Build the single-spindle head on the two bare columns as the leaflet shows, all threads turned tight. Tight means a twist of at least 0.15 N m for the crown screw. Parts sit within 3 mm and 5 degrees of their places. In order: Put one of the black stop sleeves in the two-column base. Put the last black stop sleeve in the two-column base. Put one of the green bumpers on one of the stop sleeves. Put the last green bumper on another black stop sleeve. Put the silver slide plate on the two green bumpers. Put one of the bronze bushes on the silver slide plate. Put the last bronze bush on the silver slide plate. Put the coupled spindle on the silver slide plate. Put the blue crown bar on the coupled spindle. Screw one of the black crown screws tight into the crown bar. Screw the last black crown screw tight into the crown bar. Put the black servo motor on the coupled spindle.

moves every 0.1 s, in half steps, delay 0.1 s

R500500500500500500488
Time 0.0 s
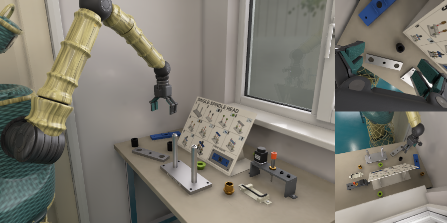C517 R490600580500600500581500441112e435472498

R504512495503492497500
R510530489510478492475
R514542484518464489500
R515546483525456489486
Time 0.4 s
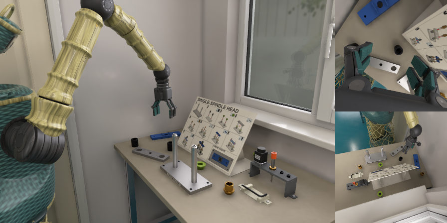C517 R491604579503600505587500451085e437472497

R514544484528452491500
R511542485528450491490
R511540485529450494500
R510538487529450498500e611546408
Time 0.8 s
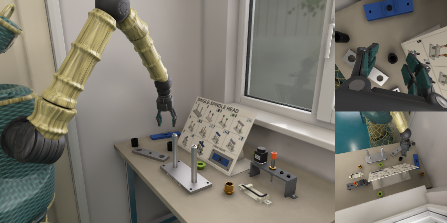C517 R494614575504596527599500485066e453475482

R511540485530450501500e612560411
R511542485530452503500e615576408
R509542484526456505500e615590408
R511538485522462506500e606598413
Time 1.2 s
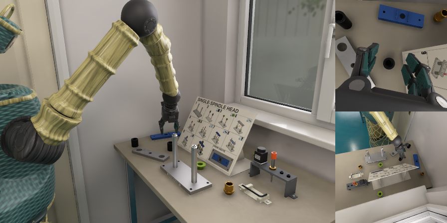C517 R496623572490588546598500522066e477487463

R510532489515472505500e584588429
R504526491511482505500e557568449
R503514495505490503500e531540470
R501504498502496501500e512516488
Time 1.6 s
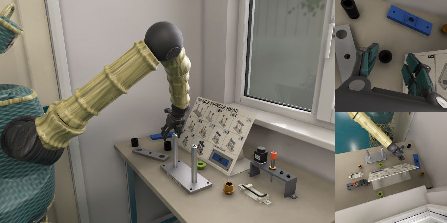C517 R498629570477582552592500540066e495505448

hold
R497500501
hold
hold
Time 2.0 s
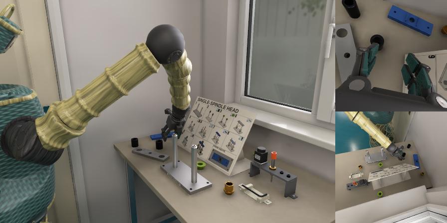C517 R498629570477582552591500541066e496507446

R480498510500494500500
R458498520500486500500
R442500526500478500500
R436500528500472500500
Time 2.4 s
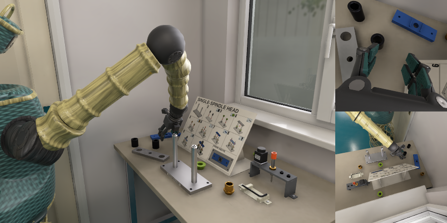C517 R492629573473582551588500547066e496507448

R443500524500474500500
R453500520500480500500
R466498515502488501500
R478498510502494501500
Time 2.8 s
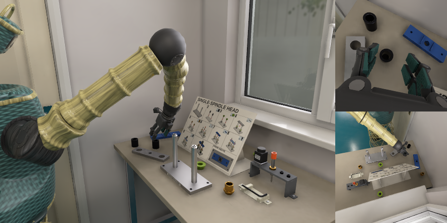C517 R481629578465582545579500561066e498510454

R489500504
hold
hold
hold
R495518502
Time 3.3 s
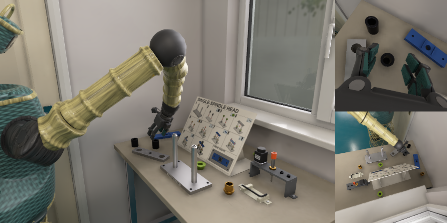C517 R479629578464582545578500563066e498510455

R489538504
R491548505
R495548502498500499500
R496538498
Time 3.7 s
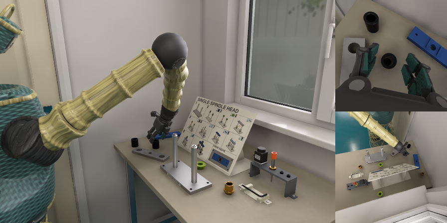C517 R478636579464582545578500563066e500513459

R498528499500500500462
R500516500
R500508500
hold
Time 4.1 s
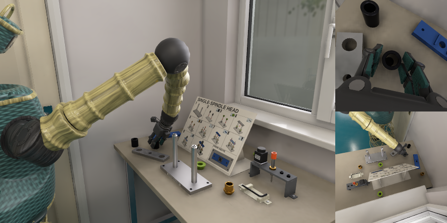C517 R477643579464582545578500563039e501517462

hold
R505476494
R516452483500502500500
R542434458500506500500
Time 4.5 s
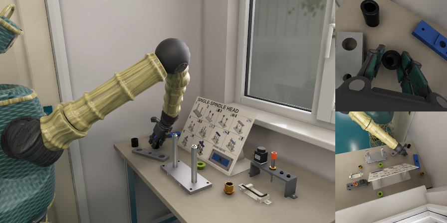C517 R478642578464582545578500563039e501516460

R564430433500508500500
R575432418500510500500
R575438414500512500500
R570438411500514500500
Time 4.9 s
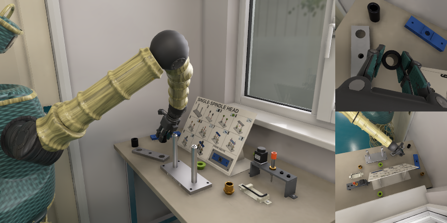C517 R490627566467582547581500558039e499511440

R566438409498514499500
R563444412497514501500e465480409
R556452422497514501500
R545460435500512500500
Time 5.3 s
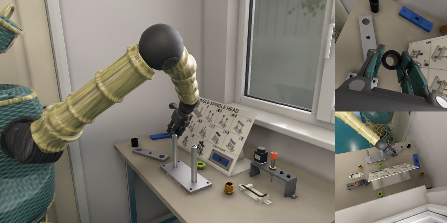C517 R505615546472582550587500549039e493507417

R533468447500508500500
R523476460498506499500
R514484469498504499500e479480484
R507488475e460440524
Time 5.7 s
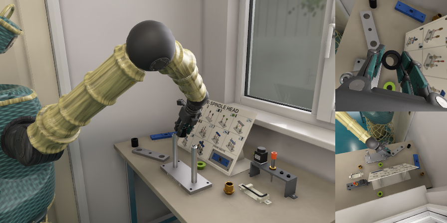C517 R513608534475582552590500543039e487506405

R508486477500504500500e441408561
R508484482e444418560
R508484477498504499500e451436550
R511484461498506499500e438430557
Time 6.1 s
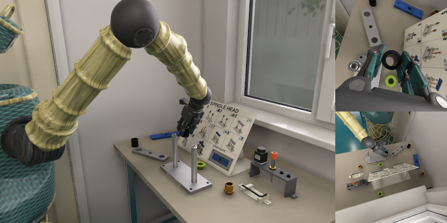C517 R515606529476582553591500541039e478491413

R516480450500506500500e429426564
R513474442500506500500e425430567
R512466426498508499500e416432571
R512464411498510499500e414438571
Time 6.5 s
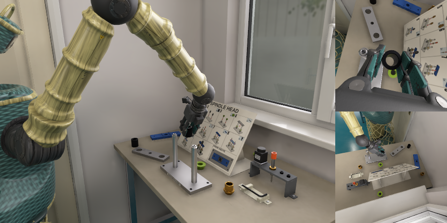C517 R519602519479582554593500537039e463477425

R510464401500510500500e422450563
R507468395500510500500e434460558
R506476401500508500500e450472556
R503486418497506501500e470484556
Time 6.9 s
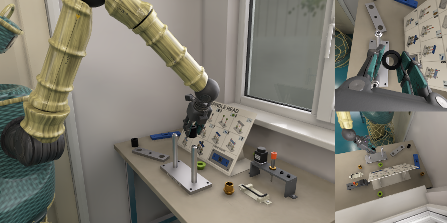C517 R521594498484582555596500529039e447465438

R501494441497504501500e484494554
R500500462e493498549
R498500481e500502533
R497500492e502502514
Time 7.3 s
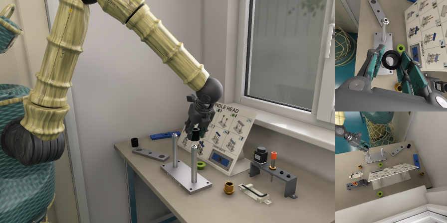C517 R522592485486582556597499526039e442463449

hold
hold
hold
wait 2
R497498501
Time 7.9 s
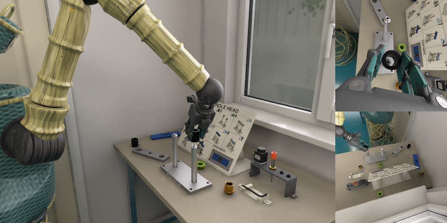C517 R522593483485582555597500526039e442463451

hold
hold
hold
R498514499e510506522
R498528499e519512544
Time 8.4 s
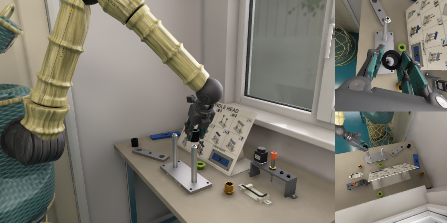C517 R522593484485582555597500526039e442463451

R499534502e523516555
R499532502e524518553
R498542499e532520530
R498560499e544524505
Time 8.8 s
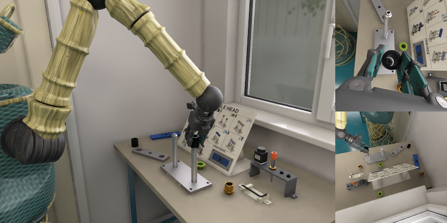C517 R522600484485582555597500526039e446466461

R500590500502500501500e565534488
R500608500e579546481
R500608500e579548481
R498594499e570546482
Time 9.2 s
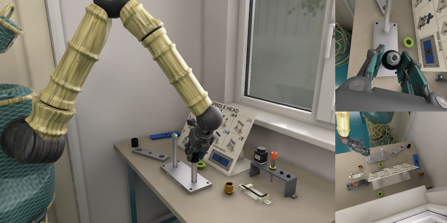C517 R521618483484581556597501526039e460474460

R498574499e556538484
R500558500e543532487
R500538500e528522491
R500522500
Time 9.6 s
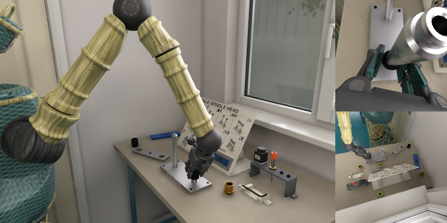C517 R521636483484581556596501526039e473483456

R500510500
hold
hold
hold
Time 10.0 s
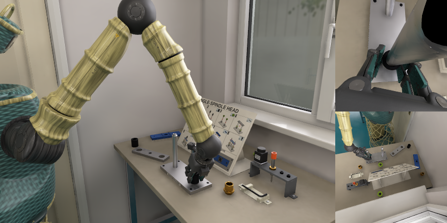C517 R521639483484581556597501526039e476485455

R499496502500500500519
hold
R498496499
R498498499
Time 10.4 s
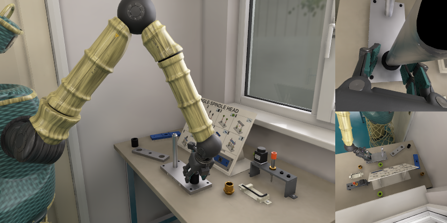C517 R521639484484581556597501526058e475485456

hold
hold
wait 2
R504482478
R505468452
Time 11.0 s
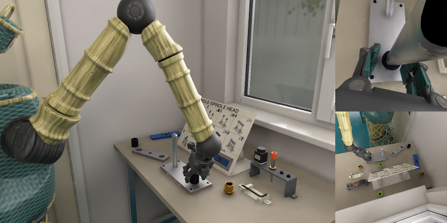C517 R521639483484581556597501526058e475485456

R493470429e480482476
R477484421500498500504e485486471
R448492450e479482475
R421496490500498500507e468474488
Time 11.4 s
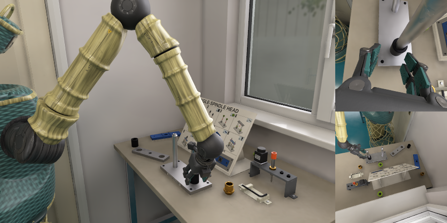C517 R520634470484581556596500526059e472481450

R403496533498496499500e458468505
R395494564e453468516
R401494586500496500500e455472526
R414494597500496500500e462478531
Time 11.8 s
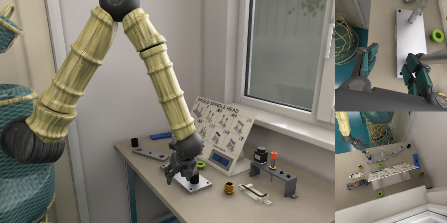C517 R501633475484582555596500528066e463475449

R429496606499494502500e468482536
R438494615e476490542
R448496622500496500500e482494549
R456496625502496501500e485498552
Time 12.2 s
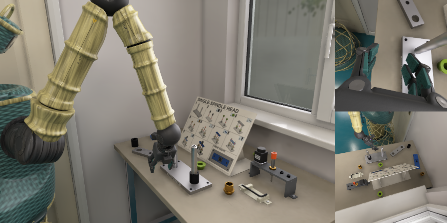C517 R485632497482582554595500531066e456471457

R457496626502494501500e486502555
R456494625e482502558
R451494625503496499500e479502559
R446494621502496501500e477504560
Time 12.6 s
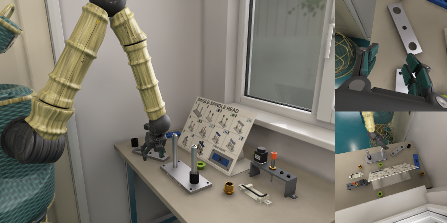C517 R475631523480582553594501535066e451470470

R444494622502496501500e474506561
R444494622502496501500e473506563
R444494622502496501500e470508565
R446494621503496499500e464510567
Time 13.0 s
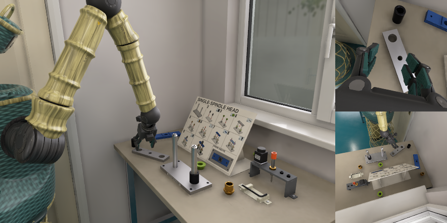C517 R463631549478582552593501538066e445471485

R450496618e463512566
R453496611502498501500e464514563
R460496596e469514552
R468494578502498501500e474512541
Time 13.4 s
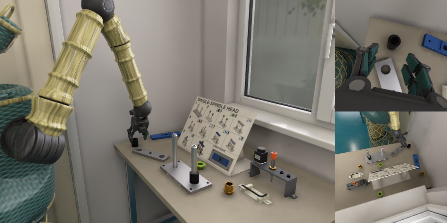C517 R452630573477582552592500540066e435474500

R477494555e483508527
R486496535e492506516
R494500517e499504506
R499500506e502502501
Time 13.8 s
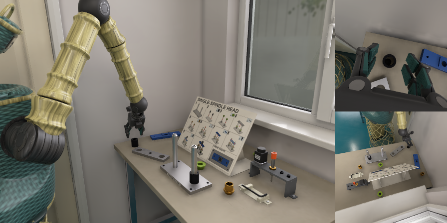C517 R447629586477582552591500541066e430475507

Re503500499
hold
R500502500
R501520498
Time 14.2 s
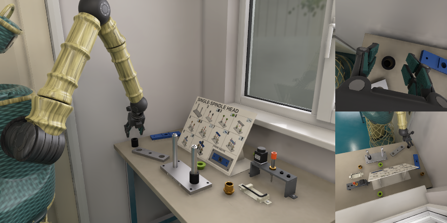C517 R446629587477582552591500540066e431476507

R501538498
R503548499e536528521
R503548499e533530524
R498538499e526526521
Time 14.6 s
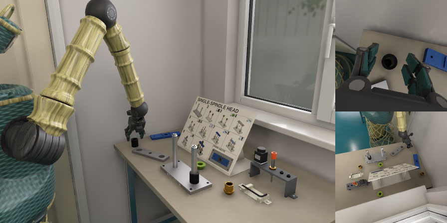C517 R447636586477582552591500540066e437480510

R498528499500500500462
R500516500
R500506500
hold
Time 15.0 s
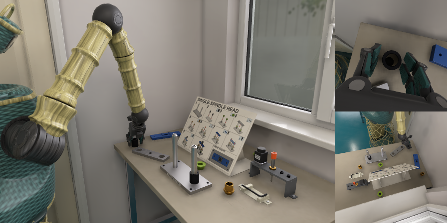C517 R447643586476582552591501540045e441484513

hold
R500500500
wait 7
R505478494
R512454484501502498500
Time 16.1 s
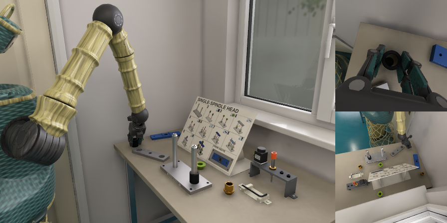C517 R447643586476582552591501540039e441484514

R528436458500506500500e481454441
R547432431500510500500e483450426
R560434418500512500500e485450418
R561436416500514500500e480454420
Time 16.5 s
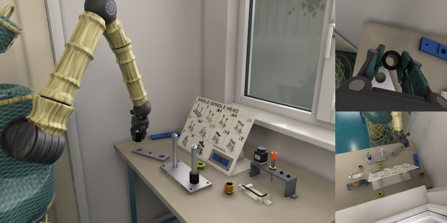C517 R455630575480582554594500535039e438475502

R561438416500516500500e471458425
R561438416500516500500e463462432
R564438415499518502500e460466440
R564440415499518502500e460468444
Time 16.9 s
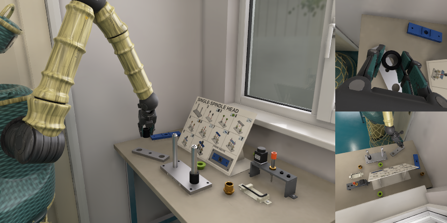C517 R468616557486582556597500525039e433466485

R565440417498518499500e459474450
R565440417498516499500e458478458
R567442416498516499500e460482464
R568444419500516500500e464486477
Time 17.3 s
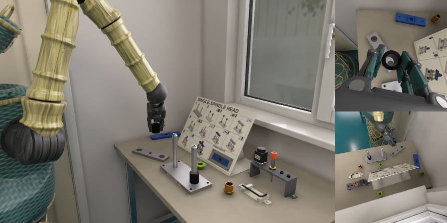C517 R482604539492582557599501512039e424460473

R567450421500514500500e458496520
R564460428498512499500e457506564
R553472443498510499500e471516581
R546482453e488520578
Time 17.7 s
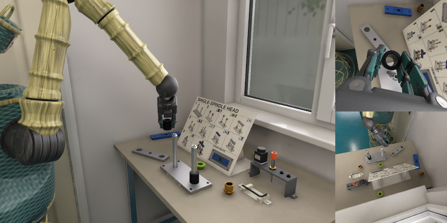C517 R496594523498582557600501502039e416459475

R534492465500504500500e500518557
R523498478e504514535
R511498490e503506517
hold
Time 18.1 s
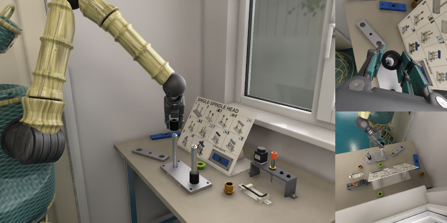C517 R503593516499582558600501500039e416462487

hold
hold
R498514499
R496528498
R499534497
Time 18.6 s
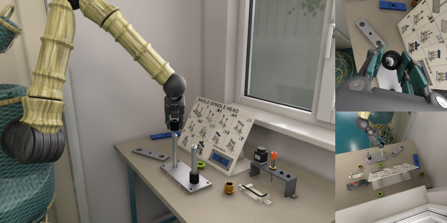C517 R503594516499582557600501500039e417463488

R498532499e524508505
R497542501501500498500e533512509
R499560502e551516504
R500588500e579526501
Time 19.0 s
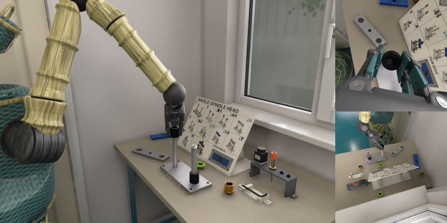C517 R502602516500582558600501500039e423465489

R501608498e598538501
R500606500e599544504
R500596500e590544506
R501576498e572540507
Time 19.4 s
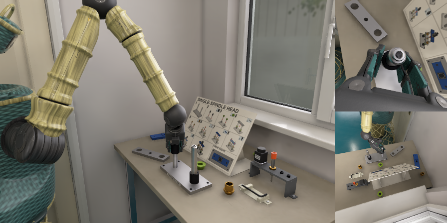C517 R503624516499581558600501500040e443472489

R501558498e553534505
R499540497e535524505
R500524500
R500510500
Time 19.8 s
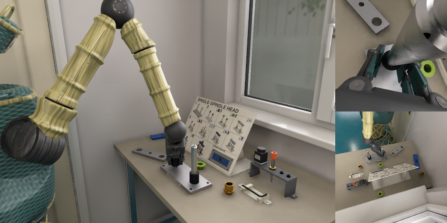C517 R502638516499581558600501500039e456480490

hold
hold
R500496500500500500519
hold
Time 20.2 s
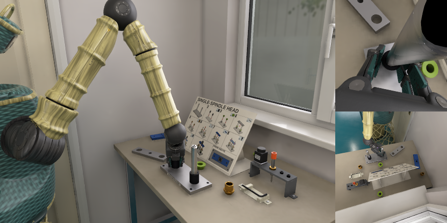C517 R502640516500582558600501500039e457481491

hold
hold
hold
hold
hold
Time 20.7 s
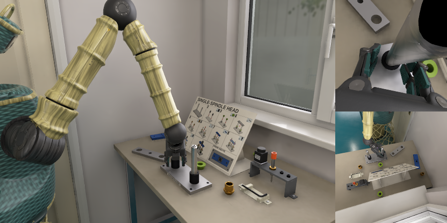C517 R503639516500582558600501500058e457481491

R498478481
R500454462500502500500
R498428451498508499500e439454474
R499414453496514498514e415448485
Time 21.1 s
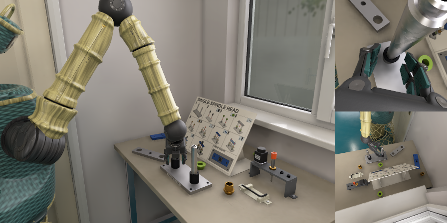C517 R503633510500581558600501498058e454477487

R505400465496524500500e391448498
R513392471495534502515e376454515
R532402479493538501500e391472531
R548426491493538501500e424492544
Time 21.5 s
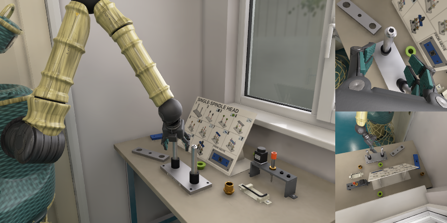C517 R505611502512583554598500478078e432466486

R575468508492540503500e474518561
R590506524491542505500e514538575
R585542544493544506500e531554589
R568566558494546504500e533564597
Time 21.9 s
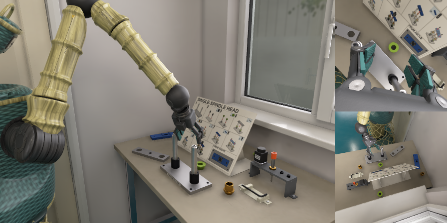C517 R521606505524587543586501450078e424469499

R544580558493542501500e527564590
R526584549495534502500e526560578
R516578532497526501500e529552557
R512568517497518501500e529542538
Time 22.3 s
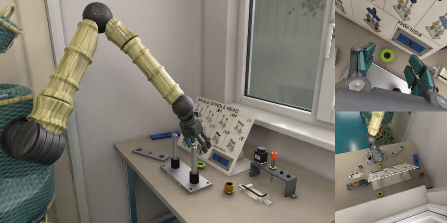C517 R530623516532589531569500427078e430482517

R506548505499512502500e525530522
R504530500500506500500
R502514501
hold
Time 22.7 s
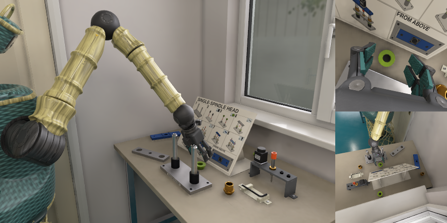C517 R532632517534590528563500422078e436489523

hold
hold
R498518499
R499536497
R499546497
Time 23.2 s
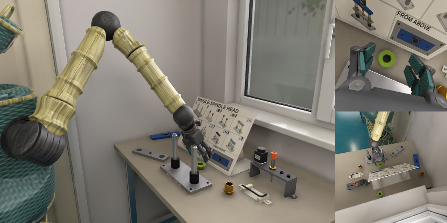C517 R532634517534590528563500422078e437490524

R498542499
R498534499
R498524499500500500462
R498516499
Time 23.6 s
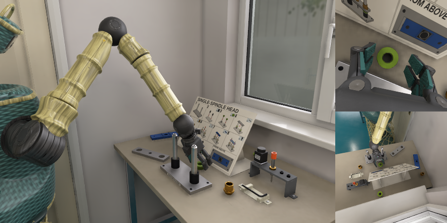C517 R531643517534590528563500422078e442496526

R499506502
R499500502
hold
hold
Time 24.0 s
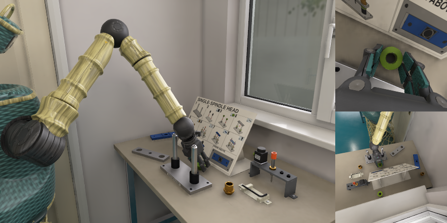C517 R531645517534590528563500422049e444497527

hold
hold
R495470497500498500500
R489440495500496500500
R474410486500490500500e444438463
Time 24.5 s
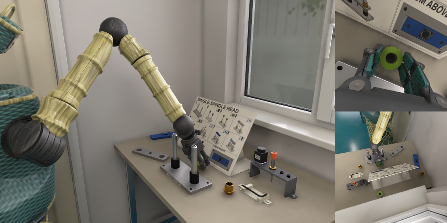C517 R531641516534590528564500423049e442495526

R463396474500484500500e432432457
R469392462500480500500e437432446
R479394451499478502500e448438441
R490398440499476502500e458446439
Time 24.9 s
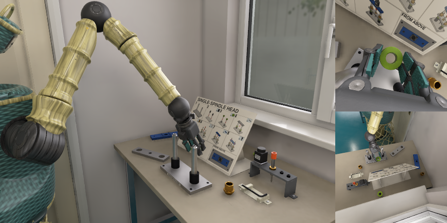C517 R525619510531590532573500431049e429481517

R494402431499476502500e469454439
R493416429500480500500e477460441
R492432426500484500500e481466445
R488456431500486500500e491474452
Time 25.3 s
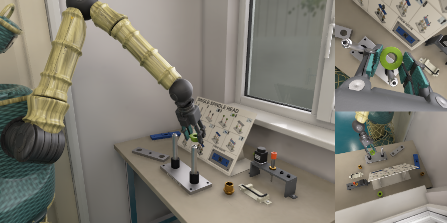C517 R523599496525590537583500444049e421470503

R487476437499490502500
R491492454497494501500
R492500470
R495500487
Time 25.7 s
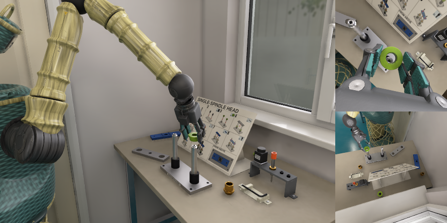C517 R521595484522590538586500450049e421466494

R497500497500500500500
R500500500
hold
hold
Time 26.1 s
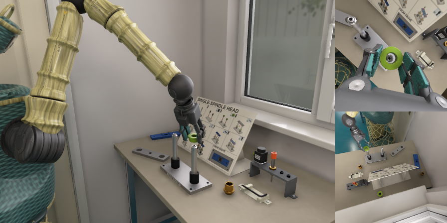C517 R520595483522590538586500450049e421465493

hold
R498516499
R498532499e523504493
R498536499e526504492
R500534500501500498500e527504490
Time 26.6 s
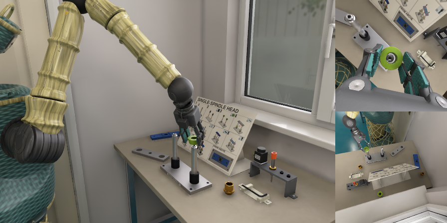C517 R520598483522590538586500450049e424466492

R498546499e540506485
R498564499503500499500e556512479
R500584500e573518472
R502594501e584524471
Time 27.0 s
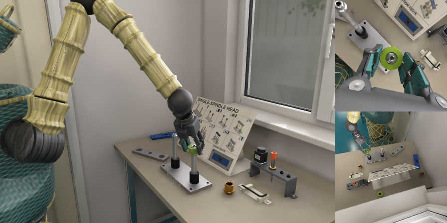C517 R520609482523589539586500450049e432467489

R500582500e575524475
R499562502e559522483
R497542501e539518492
R498526499e526514497
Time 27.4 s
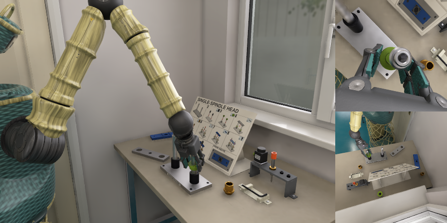C517 R520627483522589539586500450049e448472483

R500514500e514508498
Re504502500
R500502500500500500500
hold
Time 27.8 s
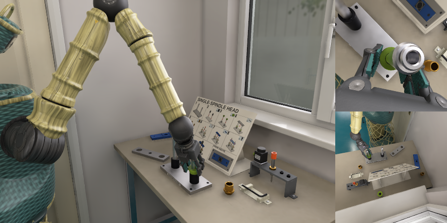C517 R520630483522589539586500450049e452474482

R500502500500500500521
hold
R499498502
hold
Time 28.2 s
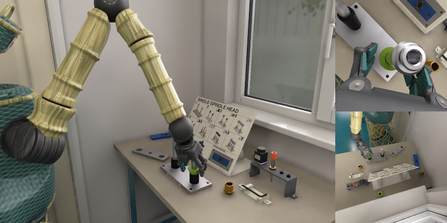C517 R520631483522589539586501450070e452474482

hold
hold
hold
R494470489
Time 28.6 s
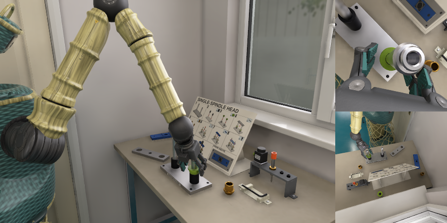C517 R520630483522589539586501450070e452474482

R489438482e441472504
R492402494e410466522
R500384515e393470541
R500384538e391478551
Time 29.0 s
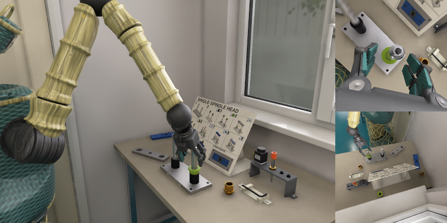C517 R519615481523589540586500450070e440469484

R494400550e399488552
R487424558e413494546
R479448554e430498538
R482468544e450500528
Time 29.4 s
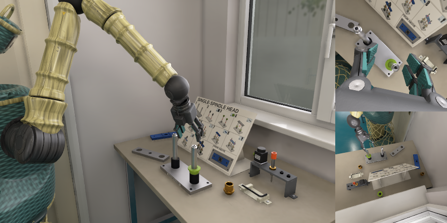C517 R517595492523589539586500449070e418466494

R487482529e470500517
R494492513
R498498504
hold
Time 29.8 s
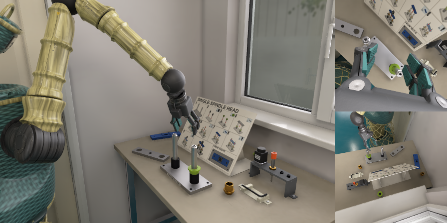C517 R515592497523589539586500450070e410466499

hold
B501500499
B507500489
B517500471
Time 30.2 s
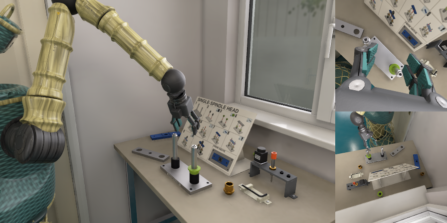C517 R515592497523589539586500449070e411466499

R503502499 B526499455
B530499449
B528499454
R498498499 B520499466
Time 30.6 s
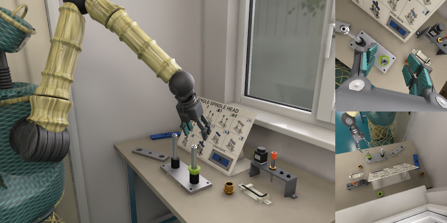C517 R525592481527589536579501439070e420466497

hold
R497498503
hold
R499498502
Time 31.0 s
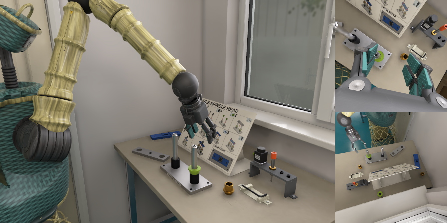C517 R528592476529589535576501435070e426466496

hold
hold
hold
hold
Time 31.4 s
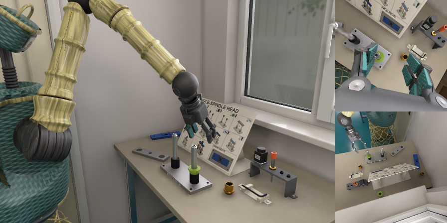C517 R528592476529589535576500435070e425466496

hold
hold
R527504508501496498497
R558508518501490498500e554510488
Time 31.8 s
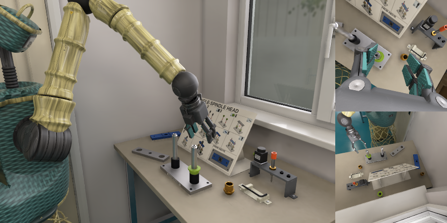C517 R528592477529589535577500436070e425466496

R589514528503484497500e580518480
R604516533506478496500e596522469
R609516535507472494500e606528461
R611518536507470494500e609534455
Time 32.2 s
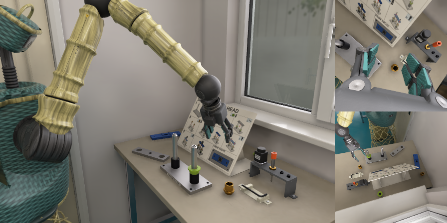C517 R548595483525587541585501447067e441469492

R613520537509468495500e610540452
R613518537511466494500e610548452
R613516537511464494500e610558454
R613516537511464494500e609568455
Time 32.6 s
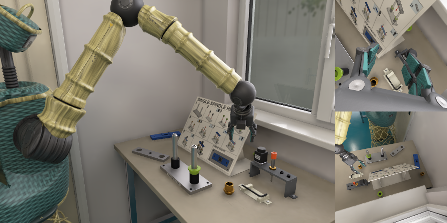C517 R573599491516584552595501470067e465478483

R610516538511464496500e606576461
R608520543512464497500e604588466
R596530555512466497500e597598476
R582544566510470498500e588604490
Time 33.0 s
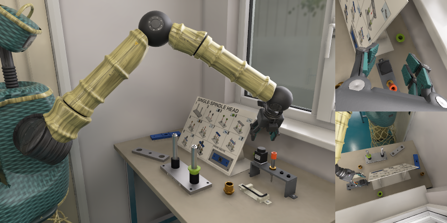C517 R596604499501579561600501497067e488495476

R559552573510474498500e571596504
R536556574510478498500e554586512
R519554564507484499500e539570516
R510546549504488500500
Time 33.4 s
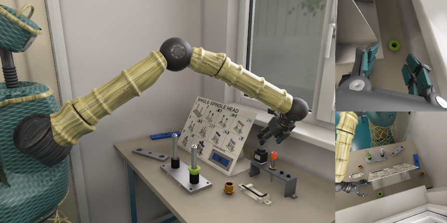C517 R608616514489576565599501516067e504516476

R505532533
R501520522503496499500
R499506511
R498502504
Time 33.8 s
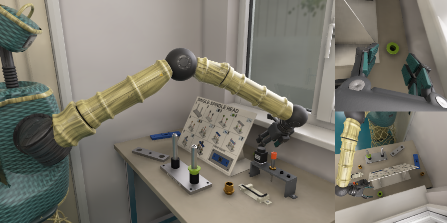C517 R609622520486574565598501521067e509525478

hold
hold
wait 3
R497496503
hold
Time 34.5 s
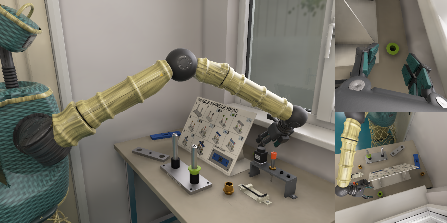C517 R609622521486574565598500521067e509526479

hold
hold
R499524522503502499500
R500548544506504501500
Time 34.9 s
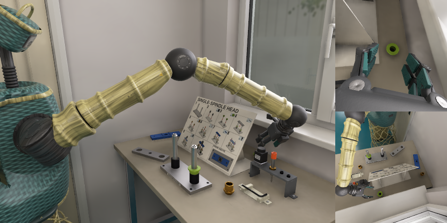C517 R609622521486574566598500520067e509525479

R497566558508504502500e514544522
R496568562510504502500e513548524
R494558557506504501500
R494542546
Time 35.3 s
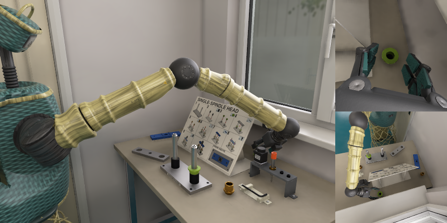C517 R608637534487570570598501518067e512534483

R495530535
R495524526501500498473
R496516514
hold
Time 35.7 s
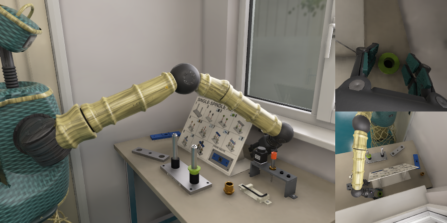C517 R607644540488570571598500518061e513539486

hold
hold
hold
R502472481
R506444459e491464481
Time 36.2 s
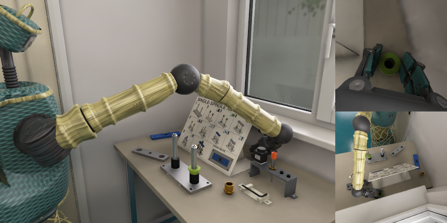C517 R607644541488570571598500517050e513540486

R504420434500502500500e488448468
R501410421e484436458
R497406411500502500500e481430451
R489408409499504502500
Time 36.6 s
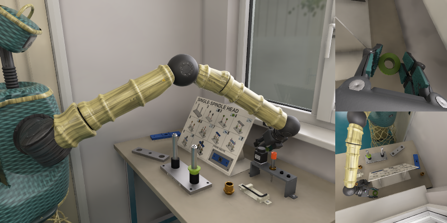C517 R609629528489569571599499516050e510529479

R474412409499504502500
R459414413500502500500e457414454
R437420422500504500500e444406463
R415430436497504501500e432402471
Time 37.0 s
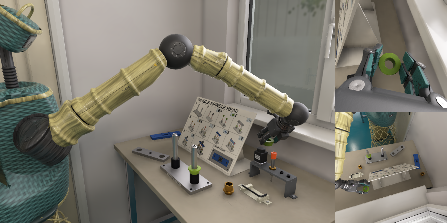C517 R604610508491569572599499513050e503511468

R394446462497504501500e420402483
R381460487499504502500e414408496
R372476509499504502500e413416506
R373486523497502501500e413426513
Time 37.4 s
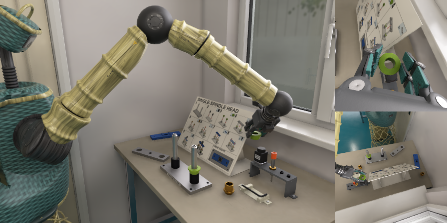C517 R583598499495569572600499508050e486490464

R372490529497502501500e414434515
R372492533499504502500e414440515
R372492533499504502500e412444514
R373494532500504500500e410450514
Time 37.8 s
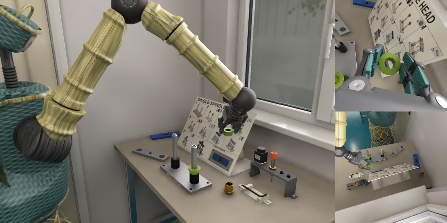C517 R555596505497569572600499504050e467475466

R372494533e408454513
R372494533499502502500e409458511
R377496532499502502500e412464510
R385498529499502502500e416470514
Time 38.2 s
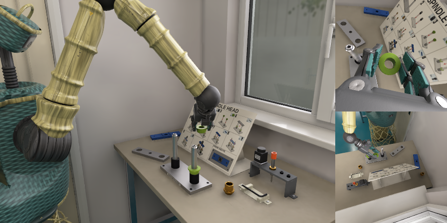C517 R528594511500569572600499501050e447465468

R403500524e420482549
R423498519499500502500e428496584
R444500516e443504586
R465500510500500500500e465504552
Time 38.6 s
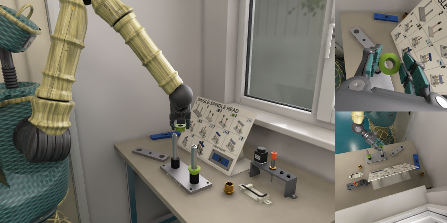C517 R507594516501570572600499499050e430461478

R484500501
hold
hold
hold
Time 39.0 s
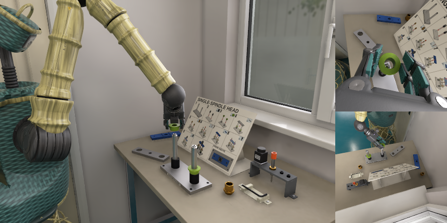C517 R502594517501570572600500499050e425461484

R499500502
hold
hold
hold
R500500500
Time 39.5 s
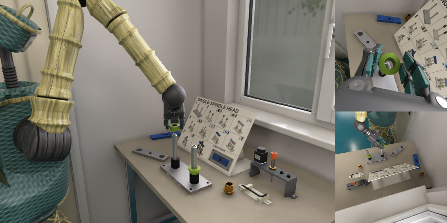C517 R503594517501570572600500499050e425461484

hold
hold
R500500500
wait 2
R499514497
R498530495
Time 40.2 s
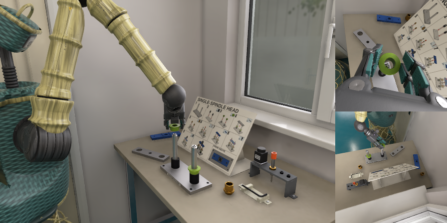C517 R503594517501570572600499499050e425461484

R499534497e532510502
R500534500e533512504
R497548501502500501500e548518505
R500568500e570526506
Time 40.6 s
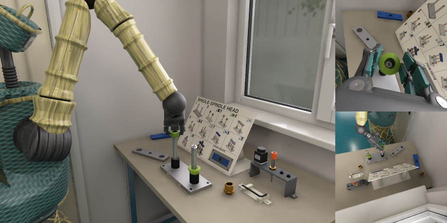C517 R502602517500569572600500500050e432463484

R503586499e587536507
R500592500e592544510
R500580500e578542512
R500562500e560536512
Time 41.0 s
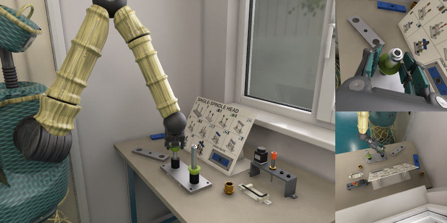C517 R502621517500569573600500500050e450470485

R500542500e542526509
R500526500e526518505
R500512500e512510503
Re504504502
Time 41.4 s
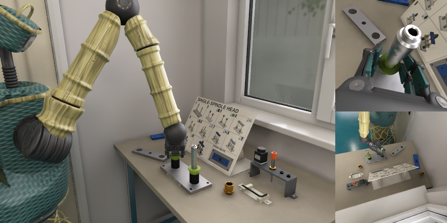C517 R502629516500569573600500500050e460476487

hold
hold
R500502500500500500520
R500500500
hold
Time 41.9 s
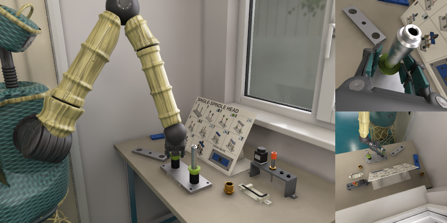C517 R502629516500569573600500500051e461477487

hold
hold
hold
hold
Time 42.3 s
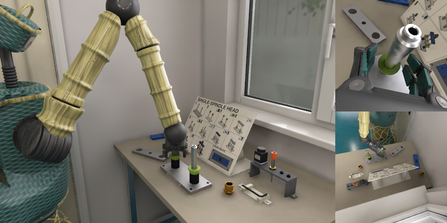C517 R503629516500569573600500500070e460477487

hold
R496478476498496499500
R491456447494492499503e455468484
R474432428486482498500e416456496
R453420430477472498507e384452517
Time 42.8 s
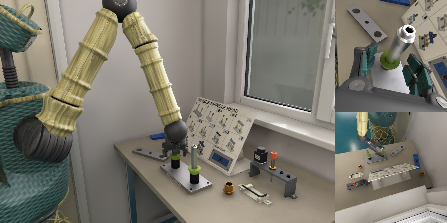C517 R502624511498570571600500502073e456473485

R437422460470468497500e361458544
R433434489473470496500e359474556
R455462501484480497500e413482521
R484488501494492499500e474484475
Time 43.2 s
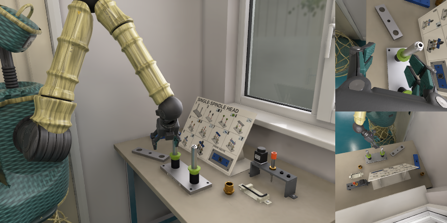C517 R490608501487582556597499523080e429465492

Re507484452
R500500500499498502503e510484450
R477500531490486498500e476494504
R453506569476470491500e425512582
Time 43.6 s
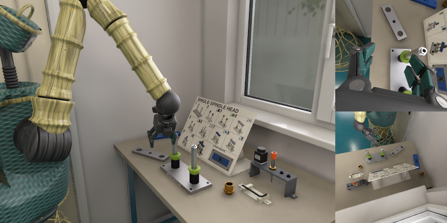C517 R488607501485583553596500527082e426461484

R446524598467460485500e410526608
R451540610466456482500e439520571
R464552607467456480500e477514536
R476556605471456478500e499514530
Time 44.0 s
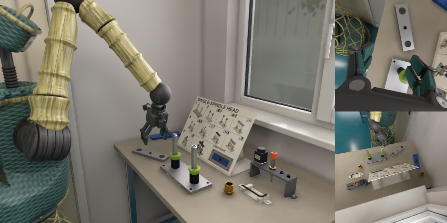C517 R478612520482594529585500552083e411465501

R476558608475460478500e513520535
R479552598482468481500e518522533
R489528557492482490500e514512517
hold
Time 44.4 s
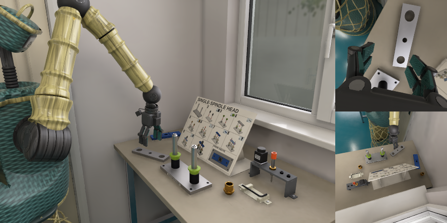C517 R473624542492600506566501575083e412469509

R501498498
hold
hold
Re511496490
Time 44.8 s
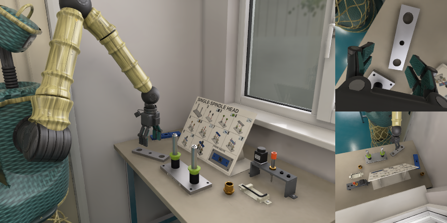C517 R473625544494600505565500576083e413470510

Re524492476
Re531490470
Re526492477
hold
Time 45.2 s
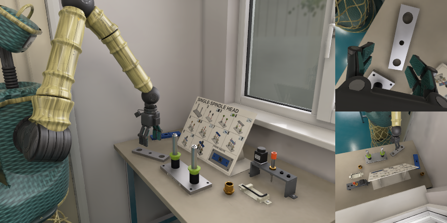C517 R473625544494600505565500576083e417468506

hold
hold
hold
R500500500
R497502501e506500496
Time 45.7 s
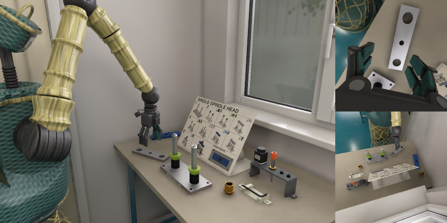C517 R473625544494600505565500576083e419468505

R495504502497498501500e514500493
R493506501495498502500e522500490
R492508503495498502500e529500489
R491512505495496502500e537502486
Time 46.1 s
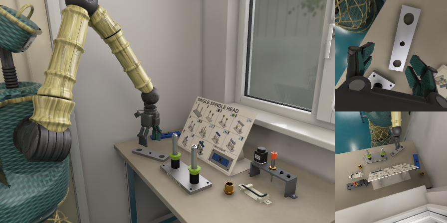C517 R472626544493600503564502577083e422468503

R490512507493494501500e546504482
R491512509494494499500e549504479
R493508515495496497500e550504477
R496506518497496497500e553506476
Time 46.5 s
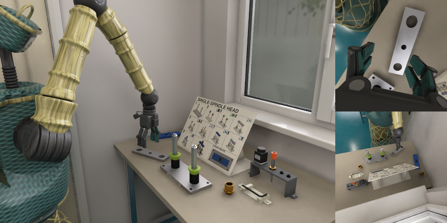C517 R470629546492600498561506579083e431469500

R500506520500496496500e553508476
R501504522501496494500e551510475
R502502525503496495500e546510477
R503500523503496495500e541510479
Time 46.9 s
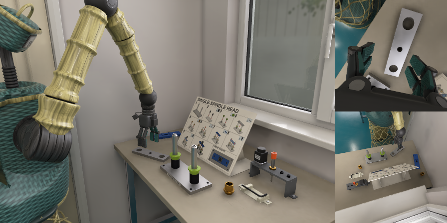C517 R470630550496600497559505581083e442470495

R504500520504498495500e534508483
R503498517504498495500e526506486
R503498512e518504491
hold
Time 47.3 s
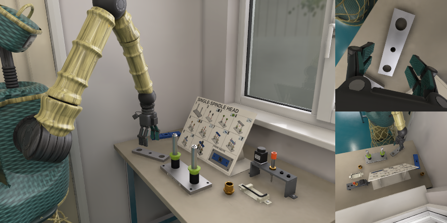C517 R471630555500600499557501582083e449472491

R499500502
hold
hold
hold
R500524500
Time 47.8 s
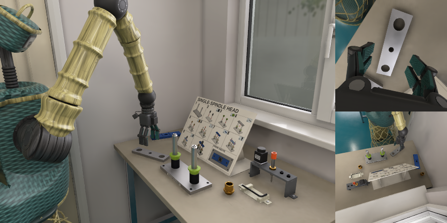C517 R471630556500600500557500582083e450472491

R500550500
R499564502
R499560502
R500548500
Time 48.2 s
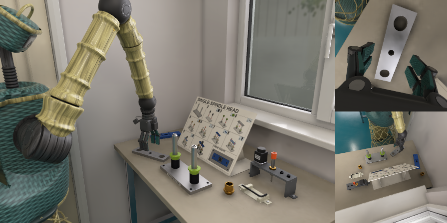C517 R471639556500600499557501582083e452477497

R500536500503500499461
R500520500
R500508500500500500500
R500500500
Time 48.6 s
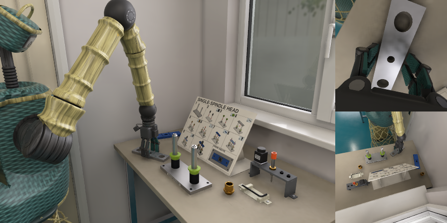C517 R471647556500600500557500582056e455481504

hold
hold
R508470497500502500500
R519438493500504500500
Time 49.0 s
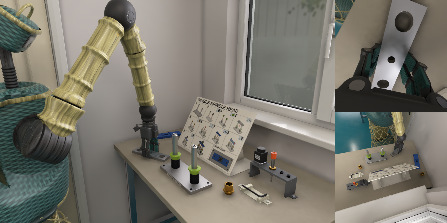C517 R471647555500600500557500582056e455481504

R541412484500508500500
R563402474500514500500
R578400470500516500500
R581402467500518500500
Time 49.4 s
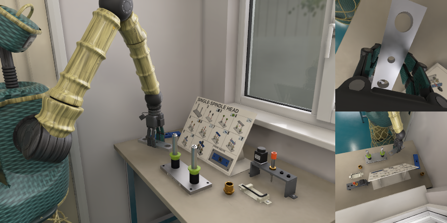C517 R481628551500600500563500577056e455474488

R579406462500520500500
R577408456498520499500
R571412442498520499500e482476425
R561422425500520500500e476478423
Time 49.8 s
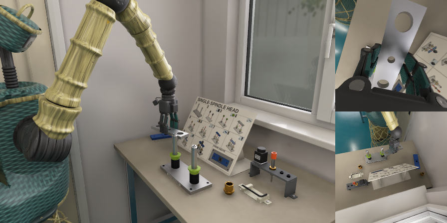C517 R498608543500600500574500568056e455468468

R549440404501520498500e474480418
R536460389498520499500
R525478388498516499500
R517492396498512499500
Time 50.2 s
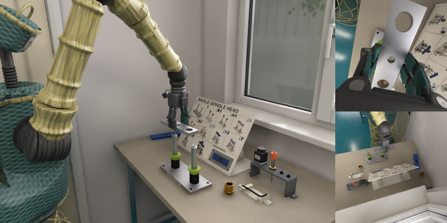C517 R508597521500600501583500556056e450464450

R515498410498510499500e469488466
R512498426497508501500e445478528
R508496449498506499500e441476556
R504496469e456484548
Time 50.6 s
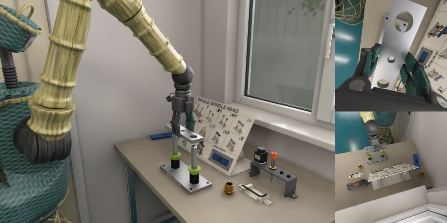C517 R512597503499600501586500550056e443461442

R501496483e478492529
Re492498512
hold
hold
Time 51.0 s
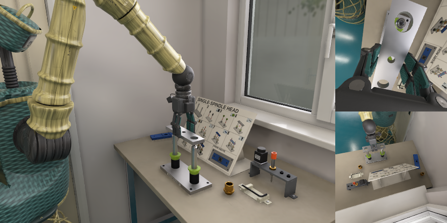C517 R512597500500600500587500550056e437459449

hold
hold
R500514500
R499528502
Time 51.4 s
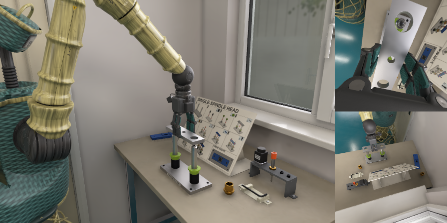C517 R512597500500600500587500550056e437459449

R499532502
R499528502
R498534499
R498548499
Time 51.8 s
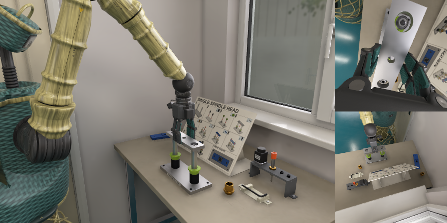C517 R512605500500600500587500550056e442460451

R500564500
R502574501
R499568502
R497552501
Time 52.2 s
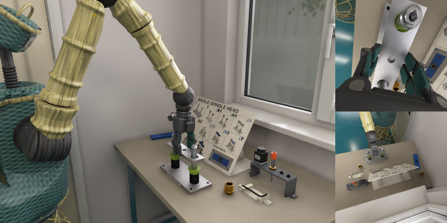C517 R512619500500600500587500550056e451465457

R497534501
R498520499
R498508499
hold
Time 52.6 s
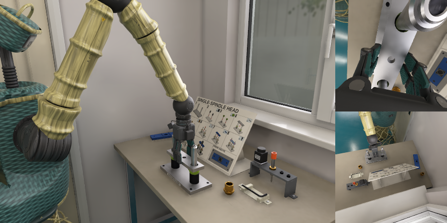C517 R512626500500600500587500550056e457468461

R500502500
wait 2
R500504500500502500518
R500502500
hold
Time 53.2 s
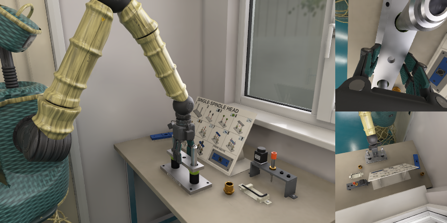C517 R512627500500600500587500549060e457468461

hold
hold
hold
hold
R502476501500502500500e484492492
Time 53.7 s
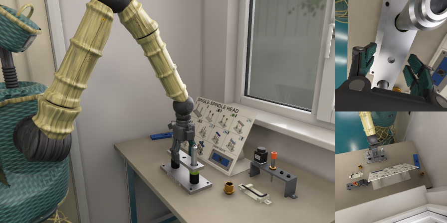C517 R512627500500600500587500549074e457468461

R510454502500508500500e470484488
R538456504500520500500e485492500
R567472507500532500493e511508518
R591494504499544502500e531520534
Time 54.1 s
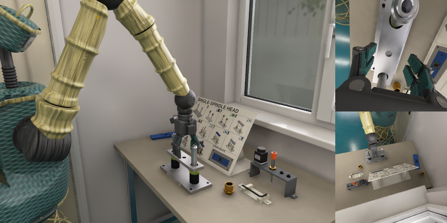C517 R516620500500600501591500542074e454467460

R598504492500554500487e539528540
R588512472500558500500e540528534
R575516453500558500500
R564522437501558498500
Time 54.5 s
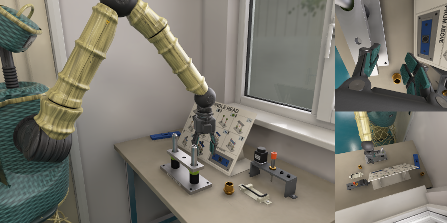C517 R535620499499600500600501506060e462472467

R555526428499558497500
R543528421498556499500
R536528417498552499500
R528526425498540499500
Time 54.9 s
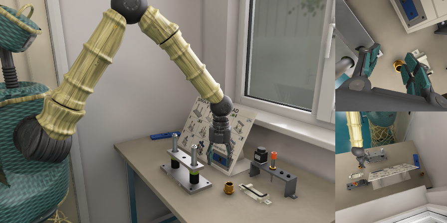C517 R548625483499600500593501463060e470477468

R520520439500528500500
R513514458500518500500
R508508473499510497500e508506502
R503504488
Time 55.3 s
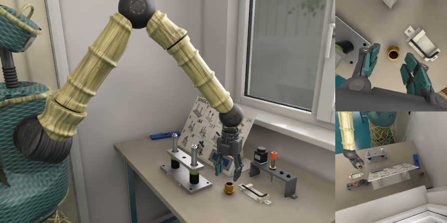C517 R553630470499600501582501442060e475480465

R499500497
hold
hold
R500516504
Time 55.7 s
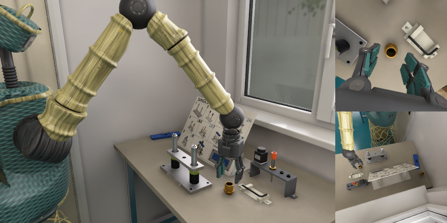C517 R553631468500600500581500441060e475481466

R500534504
R501542503
R500542500
R499532502
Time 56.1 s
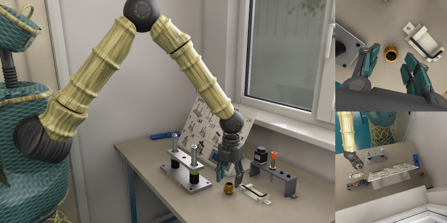C517 R554637469500600500581500441060e479484466

R499524502500500500460
R499514502
hold
hold
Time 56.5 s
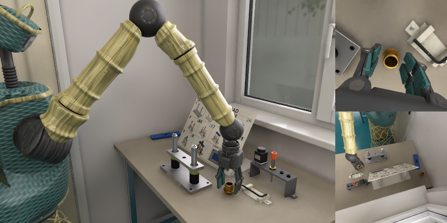C517 R554643469500600500581500441046e483487466

hold
hold
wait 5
R495468502
R489438504500502500500
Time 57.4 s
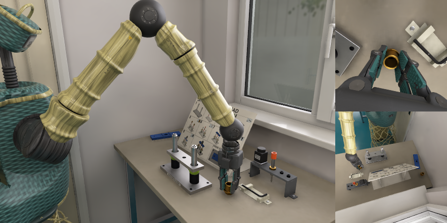C517 R554643469500600500581500441030e483487466

R473410512500504500500
R458396520500508500500e414440520
R450392523500510500500e402440525
R444396525499510502500
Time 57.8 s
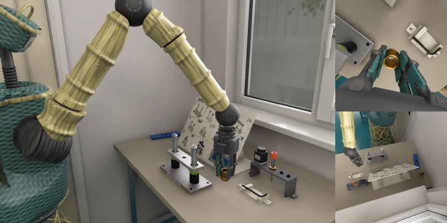C517 R549626471500600500579500438030e469477468

R444398525499510502500
R442400526499510502500
R440410530499508502500
R437424531499508502500
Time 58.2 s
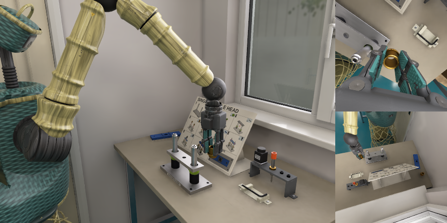C517 R537604476500600500574500433030e447465472

R443446529502506501500
R451464526502504501500e438484515
R465478519e457492517
R475488515499502502500e473496510
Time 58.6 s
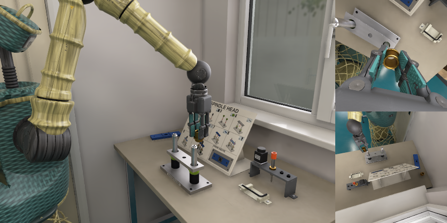C517 R525591482500600501571500429030e429460475

R488494508
hold
hold
hold
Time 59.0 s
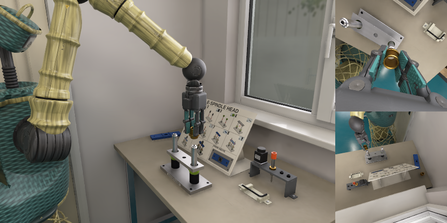C517 R521590484500600500570500429030e425459476

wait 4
R499500502
hold
hold
hold
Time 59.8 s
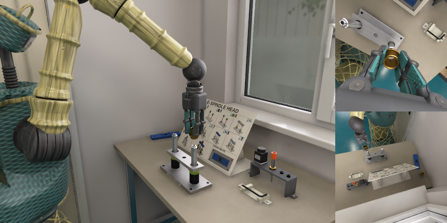C517 R521590484500600500570500429030e426459476

R498518499
R496538498
R498542499
R500536500
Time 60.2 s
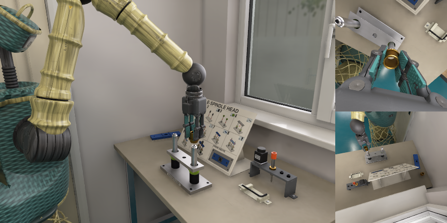C517 R521595484499600500570500429030e428460476

R497534501
R497540501
R500558500501500498500
R500572500
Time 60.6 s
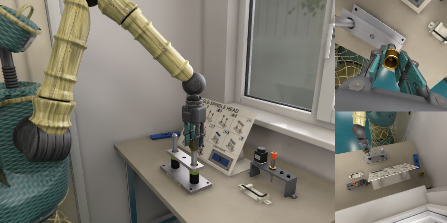C517 R521604484500600500570500429030e434462477

R500566500e549522514
R500550500e537518515
R497534501e525512507
R497524501e519510502
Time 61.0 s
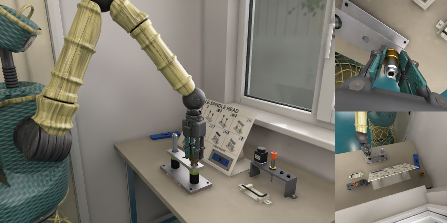C517 R521618484500600500570500429030e444466479

R500520500e517508501
R500518500e517508501
R499524502e519510502
R499530502e522512501
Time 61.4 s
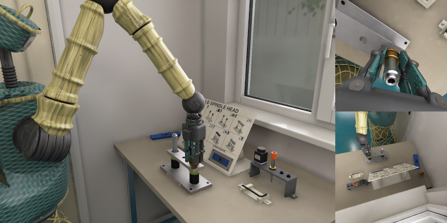C517 R521621484501600501570500429030e447467479

R500534500e525514503
R500534500e525514503
Re523512502
hold
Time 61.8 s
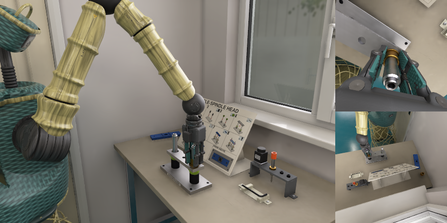C517 R521622484501600500570500429030e449468480

R500520500
R500508500
R500504500
R500504500500500500500
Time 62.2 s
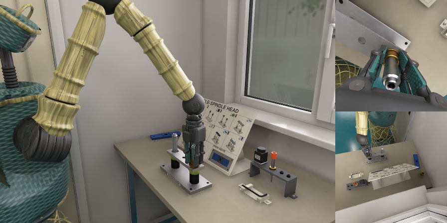C517 R521622484501600500570500429030e448468480

hold
hold
R499504502500500500522
R499502502
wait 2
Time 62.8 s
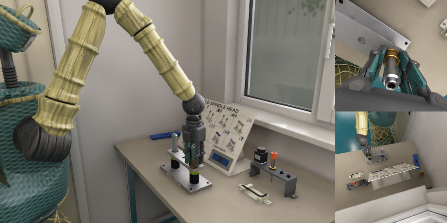C517 R521622484500600500570500429041e448468480

hold
hold
hold
hold
R503480503500498500500
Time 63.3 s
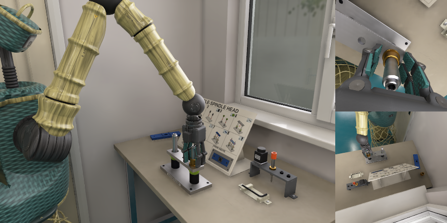C517 R521622484501600500570500429052e448468480

R510462511500496500500
R528464539500490500500
R544480571500484500505
R544494600500476500500
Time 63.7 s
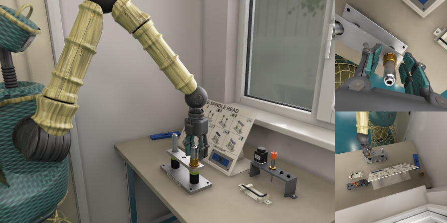C517 R525616490501600500574500433052e446467481

R526500616500472500508
R497498622500468500500
R472496622500466500500
R460496620501462498500e474506541
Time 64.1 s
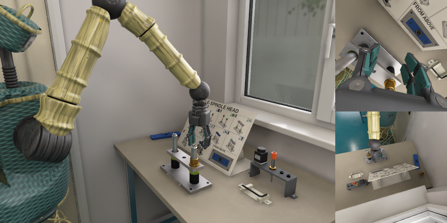C517 R529616515500600500587500450060e448471490

R454496618501460498500e473506538
R454494620502458501500e480506533
R456494619502458501500
R461496618502458501500
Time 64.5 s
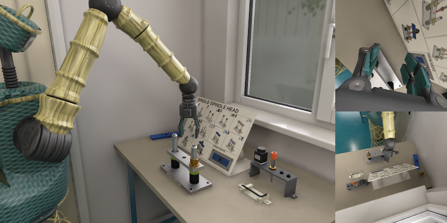C517 R519615541500600500598500478060e443473499

R464496620502456501500
R466494621502454501500
R468496622500454500500e501524540
R466496621500456500500e500526544
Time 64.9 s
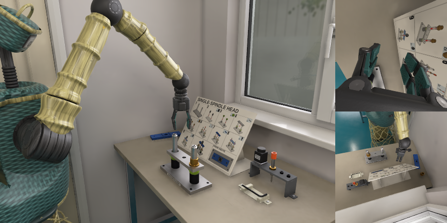C517 R512614567500600500599500512060e442476507

R462498621502456501500e503528541
R466500621502456501500
R478508620503458499500
R497518620503460499500
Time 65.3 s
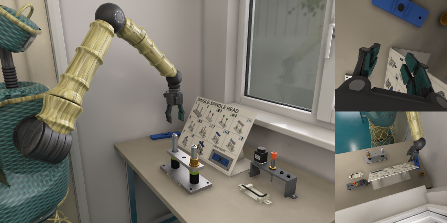C517 R504614593500600499590500544060e443483517

R518528618502462501500
R542536610500464500500
R559542602500466500500e556598559
R566544590503472499500
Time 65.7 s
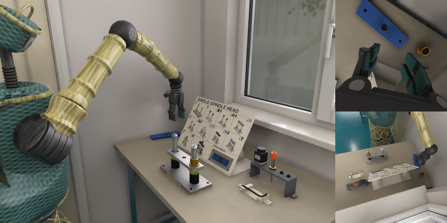C517 R510620618500600499574501567060e452499529

R564542580503476499500
R558534564503480499500
R547528550503486499500
R534518536503492499500
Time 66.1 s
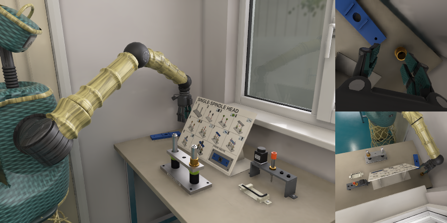C517 R522628635499600499561501579060e463521540

R522512523501494498500
R513504510
R504502502
hold
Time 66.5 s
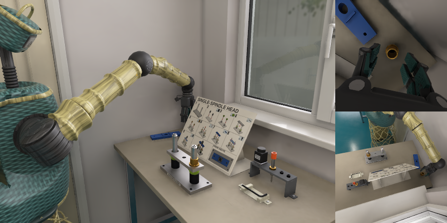C517 R526630639500600500558501581060e466531543

hold
R504516502
R505534503
R504546502
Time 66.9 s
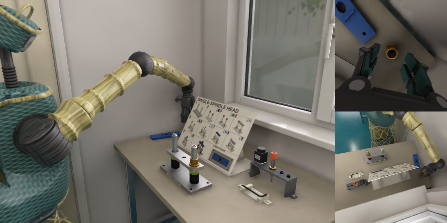C517 R527633639500600500559500581060e467531544

R504544502
R501534503
R500526500500500500460
R498516499
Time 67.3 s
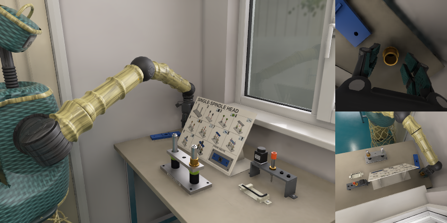C517 R527641640500600500559500581060e468537545

R500506500
hold
R500500500
hold
hold
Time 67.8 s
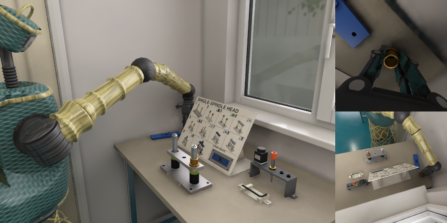C517 R527643640500600500559500581030e468538545

R494482495501502498500
R482464487501506498500
R454454466500514500500
R430458441499520502500
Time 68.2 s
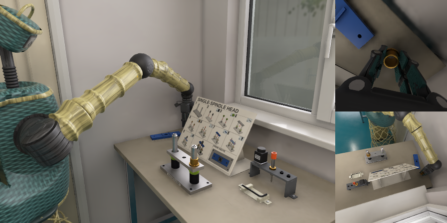C517 R525638637500600500561499579030e467533544

R421460424500526500500e443384465
R425460415499530502500e437388460
R438454405499536502500e440396454
R457448398499538502500e447406447
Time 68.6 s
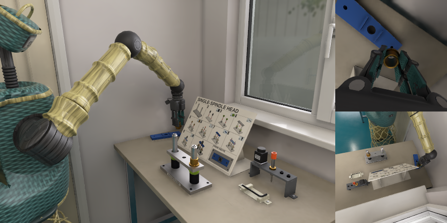C517 R509630621500600501576499565030e455509536

R474446393499540502500e454416443
R485446390498542504500e456422442
R492450388497544501500e460432444
R497456386497544501500e461438442
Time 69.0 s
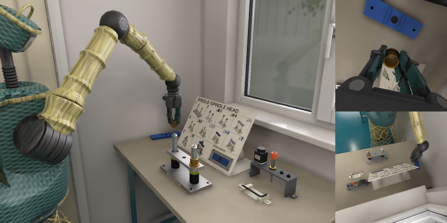C517 R503619598500600501592500539030e444489524

R500458385499544502500e460444444
R501460384499544502500
R501460384497546501500
R500458385497544501500
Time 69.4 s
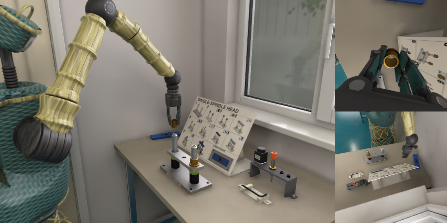C517 R503610573500600501600500507030e436476511

R500456385499542502500
R500456385499542502500
R500456385499540502500e449466452
R499458387498536499500e450470455
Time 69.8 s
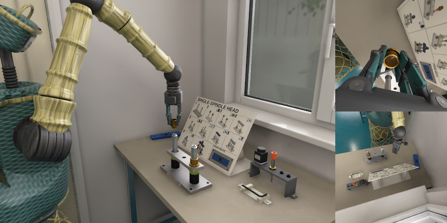C517 R503601548499600501597501475030e427467498

R497460393498530499500e456472453
R500462401497526501500e462478458
R501468417497520501500e470484464
R500476434497514501500e478488472
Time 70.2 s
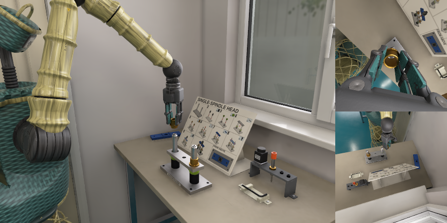C517 R503593526500600501589501455030e417461487

R499482453500508500500e484492482
R501488470500506500500e490496489
R502492486
hold
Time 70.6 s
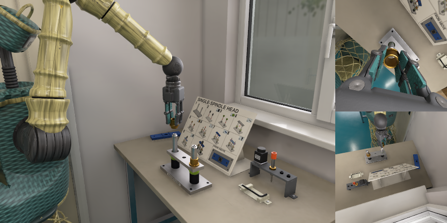C517 R503590517500600501586501449030e414458482

hold
hold
R499518502
R499536502
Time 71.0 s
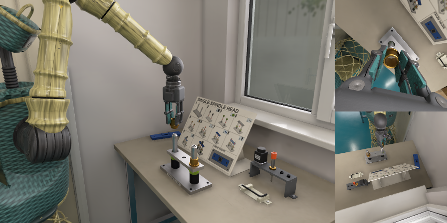C517 R503590517500600501586501449030e413458482

R499540502
R498534499
R498534499498500499500
R500540500
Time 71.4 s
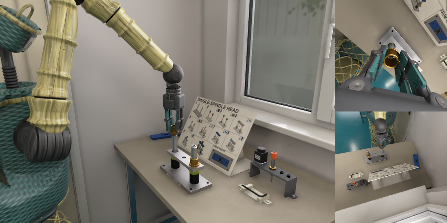C517 R502599517500600501586501449030e418460484

R501560503
R499574502
R500566500
R499548502e532516521
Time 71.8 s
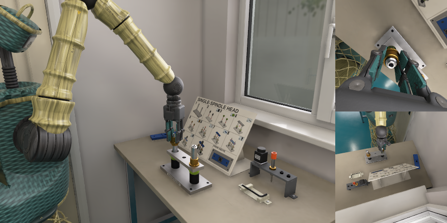C517 R503613517500600500586500449030e427463488

R499532502
R499522502
R500520500
R499518502
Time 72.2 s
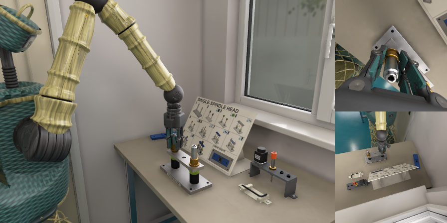C517 R503619517500600500586500449030e433466492

R499526502
R499530502
R500534500
R500534500500500500500
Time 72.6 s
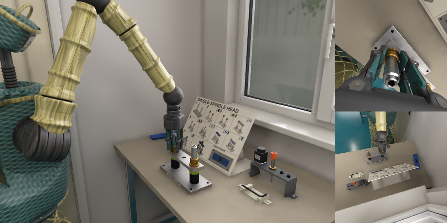C517 R503622517500600500586500449031e435467492

hold
R499526502
R499514502
R499502502
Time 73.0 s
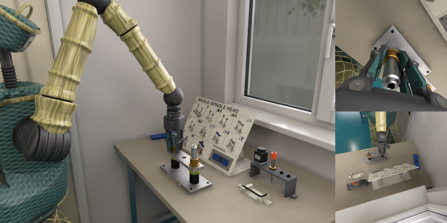C517 R503622517500600500586500450030e436467492

R499500502
hold
hold
R499498502500500500522
hold
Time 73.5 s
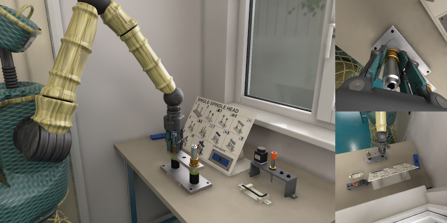C517 R503622517500600500586500449030e435467492

R500498500
hold
hold
hold
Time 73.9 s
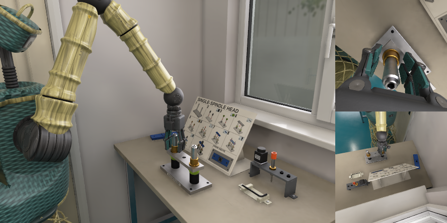C517 R503622517500600500586500450052e435467492

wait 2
R500478504
R505460513500498500500
R524458538500492500500
R549470556500486500496
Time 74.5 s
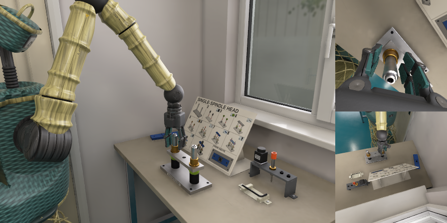C517 R503618518500600500587500450052e432466491

R573484538500482500500e540518510
R589490504500478500495
R598488464500474500500
R602488437500470500500
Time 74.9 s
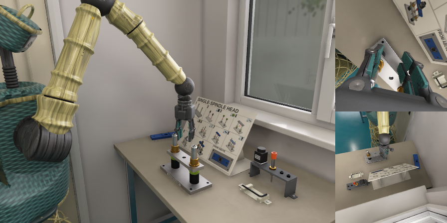C517 R518613525500600500592500462044e440469492

R605490430501466498500
R605488430501464498500e575518429
R605488434501464498500e572522434
R608490438499464497500
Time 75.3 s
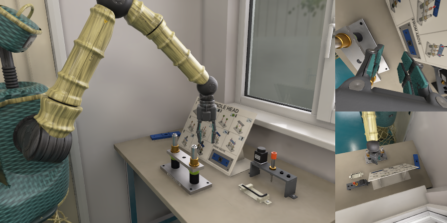C517 R540610511499600500599501486044e457472477

R608492438498464499500
R609490436498464499500
R609490440501466498500
R609492445501468498500
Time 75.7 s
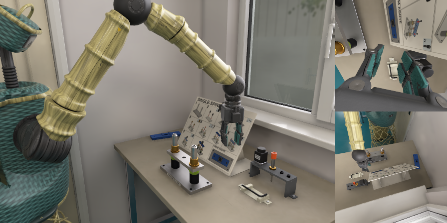C517 R564608497499600500599501513044e473479462

R609494451499472497500
R603496459498476499500e560554475
R587496470500482500500e551550486
R570496477501488498500e538542489
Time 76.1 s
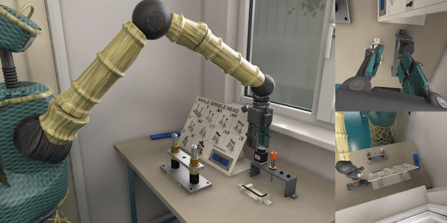C517 R588607486499600500594501534044e488490452

R547496484499492497500e526530492
R529496489499496497500e516518494
R512498497e507506499
hold
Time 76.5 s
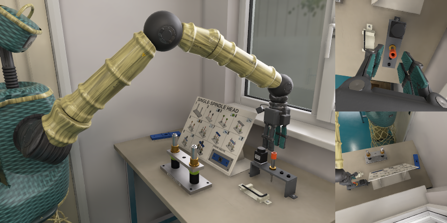C517 R600606481499600500591501541044e495498450

hold
hold
hold
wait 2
R498496504
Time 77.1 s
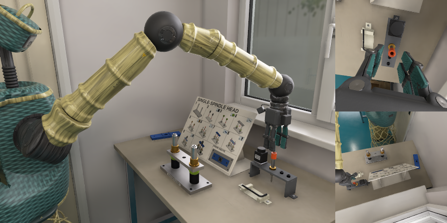C517 R600607481500600500591500540044e495498450

hold
hold
hold
R500516500
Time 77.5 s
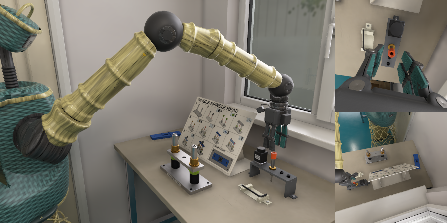C517 R600606482500600500591500540044e495498450

R499534502
R499542502
R499540502
R499532502
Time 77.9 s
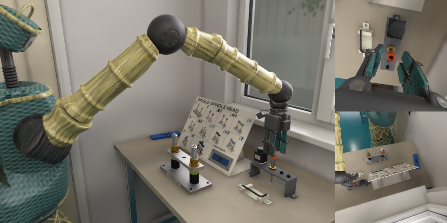C517 R600613482500600500592500540044e497500450

R499524502500500500464
R499514502
hold
R498500499
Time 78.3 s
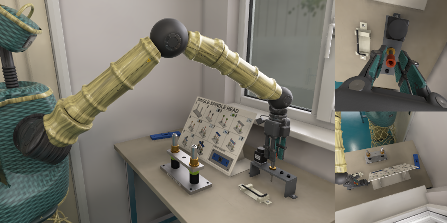C517 R600618482500600500592500540019e499503451

hold
hold
hold
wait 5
R498472499
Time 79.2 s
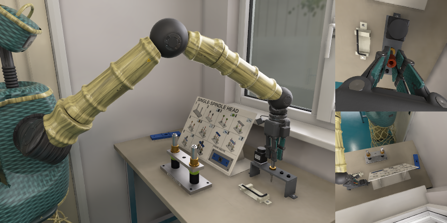C517 R600618482500600500592500540016e499503451

R498444499
R497422501
R495416502
R483428503500502500500
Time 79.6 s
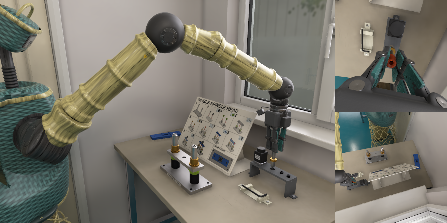C517 R600606482500600500592500540016e496499450

R465448504500506500500
R430466509500512500500
R397478518500520500500e426432512
R381484524500524500500e417428521
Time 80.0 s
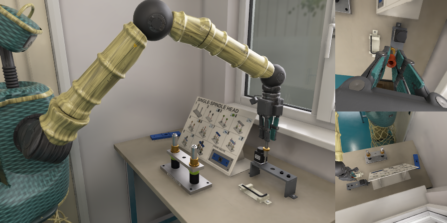C517 R590597483500600500594499534016e487489448

R378486525499526502500e416434525
R380490526499530502500
R381494524499532502500
R380492526501532503500
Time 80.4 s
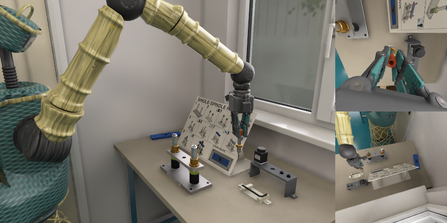C517 R564595489501600500599499514016e469475454

R380492526501532503500
R380494526501530503500
R382494527499528502500e406462540
R389492526499526502500e407468539
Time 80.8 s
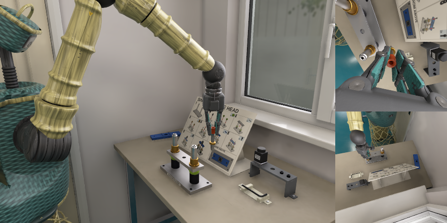C517 R538594494500600501600500491016e449464460

R396492525499522502500e416474529
R414496520501516503500e430482518
R432496515501510503500e446486512
R452498513501506503500
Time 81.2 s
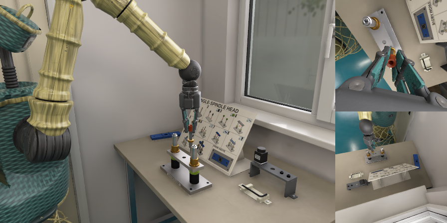C517 R517593498500600500597500476016e430458467

R470498508500504500500
R485500504
hold
hold
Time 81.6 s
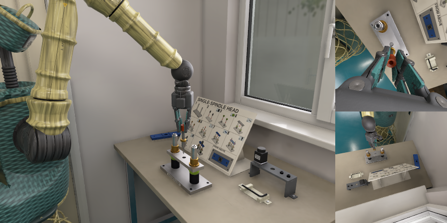C517 R511592500500600500596500473016e424457468

hold
hold
R500520504
R502544505
R502554505
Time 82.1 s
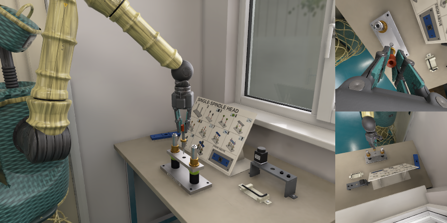C517 R511594500500600500596500474016e425457469

R501550503
R498538499
R498530499
R499528502
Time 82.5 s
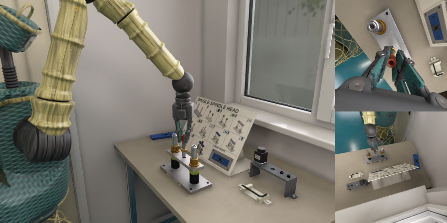C517 R512605500500600500596500474016e433460471

R499528502
R500524500
R500518500
R500510500
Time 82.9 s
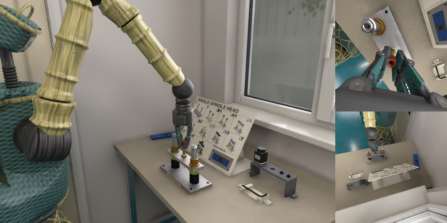C517 R512611500500600500596500474016e438462473

hold
hold
R500500500500500500524
hold
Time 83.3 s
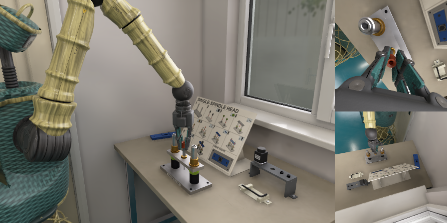C517 R512612500500600500596500474016e439462473

hold
hold
hold
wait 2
R497466505500494500500
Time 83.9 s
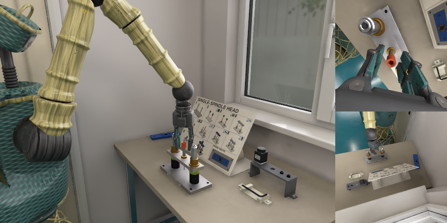C517 R512612500500600500596500474040e439462473

R497434516500488500507e455482484
R492424545500476500500e454484490
R486438577500464500532e470492499
R483474604500454500500
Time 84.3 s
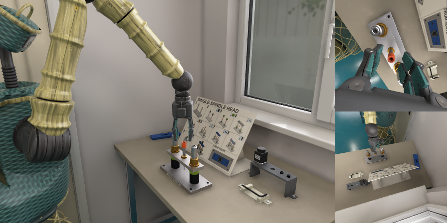C517 R511601505500600501599500483047e432459471

R477510617499446502521
R473532620500440500500
R475542616500438500500
R475542612502436501500e552528540
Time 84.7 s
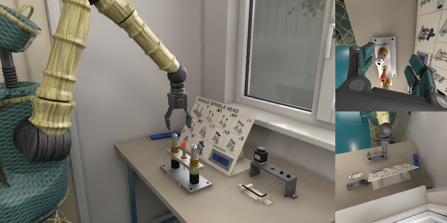C517 R507601529500600500597500522080e434461476

R478540609502436501500
R480538605502436501500
R481536604502436501500
R483536604503436499500
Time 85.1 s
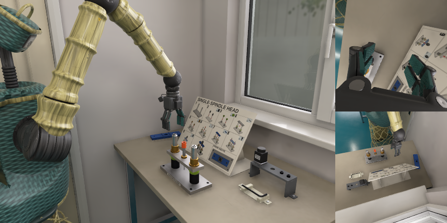C517 R502609552500600499576501565080e445468486

R482536606503436499500
R480538610502436501500
R481540612502438501500e544556562
R481544617502438501500
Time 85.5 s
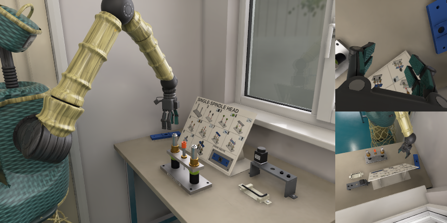C517 R498616575500600499537501593080e456478496

R480544621501438498500
R481544617501444498500
R482540611502452501500
R483534594502464501500
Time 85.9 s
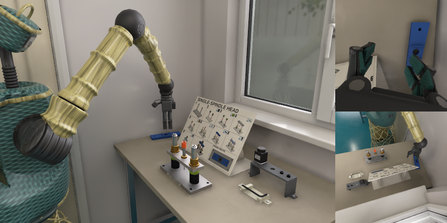C517 R494625601500600499493501600080e463492512

R486528577503474499500
R490520555503482499500
R495514535502490501500
R500508515502496501500
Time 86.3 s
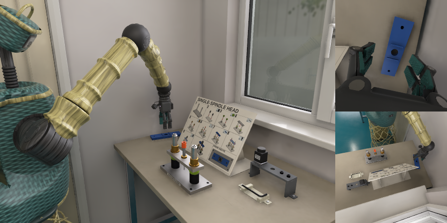C517 R490631618500600499472501596080e466503523

hold
hold
R500520500
R501542503
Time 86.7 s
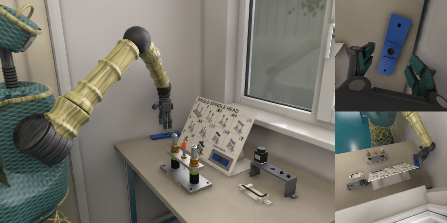C517 R490632620500600500470500595080e467505524

R501556503
R500552500
R498542499
R500530500501500498462
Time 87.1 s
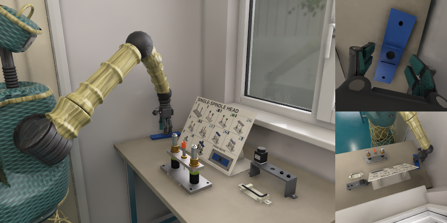C517 R491643620500600500470500595080e468510527

R500518500
hold
R500502500
hold
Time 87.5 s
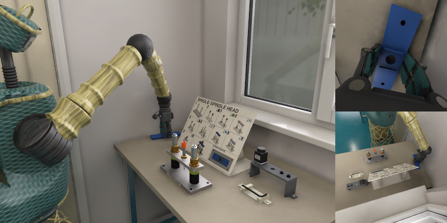C517 R490647620500600500470500595054e469512529

R500500500
hold
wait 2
R497476492500502500500
R491450481500508500500
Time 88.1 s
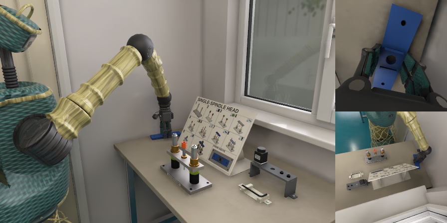C517 R490647620500600500470500596054e469512529

R481428450500516500500e472428456
R473422421500522500500e464410439
R476424403500528500500e464408426
R489432396499534502500e467416423
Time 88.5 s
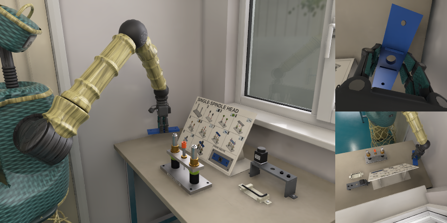C517 R486633607501600501483499599054e464498520

R506440392499536502500
R519444392499538502500
R535450391497542501500
R548458392497544501500
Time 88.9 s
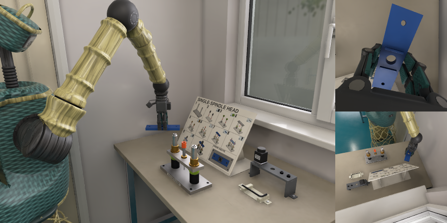C517 R488620584500600501511499599054e458482502

R553464395499544502500
R556466394500544500500e484466435
R557464392498546499500
R556460394498544499500
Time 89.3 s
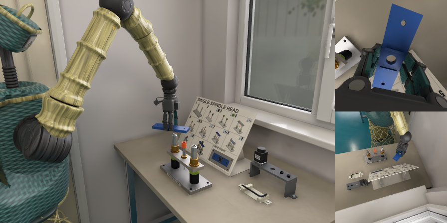C517 R500613561500600501543499590054e455473487

R553458395498542499500
R552460392498542499500
R548458392500540500500
R543460392500536500500e476480443
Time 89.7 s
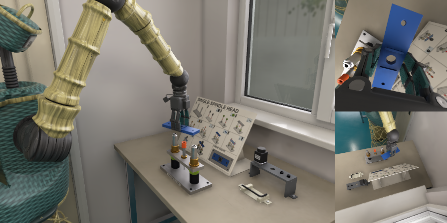C517 R511605538500600501569499572054e451467472

R541466393497532501500
R535470400497528501500
R528476416498520499500
R518482431498514499500
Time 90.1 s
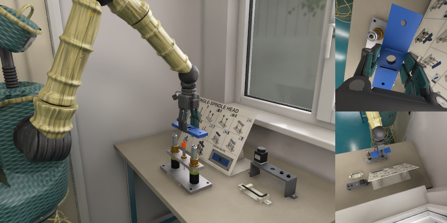C517 R519598516500600501584500555054e447463459

R511488452498510499500
R508492468498506499500
R505494485
hold
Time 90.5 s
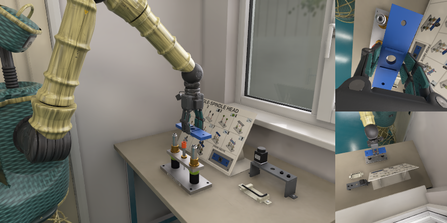C517 R522596506500600500587500549054e445462453

hold
hold
R482502492
R465508481
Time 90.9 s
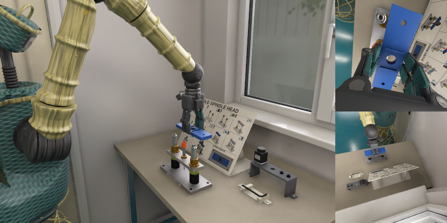C517 R522596506500600500587500550054e445462453

R455512477
R457512478
R470518484
R484520492
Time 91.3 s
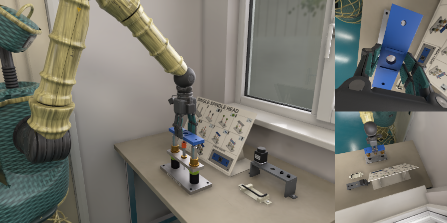C517 R513600501501600500587500550054e440460450

R495518497
R498514499e506502516
Re502502514
hold
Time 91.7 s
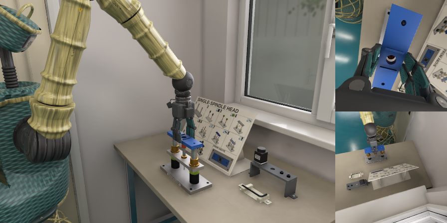C517 R512603501500600500587500550054e441460451

hold
R500506500500500500520
R500504500
hold
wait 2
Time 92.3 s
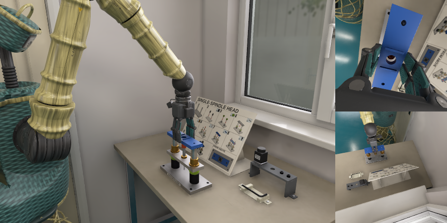C517 R512603501500600500587500550054e441460452

hold
R497498501
hold
hold
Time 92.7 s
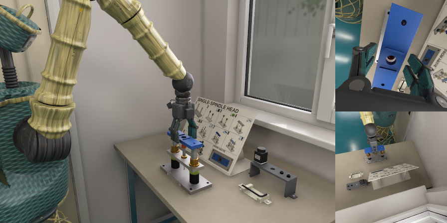C517 R512603501500600500587500550074e441460452

hold
R500476500
R500454500
R498444499e452486509
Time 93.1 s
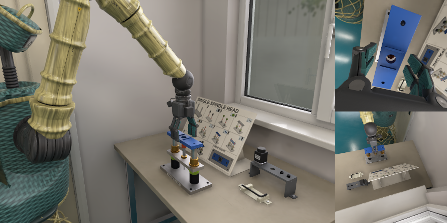C517 R512600501500600500587500550074e440460451

R498450499e438484548
R498470504e455490545
Re484496521
R501500498
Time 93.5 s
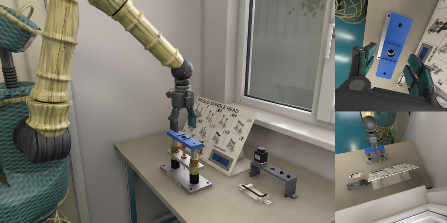C517 R511592501500600500587500550074e430457457

hold
hold
hold
B499500499
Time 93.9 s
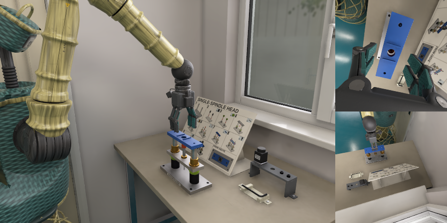C517 R512592501500600500587500550074e429457457

B490500493
B476500481
R494496495e491500514 B464501465
Re492500512 B459502457
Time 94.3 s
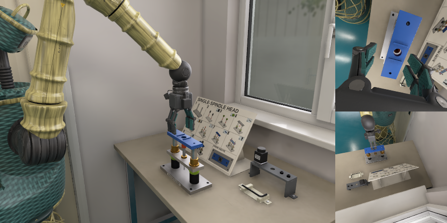C517 R508592494500600499588501548074e426457454

B463502462
R503502503 B476502474
hold
R504502506e506500487
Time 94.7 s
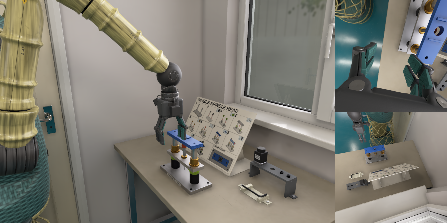C517 R498591469500600500591500540074e412457438

R502502505e506500487
Re502500496
hold
hold
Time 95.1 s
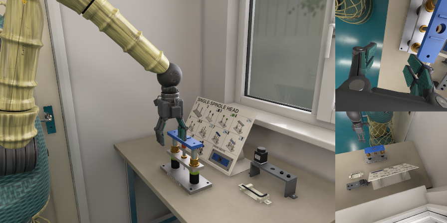C517 R499592469500600500592500540074e412457435

hold
hold
hold
R530506496500500500481 B500500500
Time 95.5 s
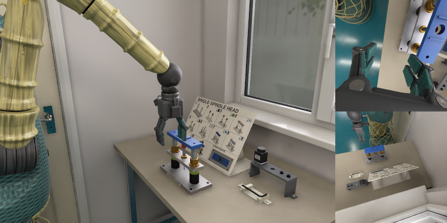C517 R499592470500600500592500540074e412457435

R565514493500498500460
R597522490500498500460
R616524487500498500465
R623524491
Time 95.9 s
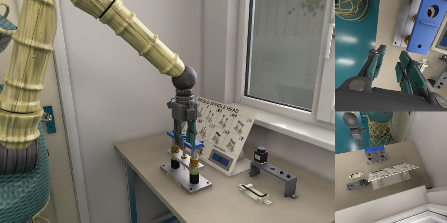C517 R514595468500600500591500541026e423461435

R624526493501496498500e599550510
R623530495e595554513
R622530499499496497500
R623532500499496497500
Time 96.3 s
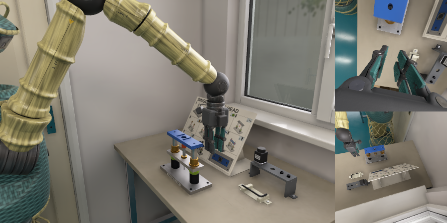C517 R541601466499600500590501543026e445471436

R625532501501496498500
R623532500501496498500
R621532501501496498500
R623532502499496497500
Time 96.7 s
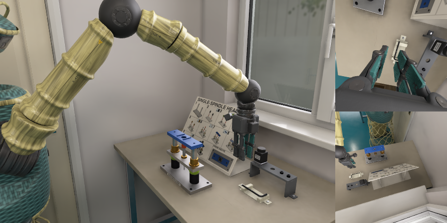C517 R568608466499600500589501546026e466487437

R623530502499496497500
R616530501e573598518
R608528499502498496500e566598519
R591524503502498496500
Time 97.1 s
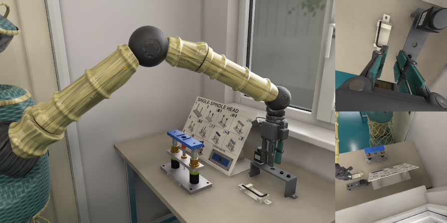C517 R594615466499600499588502548026e484508441

R573518503
R551510504
R531506504501498498500
R514500502
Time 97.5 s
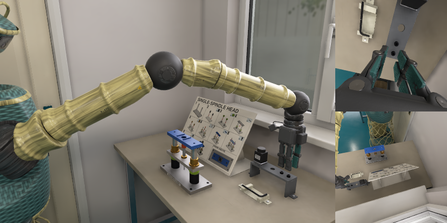C517 R608619466499600500587501549026e494526443

R504498502
hold
hold
hold
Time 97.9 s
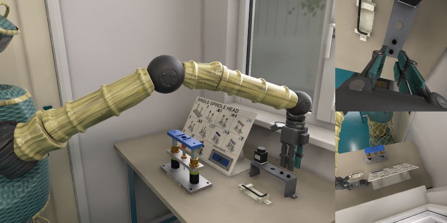C517 R609620466500600500587500549026e496529444

R499522502
R499542502
R500548500
R500536500501500498474
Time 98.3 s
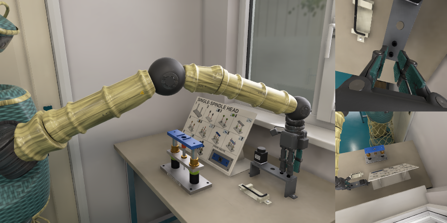C517 R610626466500600500587500550026e496531444

R497520501
R497506501
hold
hold
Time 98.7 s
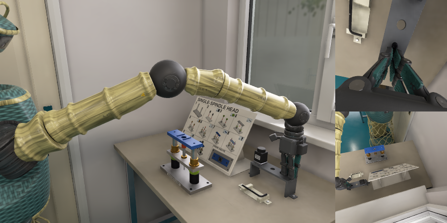C517 R609630466500600500587499550006e497532444

R500474500
R495450502
R473436512
R447440524
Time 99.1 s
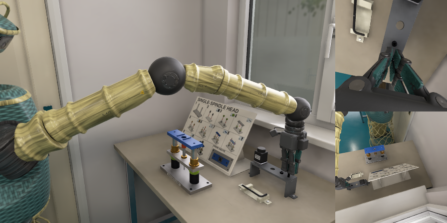C517 R609623466500600501587499549006e496530443

R421448538
R402458545
R393462550
R391462551e429412525
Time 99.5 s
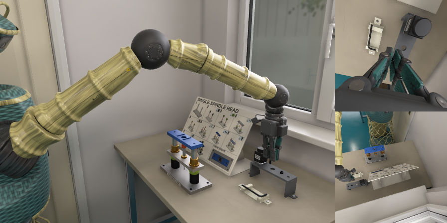C517 R591613475501600500587499550006e485510444

R390462553e427418526
R392462553
R392462552
R392464552
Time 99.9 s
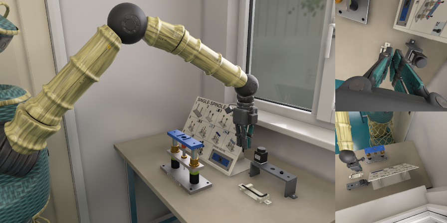C517 R567605486501600500587499550006e469492448

R392464553
R391464555
R391464555e420448525
R392464553e418452526
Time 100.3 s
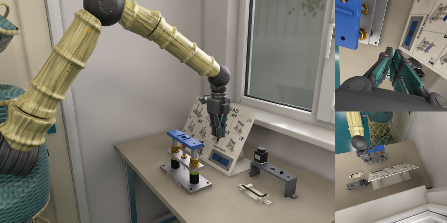C517 R544598497501600500587499550006e452478452

R392464553
R393464554
R400466551
R405468549
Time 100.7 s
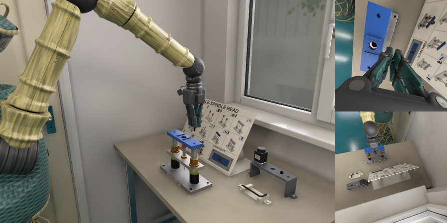C517 R521590508501600500587499550006e434468457

R420474540e437478513
R437478532
R456484524
R471492515
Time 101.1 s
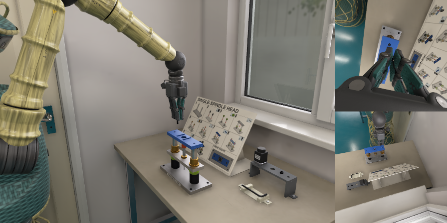C517 R505584516501600500587499550006e420463459

R488496508
hold
hold
hold
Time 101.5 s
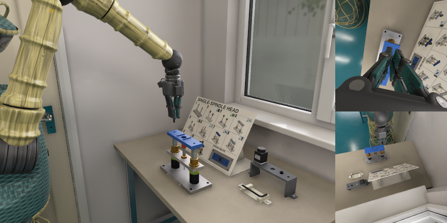C517 R503584517500600500587500550006e417462459

R499520502
R499540502
R500546500
R500540500
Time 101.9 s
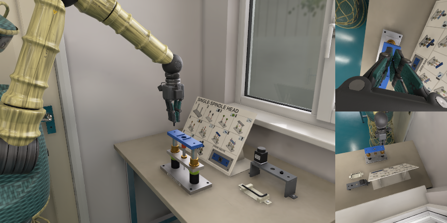C517 R503589517500600500587500550006e419463460

R500530500
R500520500
R500512500
hold
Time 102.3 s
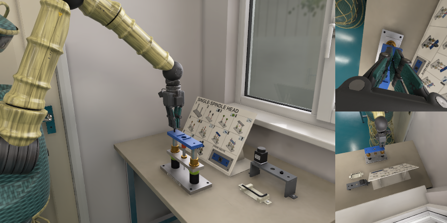C517 R503595517500600500587500550006e423465462

hold
hold
R499506502e498502510
R499514502500504500500
R499516502500516500500
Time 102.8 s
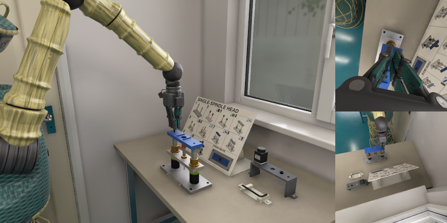C517 R503596517500600500587500550006e423465463

R500512500501534498500
R500510500503564499500
R499504502503592499500e455510569
R501502503502604501500
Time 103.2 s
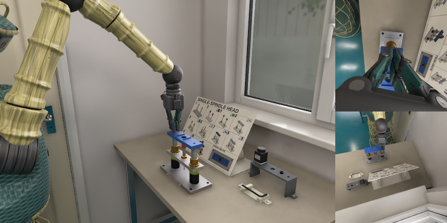C517 R503599517500600500597500524006e420466470

R500500504500608500500e445524591
R500500504500602500500
R500500504500596500500e472516547
R500500504500594500500e491504514
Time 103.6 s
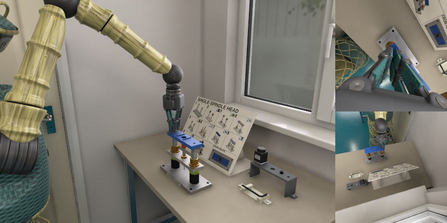C517 R503599517500600501586500450006e409470487

R501500503502594501500e499500502
R501500503502594501500e499500502
R500500504503594499500e501500498
R500500504503594499500e503498493
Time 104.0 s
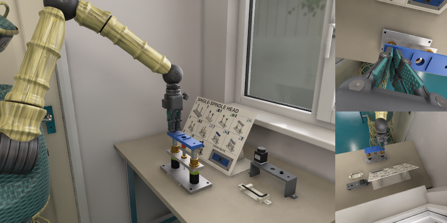C517 R503599517500600500533500406006e408471489

R500500504502594501500e503498493
R500500504502594501500e502498496
R500500504502592501500e500500500
R500500504502594501500e499500502
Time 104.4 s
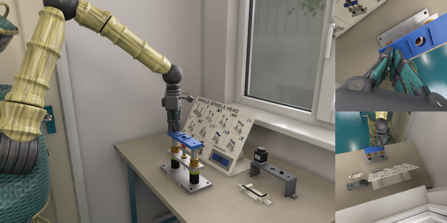C517 R503599517501600500465500406006e408471489

R500500504503594499500e504496491
R500500504503594499500e505496489
R500500504504594500500e502498496
R500500504504594502500e498500504
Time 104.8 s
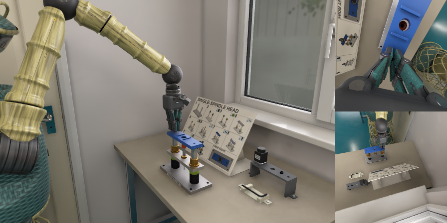C517 R503599517501600499413500451006e408471489

R500500504502594501500e505498494
R500500504502592501500e504496491
R500500504503594499500e502498496
R500500504503594499500e497500501
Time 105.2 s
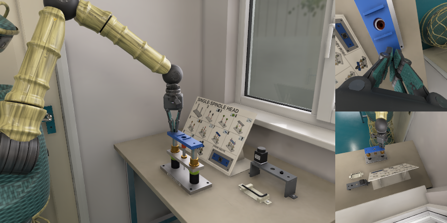C517 R503599517500600500402500518006e408471489

R500498504503594499500e497502503
R500498504502590501500e500500500
R500498504503578499500e502498496
R500498504503558499500e504496491
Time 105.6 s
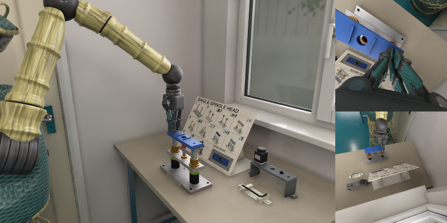C517 R503599517500600499436501577006e407471490

R500498504503530499500
hold
hold
R501500503500484500510
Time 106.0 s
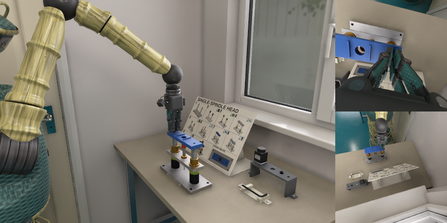C517 R503599517501600500458500591006e408471489

R499502502500464500500
R499504502500432500500e537480440
R499502497500406500500
R502498496500392500500
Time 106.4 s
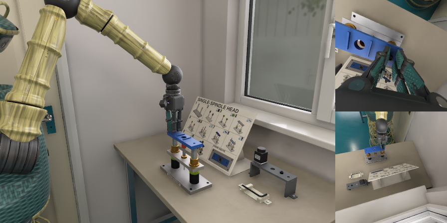C517 R502600517501600499435501576016e412469483

R500498500500390500500e560486409
R499500502500390500500
R500500500500390500500e563498412
R500500500500390500500
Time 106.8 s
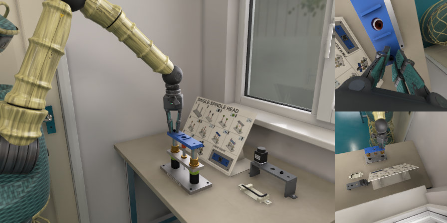C517 R502599517501600500400501504016e424466464

R500500500498392499500e564510415
R500500500498392499500
R500500500500390500500
R498500499500390500500e566530420
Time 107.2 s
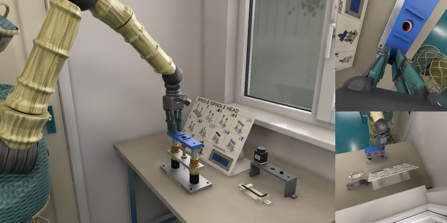C517 R503599517501600500429501429016e438468446

R498500499498390499500
R500500500498392499500e567540427
R499500502498392499500
R500502500500390500500
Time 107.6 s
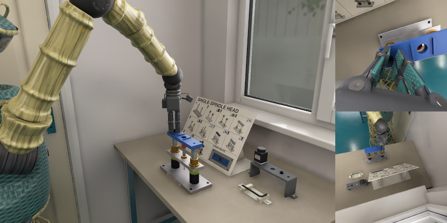C517 R502599517501600500505500400016e451475429

R498502499499390502500e563554439
R499500502497390501500
R500500500498390499500e554556450
R497500501500390500500
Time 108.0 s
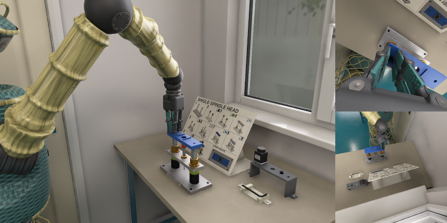C517 R503599517501600500577500436016e464486417

R498500499500392500500e547556460
R500500500498390499500
R499502502498390499500e539552472
R499502502500390500500
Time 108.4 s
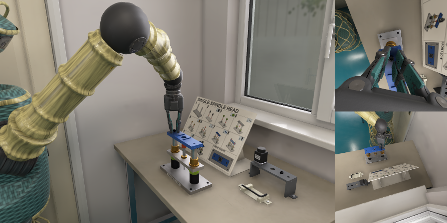C517 R503599517501600500599499514016e474497408

R500500500500390500500
R498500499498390499500e531546481
R497500501498392499500
R499500502500394500500
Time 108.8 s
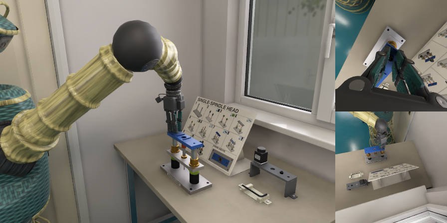C517 R503599517501600500557499582016e482508402

R499500502500396500500e521540488
R500500500498410499500
R499500502498430499484
R497500501500470500500
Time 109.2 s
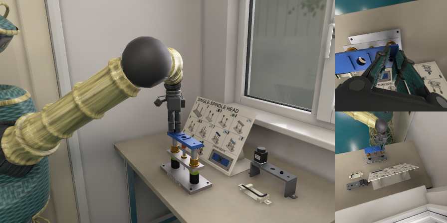C517 R503599517501600501485500599016e486516400

R497500501500516500500e500500500
R500498500500560500500
R500498500502592501500
R500498500502604501500e480464510
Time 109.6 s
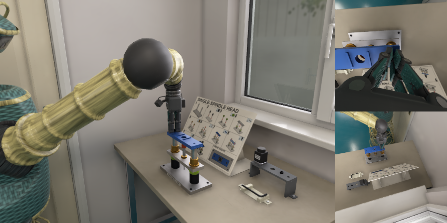C517 R503600517501600500491500600006e486515400

R500498500500608500500
R500498500500608500500e476460518
R500498500500608500500
R500498500500606500500e471456520
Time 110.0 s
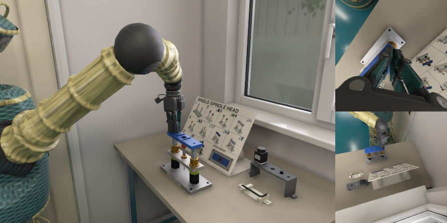C517 R503600517501600501565499576006e481507403

R500498500500608500500
R500496500502608501500
R500496500500606500500e461450528
R500496500500606500500
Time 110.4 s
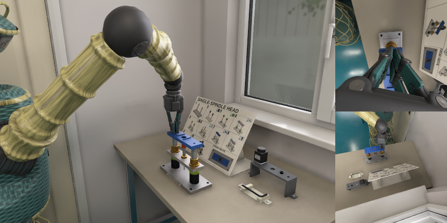C517 R503600517500600501600500506006e474497408

R500496500500606500500e455448536
R500496500500606500500
R500496500500606500500e448446546
R500496500500608500500
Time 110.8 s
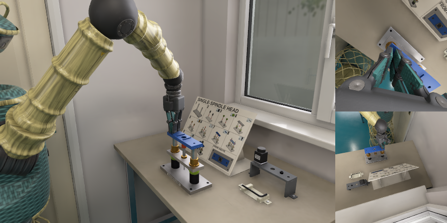C517 R502600517500600501574501433006e465486416

R500496500500608500500e441450556
R500494500500606500500
R500494500500606500500e437458565
R500494500498606499500
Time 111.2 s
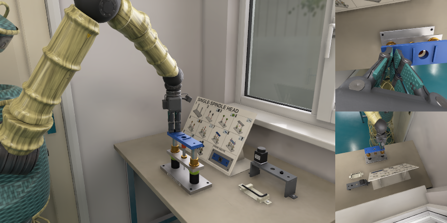C517 R502600517500600501503501400006e453476428

R500494500498606499500e435466574
R500494500500608500500
R500494500500606500500
R500494500500606500500e434480580
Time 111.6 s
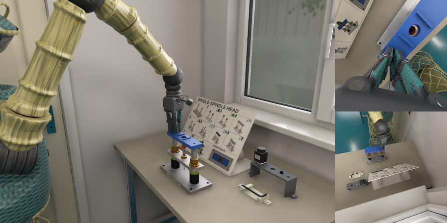C517 R503600517500600501430501429006e439469444

R499494502500606500500
R499492502500606500500e435492583
R499492502500606500500e438498582
R499492502500606500500e437504583
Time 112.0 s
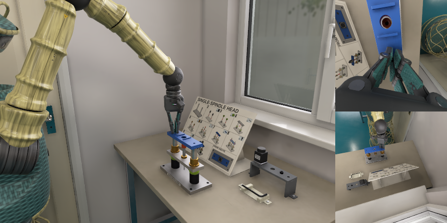C517 R503600517500600501400500501006e426466461

R499492502500604500500e439510584
R499492502500590500500e448512575
R499492502498570499500e460512559
R499492502498542499500e473506534
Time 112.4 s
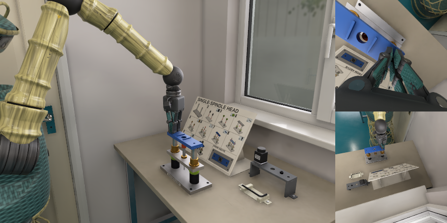C517 R503600517500600501427499569006e415468478

Re488502512
hold
hold
R498498499500500500500
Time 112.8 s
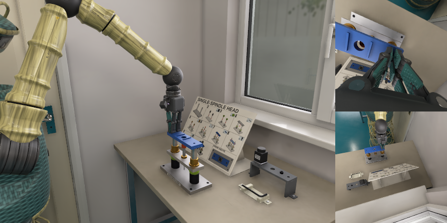C517 R503600517500600500442500581006e412469483

hold
hold
hold
R499496502500482500510
R499492502500462500500
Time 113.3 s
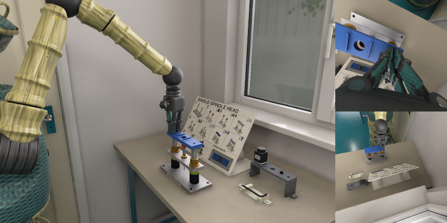C517 R503600517500600500442500582006e412469483

R499492502500432500500
R498498499498404499500e549484422
R501502498498392499500
R501502498500390500500
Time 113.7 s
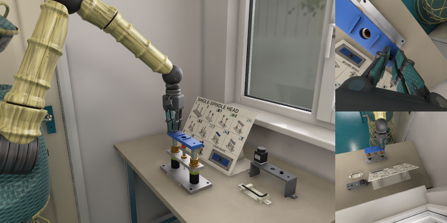C517 R502599517501600500411501545016e418467472

R500500500500390500500e563500410
R499498502500390500500
R500500500500390500500e564514413
R500500500498390499500
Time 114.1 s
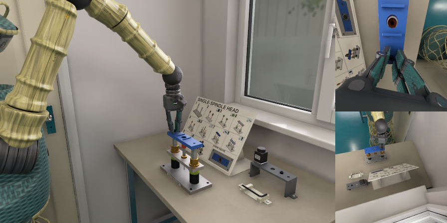C517 R503599517501600500407501464016e432466453

R498500499498390499500e566524418
R497500501498392499500
R500502500500392500500e568538424
R500502500499390502500
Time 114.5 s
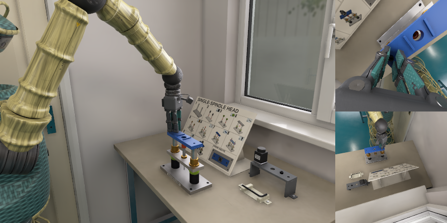C517 R502599517501600500463501407016e445471436

R500500500498390499500e565546431
R500500500498390499500
R499500502500392500500
R499500502500390500500e556556446
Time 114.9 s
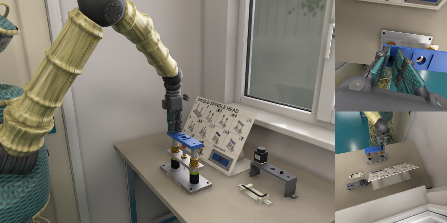C517 R503599517501600500544500410016e459481421

R498500499498390499500
R498500499498390499500e551556457
R497500501497390501500
R499502502497390501500
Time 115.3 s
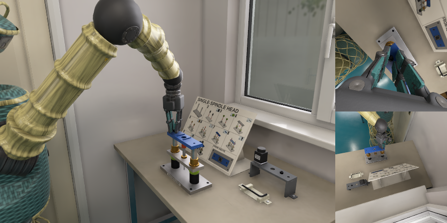C517 R502599517501600500596499472016e471493411

R499500502500390500500e538554469
R500500500500390500500
R501500498500390500500e531550475
R499500502500390500500
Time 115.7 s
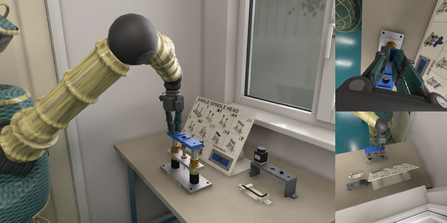C517 R503599517501600500586499552016e479504404

R497500501498390499500e527544484
R497500501498390499500
R499500502500392500500
R499500502500396500500e520536490
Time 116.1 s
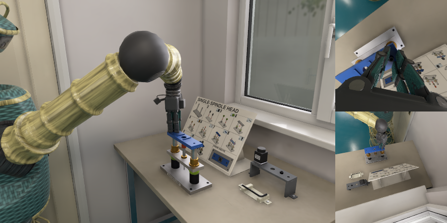C517 R503599517501600500520500598016e485513401

R498500499498410499500
R500500500498430499484
R499500502500472500500
R497500501500516500500e500502500
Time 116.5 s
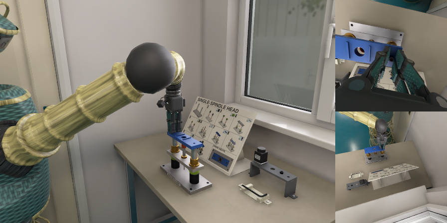C517 R503599517501600500455500589016e488519399

R500498500500560500500
R500498500502592501500
R500498500502608501500e481464509
R500498500500610500500
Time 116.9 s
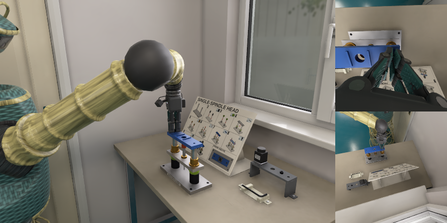C517 R503599517500600501490499599006e486516400

R500498500500610500500e478462514
R500498500500610500500
R500498500500608500500e474458519
R500498500500608500500
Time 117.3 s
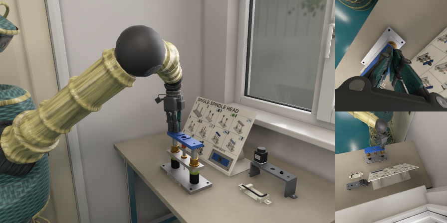C517 R503600517500600501566499575005e482508403

R500498500500608500500e468452522
R500496500500610500500
R500496500500610500500e461450528
R500496500501608498500
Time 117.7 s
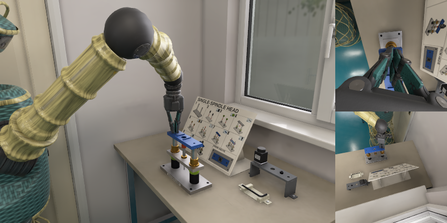C517 R503600517500600500600500503005e475497408

R500496500501608498500e455446536
R500496500500608500500
R500496500502608501500
R500496500501608498500e443448551
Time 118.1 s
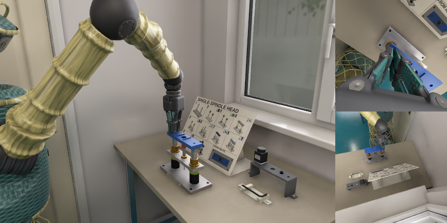C517 R502600517500600500571500429005e465487416

R500496500500608500500
R500494500500608500500
R500494500500608500500e433454568
R500494500498608499500e435460569
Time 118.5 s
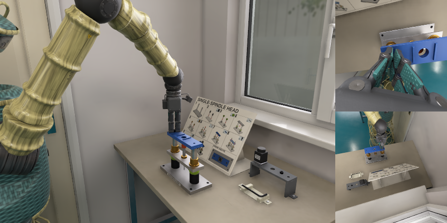C517 R502600517500600501497501400005e453476428

R500494500500608500500
R500494500500608500500
R500494500500608500500e432476581
R499494502498608499500
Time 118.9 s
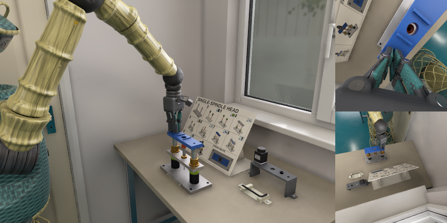C517 R502600517500600501425501434005e439469444

R499492502500608500500e435486584
R499492502500608500500e438492582
R500492500500608500500e436498585
R500492500500606500500e436504585
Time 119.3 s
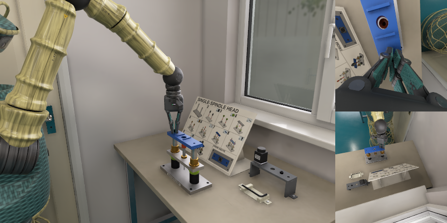C517 R503600517500600501400500510005e426466461

R499492502498592499500e445508576
R499492502498572499500
R499492502500542500500
hold
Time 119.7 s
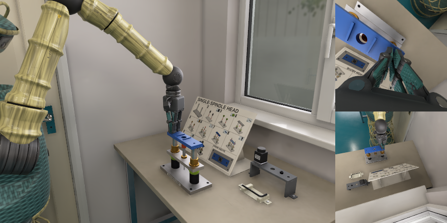C517 R503600517500600501429500570005e416468477

hold
R498498499500500500500
hold
hold
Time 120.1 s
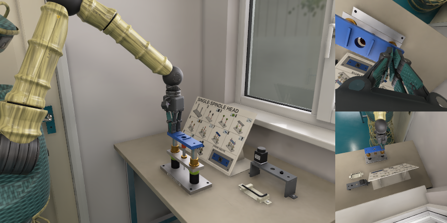C517 R503600517500600501434500575005e415468479

hold
R499496502500482500510
R499492502498462499500
R499492502498432499500
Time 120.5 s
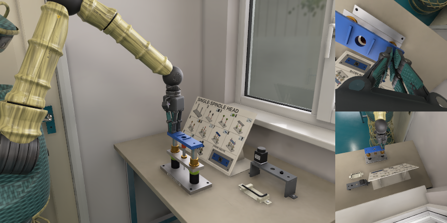C517 R503600517500600501428500569014e415468478

R498498499498404499500e552490421
R501502498500392500500
R501502498500390500500
R500500500500390500500e562506414
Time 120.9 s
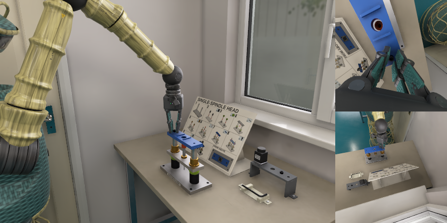C517 R503599517501600500400501506016e425466463

R499498502498390499500e567512412
R500500500498392499500
R500500500500392500500
R497500501500390500500e568530419
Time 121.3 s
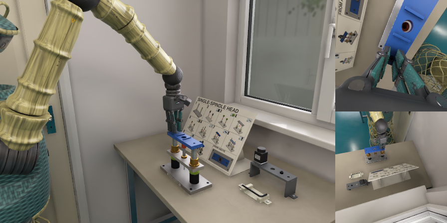C517 R503599517501600500429501430016e438468445

R498500499498390499500
R501502498498390499500e567542427
R499500502498392499500
R499500502499392502500e563550435
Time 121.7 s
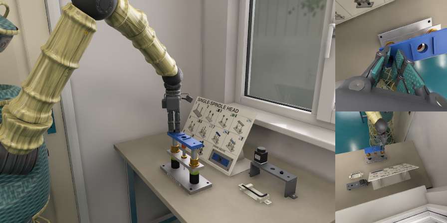C517 R503599517501600500503500400016e452475429

R498500499499390502500
R500502500498390499500e559554444
R499502502498390499500
R499500502500390500500
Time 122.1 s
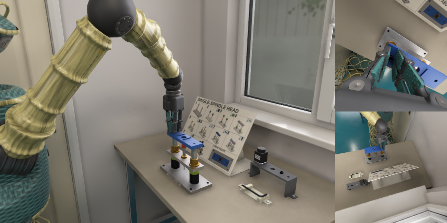C517 R503599517501600500576499435016e465486416

R500500500500390500500e545556459
R498500499498390499500
R498500499498390499500e539552472
R497500501498390499500
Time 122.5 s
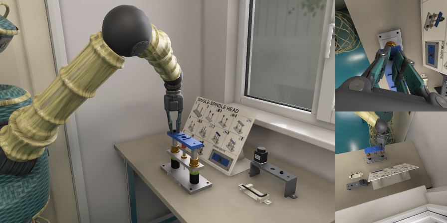C517 R503599517501600500599499512016e475498408

R499500502500390500500e532550478
R499500502500390500500
R500500500498390499500e528546482
R500500500498392499500
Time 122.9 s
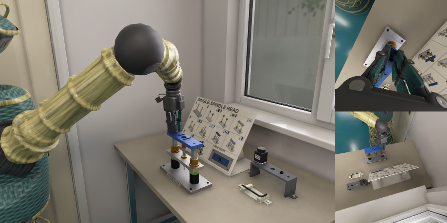C517 R503599517501600501558499581016e482508402

R497500501497394501500
R497500501499396502500e520538490
R499500502500396500500
R500502500500408500500
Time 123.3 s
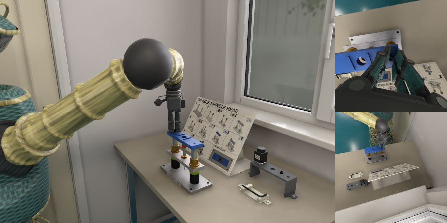C517 R502599517500600500483500598016e486516400

R498500499498426499484e513524495
R497498501500466500500
R499500502500512500500
R500500500500556500500
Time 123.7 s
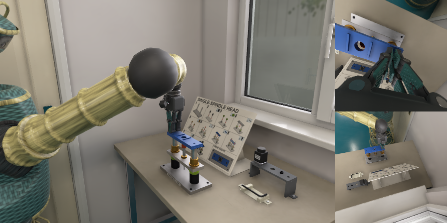C517 R503599517500600501446500584004e489521398

R500502500500588500500
R500502500500602500500e484470506
R500502500500606500500
R500500500500606500500e480466510
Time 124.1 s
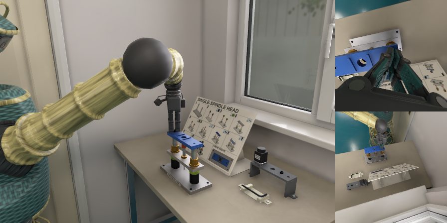C517 R503599517500600500507500600003e486516400

R500500500501608498500
R500500500501610498500e475458515
R500500500500612500500
R500500500500612500500e470454522
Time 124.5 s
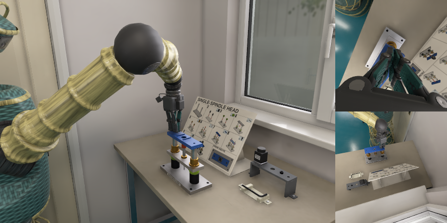C517 R503599517501600501578499563003e482508402

R500500500500610500500
R500500500500608500500
R500500500500610500500e462450531
R500500500500612500500
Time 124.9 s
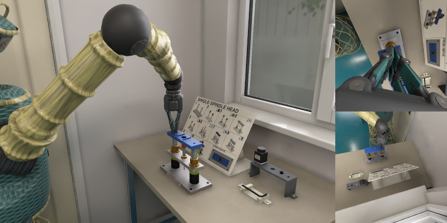C517 R502599517500600500599500486003e474497408

R500500500500612500500e454446538
R500500500500610500500
R500498500500610500500e447446548
R500498500501610498500
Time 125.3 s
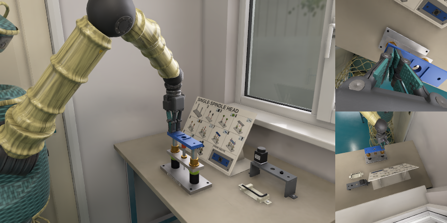C517 R502599517500600501556501417003e465486416

R500498500500610500500e439450560
R500498500500610500500e439454565
R500498500500610500500
R500498500500610500500e434460575
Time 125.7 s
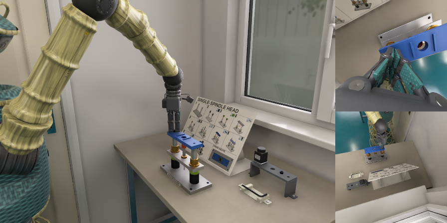C517 R502600517500600501476501403003e452476428

R499498502498610499500
R499498502498610499500e434472582
R499496502500610500500
R500496500500610500500
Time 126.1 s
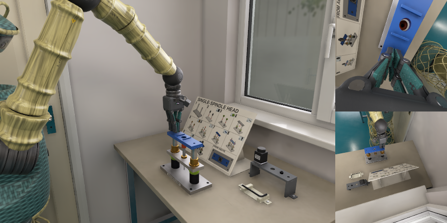C517 R502600517500600501412501453003e439468444

R500496500500608500500e434488586
R499496502500608500500
R499496502500610500500e436502587
R499496502500598500500e431510598
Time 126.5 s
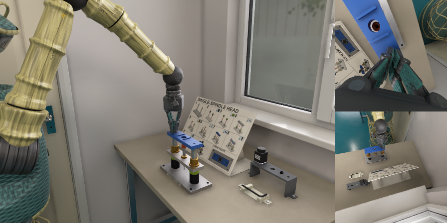C517 R503600517500600501405500532003e425466463

R499496502498580499500
R499494502498552499500
hold
hold
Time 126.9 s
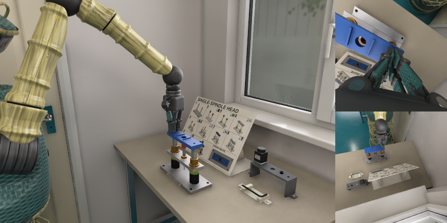C517 R503600517500600500434500575003e414468479

R498500499500500500500
hold
hold
hold
hold
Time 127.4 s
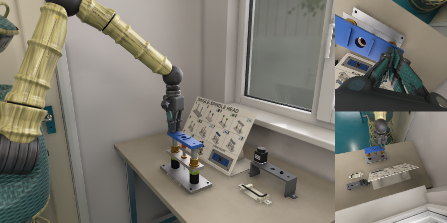C517 R503600517500600500434500575003e413468480

R499498502500482500510
R499496502500462500500
R499496502500436500500
R500500500498412499500e546488429
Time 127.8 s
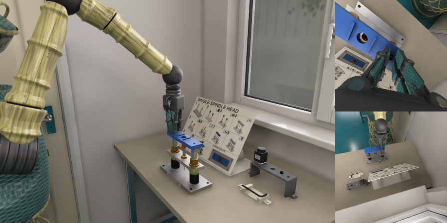C517 R502599517500600500421500561016e415468477

R500500500498402499500
R501500498500398500500
R500500500500398500500e558502417
R499500502500400500500
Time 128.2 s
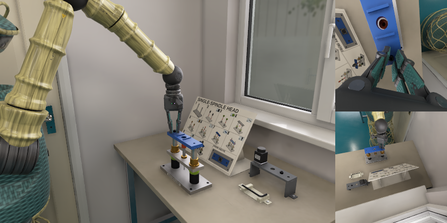C517 R503599517500600500400501492016e426466462

R500500500500400500500e558510421
R500500500498400499500
R498500499498400499500e561522425
R497500501500400500500
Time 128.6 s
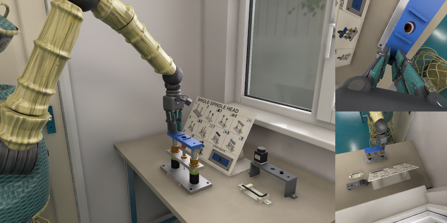C517 R503599517501600500434501425016e438468445

R500500500500400500500
R500500500498398499500e561536434
R499500502498400499500
R500500500500400500500
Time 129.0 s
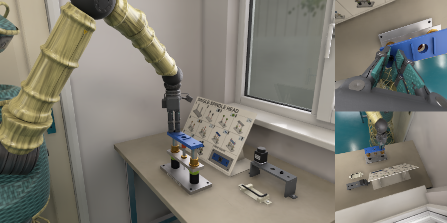C517 R502599517501600500504500400016e451475430

R500500500499398502500e558548441
R500500500498398499500
R500502500498400499500e551550451
R497502501500402500500
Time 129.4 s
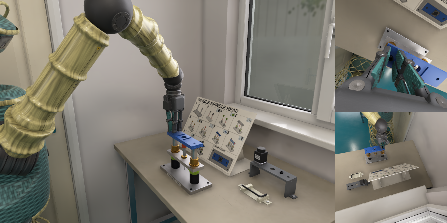C517 R503599517501600500572499430016e463484418

R499500502500416500500
R500500500500438500484e525532479
R497498501500480500500
R497500501500522500500
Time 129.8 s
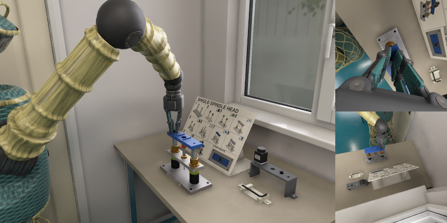C517 R502599517501600501597500478007e471493410

R500498500500564500500e476470524
R500498500500592500500
R500498500500602500500e453450544
R500498500500604500500
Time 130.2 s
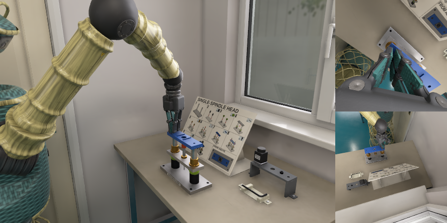C517 R502599517501600501574500433006e466488414

R500498500500604500500e444450554
R500498500500604500500
R500498500500604500500e440456563
R500498500500604500500
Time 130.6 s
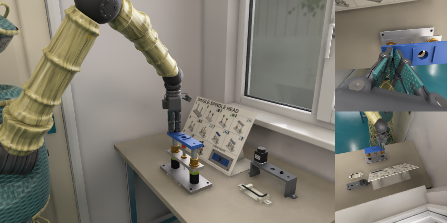C517 R502600517500600501505501400006e455478425

R500496500500604500500e436462572
R500496500500604500500
R500496500500604500500e436472576
R499496502500604500500
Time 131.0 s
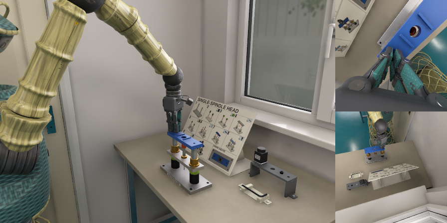C517 R502600517500600501433501426006e442470440

R499496502500604500500e436484581
R499496502500604500500
R499496502500604500500e438494582
R500500500500486500500
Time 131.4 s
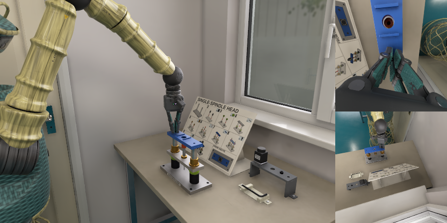C517 R503600517500600501400500494006e429466457

hold
hold
hold
hold
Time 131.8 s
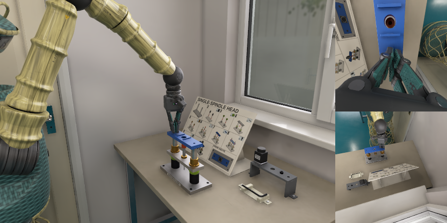C517 R503600517500600501402500480004e430466456

R499498502498510499500
R500498500498520499500
R500498500498524499500
R500498500500524500500e488500516
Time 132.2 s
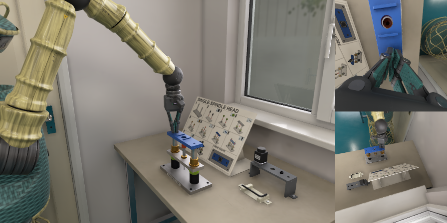C517 R503600517500600500400500490003e428466459

R500498500500526500500
R500498500500526500500
R500496500500526500500
R500496500500526500500
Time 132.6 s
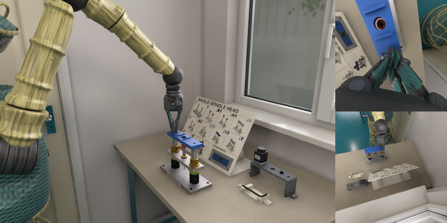C517 R503600517500600500400500509003e425466463

R500496500500520500500e489500515
R500496500499514497500
R500496500501510498500
R500496500500510500500
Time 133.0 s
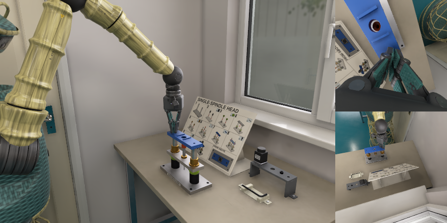C517 R503600517500600500402500522003e423466466

R500496500500510500500
R500496500500510500500
R500496500500510500500
R500498500500512500500
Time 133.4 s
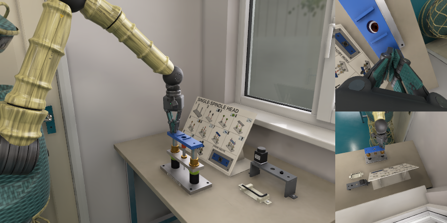C517 R503600517500600500404500528003e422466467

R500498500498512499500
R500498500498510499500
R500498500500510500500e497498501
R500500500500500500500
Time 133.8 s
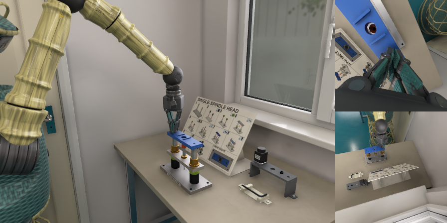C517 R503600517500600500406500534003e421467470

hold
hold
hold
hold
R500498500500500500514
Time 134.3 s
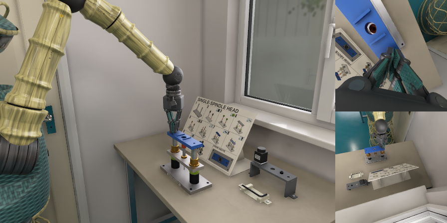C517 R503600517500600500406500533003e421467469

R500496500
hold
hold
hold
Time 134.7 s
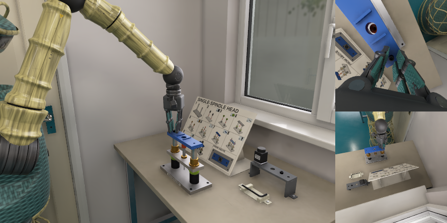C517 R503599517500600500406500533020e421466469

hold
hold
R503480499500498500500
R511462494500496500500
R542466480500492500500
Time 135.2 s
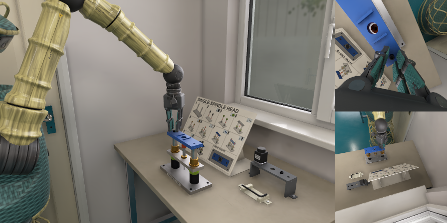C517 R503597517500600500405500532020e421466468

R575482466500486500504
R600504456500478500500
R611514450500472500503
R611520450500468500500e597538452
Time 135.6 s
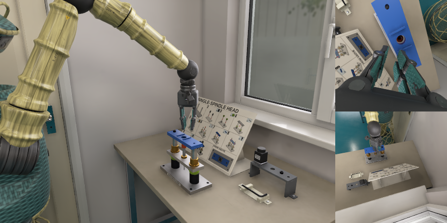C517 R520594509500600500402500520026e430468462

R611524450498466499500e598544450
R611528450499464497500
R611530450501462498500
R609530451501462498500
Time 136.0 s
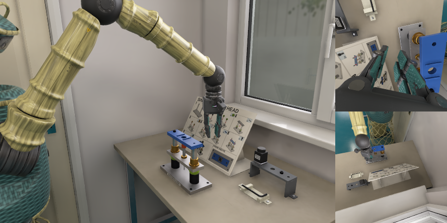C517 R545600498499600500400499494026e451477452

R609532449499462497500e585564455
R610532452499462497500e582568456
R609530451500462500500e579574462
R608530453501464498500e574578468
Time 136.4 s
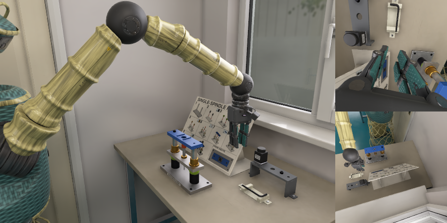C517 R569606487499600500406499466026e470491442

R609534455501466498500e571584475
R604534460499470497500e568588485
R597534466499476497500
R582532474501482498500
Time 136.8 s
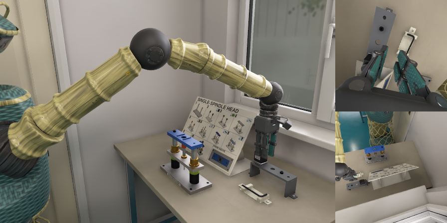C517 R592614477499600499417499445026e486510437

R563526483501486498500
R544518491499490497500
R528510497
R512502499501498498500
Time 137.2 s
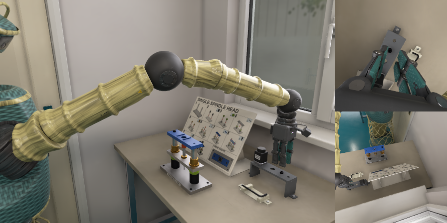C517 R605619473499600499422499437026e495525438

R503500499
hold
hold
hold
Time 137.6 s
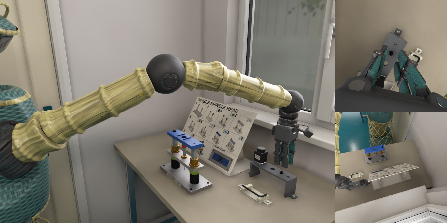C517 R606620472500600500422500437026e496527438

hold
R497520503
R495542506
R496548505
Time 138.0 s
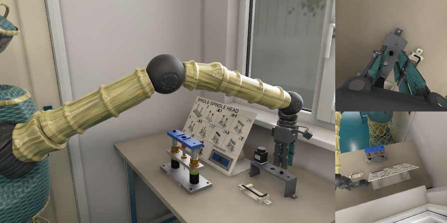C517 R605623473500600500422500437026e496528438

R497536501500500500474
R497520501
hold
R499500502
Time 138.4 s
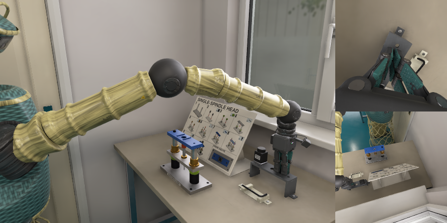C517 R605629473500600500422500437004e497531439

hold
hold
R497474501
R495450502
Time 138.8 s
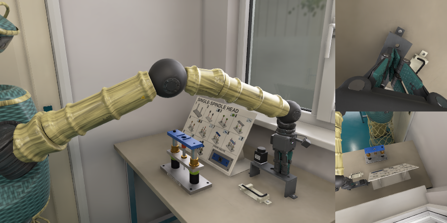C517 R605629473500600500422500437003e497531439

R474434503501496498500
R448436507500492500500e466430473
R420440511500486500500
R401448514499480502500
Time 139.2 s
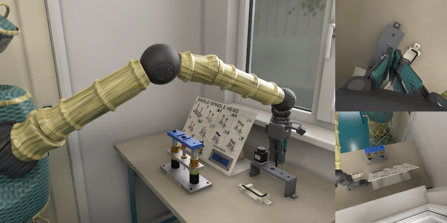C517 R598616474501600500425501434003e492520436

R390450515499478502500
R389448517499476502500
R389450517499474502500e436424462
R390452515499472502500e438432458
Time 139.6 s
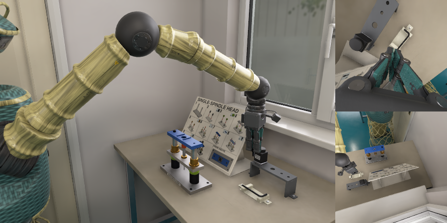C517 R575606478501600500438501422003e478500428

R390454515498472504500e437438460
R389454517498472504500
R389454517499474502500
R391454516499476502500
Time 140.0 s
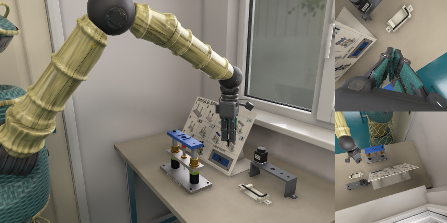C517 R551596481501600500455500411003e464485420

R397456514499478502500e439458465
R406460514501480503500
R422468512501486503500
R438474511499492502500
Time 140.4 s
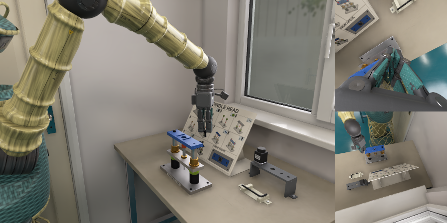C517 R530587483501600500469500405003e450475412

R456480509499494502500
R472486504499496502500
R487496500
hold
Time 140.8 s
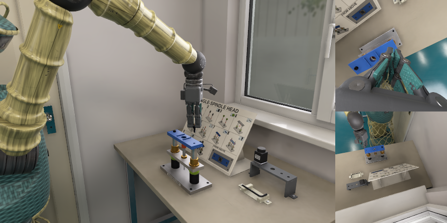C517 R521583484501600500473500404003e443471410

R499500502
R499498502
hold
hold
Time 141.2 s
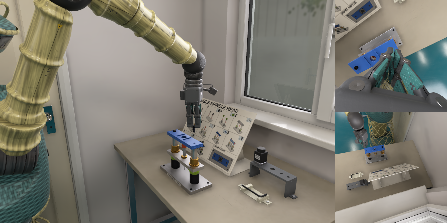C517 R521583485500600500473500404003e443471410

R500522500
R500542500e520512505
R502548501e522514504
R502542501
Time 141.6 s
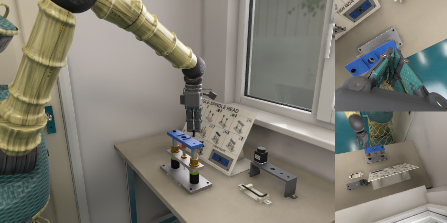C517 R521589485500600499473499404003e445472411

R498530499
R497522501
hold
R500504500
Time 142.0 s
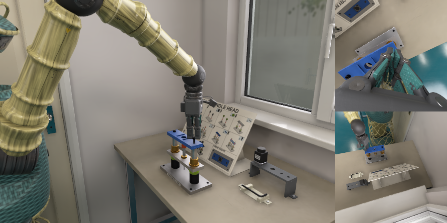C517 R521595485500600499473500404003e448474413

hold
hold
R499506502
R499514502500502500500
R500514500500516500500
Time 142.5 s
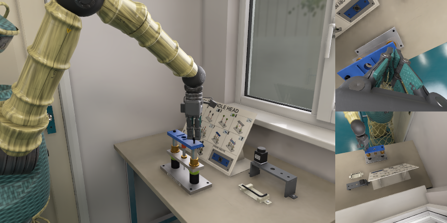C517 R521596485500600500473500404003e448474413

R500510500500534500500
R499504502500560500500e481484546
R499502502500582500500
R499502502500594500500
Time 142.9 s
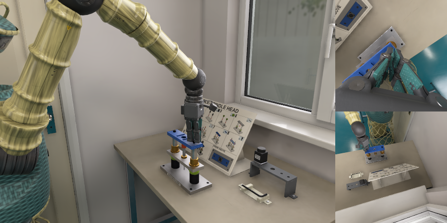C517 R521598484500600500449500414003e446472419

R499502502498596499500e461478584
R499502502498596499500
R499502502500594500500
R499502502500594500500e463492589
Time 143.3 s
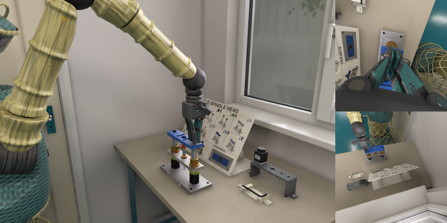C517 R521598484500600500405500468003e438468436

R499502502498594499500e467496586
R499502502498596499500
R499500502500596500500
R498500504500594500500e468512589
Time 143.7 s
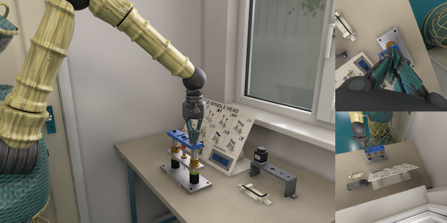C517 R521599484500600500407500538003e431467455

R498500504498592499500
R498500504498580499500e466524603
R498500504498560499500
R498500504500534500500e485516551
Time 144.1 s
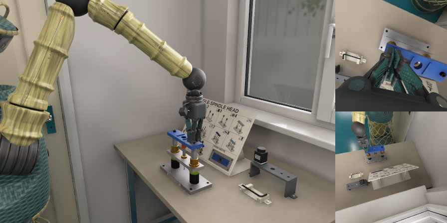C517 R521599484500600500451500587003e424470474

hold
hold
R498502504500484500510
R498504504500462500500
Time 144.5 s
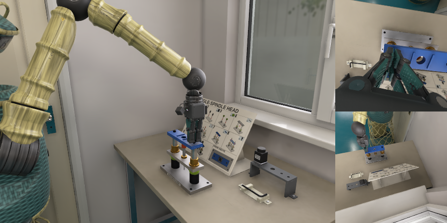C517 R521599484500600500465500594003e422472481

R498504504500430500500e521482435
R500504500500404500500
R501500498502392501500
R501498498500388500500e537484396
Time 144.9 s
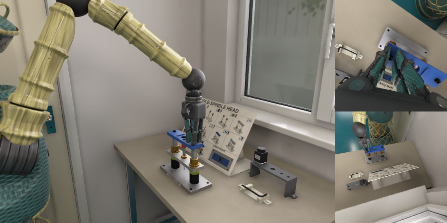C517 R521599485500600499426501567016e426469470

R500500500500390500500
R500500500500390500500
R500500500500390500500e542504398
R499498502499390502500
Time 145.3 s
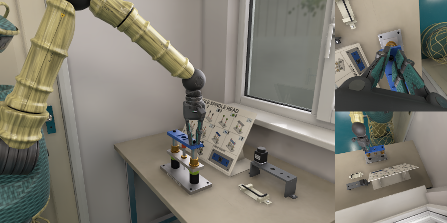C517 R521599485500600500401500490016e434467448

R498500499499392502500e545518402
R500500500500392500500
R500500500500390500500
R498500499500390500500e547534407
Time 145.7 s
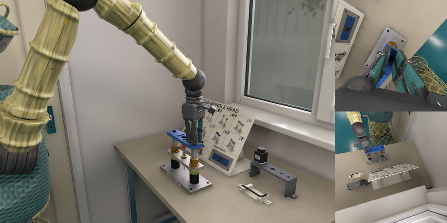C517 R521599485500600499441500420016e443470427

R499502502499390502500
R500502500499392502500e548548414
R499500502500392500500
R497500501500390500500
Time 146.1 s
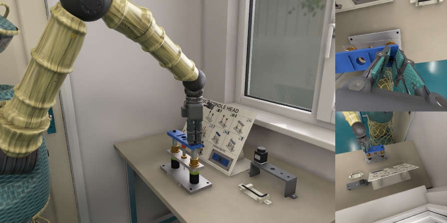C517 R521599485500600499519499402016e453478408

R498500499499390502500e545556431
R500502500499390502500
R502502501500392500500e542560442
R499500502500390500500
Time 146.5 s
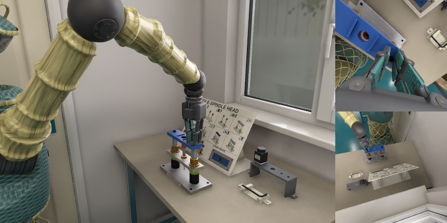C517 R521599484500600499585500448016e462490393

R497498501499390502500
R497500501499390502500e534558460
R499500502502390501500
R500502500502390501500
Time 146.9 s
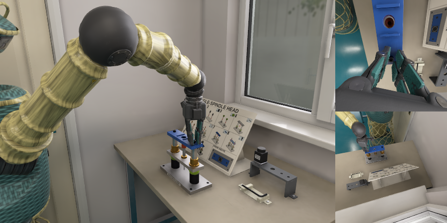C517 R521599485500600499596500528016e470502383

R499500502500390500500e525548474
R497500503500390500500
R499498502500392500500
R500500500500396500500e517538486
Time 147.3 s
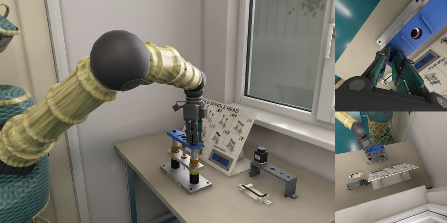C517 R521599485500600500544500590016e475513377

R497500501500410500500
R497500501500430500484
R497498501500472500500
R499498502500516500500e501500503
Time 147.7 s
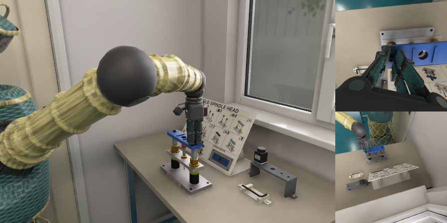C517 R521599484500600500479500598015e478519374

R499498502500558500500
R499498502500590500500
R499498502500606500500e484462517
R499498502500610500500
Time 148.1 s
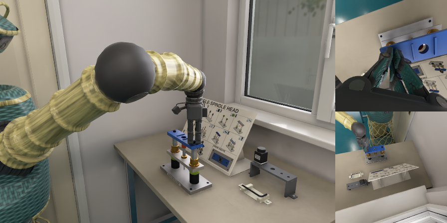C517 R521599484500600500516500599005e477516375

R499498502500610500500e479458521
R499498502498610499500
R499498502498610499500e476450528
R499498502498610499500
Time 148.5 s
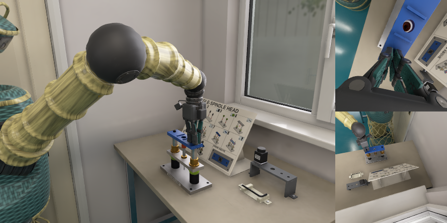C517 R521600484500600500583500556005e472507380

R499498502500610500500e470446537
R499496502499610497500e465446541
R499496502498610499500
R499496502500610500500
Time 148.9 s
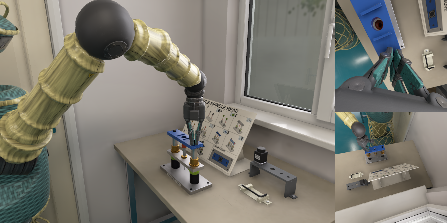C517 R521600484500600500597500476005e466496388

R499496502498612499500e459440560
R499496502498610499500
R499496502501610498500
R499496502499610497500e454448576
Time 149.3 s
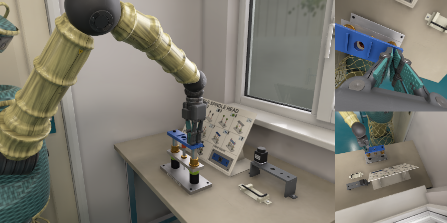C517 R521600484499600500548500412005e457484400

R499496502498610499500
R499494502500608500500
R499494502498610499500e451460592
R499494502498610499500
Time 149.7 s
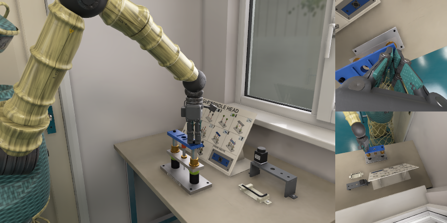C517 R521600484500600500468500405005e448473417

R499494502500610500500
R499494502498610499500e453480597
R499494502498610499500
R499494502500610500500
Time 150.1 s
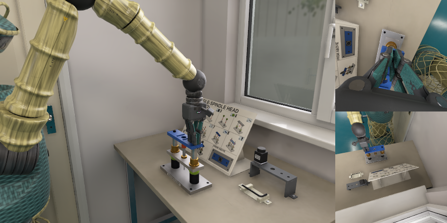C517 R521600484500600500408500460005e438468438

R498492504498608499500e458496600
R498492504498608499500e461502599
R499492502498610499500e460508601
R498492504498608499500
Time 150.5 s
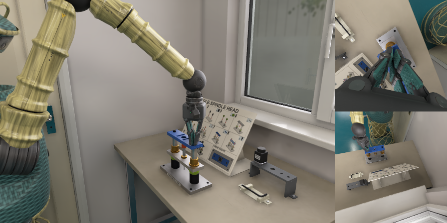C517 R521600484499600500409499541005e430467459

R498492504500594500500e459526613
R498492504501576498500e463530604
R498492504498546499500e478520562
hold
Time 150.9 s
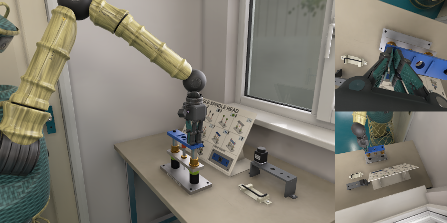C517 R521600484500600500458500591005e423472481

hold
R497498501500500500500
hold
hold
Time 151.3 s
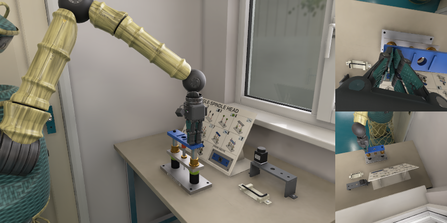C517 R521600484500600499465500594005e422474484

hold
R499498502500500500500
hold
hold
hold
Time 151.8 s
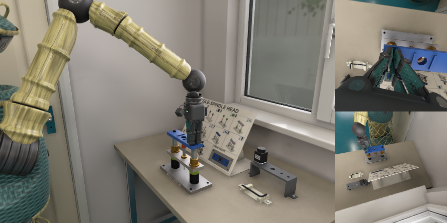C517 R521600484500600499466501594005e422474484

hold
R499496502500480500510
R498492504500460500500
R499492502500430500500
R498498499500402500500e529472410
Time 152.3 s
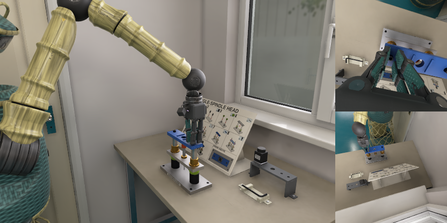C517 R521599485500600499448501585016e422472482

R501502498500390500500
R501502498499388502500
R497500501499390502500e537490396
R497498501500392500500
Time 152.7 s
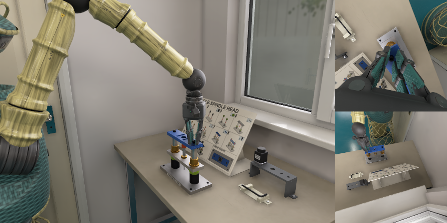C517 R521600485500600499402500520016e429467462

R499498497502390501500
R500500500499390502500e544506399
R499502502499390502500
R500500500500390500500
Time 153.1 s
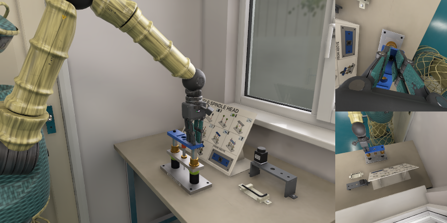C517 R521599485500600499419499442016e437467440

R500498500500390500500e544524404
R500500500500390500500
R500502500499392502500
R500502500499392502500e547544414
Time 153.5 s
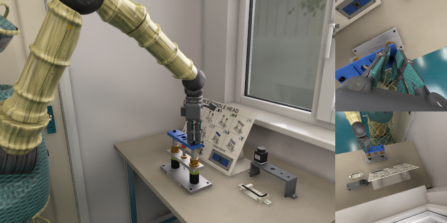C517 R521599484500600499488499401016e447472419

R497500501500390500500
R498500499502390501500
R499500502499390502500e547556427
R499500502499390502500
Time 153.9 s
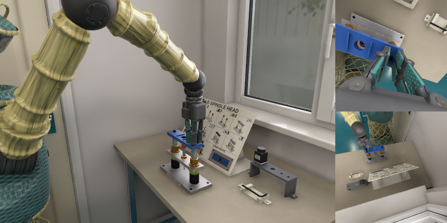C517 R521599484500600500566500424016e456482402

R500500500500392500500
R498500499500392500500e539558445
R497500501500390500500
R499502502499390502500
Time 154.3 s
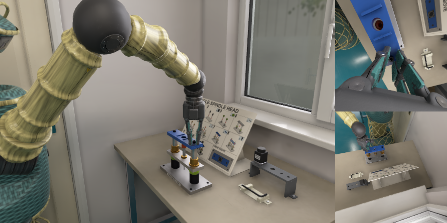C517 R521599484500600500600500497016e465495388

R499500502499390502500e530556463
R499498502500390500500
R498500499500390500500
R497500501500390500500e525548474
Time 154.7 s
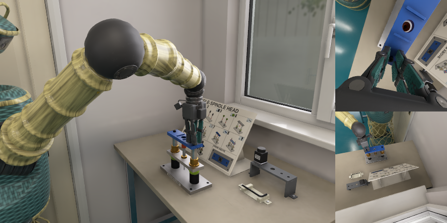C517 R521599484500600500570500572016e472507380

R499500502500392500500
R500500500499396502500
R498500499499410502500e515534487
R498500504500430500484
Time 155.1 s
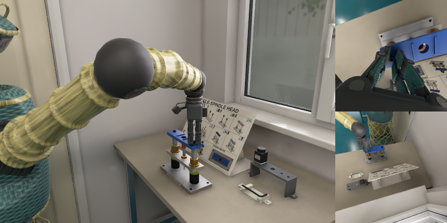C517 R521599484500600499498501600016e476515376

R499500502500472500500
R499498502500516500500
R499498502500558500500
R499498502501590498500e487472509
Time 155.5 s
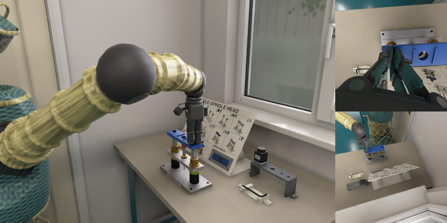C517 R521600484500600499489501599007e478518375

R499498502501606498500
R499498502500610500500
R499498502500610500500e478454523
R499496502501610498500
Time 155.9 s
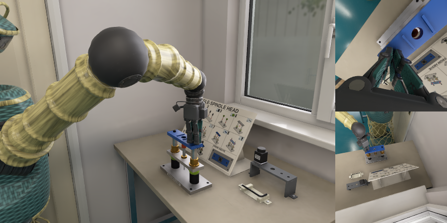C517 R521600484499600500562501578006e474510378

R499496502500610500500e473450529
R499496502498610499500
R499496502498610499500e468446540
R499496502498610499500
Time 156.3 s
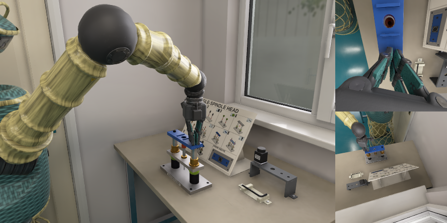C517 R521600484500600500600500507006e468500385

R499496502498610499500e463442551
R499496502498610499500
R499496502498610499500e457442564
R499496502498610499500
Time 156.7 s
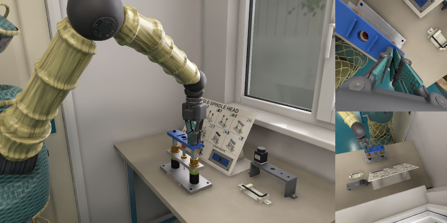C517 R521600484500600500573500431006e461488395

R499494502498610499500e454446576
R499494502498610499500
R499494502498610499500
R499494502498610499500e453460586
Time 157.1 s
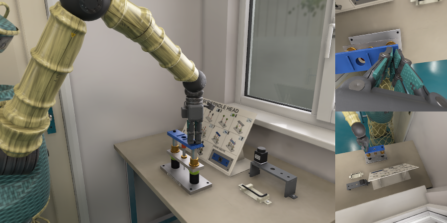C517 R521600484500600500498500400006e451476411

R499494502498610499500
R499494502500610500500
R499494502498608499500e454476595
R499492502498610499500
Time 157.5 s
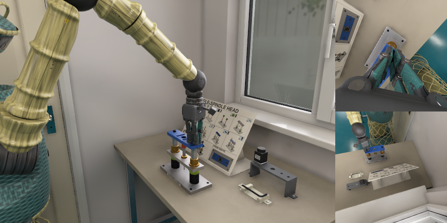C517 R521600484499600500425499434006e442469431

R499492502501610498500
R499492502499610497500e457494599
R499492502498608499500e460502596
R499492502500608500500e459508598
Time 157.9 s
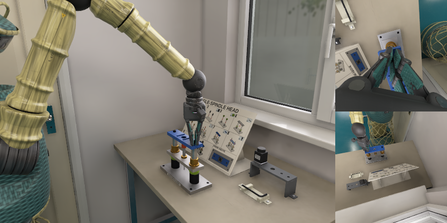C517 R521600484500600500401500511006e433467451

R499492502498608499500e459514602
R499492502498608499500e462518601
R498492504498596499500e469520587
R498490504498576499500e474518570
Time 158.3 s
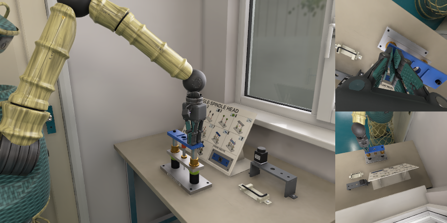C517 R521600484499600500440500580006e425470472

R499490502501546498500e483512543
Re490504517
hold
hold
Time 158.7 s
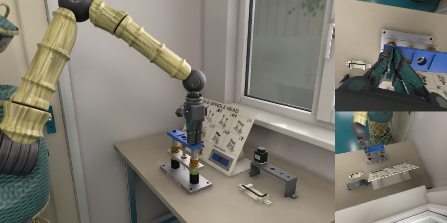C517 R521600484500600500465500594006e422473483

R497498501500500500500
hold
hold
hold
R499498502500500500500
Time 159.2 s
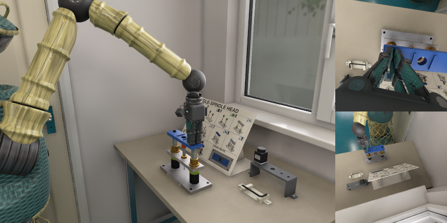C517 R521600484500600500466500594006e422473483

hold
hold
hold
R499494502500480500510
R498492504500458500500
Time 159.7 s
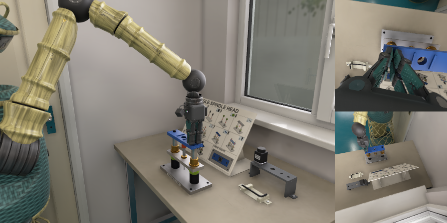C517 R521600484500600500466500594006e422473483

R499492502500428500500
R498498499500402500500e527474413
R499500497500392500500
R501500498500390500500e534482397
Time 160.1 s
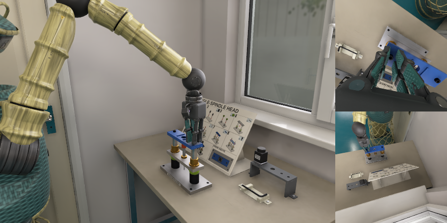C517 R521599485500600500426500567016e425469472

R497500501499390502500
R499500502499390502500e539496397
R500500500500390500500
R500500500500390500500
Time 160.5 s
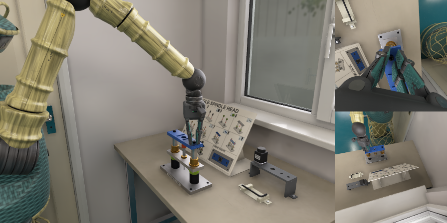C517 R521599485500600499401500490016e433467450

R498500499500390500500e543512401
R500500500500392500500
R500500500499392502500e547526403
R498500499499392502500
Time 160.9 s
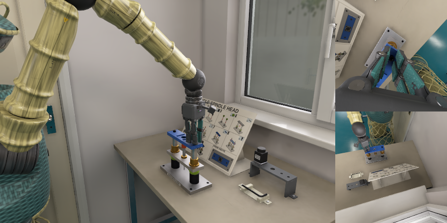C517 R521599485500600500441500419016e442469429

R499500502500390500500
R499500502500390500500e547544414
R499500502499390502500
R500502500499390502500
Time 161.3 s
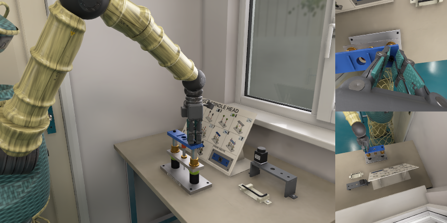C517 R521599485500600499519499402016e452477410

R500502500500390500500e545556426
R497500501500392500500
R498498499500390500500
R500500500499390502500e539560445
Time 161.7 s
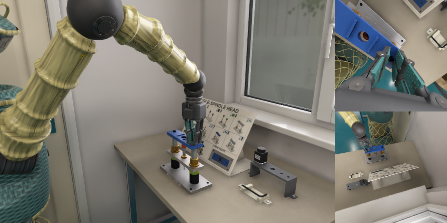C517 R521599485500600499585499448016e462489394

R499500502499392502500
R499502502499390502500
R497500501500390500500e531556461
R497500501500390500500
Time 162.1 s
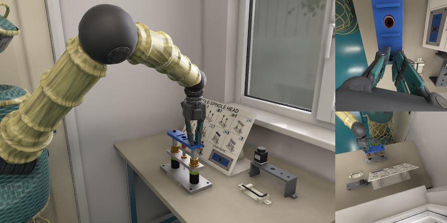C517 R521599485500600499596500528016e469501384

R500500500500390500500
R500500500499390502500e524548476
R497500501499392502500
R497500501500396500500
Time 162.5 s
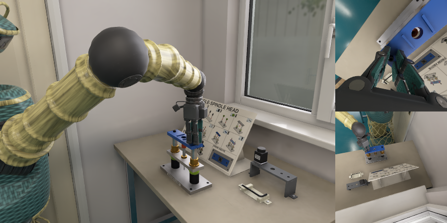C517 R521599484500600499544501590016e475512378

R499498502500410500500e516534485
R499500502499430502484
R500500500499472502500
R499500502502516501500
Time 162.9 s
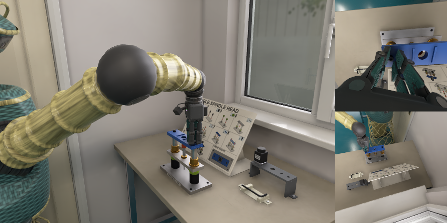C517 R521599484500600499479501598013e478519375

R499498502501560498500
R499498502501590498500e486470511
R499498502500606500500
R499498502500610500500e480458519
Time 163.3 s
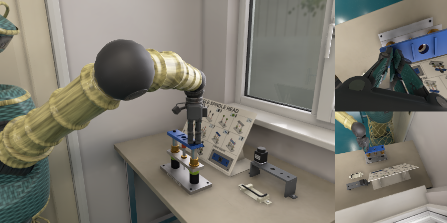C517 R521599484500600500515500599006e477516376

R499498502498610499500
R499498502498610499500e476452528
R499498502499610497500
R499496502499610497500e471446535
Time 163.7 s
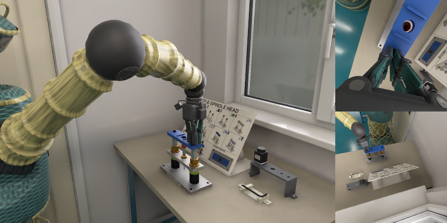C517 R521600484499600500583501556006e472506380

R499496502500610500500
R499496502500610500500
R499496502498610499500e463442551
R499496502498610499500
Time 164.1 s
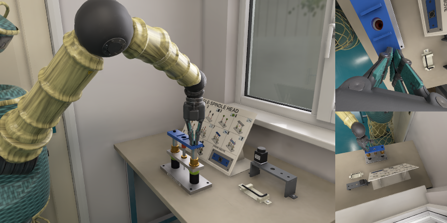C517 R521600484499600500597501476006e465494389

R499496502498610499500
R499496502498610499500e457444568
R499496502498610499500
R499494502498610499500
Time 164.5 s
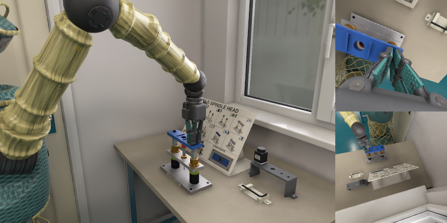C517 R521600484500600500548500412006e457482402

R499494502498610499500e452452584
R499494502498610499500
R499494502499610497500e452464590
R499494502498610499500
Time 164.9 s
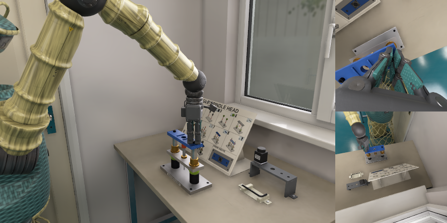C517 R521600484499600500467500406006e447472420

R499494502498610499500
R499494502498610499500e452480599
R499492502498608499500
R499492502498608499500
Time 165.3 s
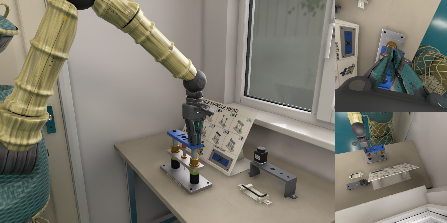C517 R521600484499600500408499461006e438467440

R499492502498610499500e458500602
R498492504498610499500e458506600
R499492502498610499500e459512602
R498492504498608499500e461518603
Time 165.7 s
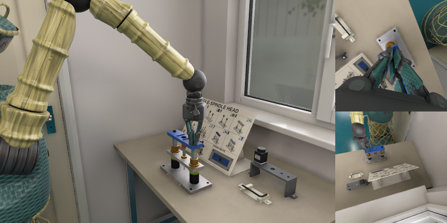C517 R521600484499600500409499541006e429468461

R498492504498594499500e468518589
R498490504498576499500e474518572
R498490504498546499500
hold
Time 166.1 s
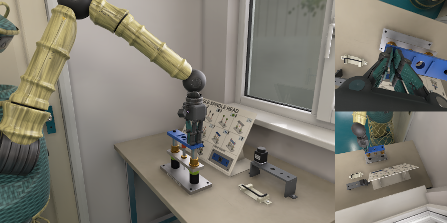C517 R521600484500600500458500591006e423472479

hold
R499490502500482500510
R500490500500462500500
R500492500500434500500
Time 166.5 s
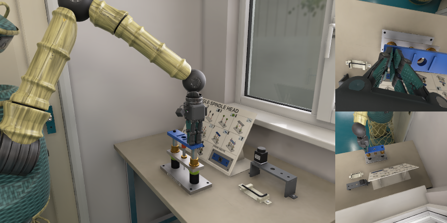C517 R521600484500600499461501592010e423472481

R499502497502408501500e528476411
R499504497502396501500
R499500497500394500500e534484399
R497498501499396502500
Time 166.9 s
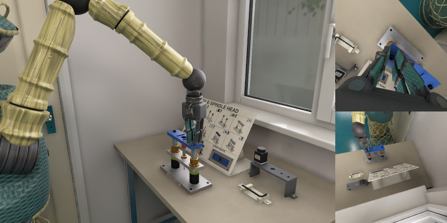C517 R521599484500600500415500552017e427468465

R499498502499396502500
R500502500500396500500e537502405
R500500500500396500500
R498498499500396500500e540512404
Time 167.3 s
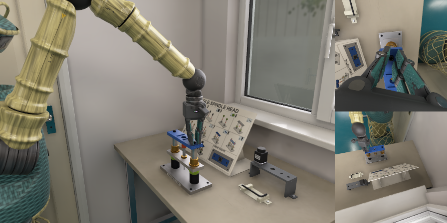C517 R521599484500600499403500476016e435467445

R498500499500396500500
R500500500500396500500
R500500500499396502500e546530411
R499500502499396502500
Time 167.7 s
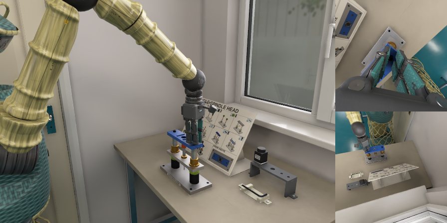C517 R521599484500600500449500414016e444470425

R500502500500396500500e546540415
R500500500500396500500
R497500501499398502500e543548425
R497500501499396502500
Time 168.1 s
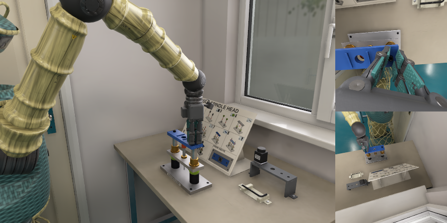C517 R521599484500600500525499403017e453479407

R500502500500396500500
R500500500500396500500e539556439
R499500502500396500500
R499500502499396502500
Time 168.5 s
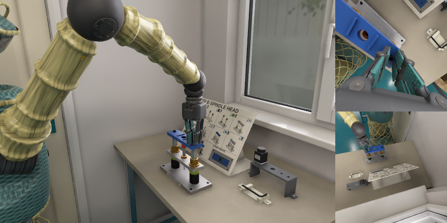C517 R521599484500600499586499449017e462490393

R497500501499396502500e534556456
R497500501500396500500
R500500500502396501500
R499500502499396502500e529550470
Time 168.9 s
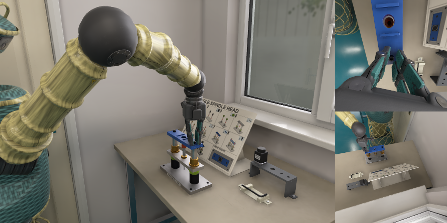C517 R521599484500600499597500525017e469502383

R499500502499396502500
R499500502500396500500
R498500499500398500500e518542480
R497500501500412500500
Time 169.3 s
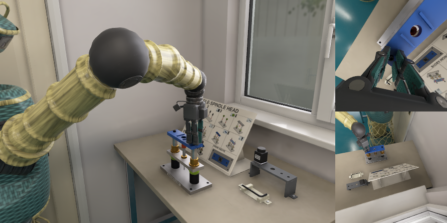C517 R521599484500600499551500586016e475512377

R499500502500436500483
R499498502500478500500
R497498501500520500500
R500500500500562500500e492482507
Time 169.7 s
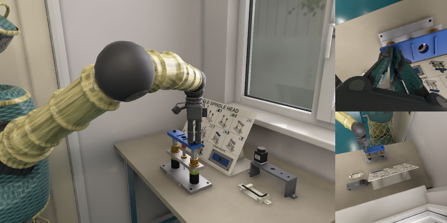C517 R521599484500600500507500600005e477517375

R500500500500592500500
R500500500500604500500
R500500500500606500500e479458521
R500500500498606499500
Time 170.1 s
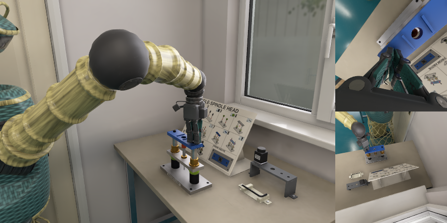C517 R521599484500600500562500579003e474510378

R500500500498606499500e475452530
R500500500498606499500
R500498500498604499500e470448537
R500498500498604499500
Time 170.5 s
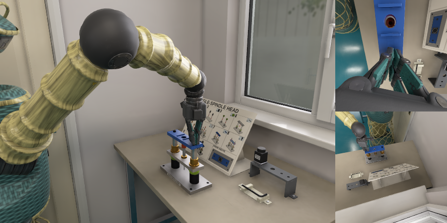C517 R521599484500600500599500510003e469500384

R500498500498604499500
R500498500498604499500e462444553
R500498500498606499500
R500498500498606499500e460446563
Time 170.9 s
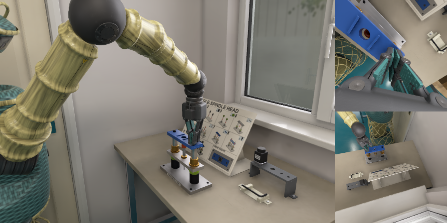C517 R521599484500600500578500437003e461489394

R500498500498604499500
R500498500498604499500
R500496500498604499500e455454578
R500496500498604499500
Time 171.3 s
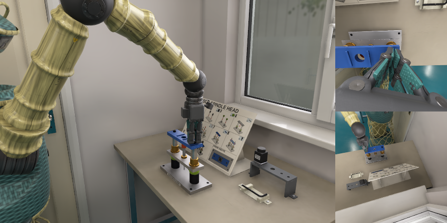C517 R521600484499600500510500401003e453478408

R500496500498604499500
R500496500498604499500e454466591
R500496500498604499500
R500496500498606499500e456478594
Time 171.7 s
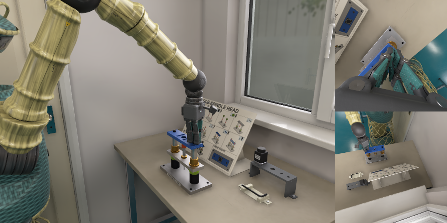C517 R521600484499600500437500423003e443470426

R500496500498604499500
R500494500498604499500
R500494500498604499500e459496598
R500494500498604499500
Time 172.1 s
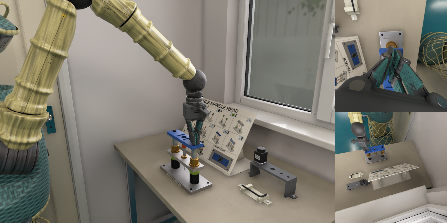C517 R521600484499600501400499491003e435467446

R500500500500500500500
hold
R499500497
hold
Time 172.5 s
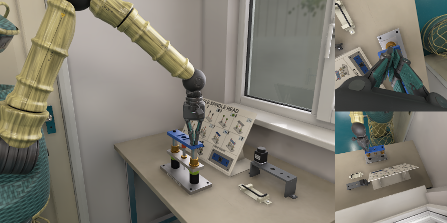C517 R521600484500600500401500511003e432467452

hold
R500500500500500500500
R500498500500510500500
R500498500498522499500e491500516
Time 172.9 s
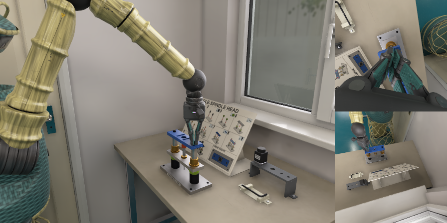C517 R521600484499600500401499510003e433467452

R500498500498526499500
R500498500500526500500
R500498500500522500500
R500498500498514499500
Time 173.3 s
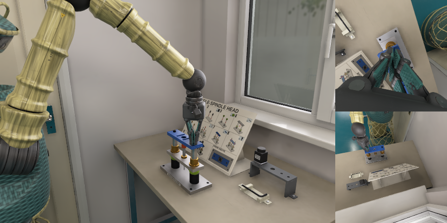C517 R521600484500600500404499526004e431467455

R500498500498512499500
R500498500500512500500
R500498500500510500500
R500498500500510500500
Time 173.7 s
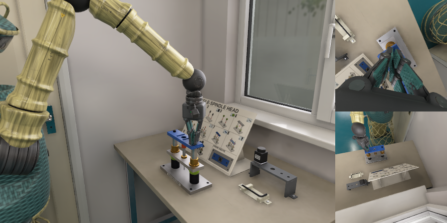C517 R521600484500600500406500535004e430467458

R500498500501512498500
R500500500500498500500
hold
hold
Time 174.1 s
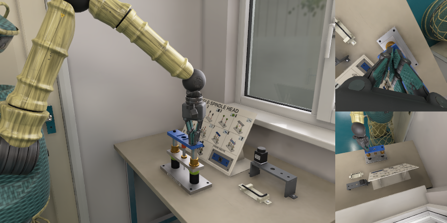C517 R521600484500600500407500537004e430467459

hold
hold
R500498500500500500514
R500496500
hold
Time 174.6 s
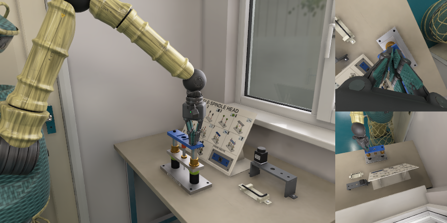C517 R521600484499600500407499535010e430467458

hold
hold
hold
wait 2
R502478501500496500500
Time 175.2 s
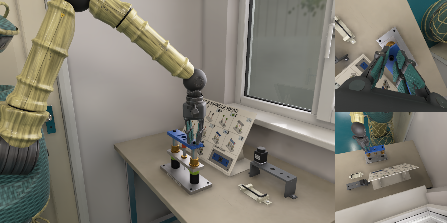C517 R521599484499600500407499536020e430467458

R508460502500488500500
R531466504500472500500
R557486506500458500505
R571504509500448500500e566524458
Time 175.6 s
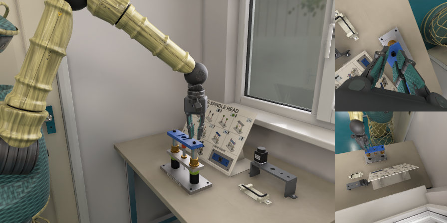C517 R524593485500600500403500526020e430467455

R567510507500442500516e569528455
R561508506499440497500e566530458
R556508508499440497509
R554510507500442500500
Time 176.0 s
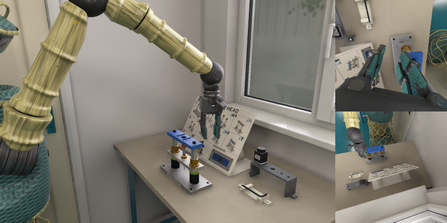C517 R539595486500600499401499484036e445473447

R553512505500442500507
R552510506501440498500
R549510507501440498500
R548510507500442500500e553540463
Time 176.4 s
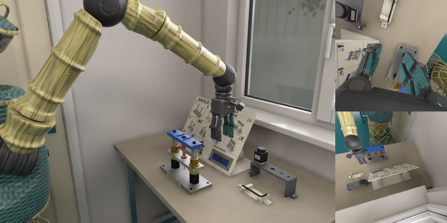C517 R551597488500600499418500442052e457480439

R548510505500442500500
R550510506501440498500
R549512507501440498500
R549510507500442500500
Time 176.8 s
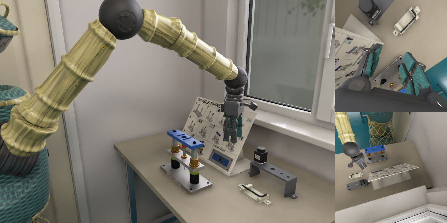C517 R562599489500600500452500412052e468489432

R552512506500442500500
R554514507500440500500
R555514510501440498500e546556491
R558514513501442498500e546560497
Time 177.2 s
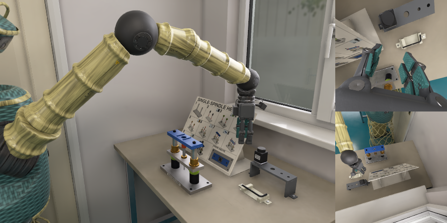C517 R573602490500600500495500400052e479500430

R560516514501444498500e544560509
R558516518501450498500e540558518
R551516519500460500500e534556522
R537512515498472499500
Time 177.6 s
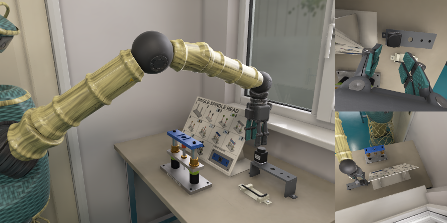C517 R586606493500600500535500406052e488513432

R524508511501482498500
R510502507
R503498503501498498500
R499498502
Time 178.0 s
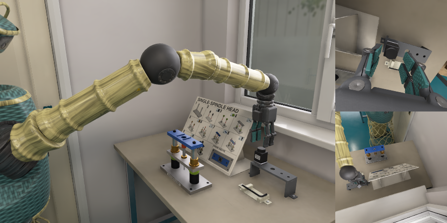C517 R592608495500600500549500413052e492520435

hold
R498502499
R500520500
R499542502500502500500
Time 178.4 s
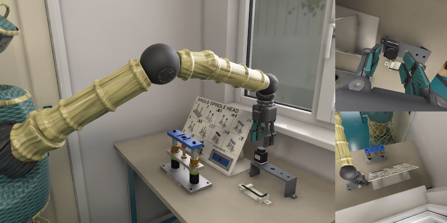C517 R593608495500600500549500413052e492520435

R499554502
R499552502500502500500
R497540501
R497530501500500500474
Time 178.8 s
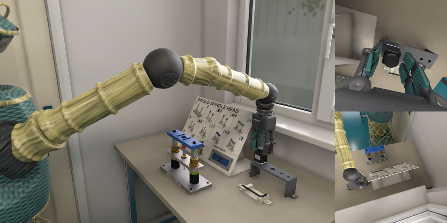C517 R593618496500600500548500412052e494524436

R500516500
R498506499
hold
hold
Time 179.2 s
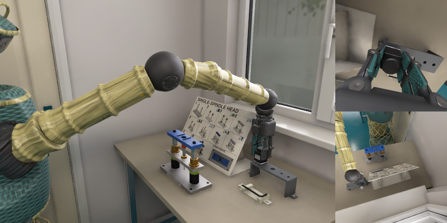C517 R593623496500600500548500412038e495525437

hold
hold
hold
R500474500
R497446501
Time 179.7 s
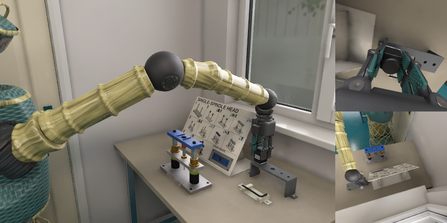C517 R592623496500600500548500412039e495525437

R486422498e482462483
R467414496e473450472
R434420494e459428459
R408432495e448416450
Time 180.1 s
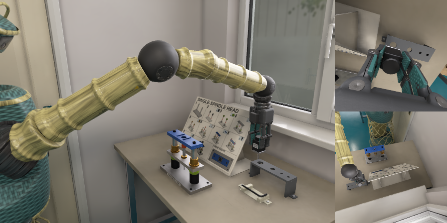C517 R588607495500600500548500412039e491518433

R392438501e441416451
R386444509e440424459
R384452513e439430465
R384454513e438434467
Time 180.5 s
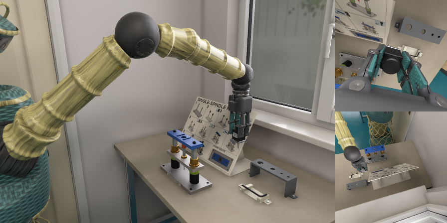C517 R565596495501600500548500412039e479500423

R382452512e437438469
R381452514499498502500e436442472
R382454516e437446475
R385456515e438450478
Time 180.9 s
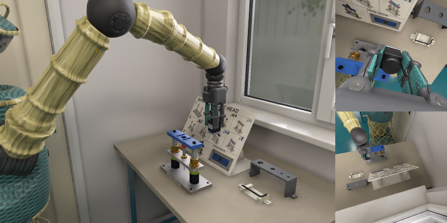C517 R540586498501600500549500413039e465486416

R392460514e441456479
R402468512
R420484511
R439500507
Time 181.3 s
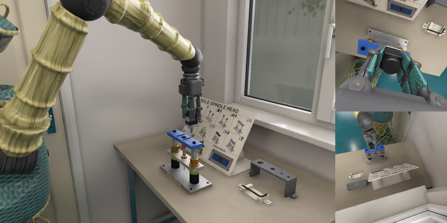C517 R518579500501600500549500413039e451476411

R466524506
R488542503
R497544501
R500528500e514510502
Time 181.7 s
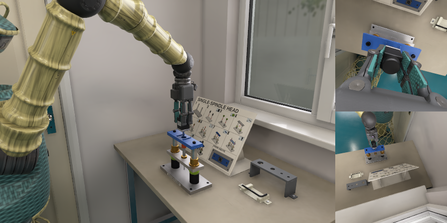C517 R512586501500600500549500413039e449475412

R497510501
R497500501
hold
hold
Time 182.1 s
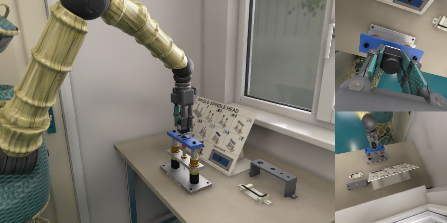C517 R512589501500600500549500413039e451476413

hold
R499508497
R500520496
R501526498500498500500
R500520500
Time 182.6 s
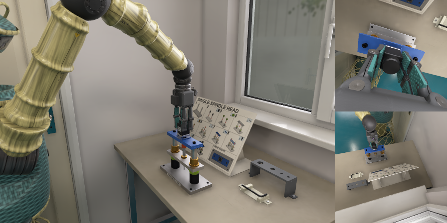C517 R512591501500600500549500413039e451476413

R498516499
R500512500
R500506500
R500500500
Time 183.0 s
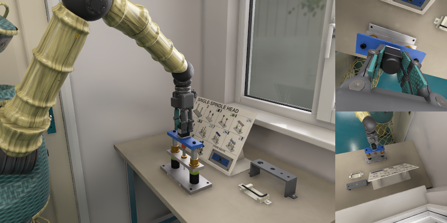C517 R512593501500600500550500413039e452477414

hold
hold
R500498500
hold
hold
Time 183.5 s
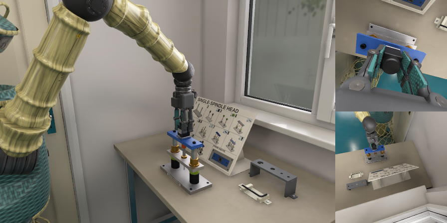C517 R512593501500600500550500413039e452477413

hold
R500496500500500500500
hold
hold
hold
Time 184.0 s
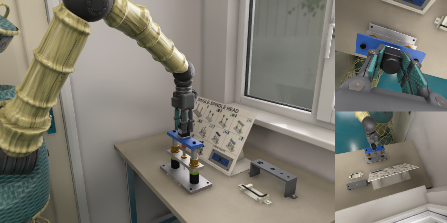C517 R512593501499600500550501413039e452477413

R497500501500500500531
hold
hold
hold
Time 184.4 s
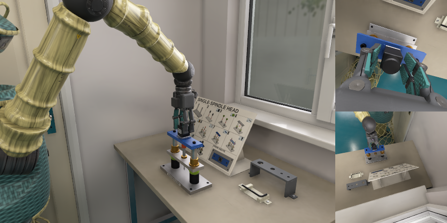C517 R512593501499600501550501413068e452477413

R500494500
R500474500499500497500
R497452501
R496434500
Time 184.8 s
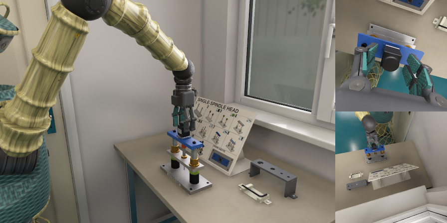C517 R512589501500600500550500413070e451476413

R498428499e480490482
R500434500
R500448500
R499464502
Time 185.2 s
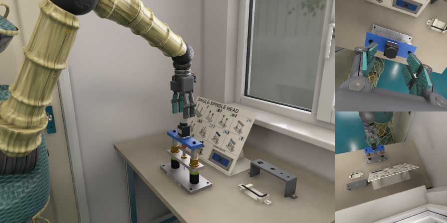C517 R512575500501600500550500413070e446473410

R499476502
R500490500
hold
hold
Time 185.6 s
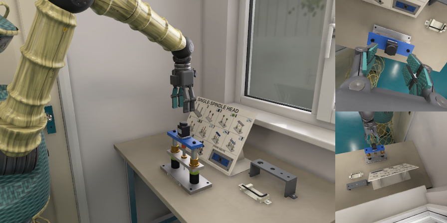C517 R512571501501600500550500413070e444472409

hold
hold
hold
hold
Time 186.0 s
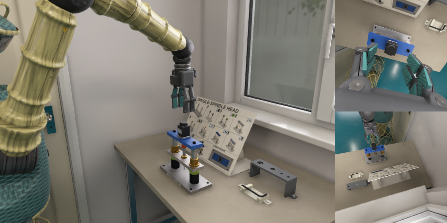C517 R512571501501600500550500413070e444472409

hold
hold
hold
hold
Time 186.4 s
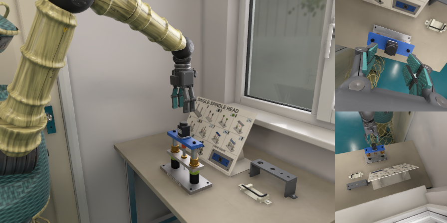C517 R512571501501600500550500413070e444472409

done
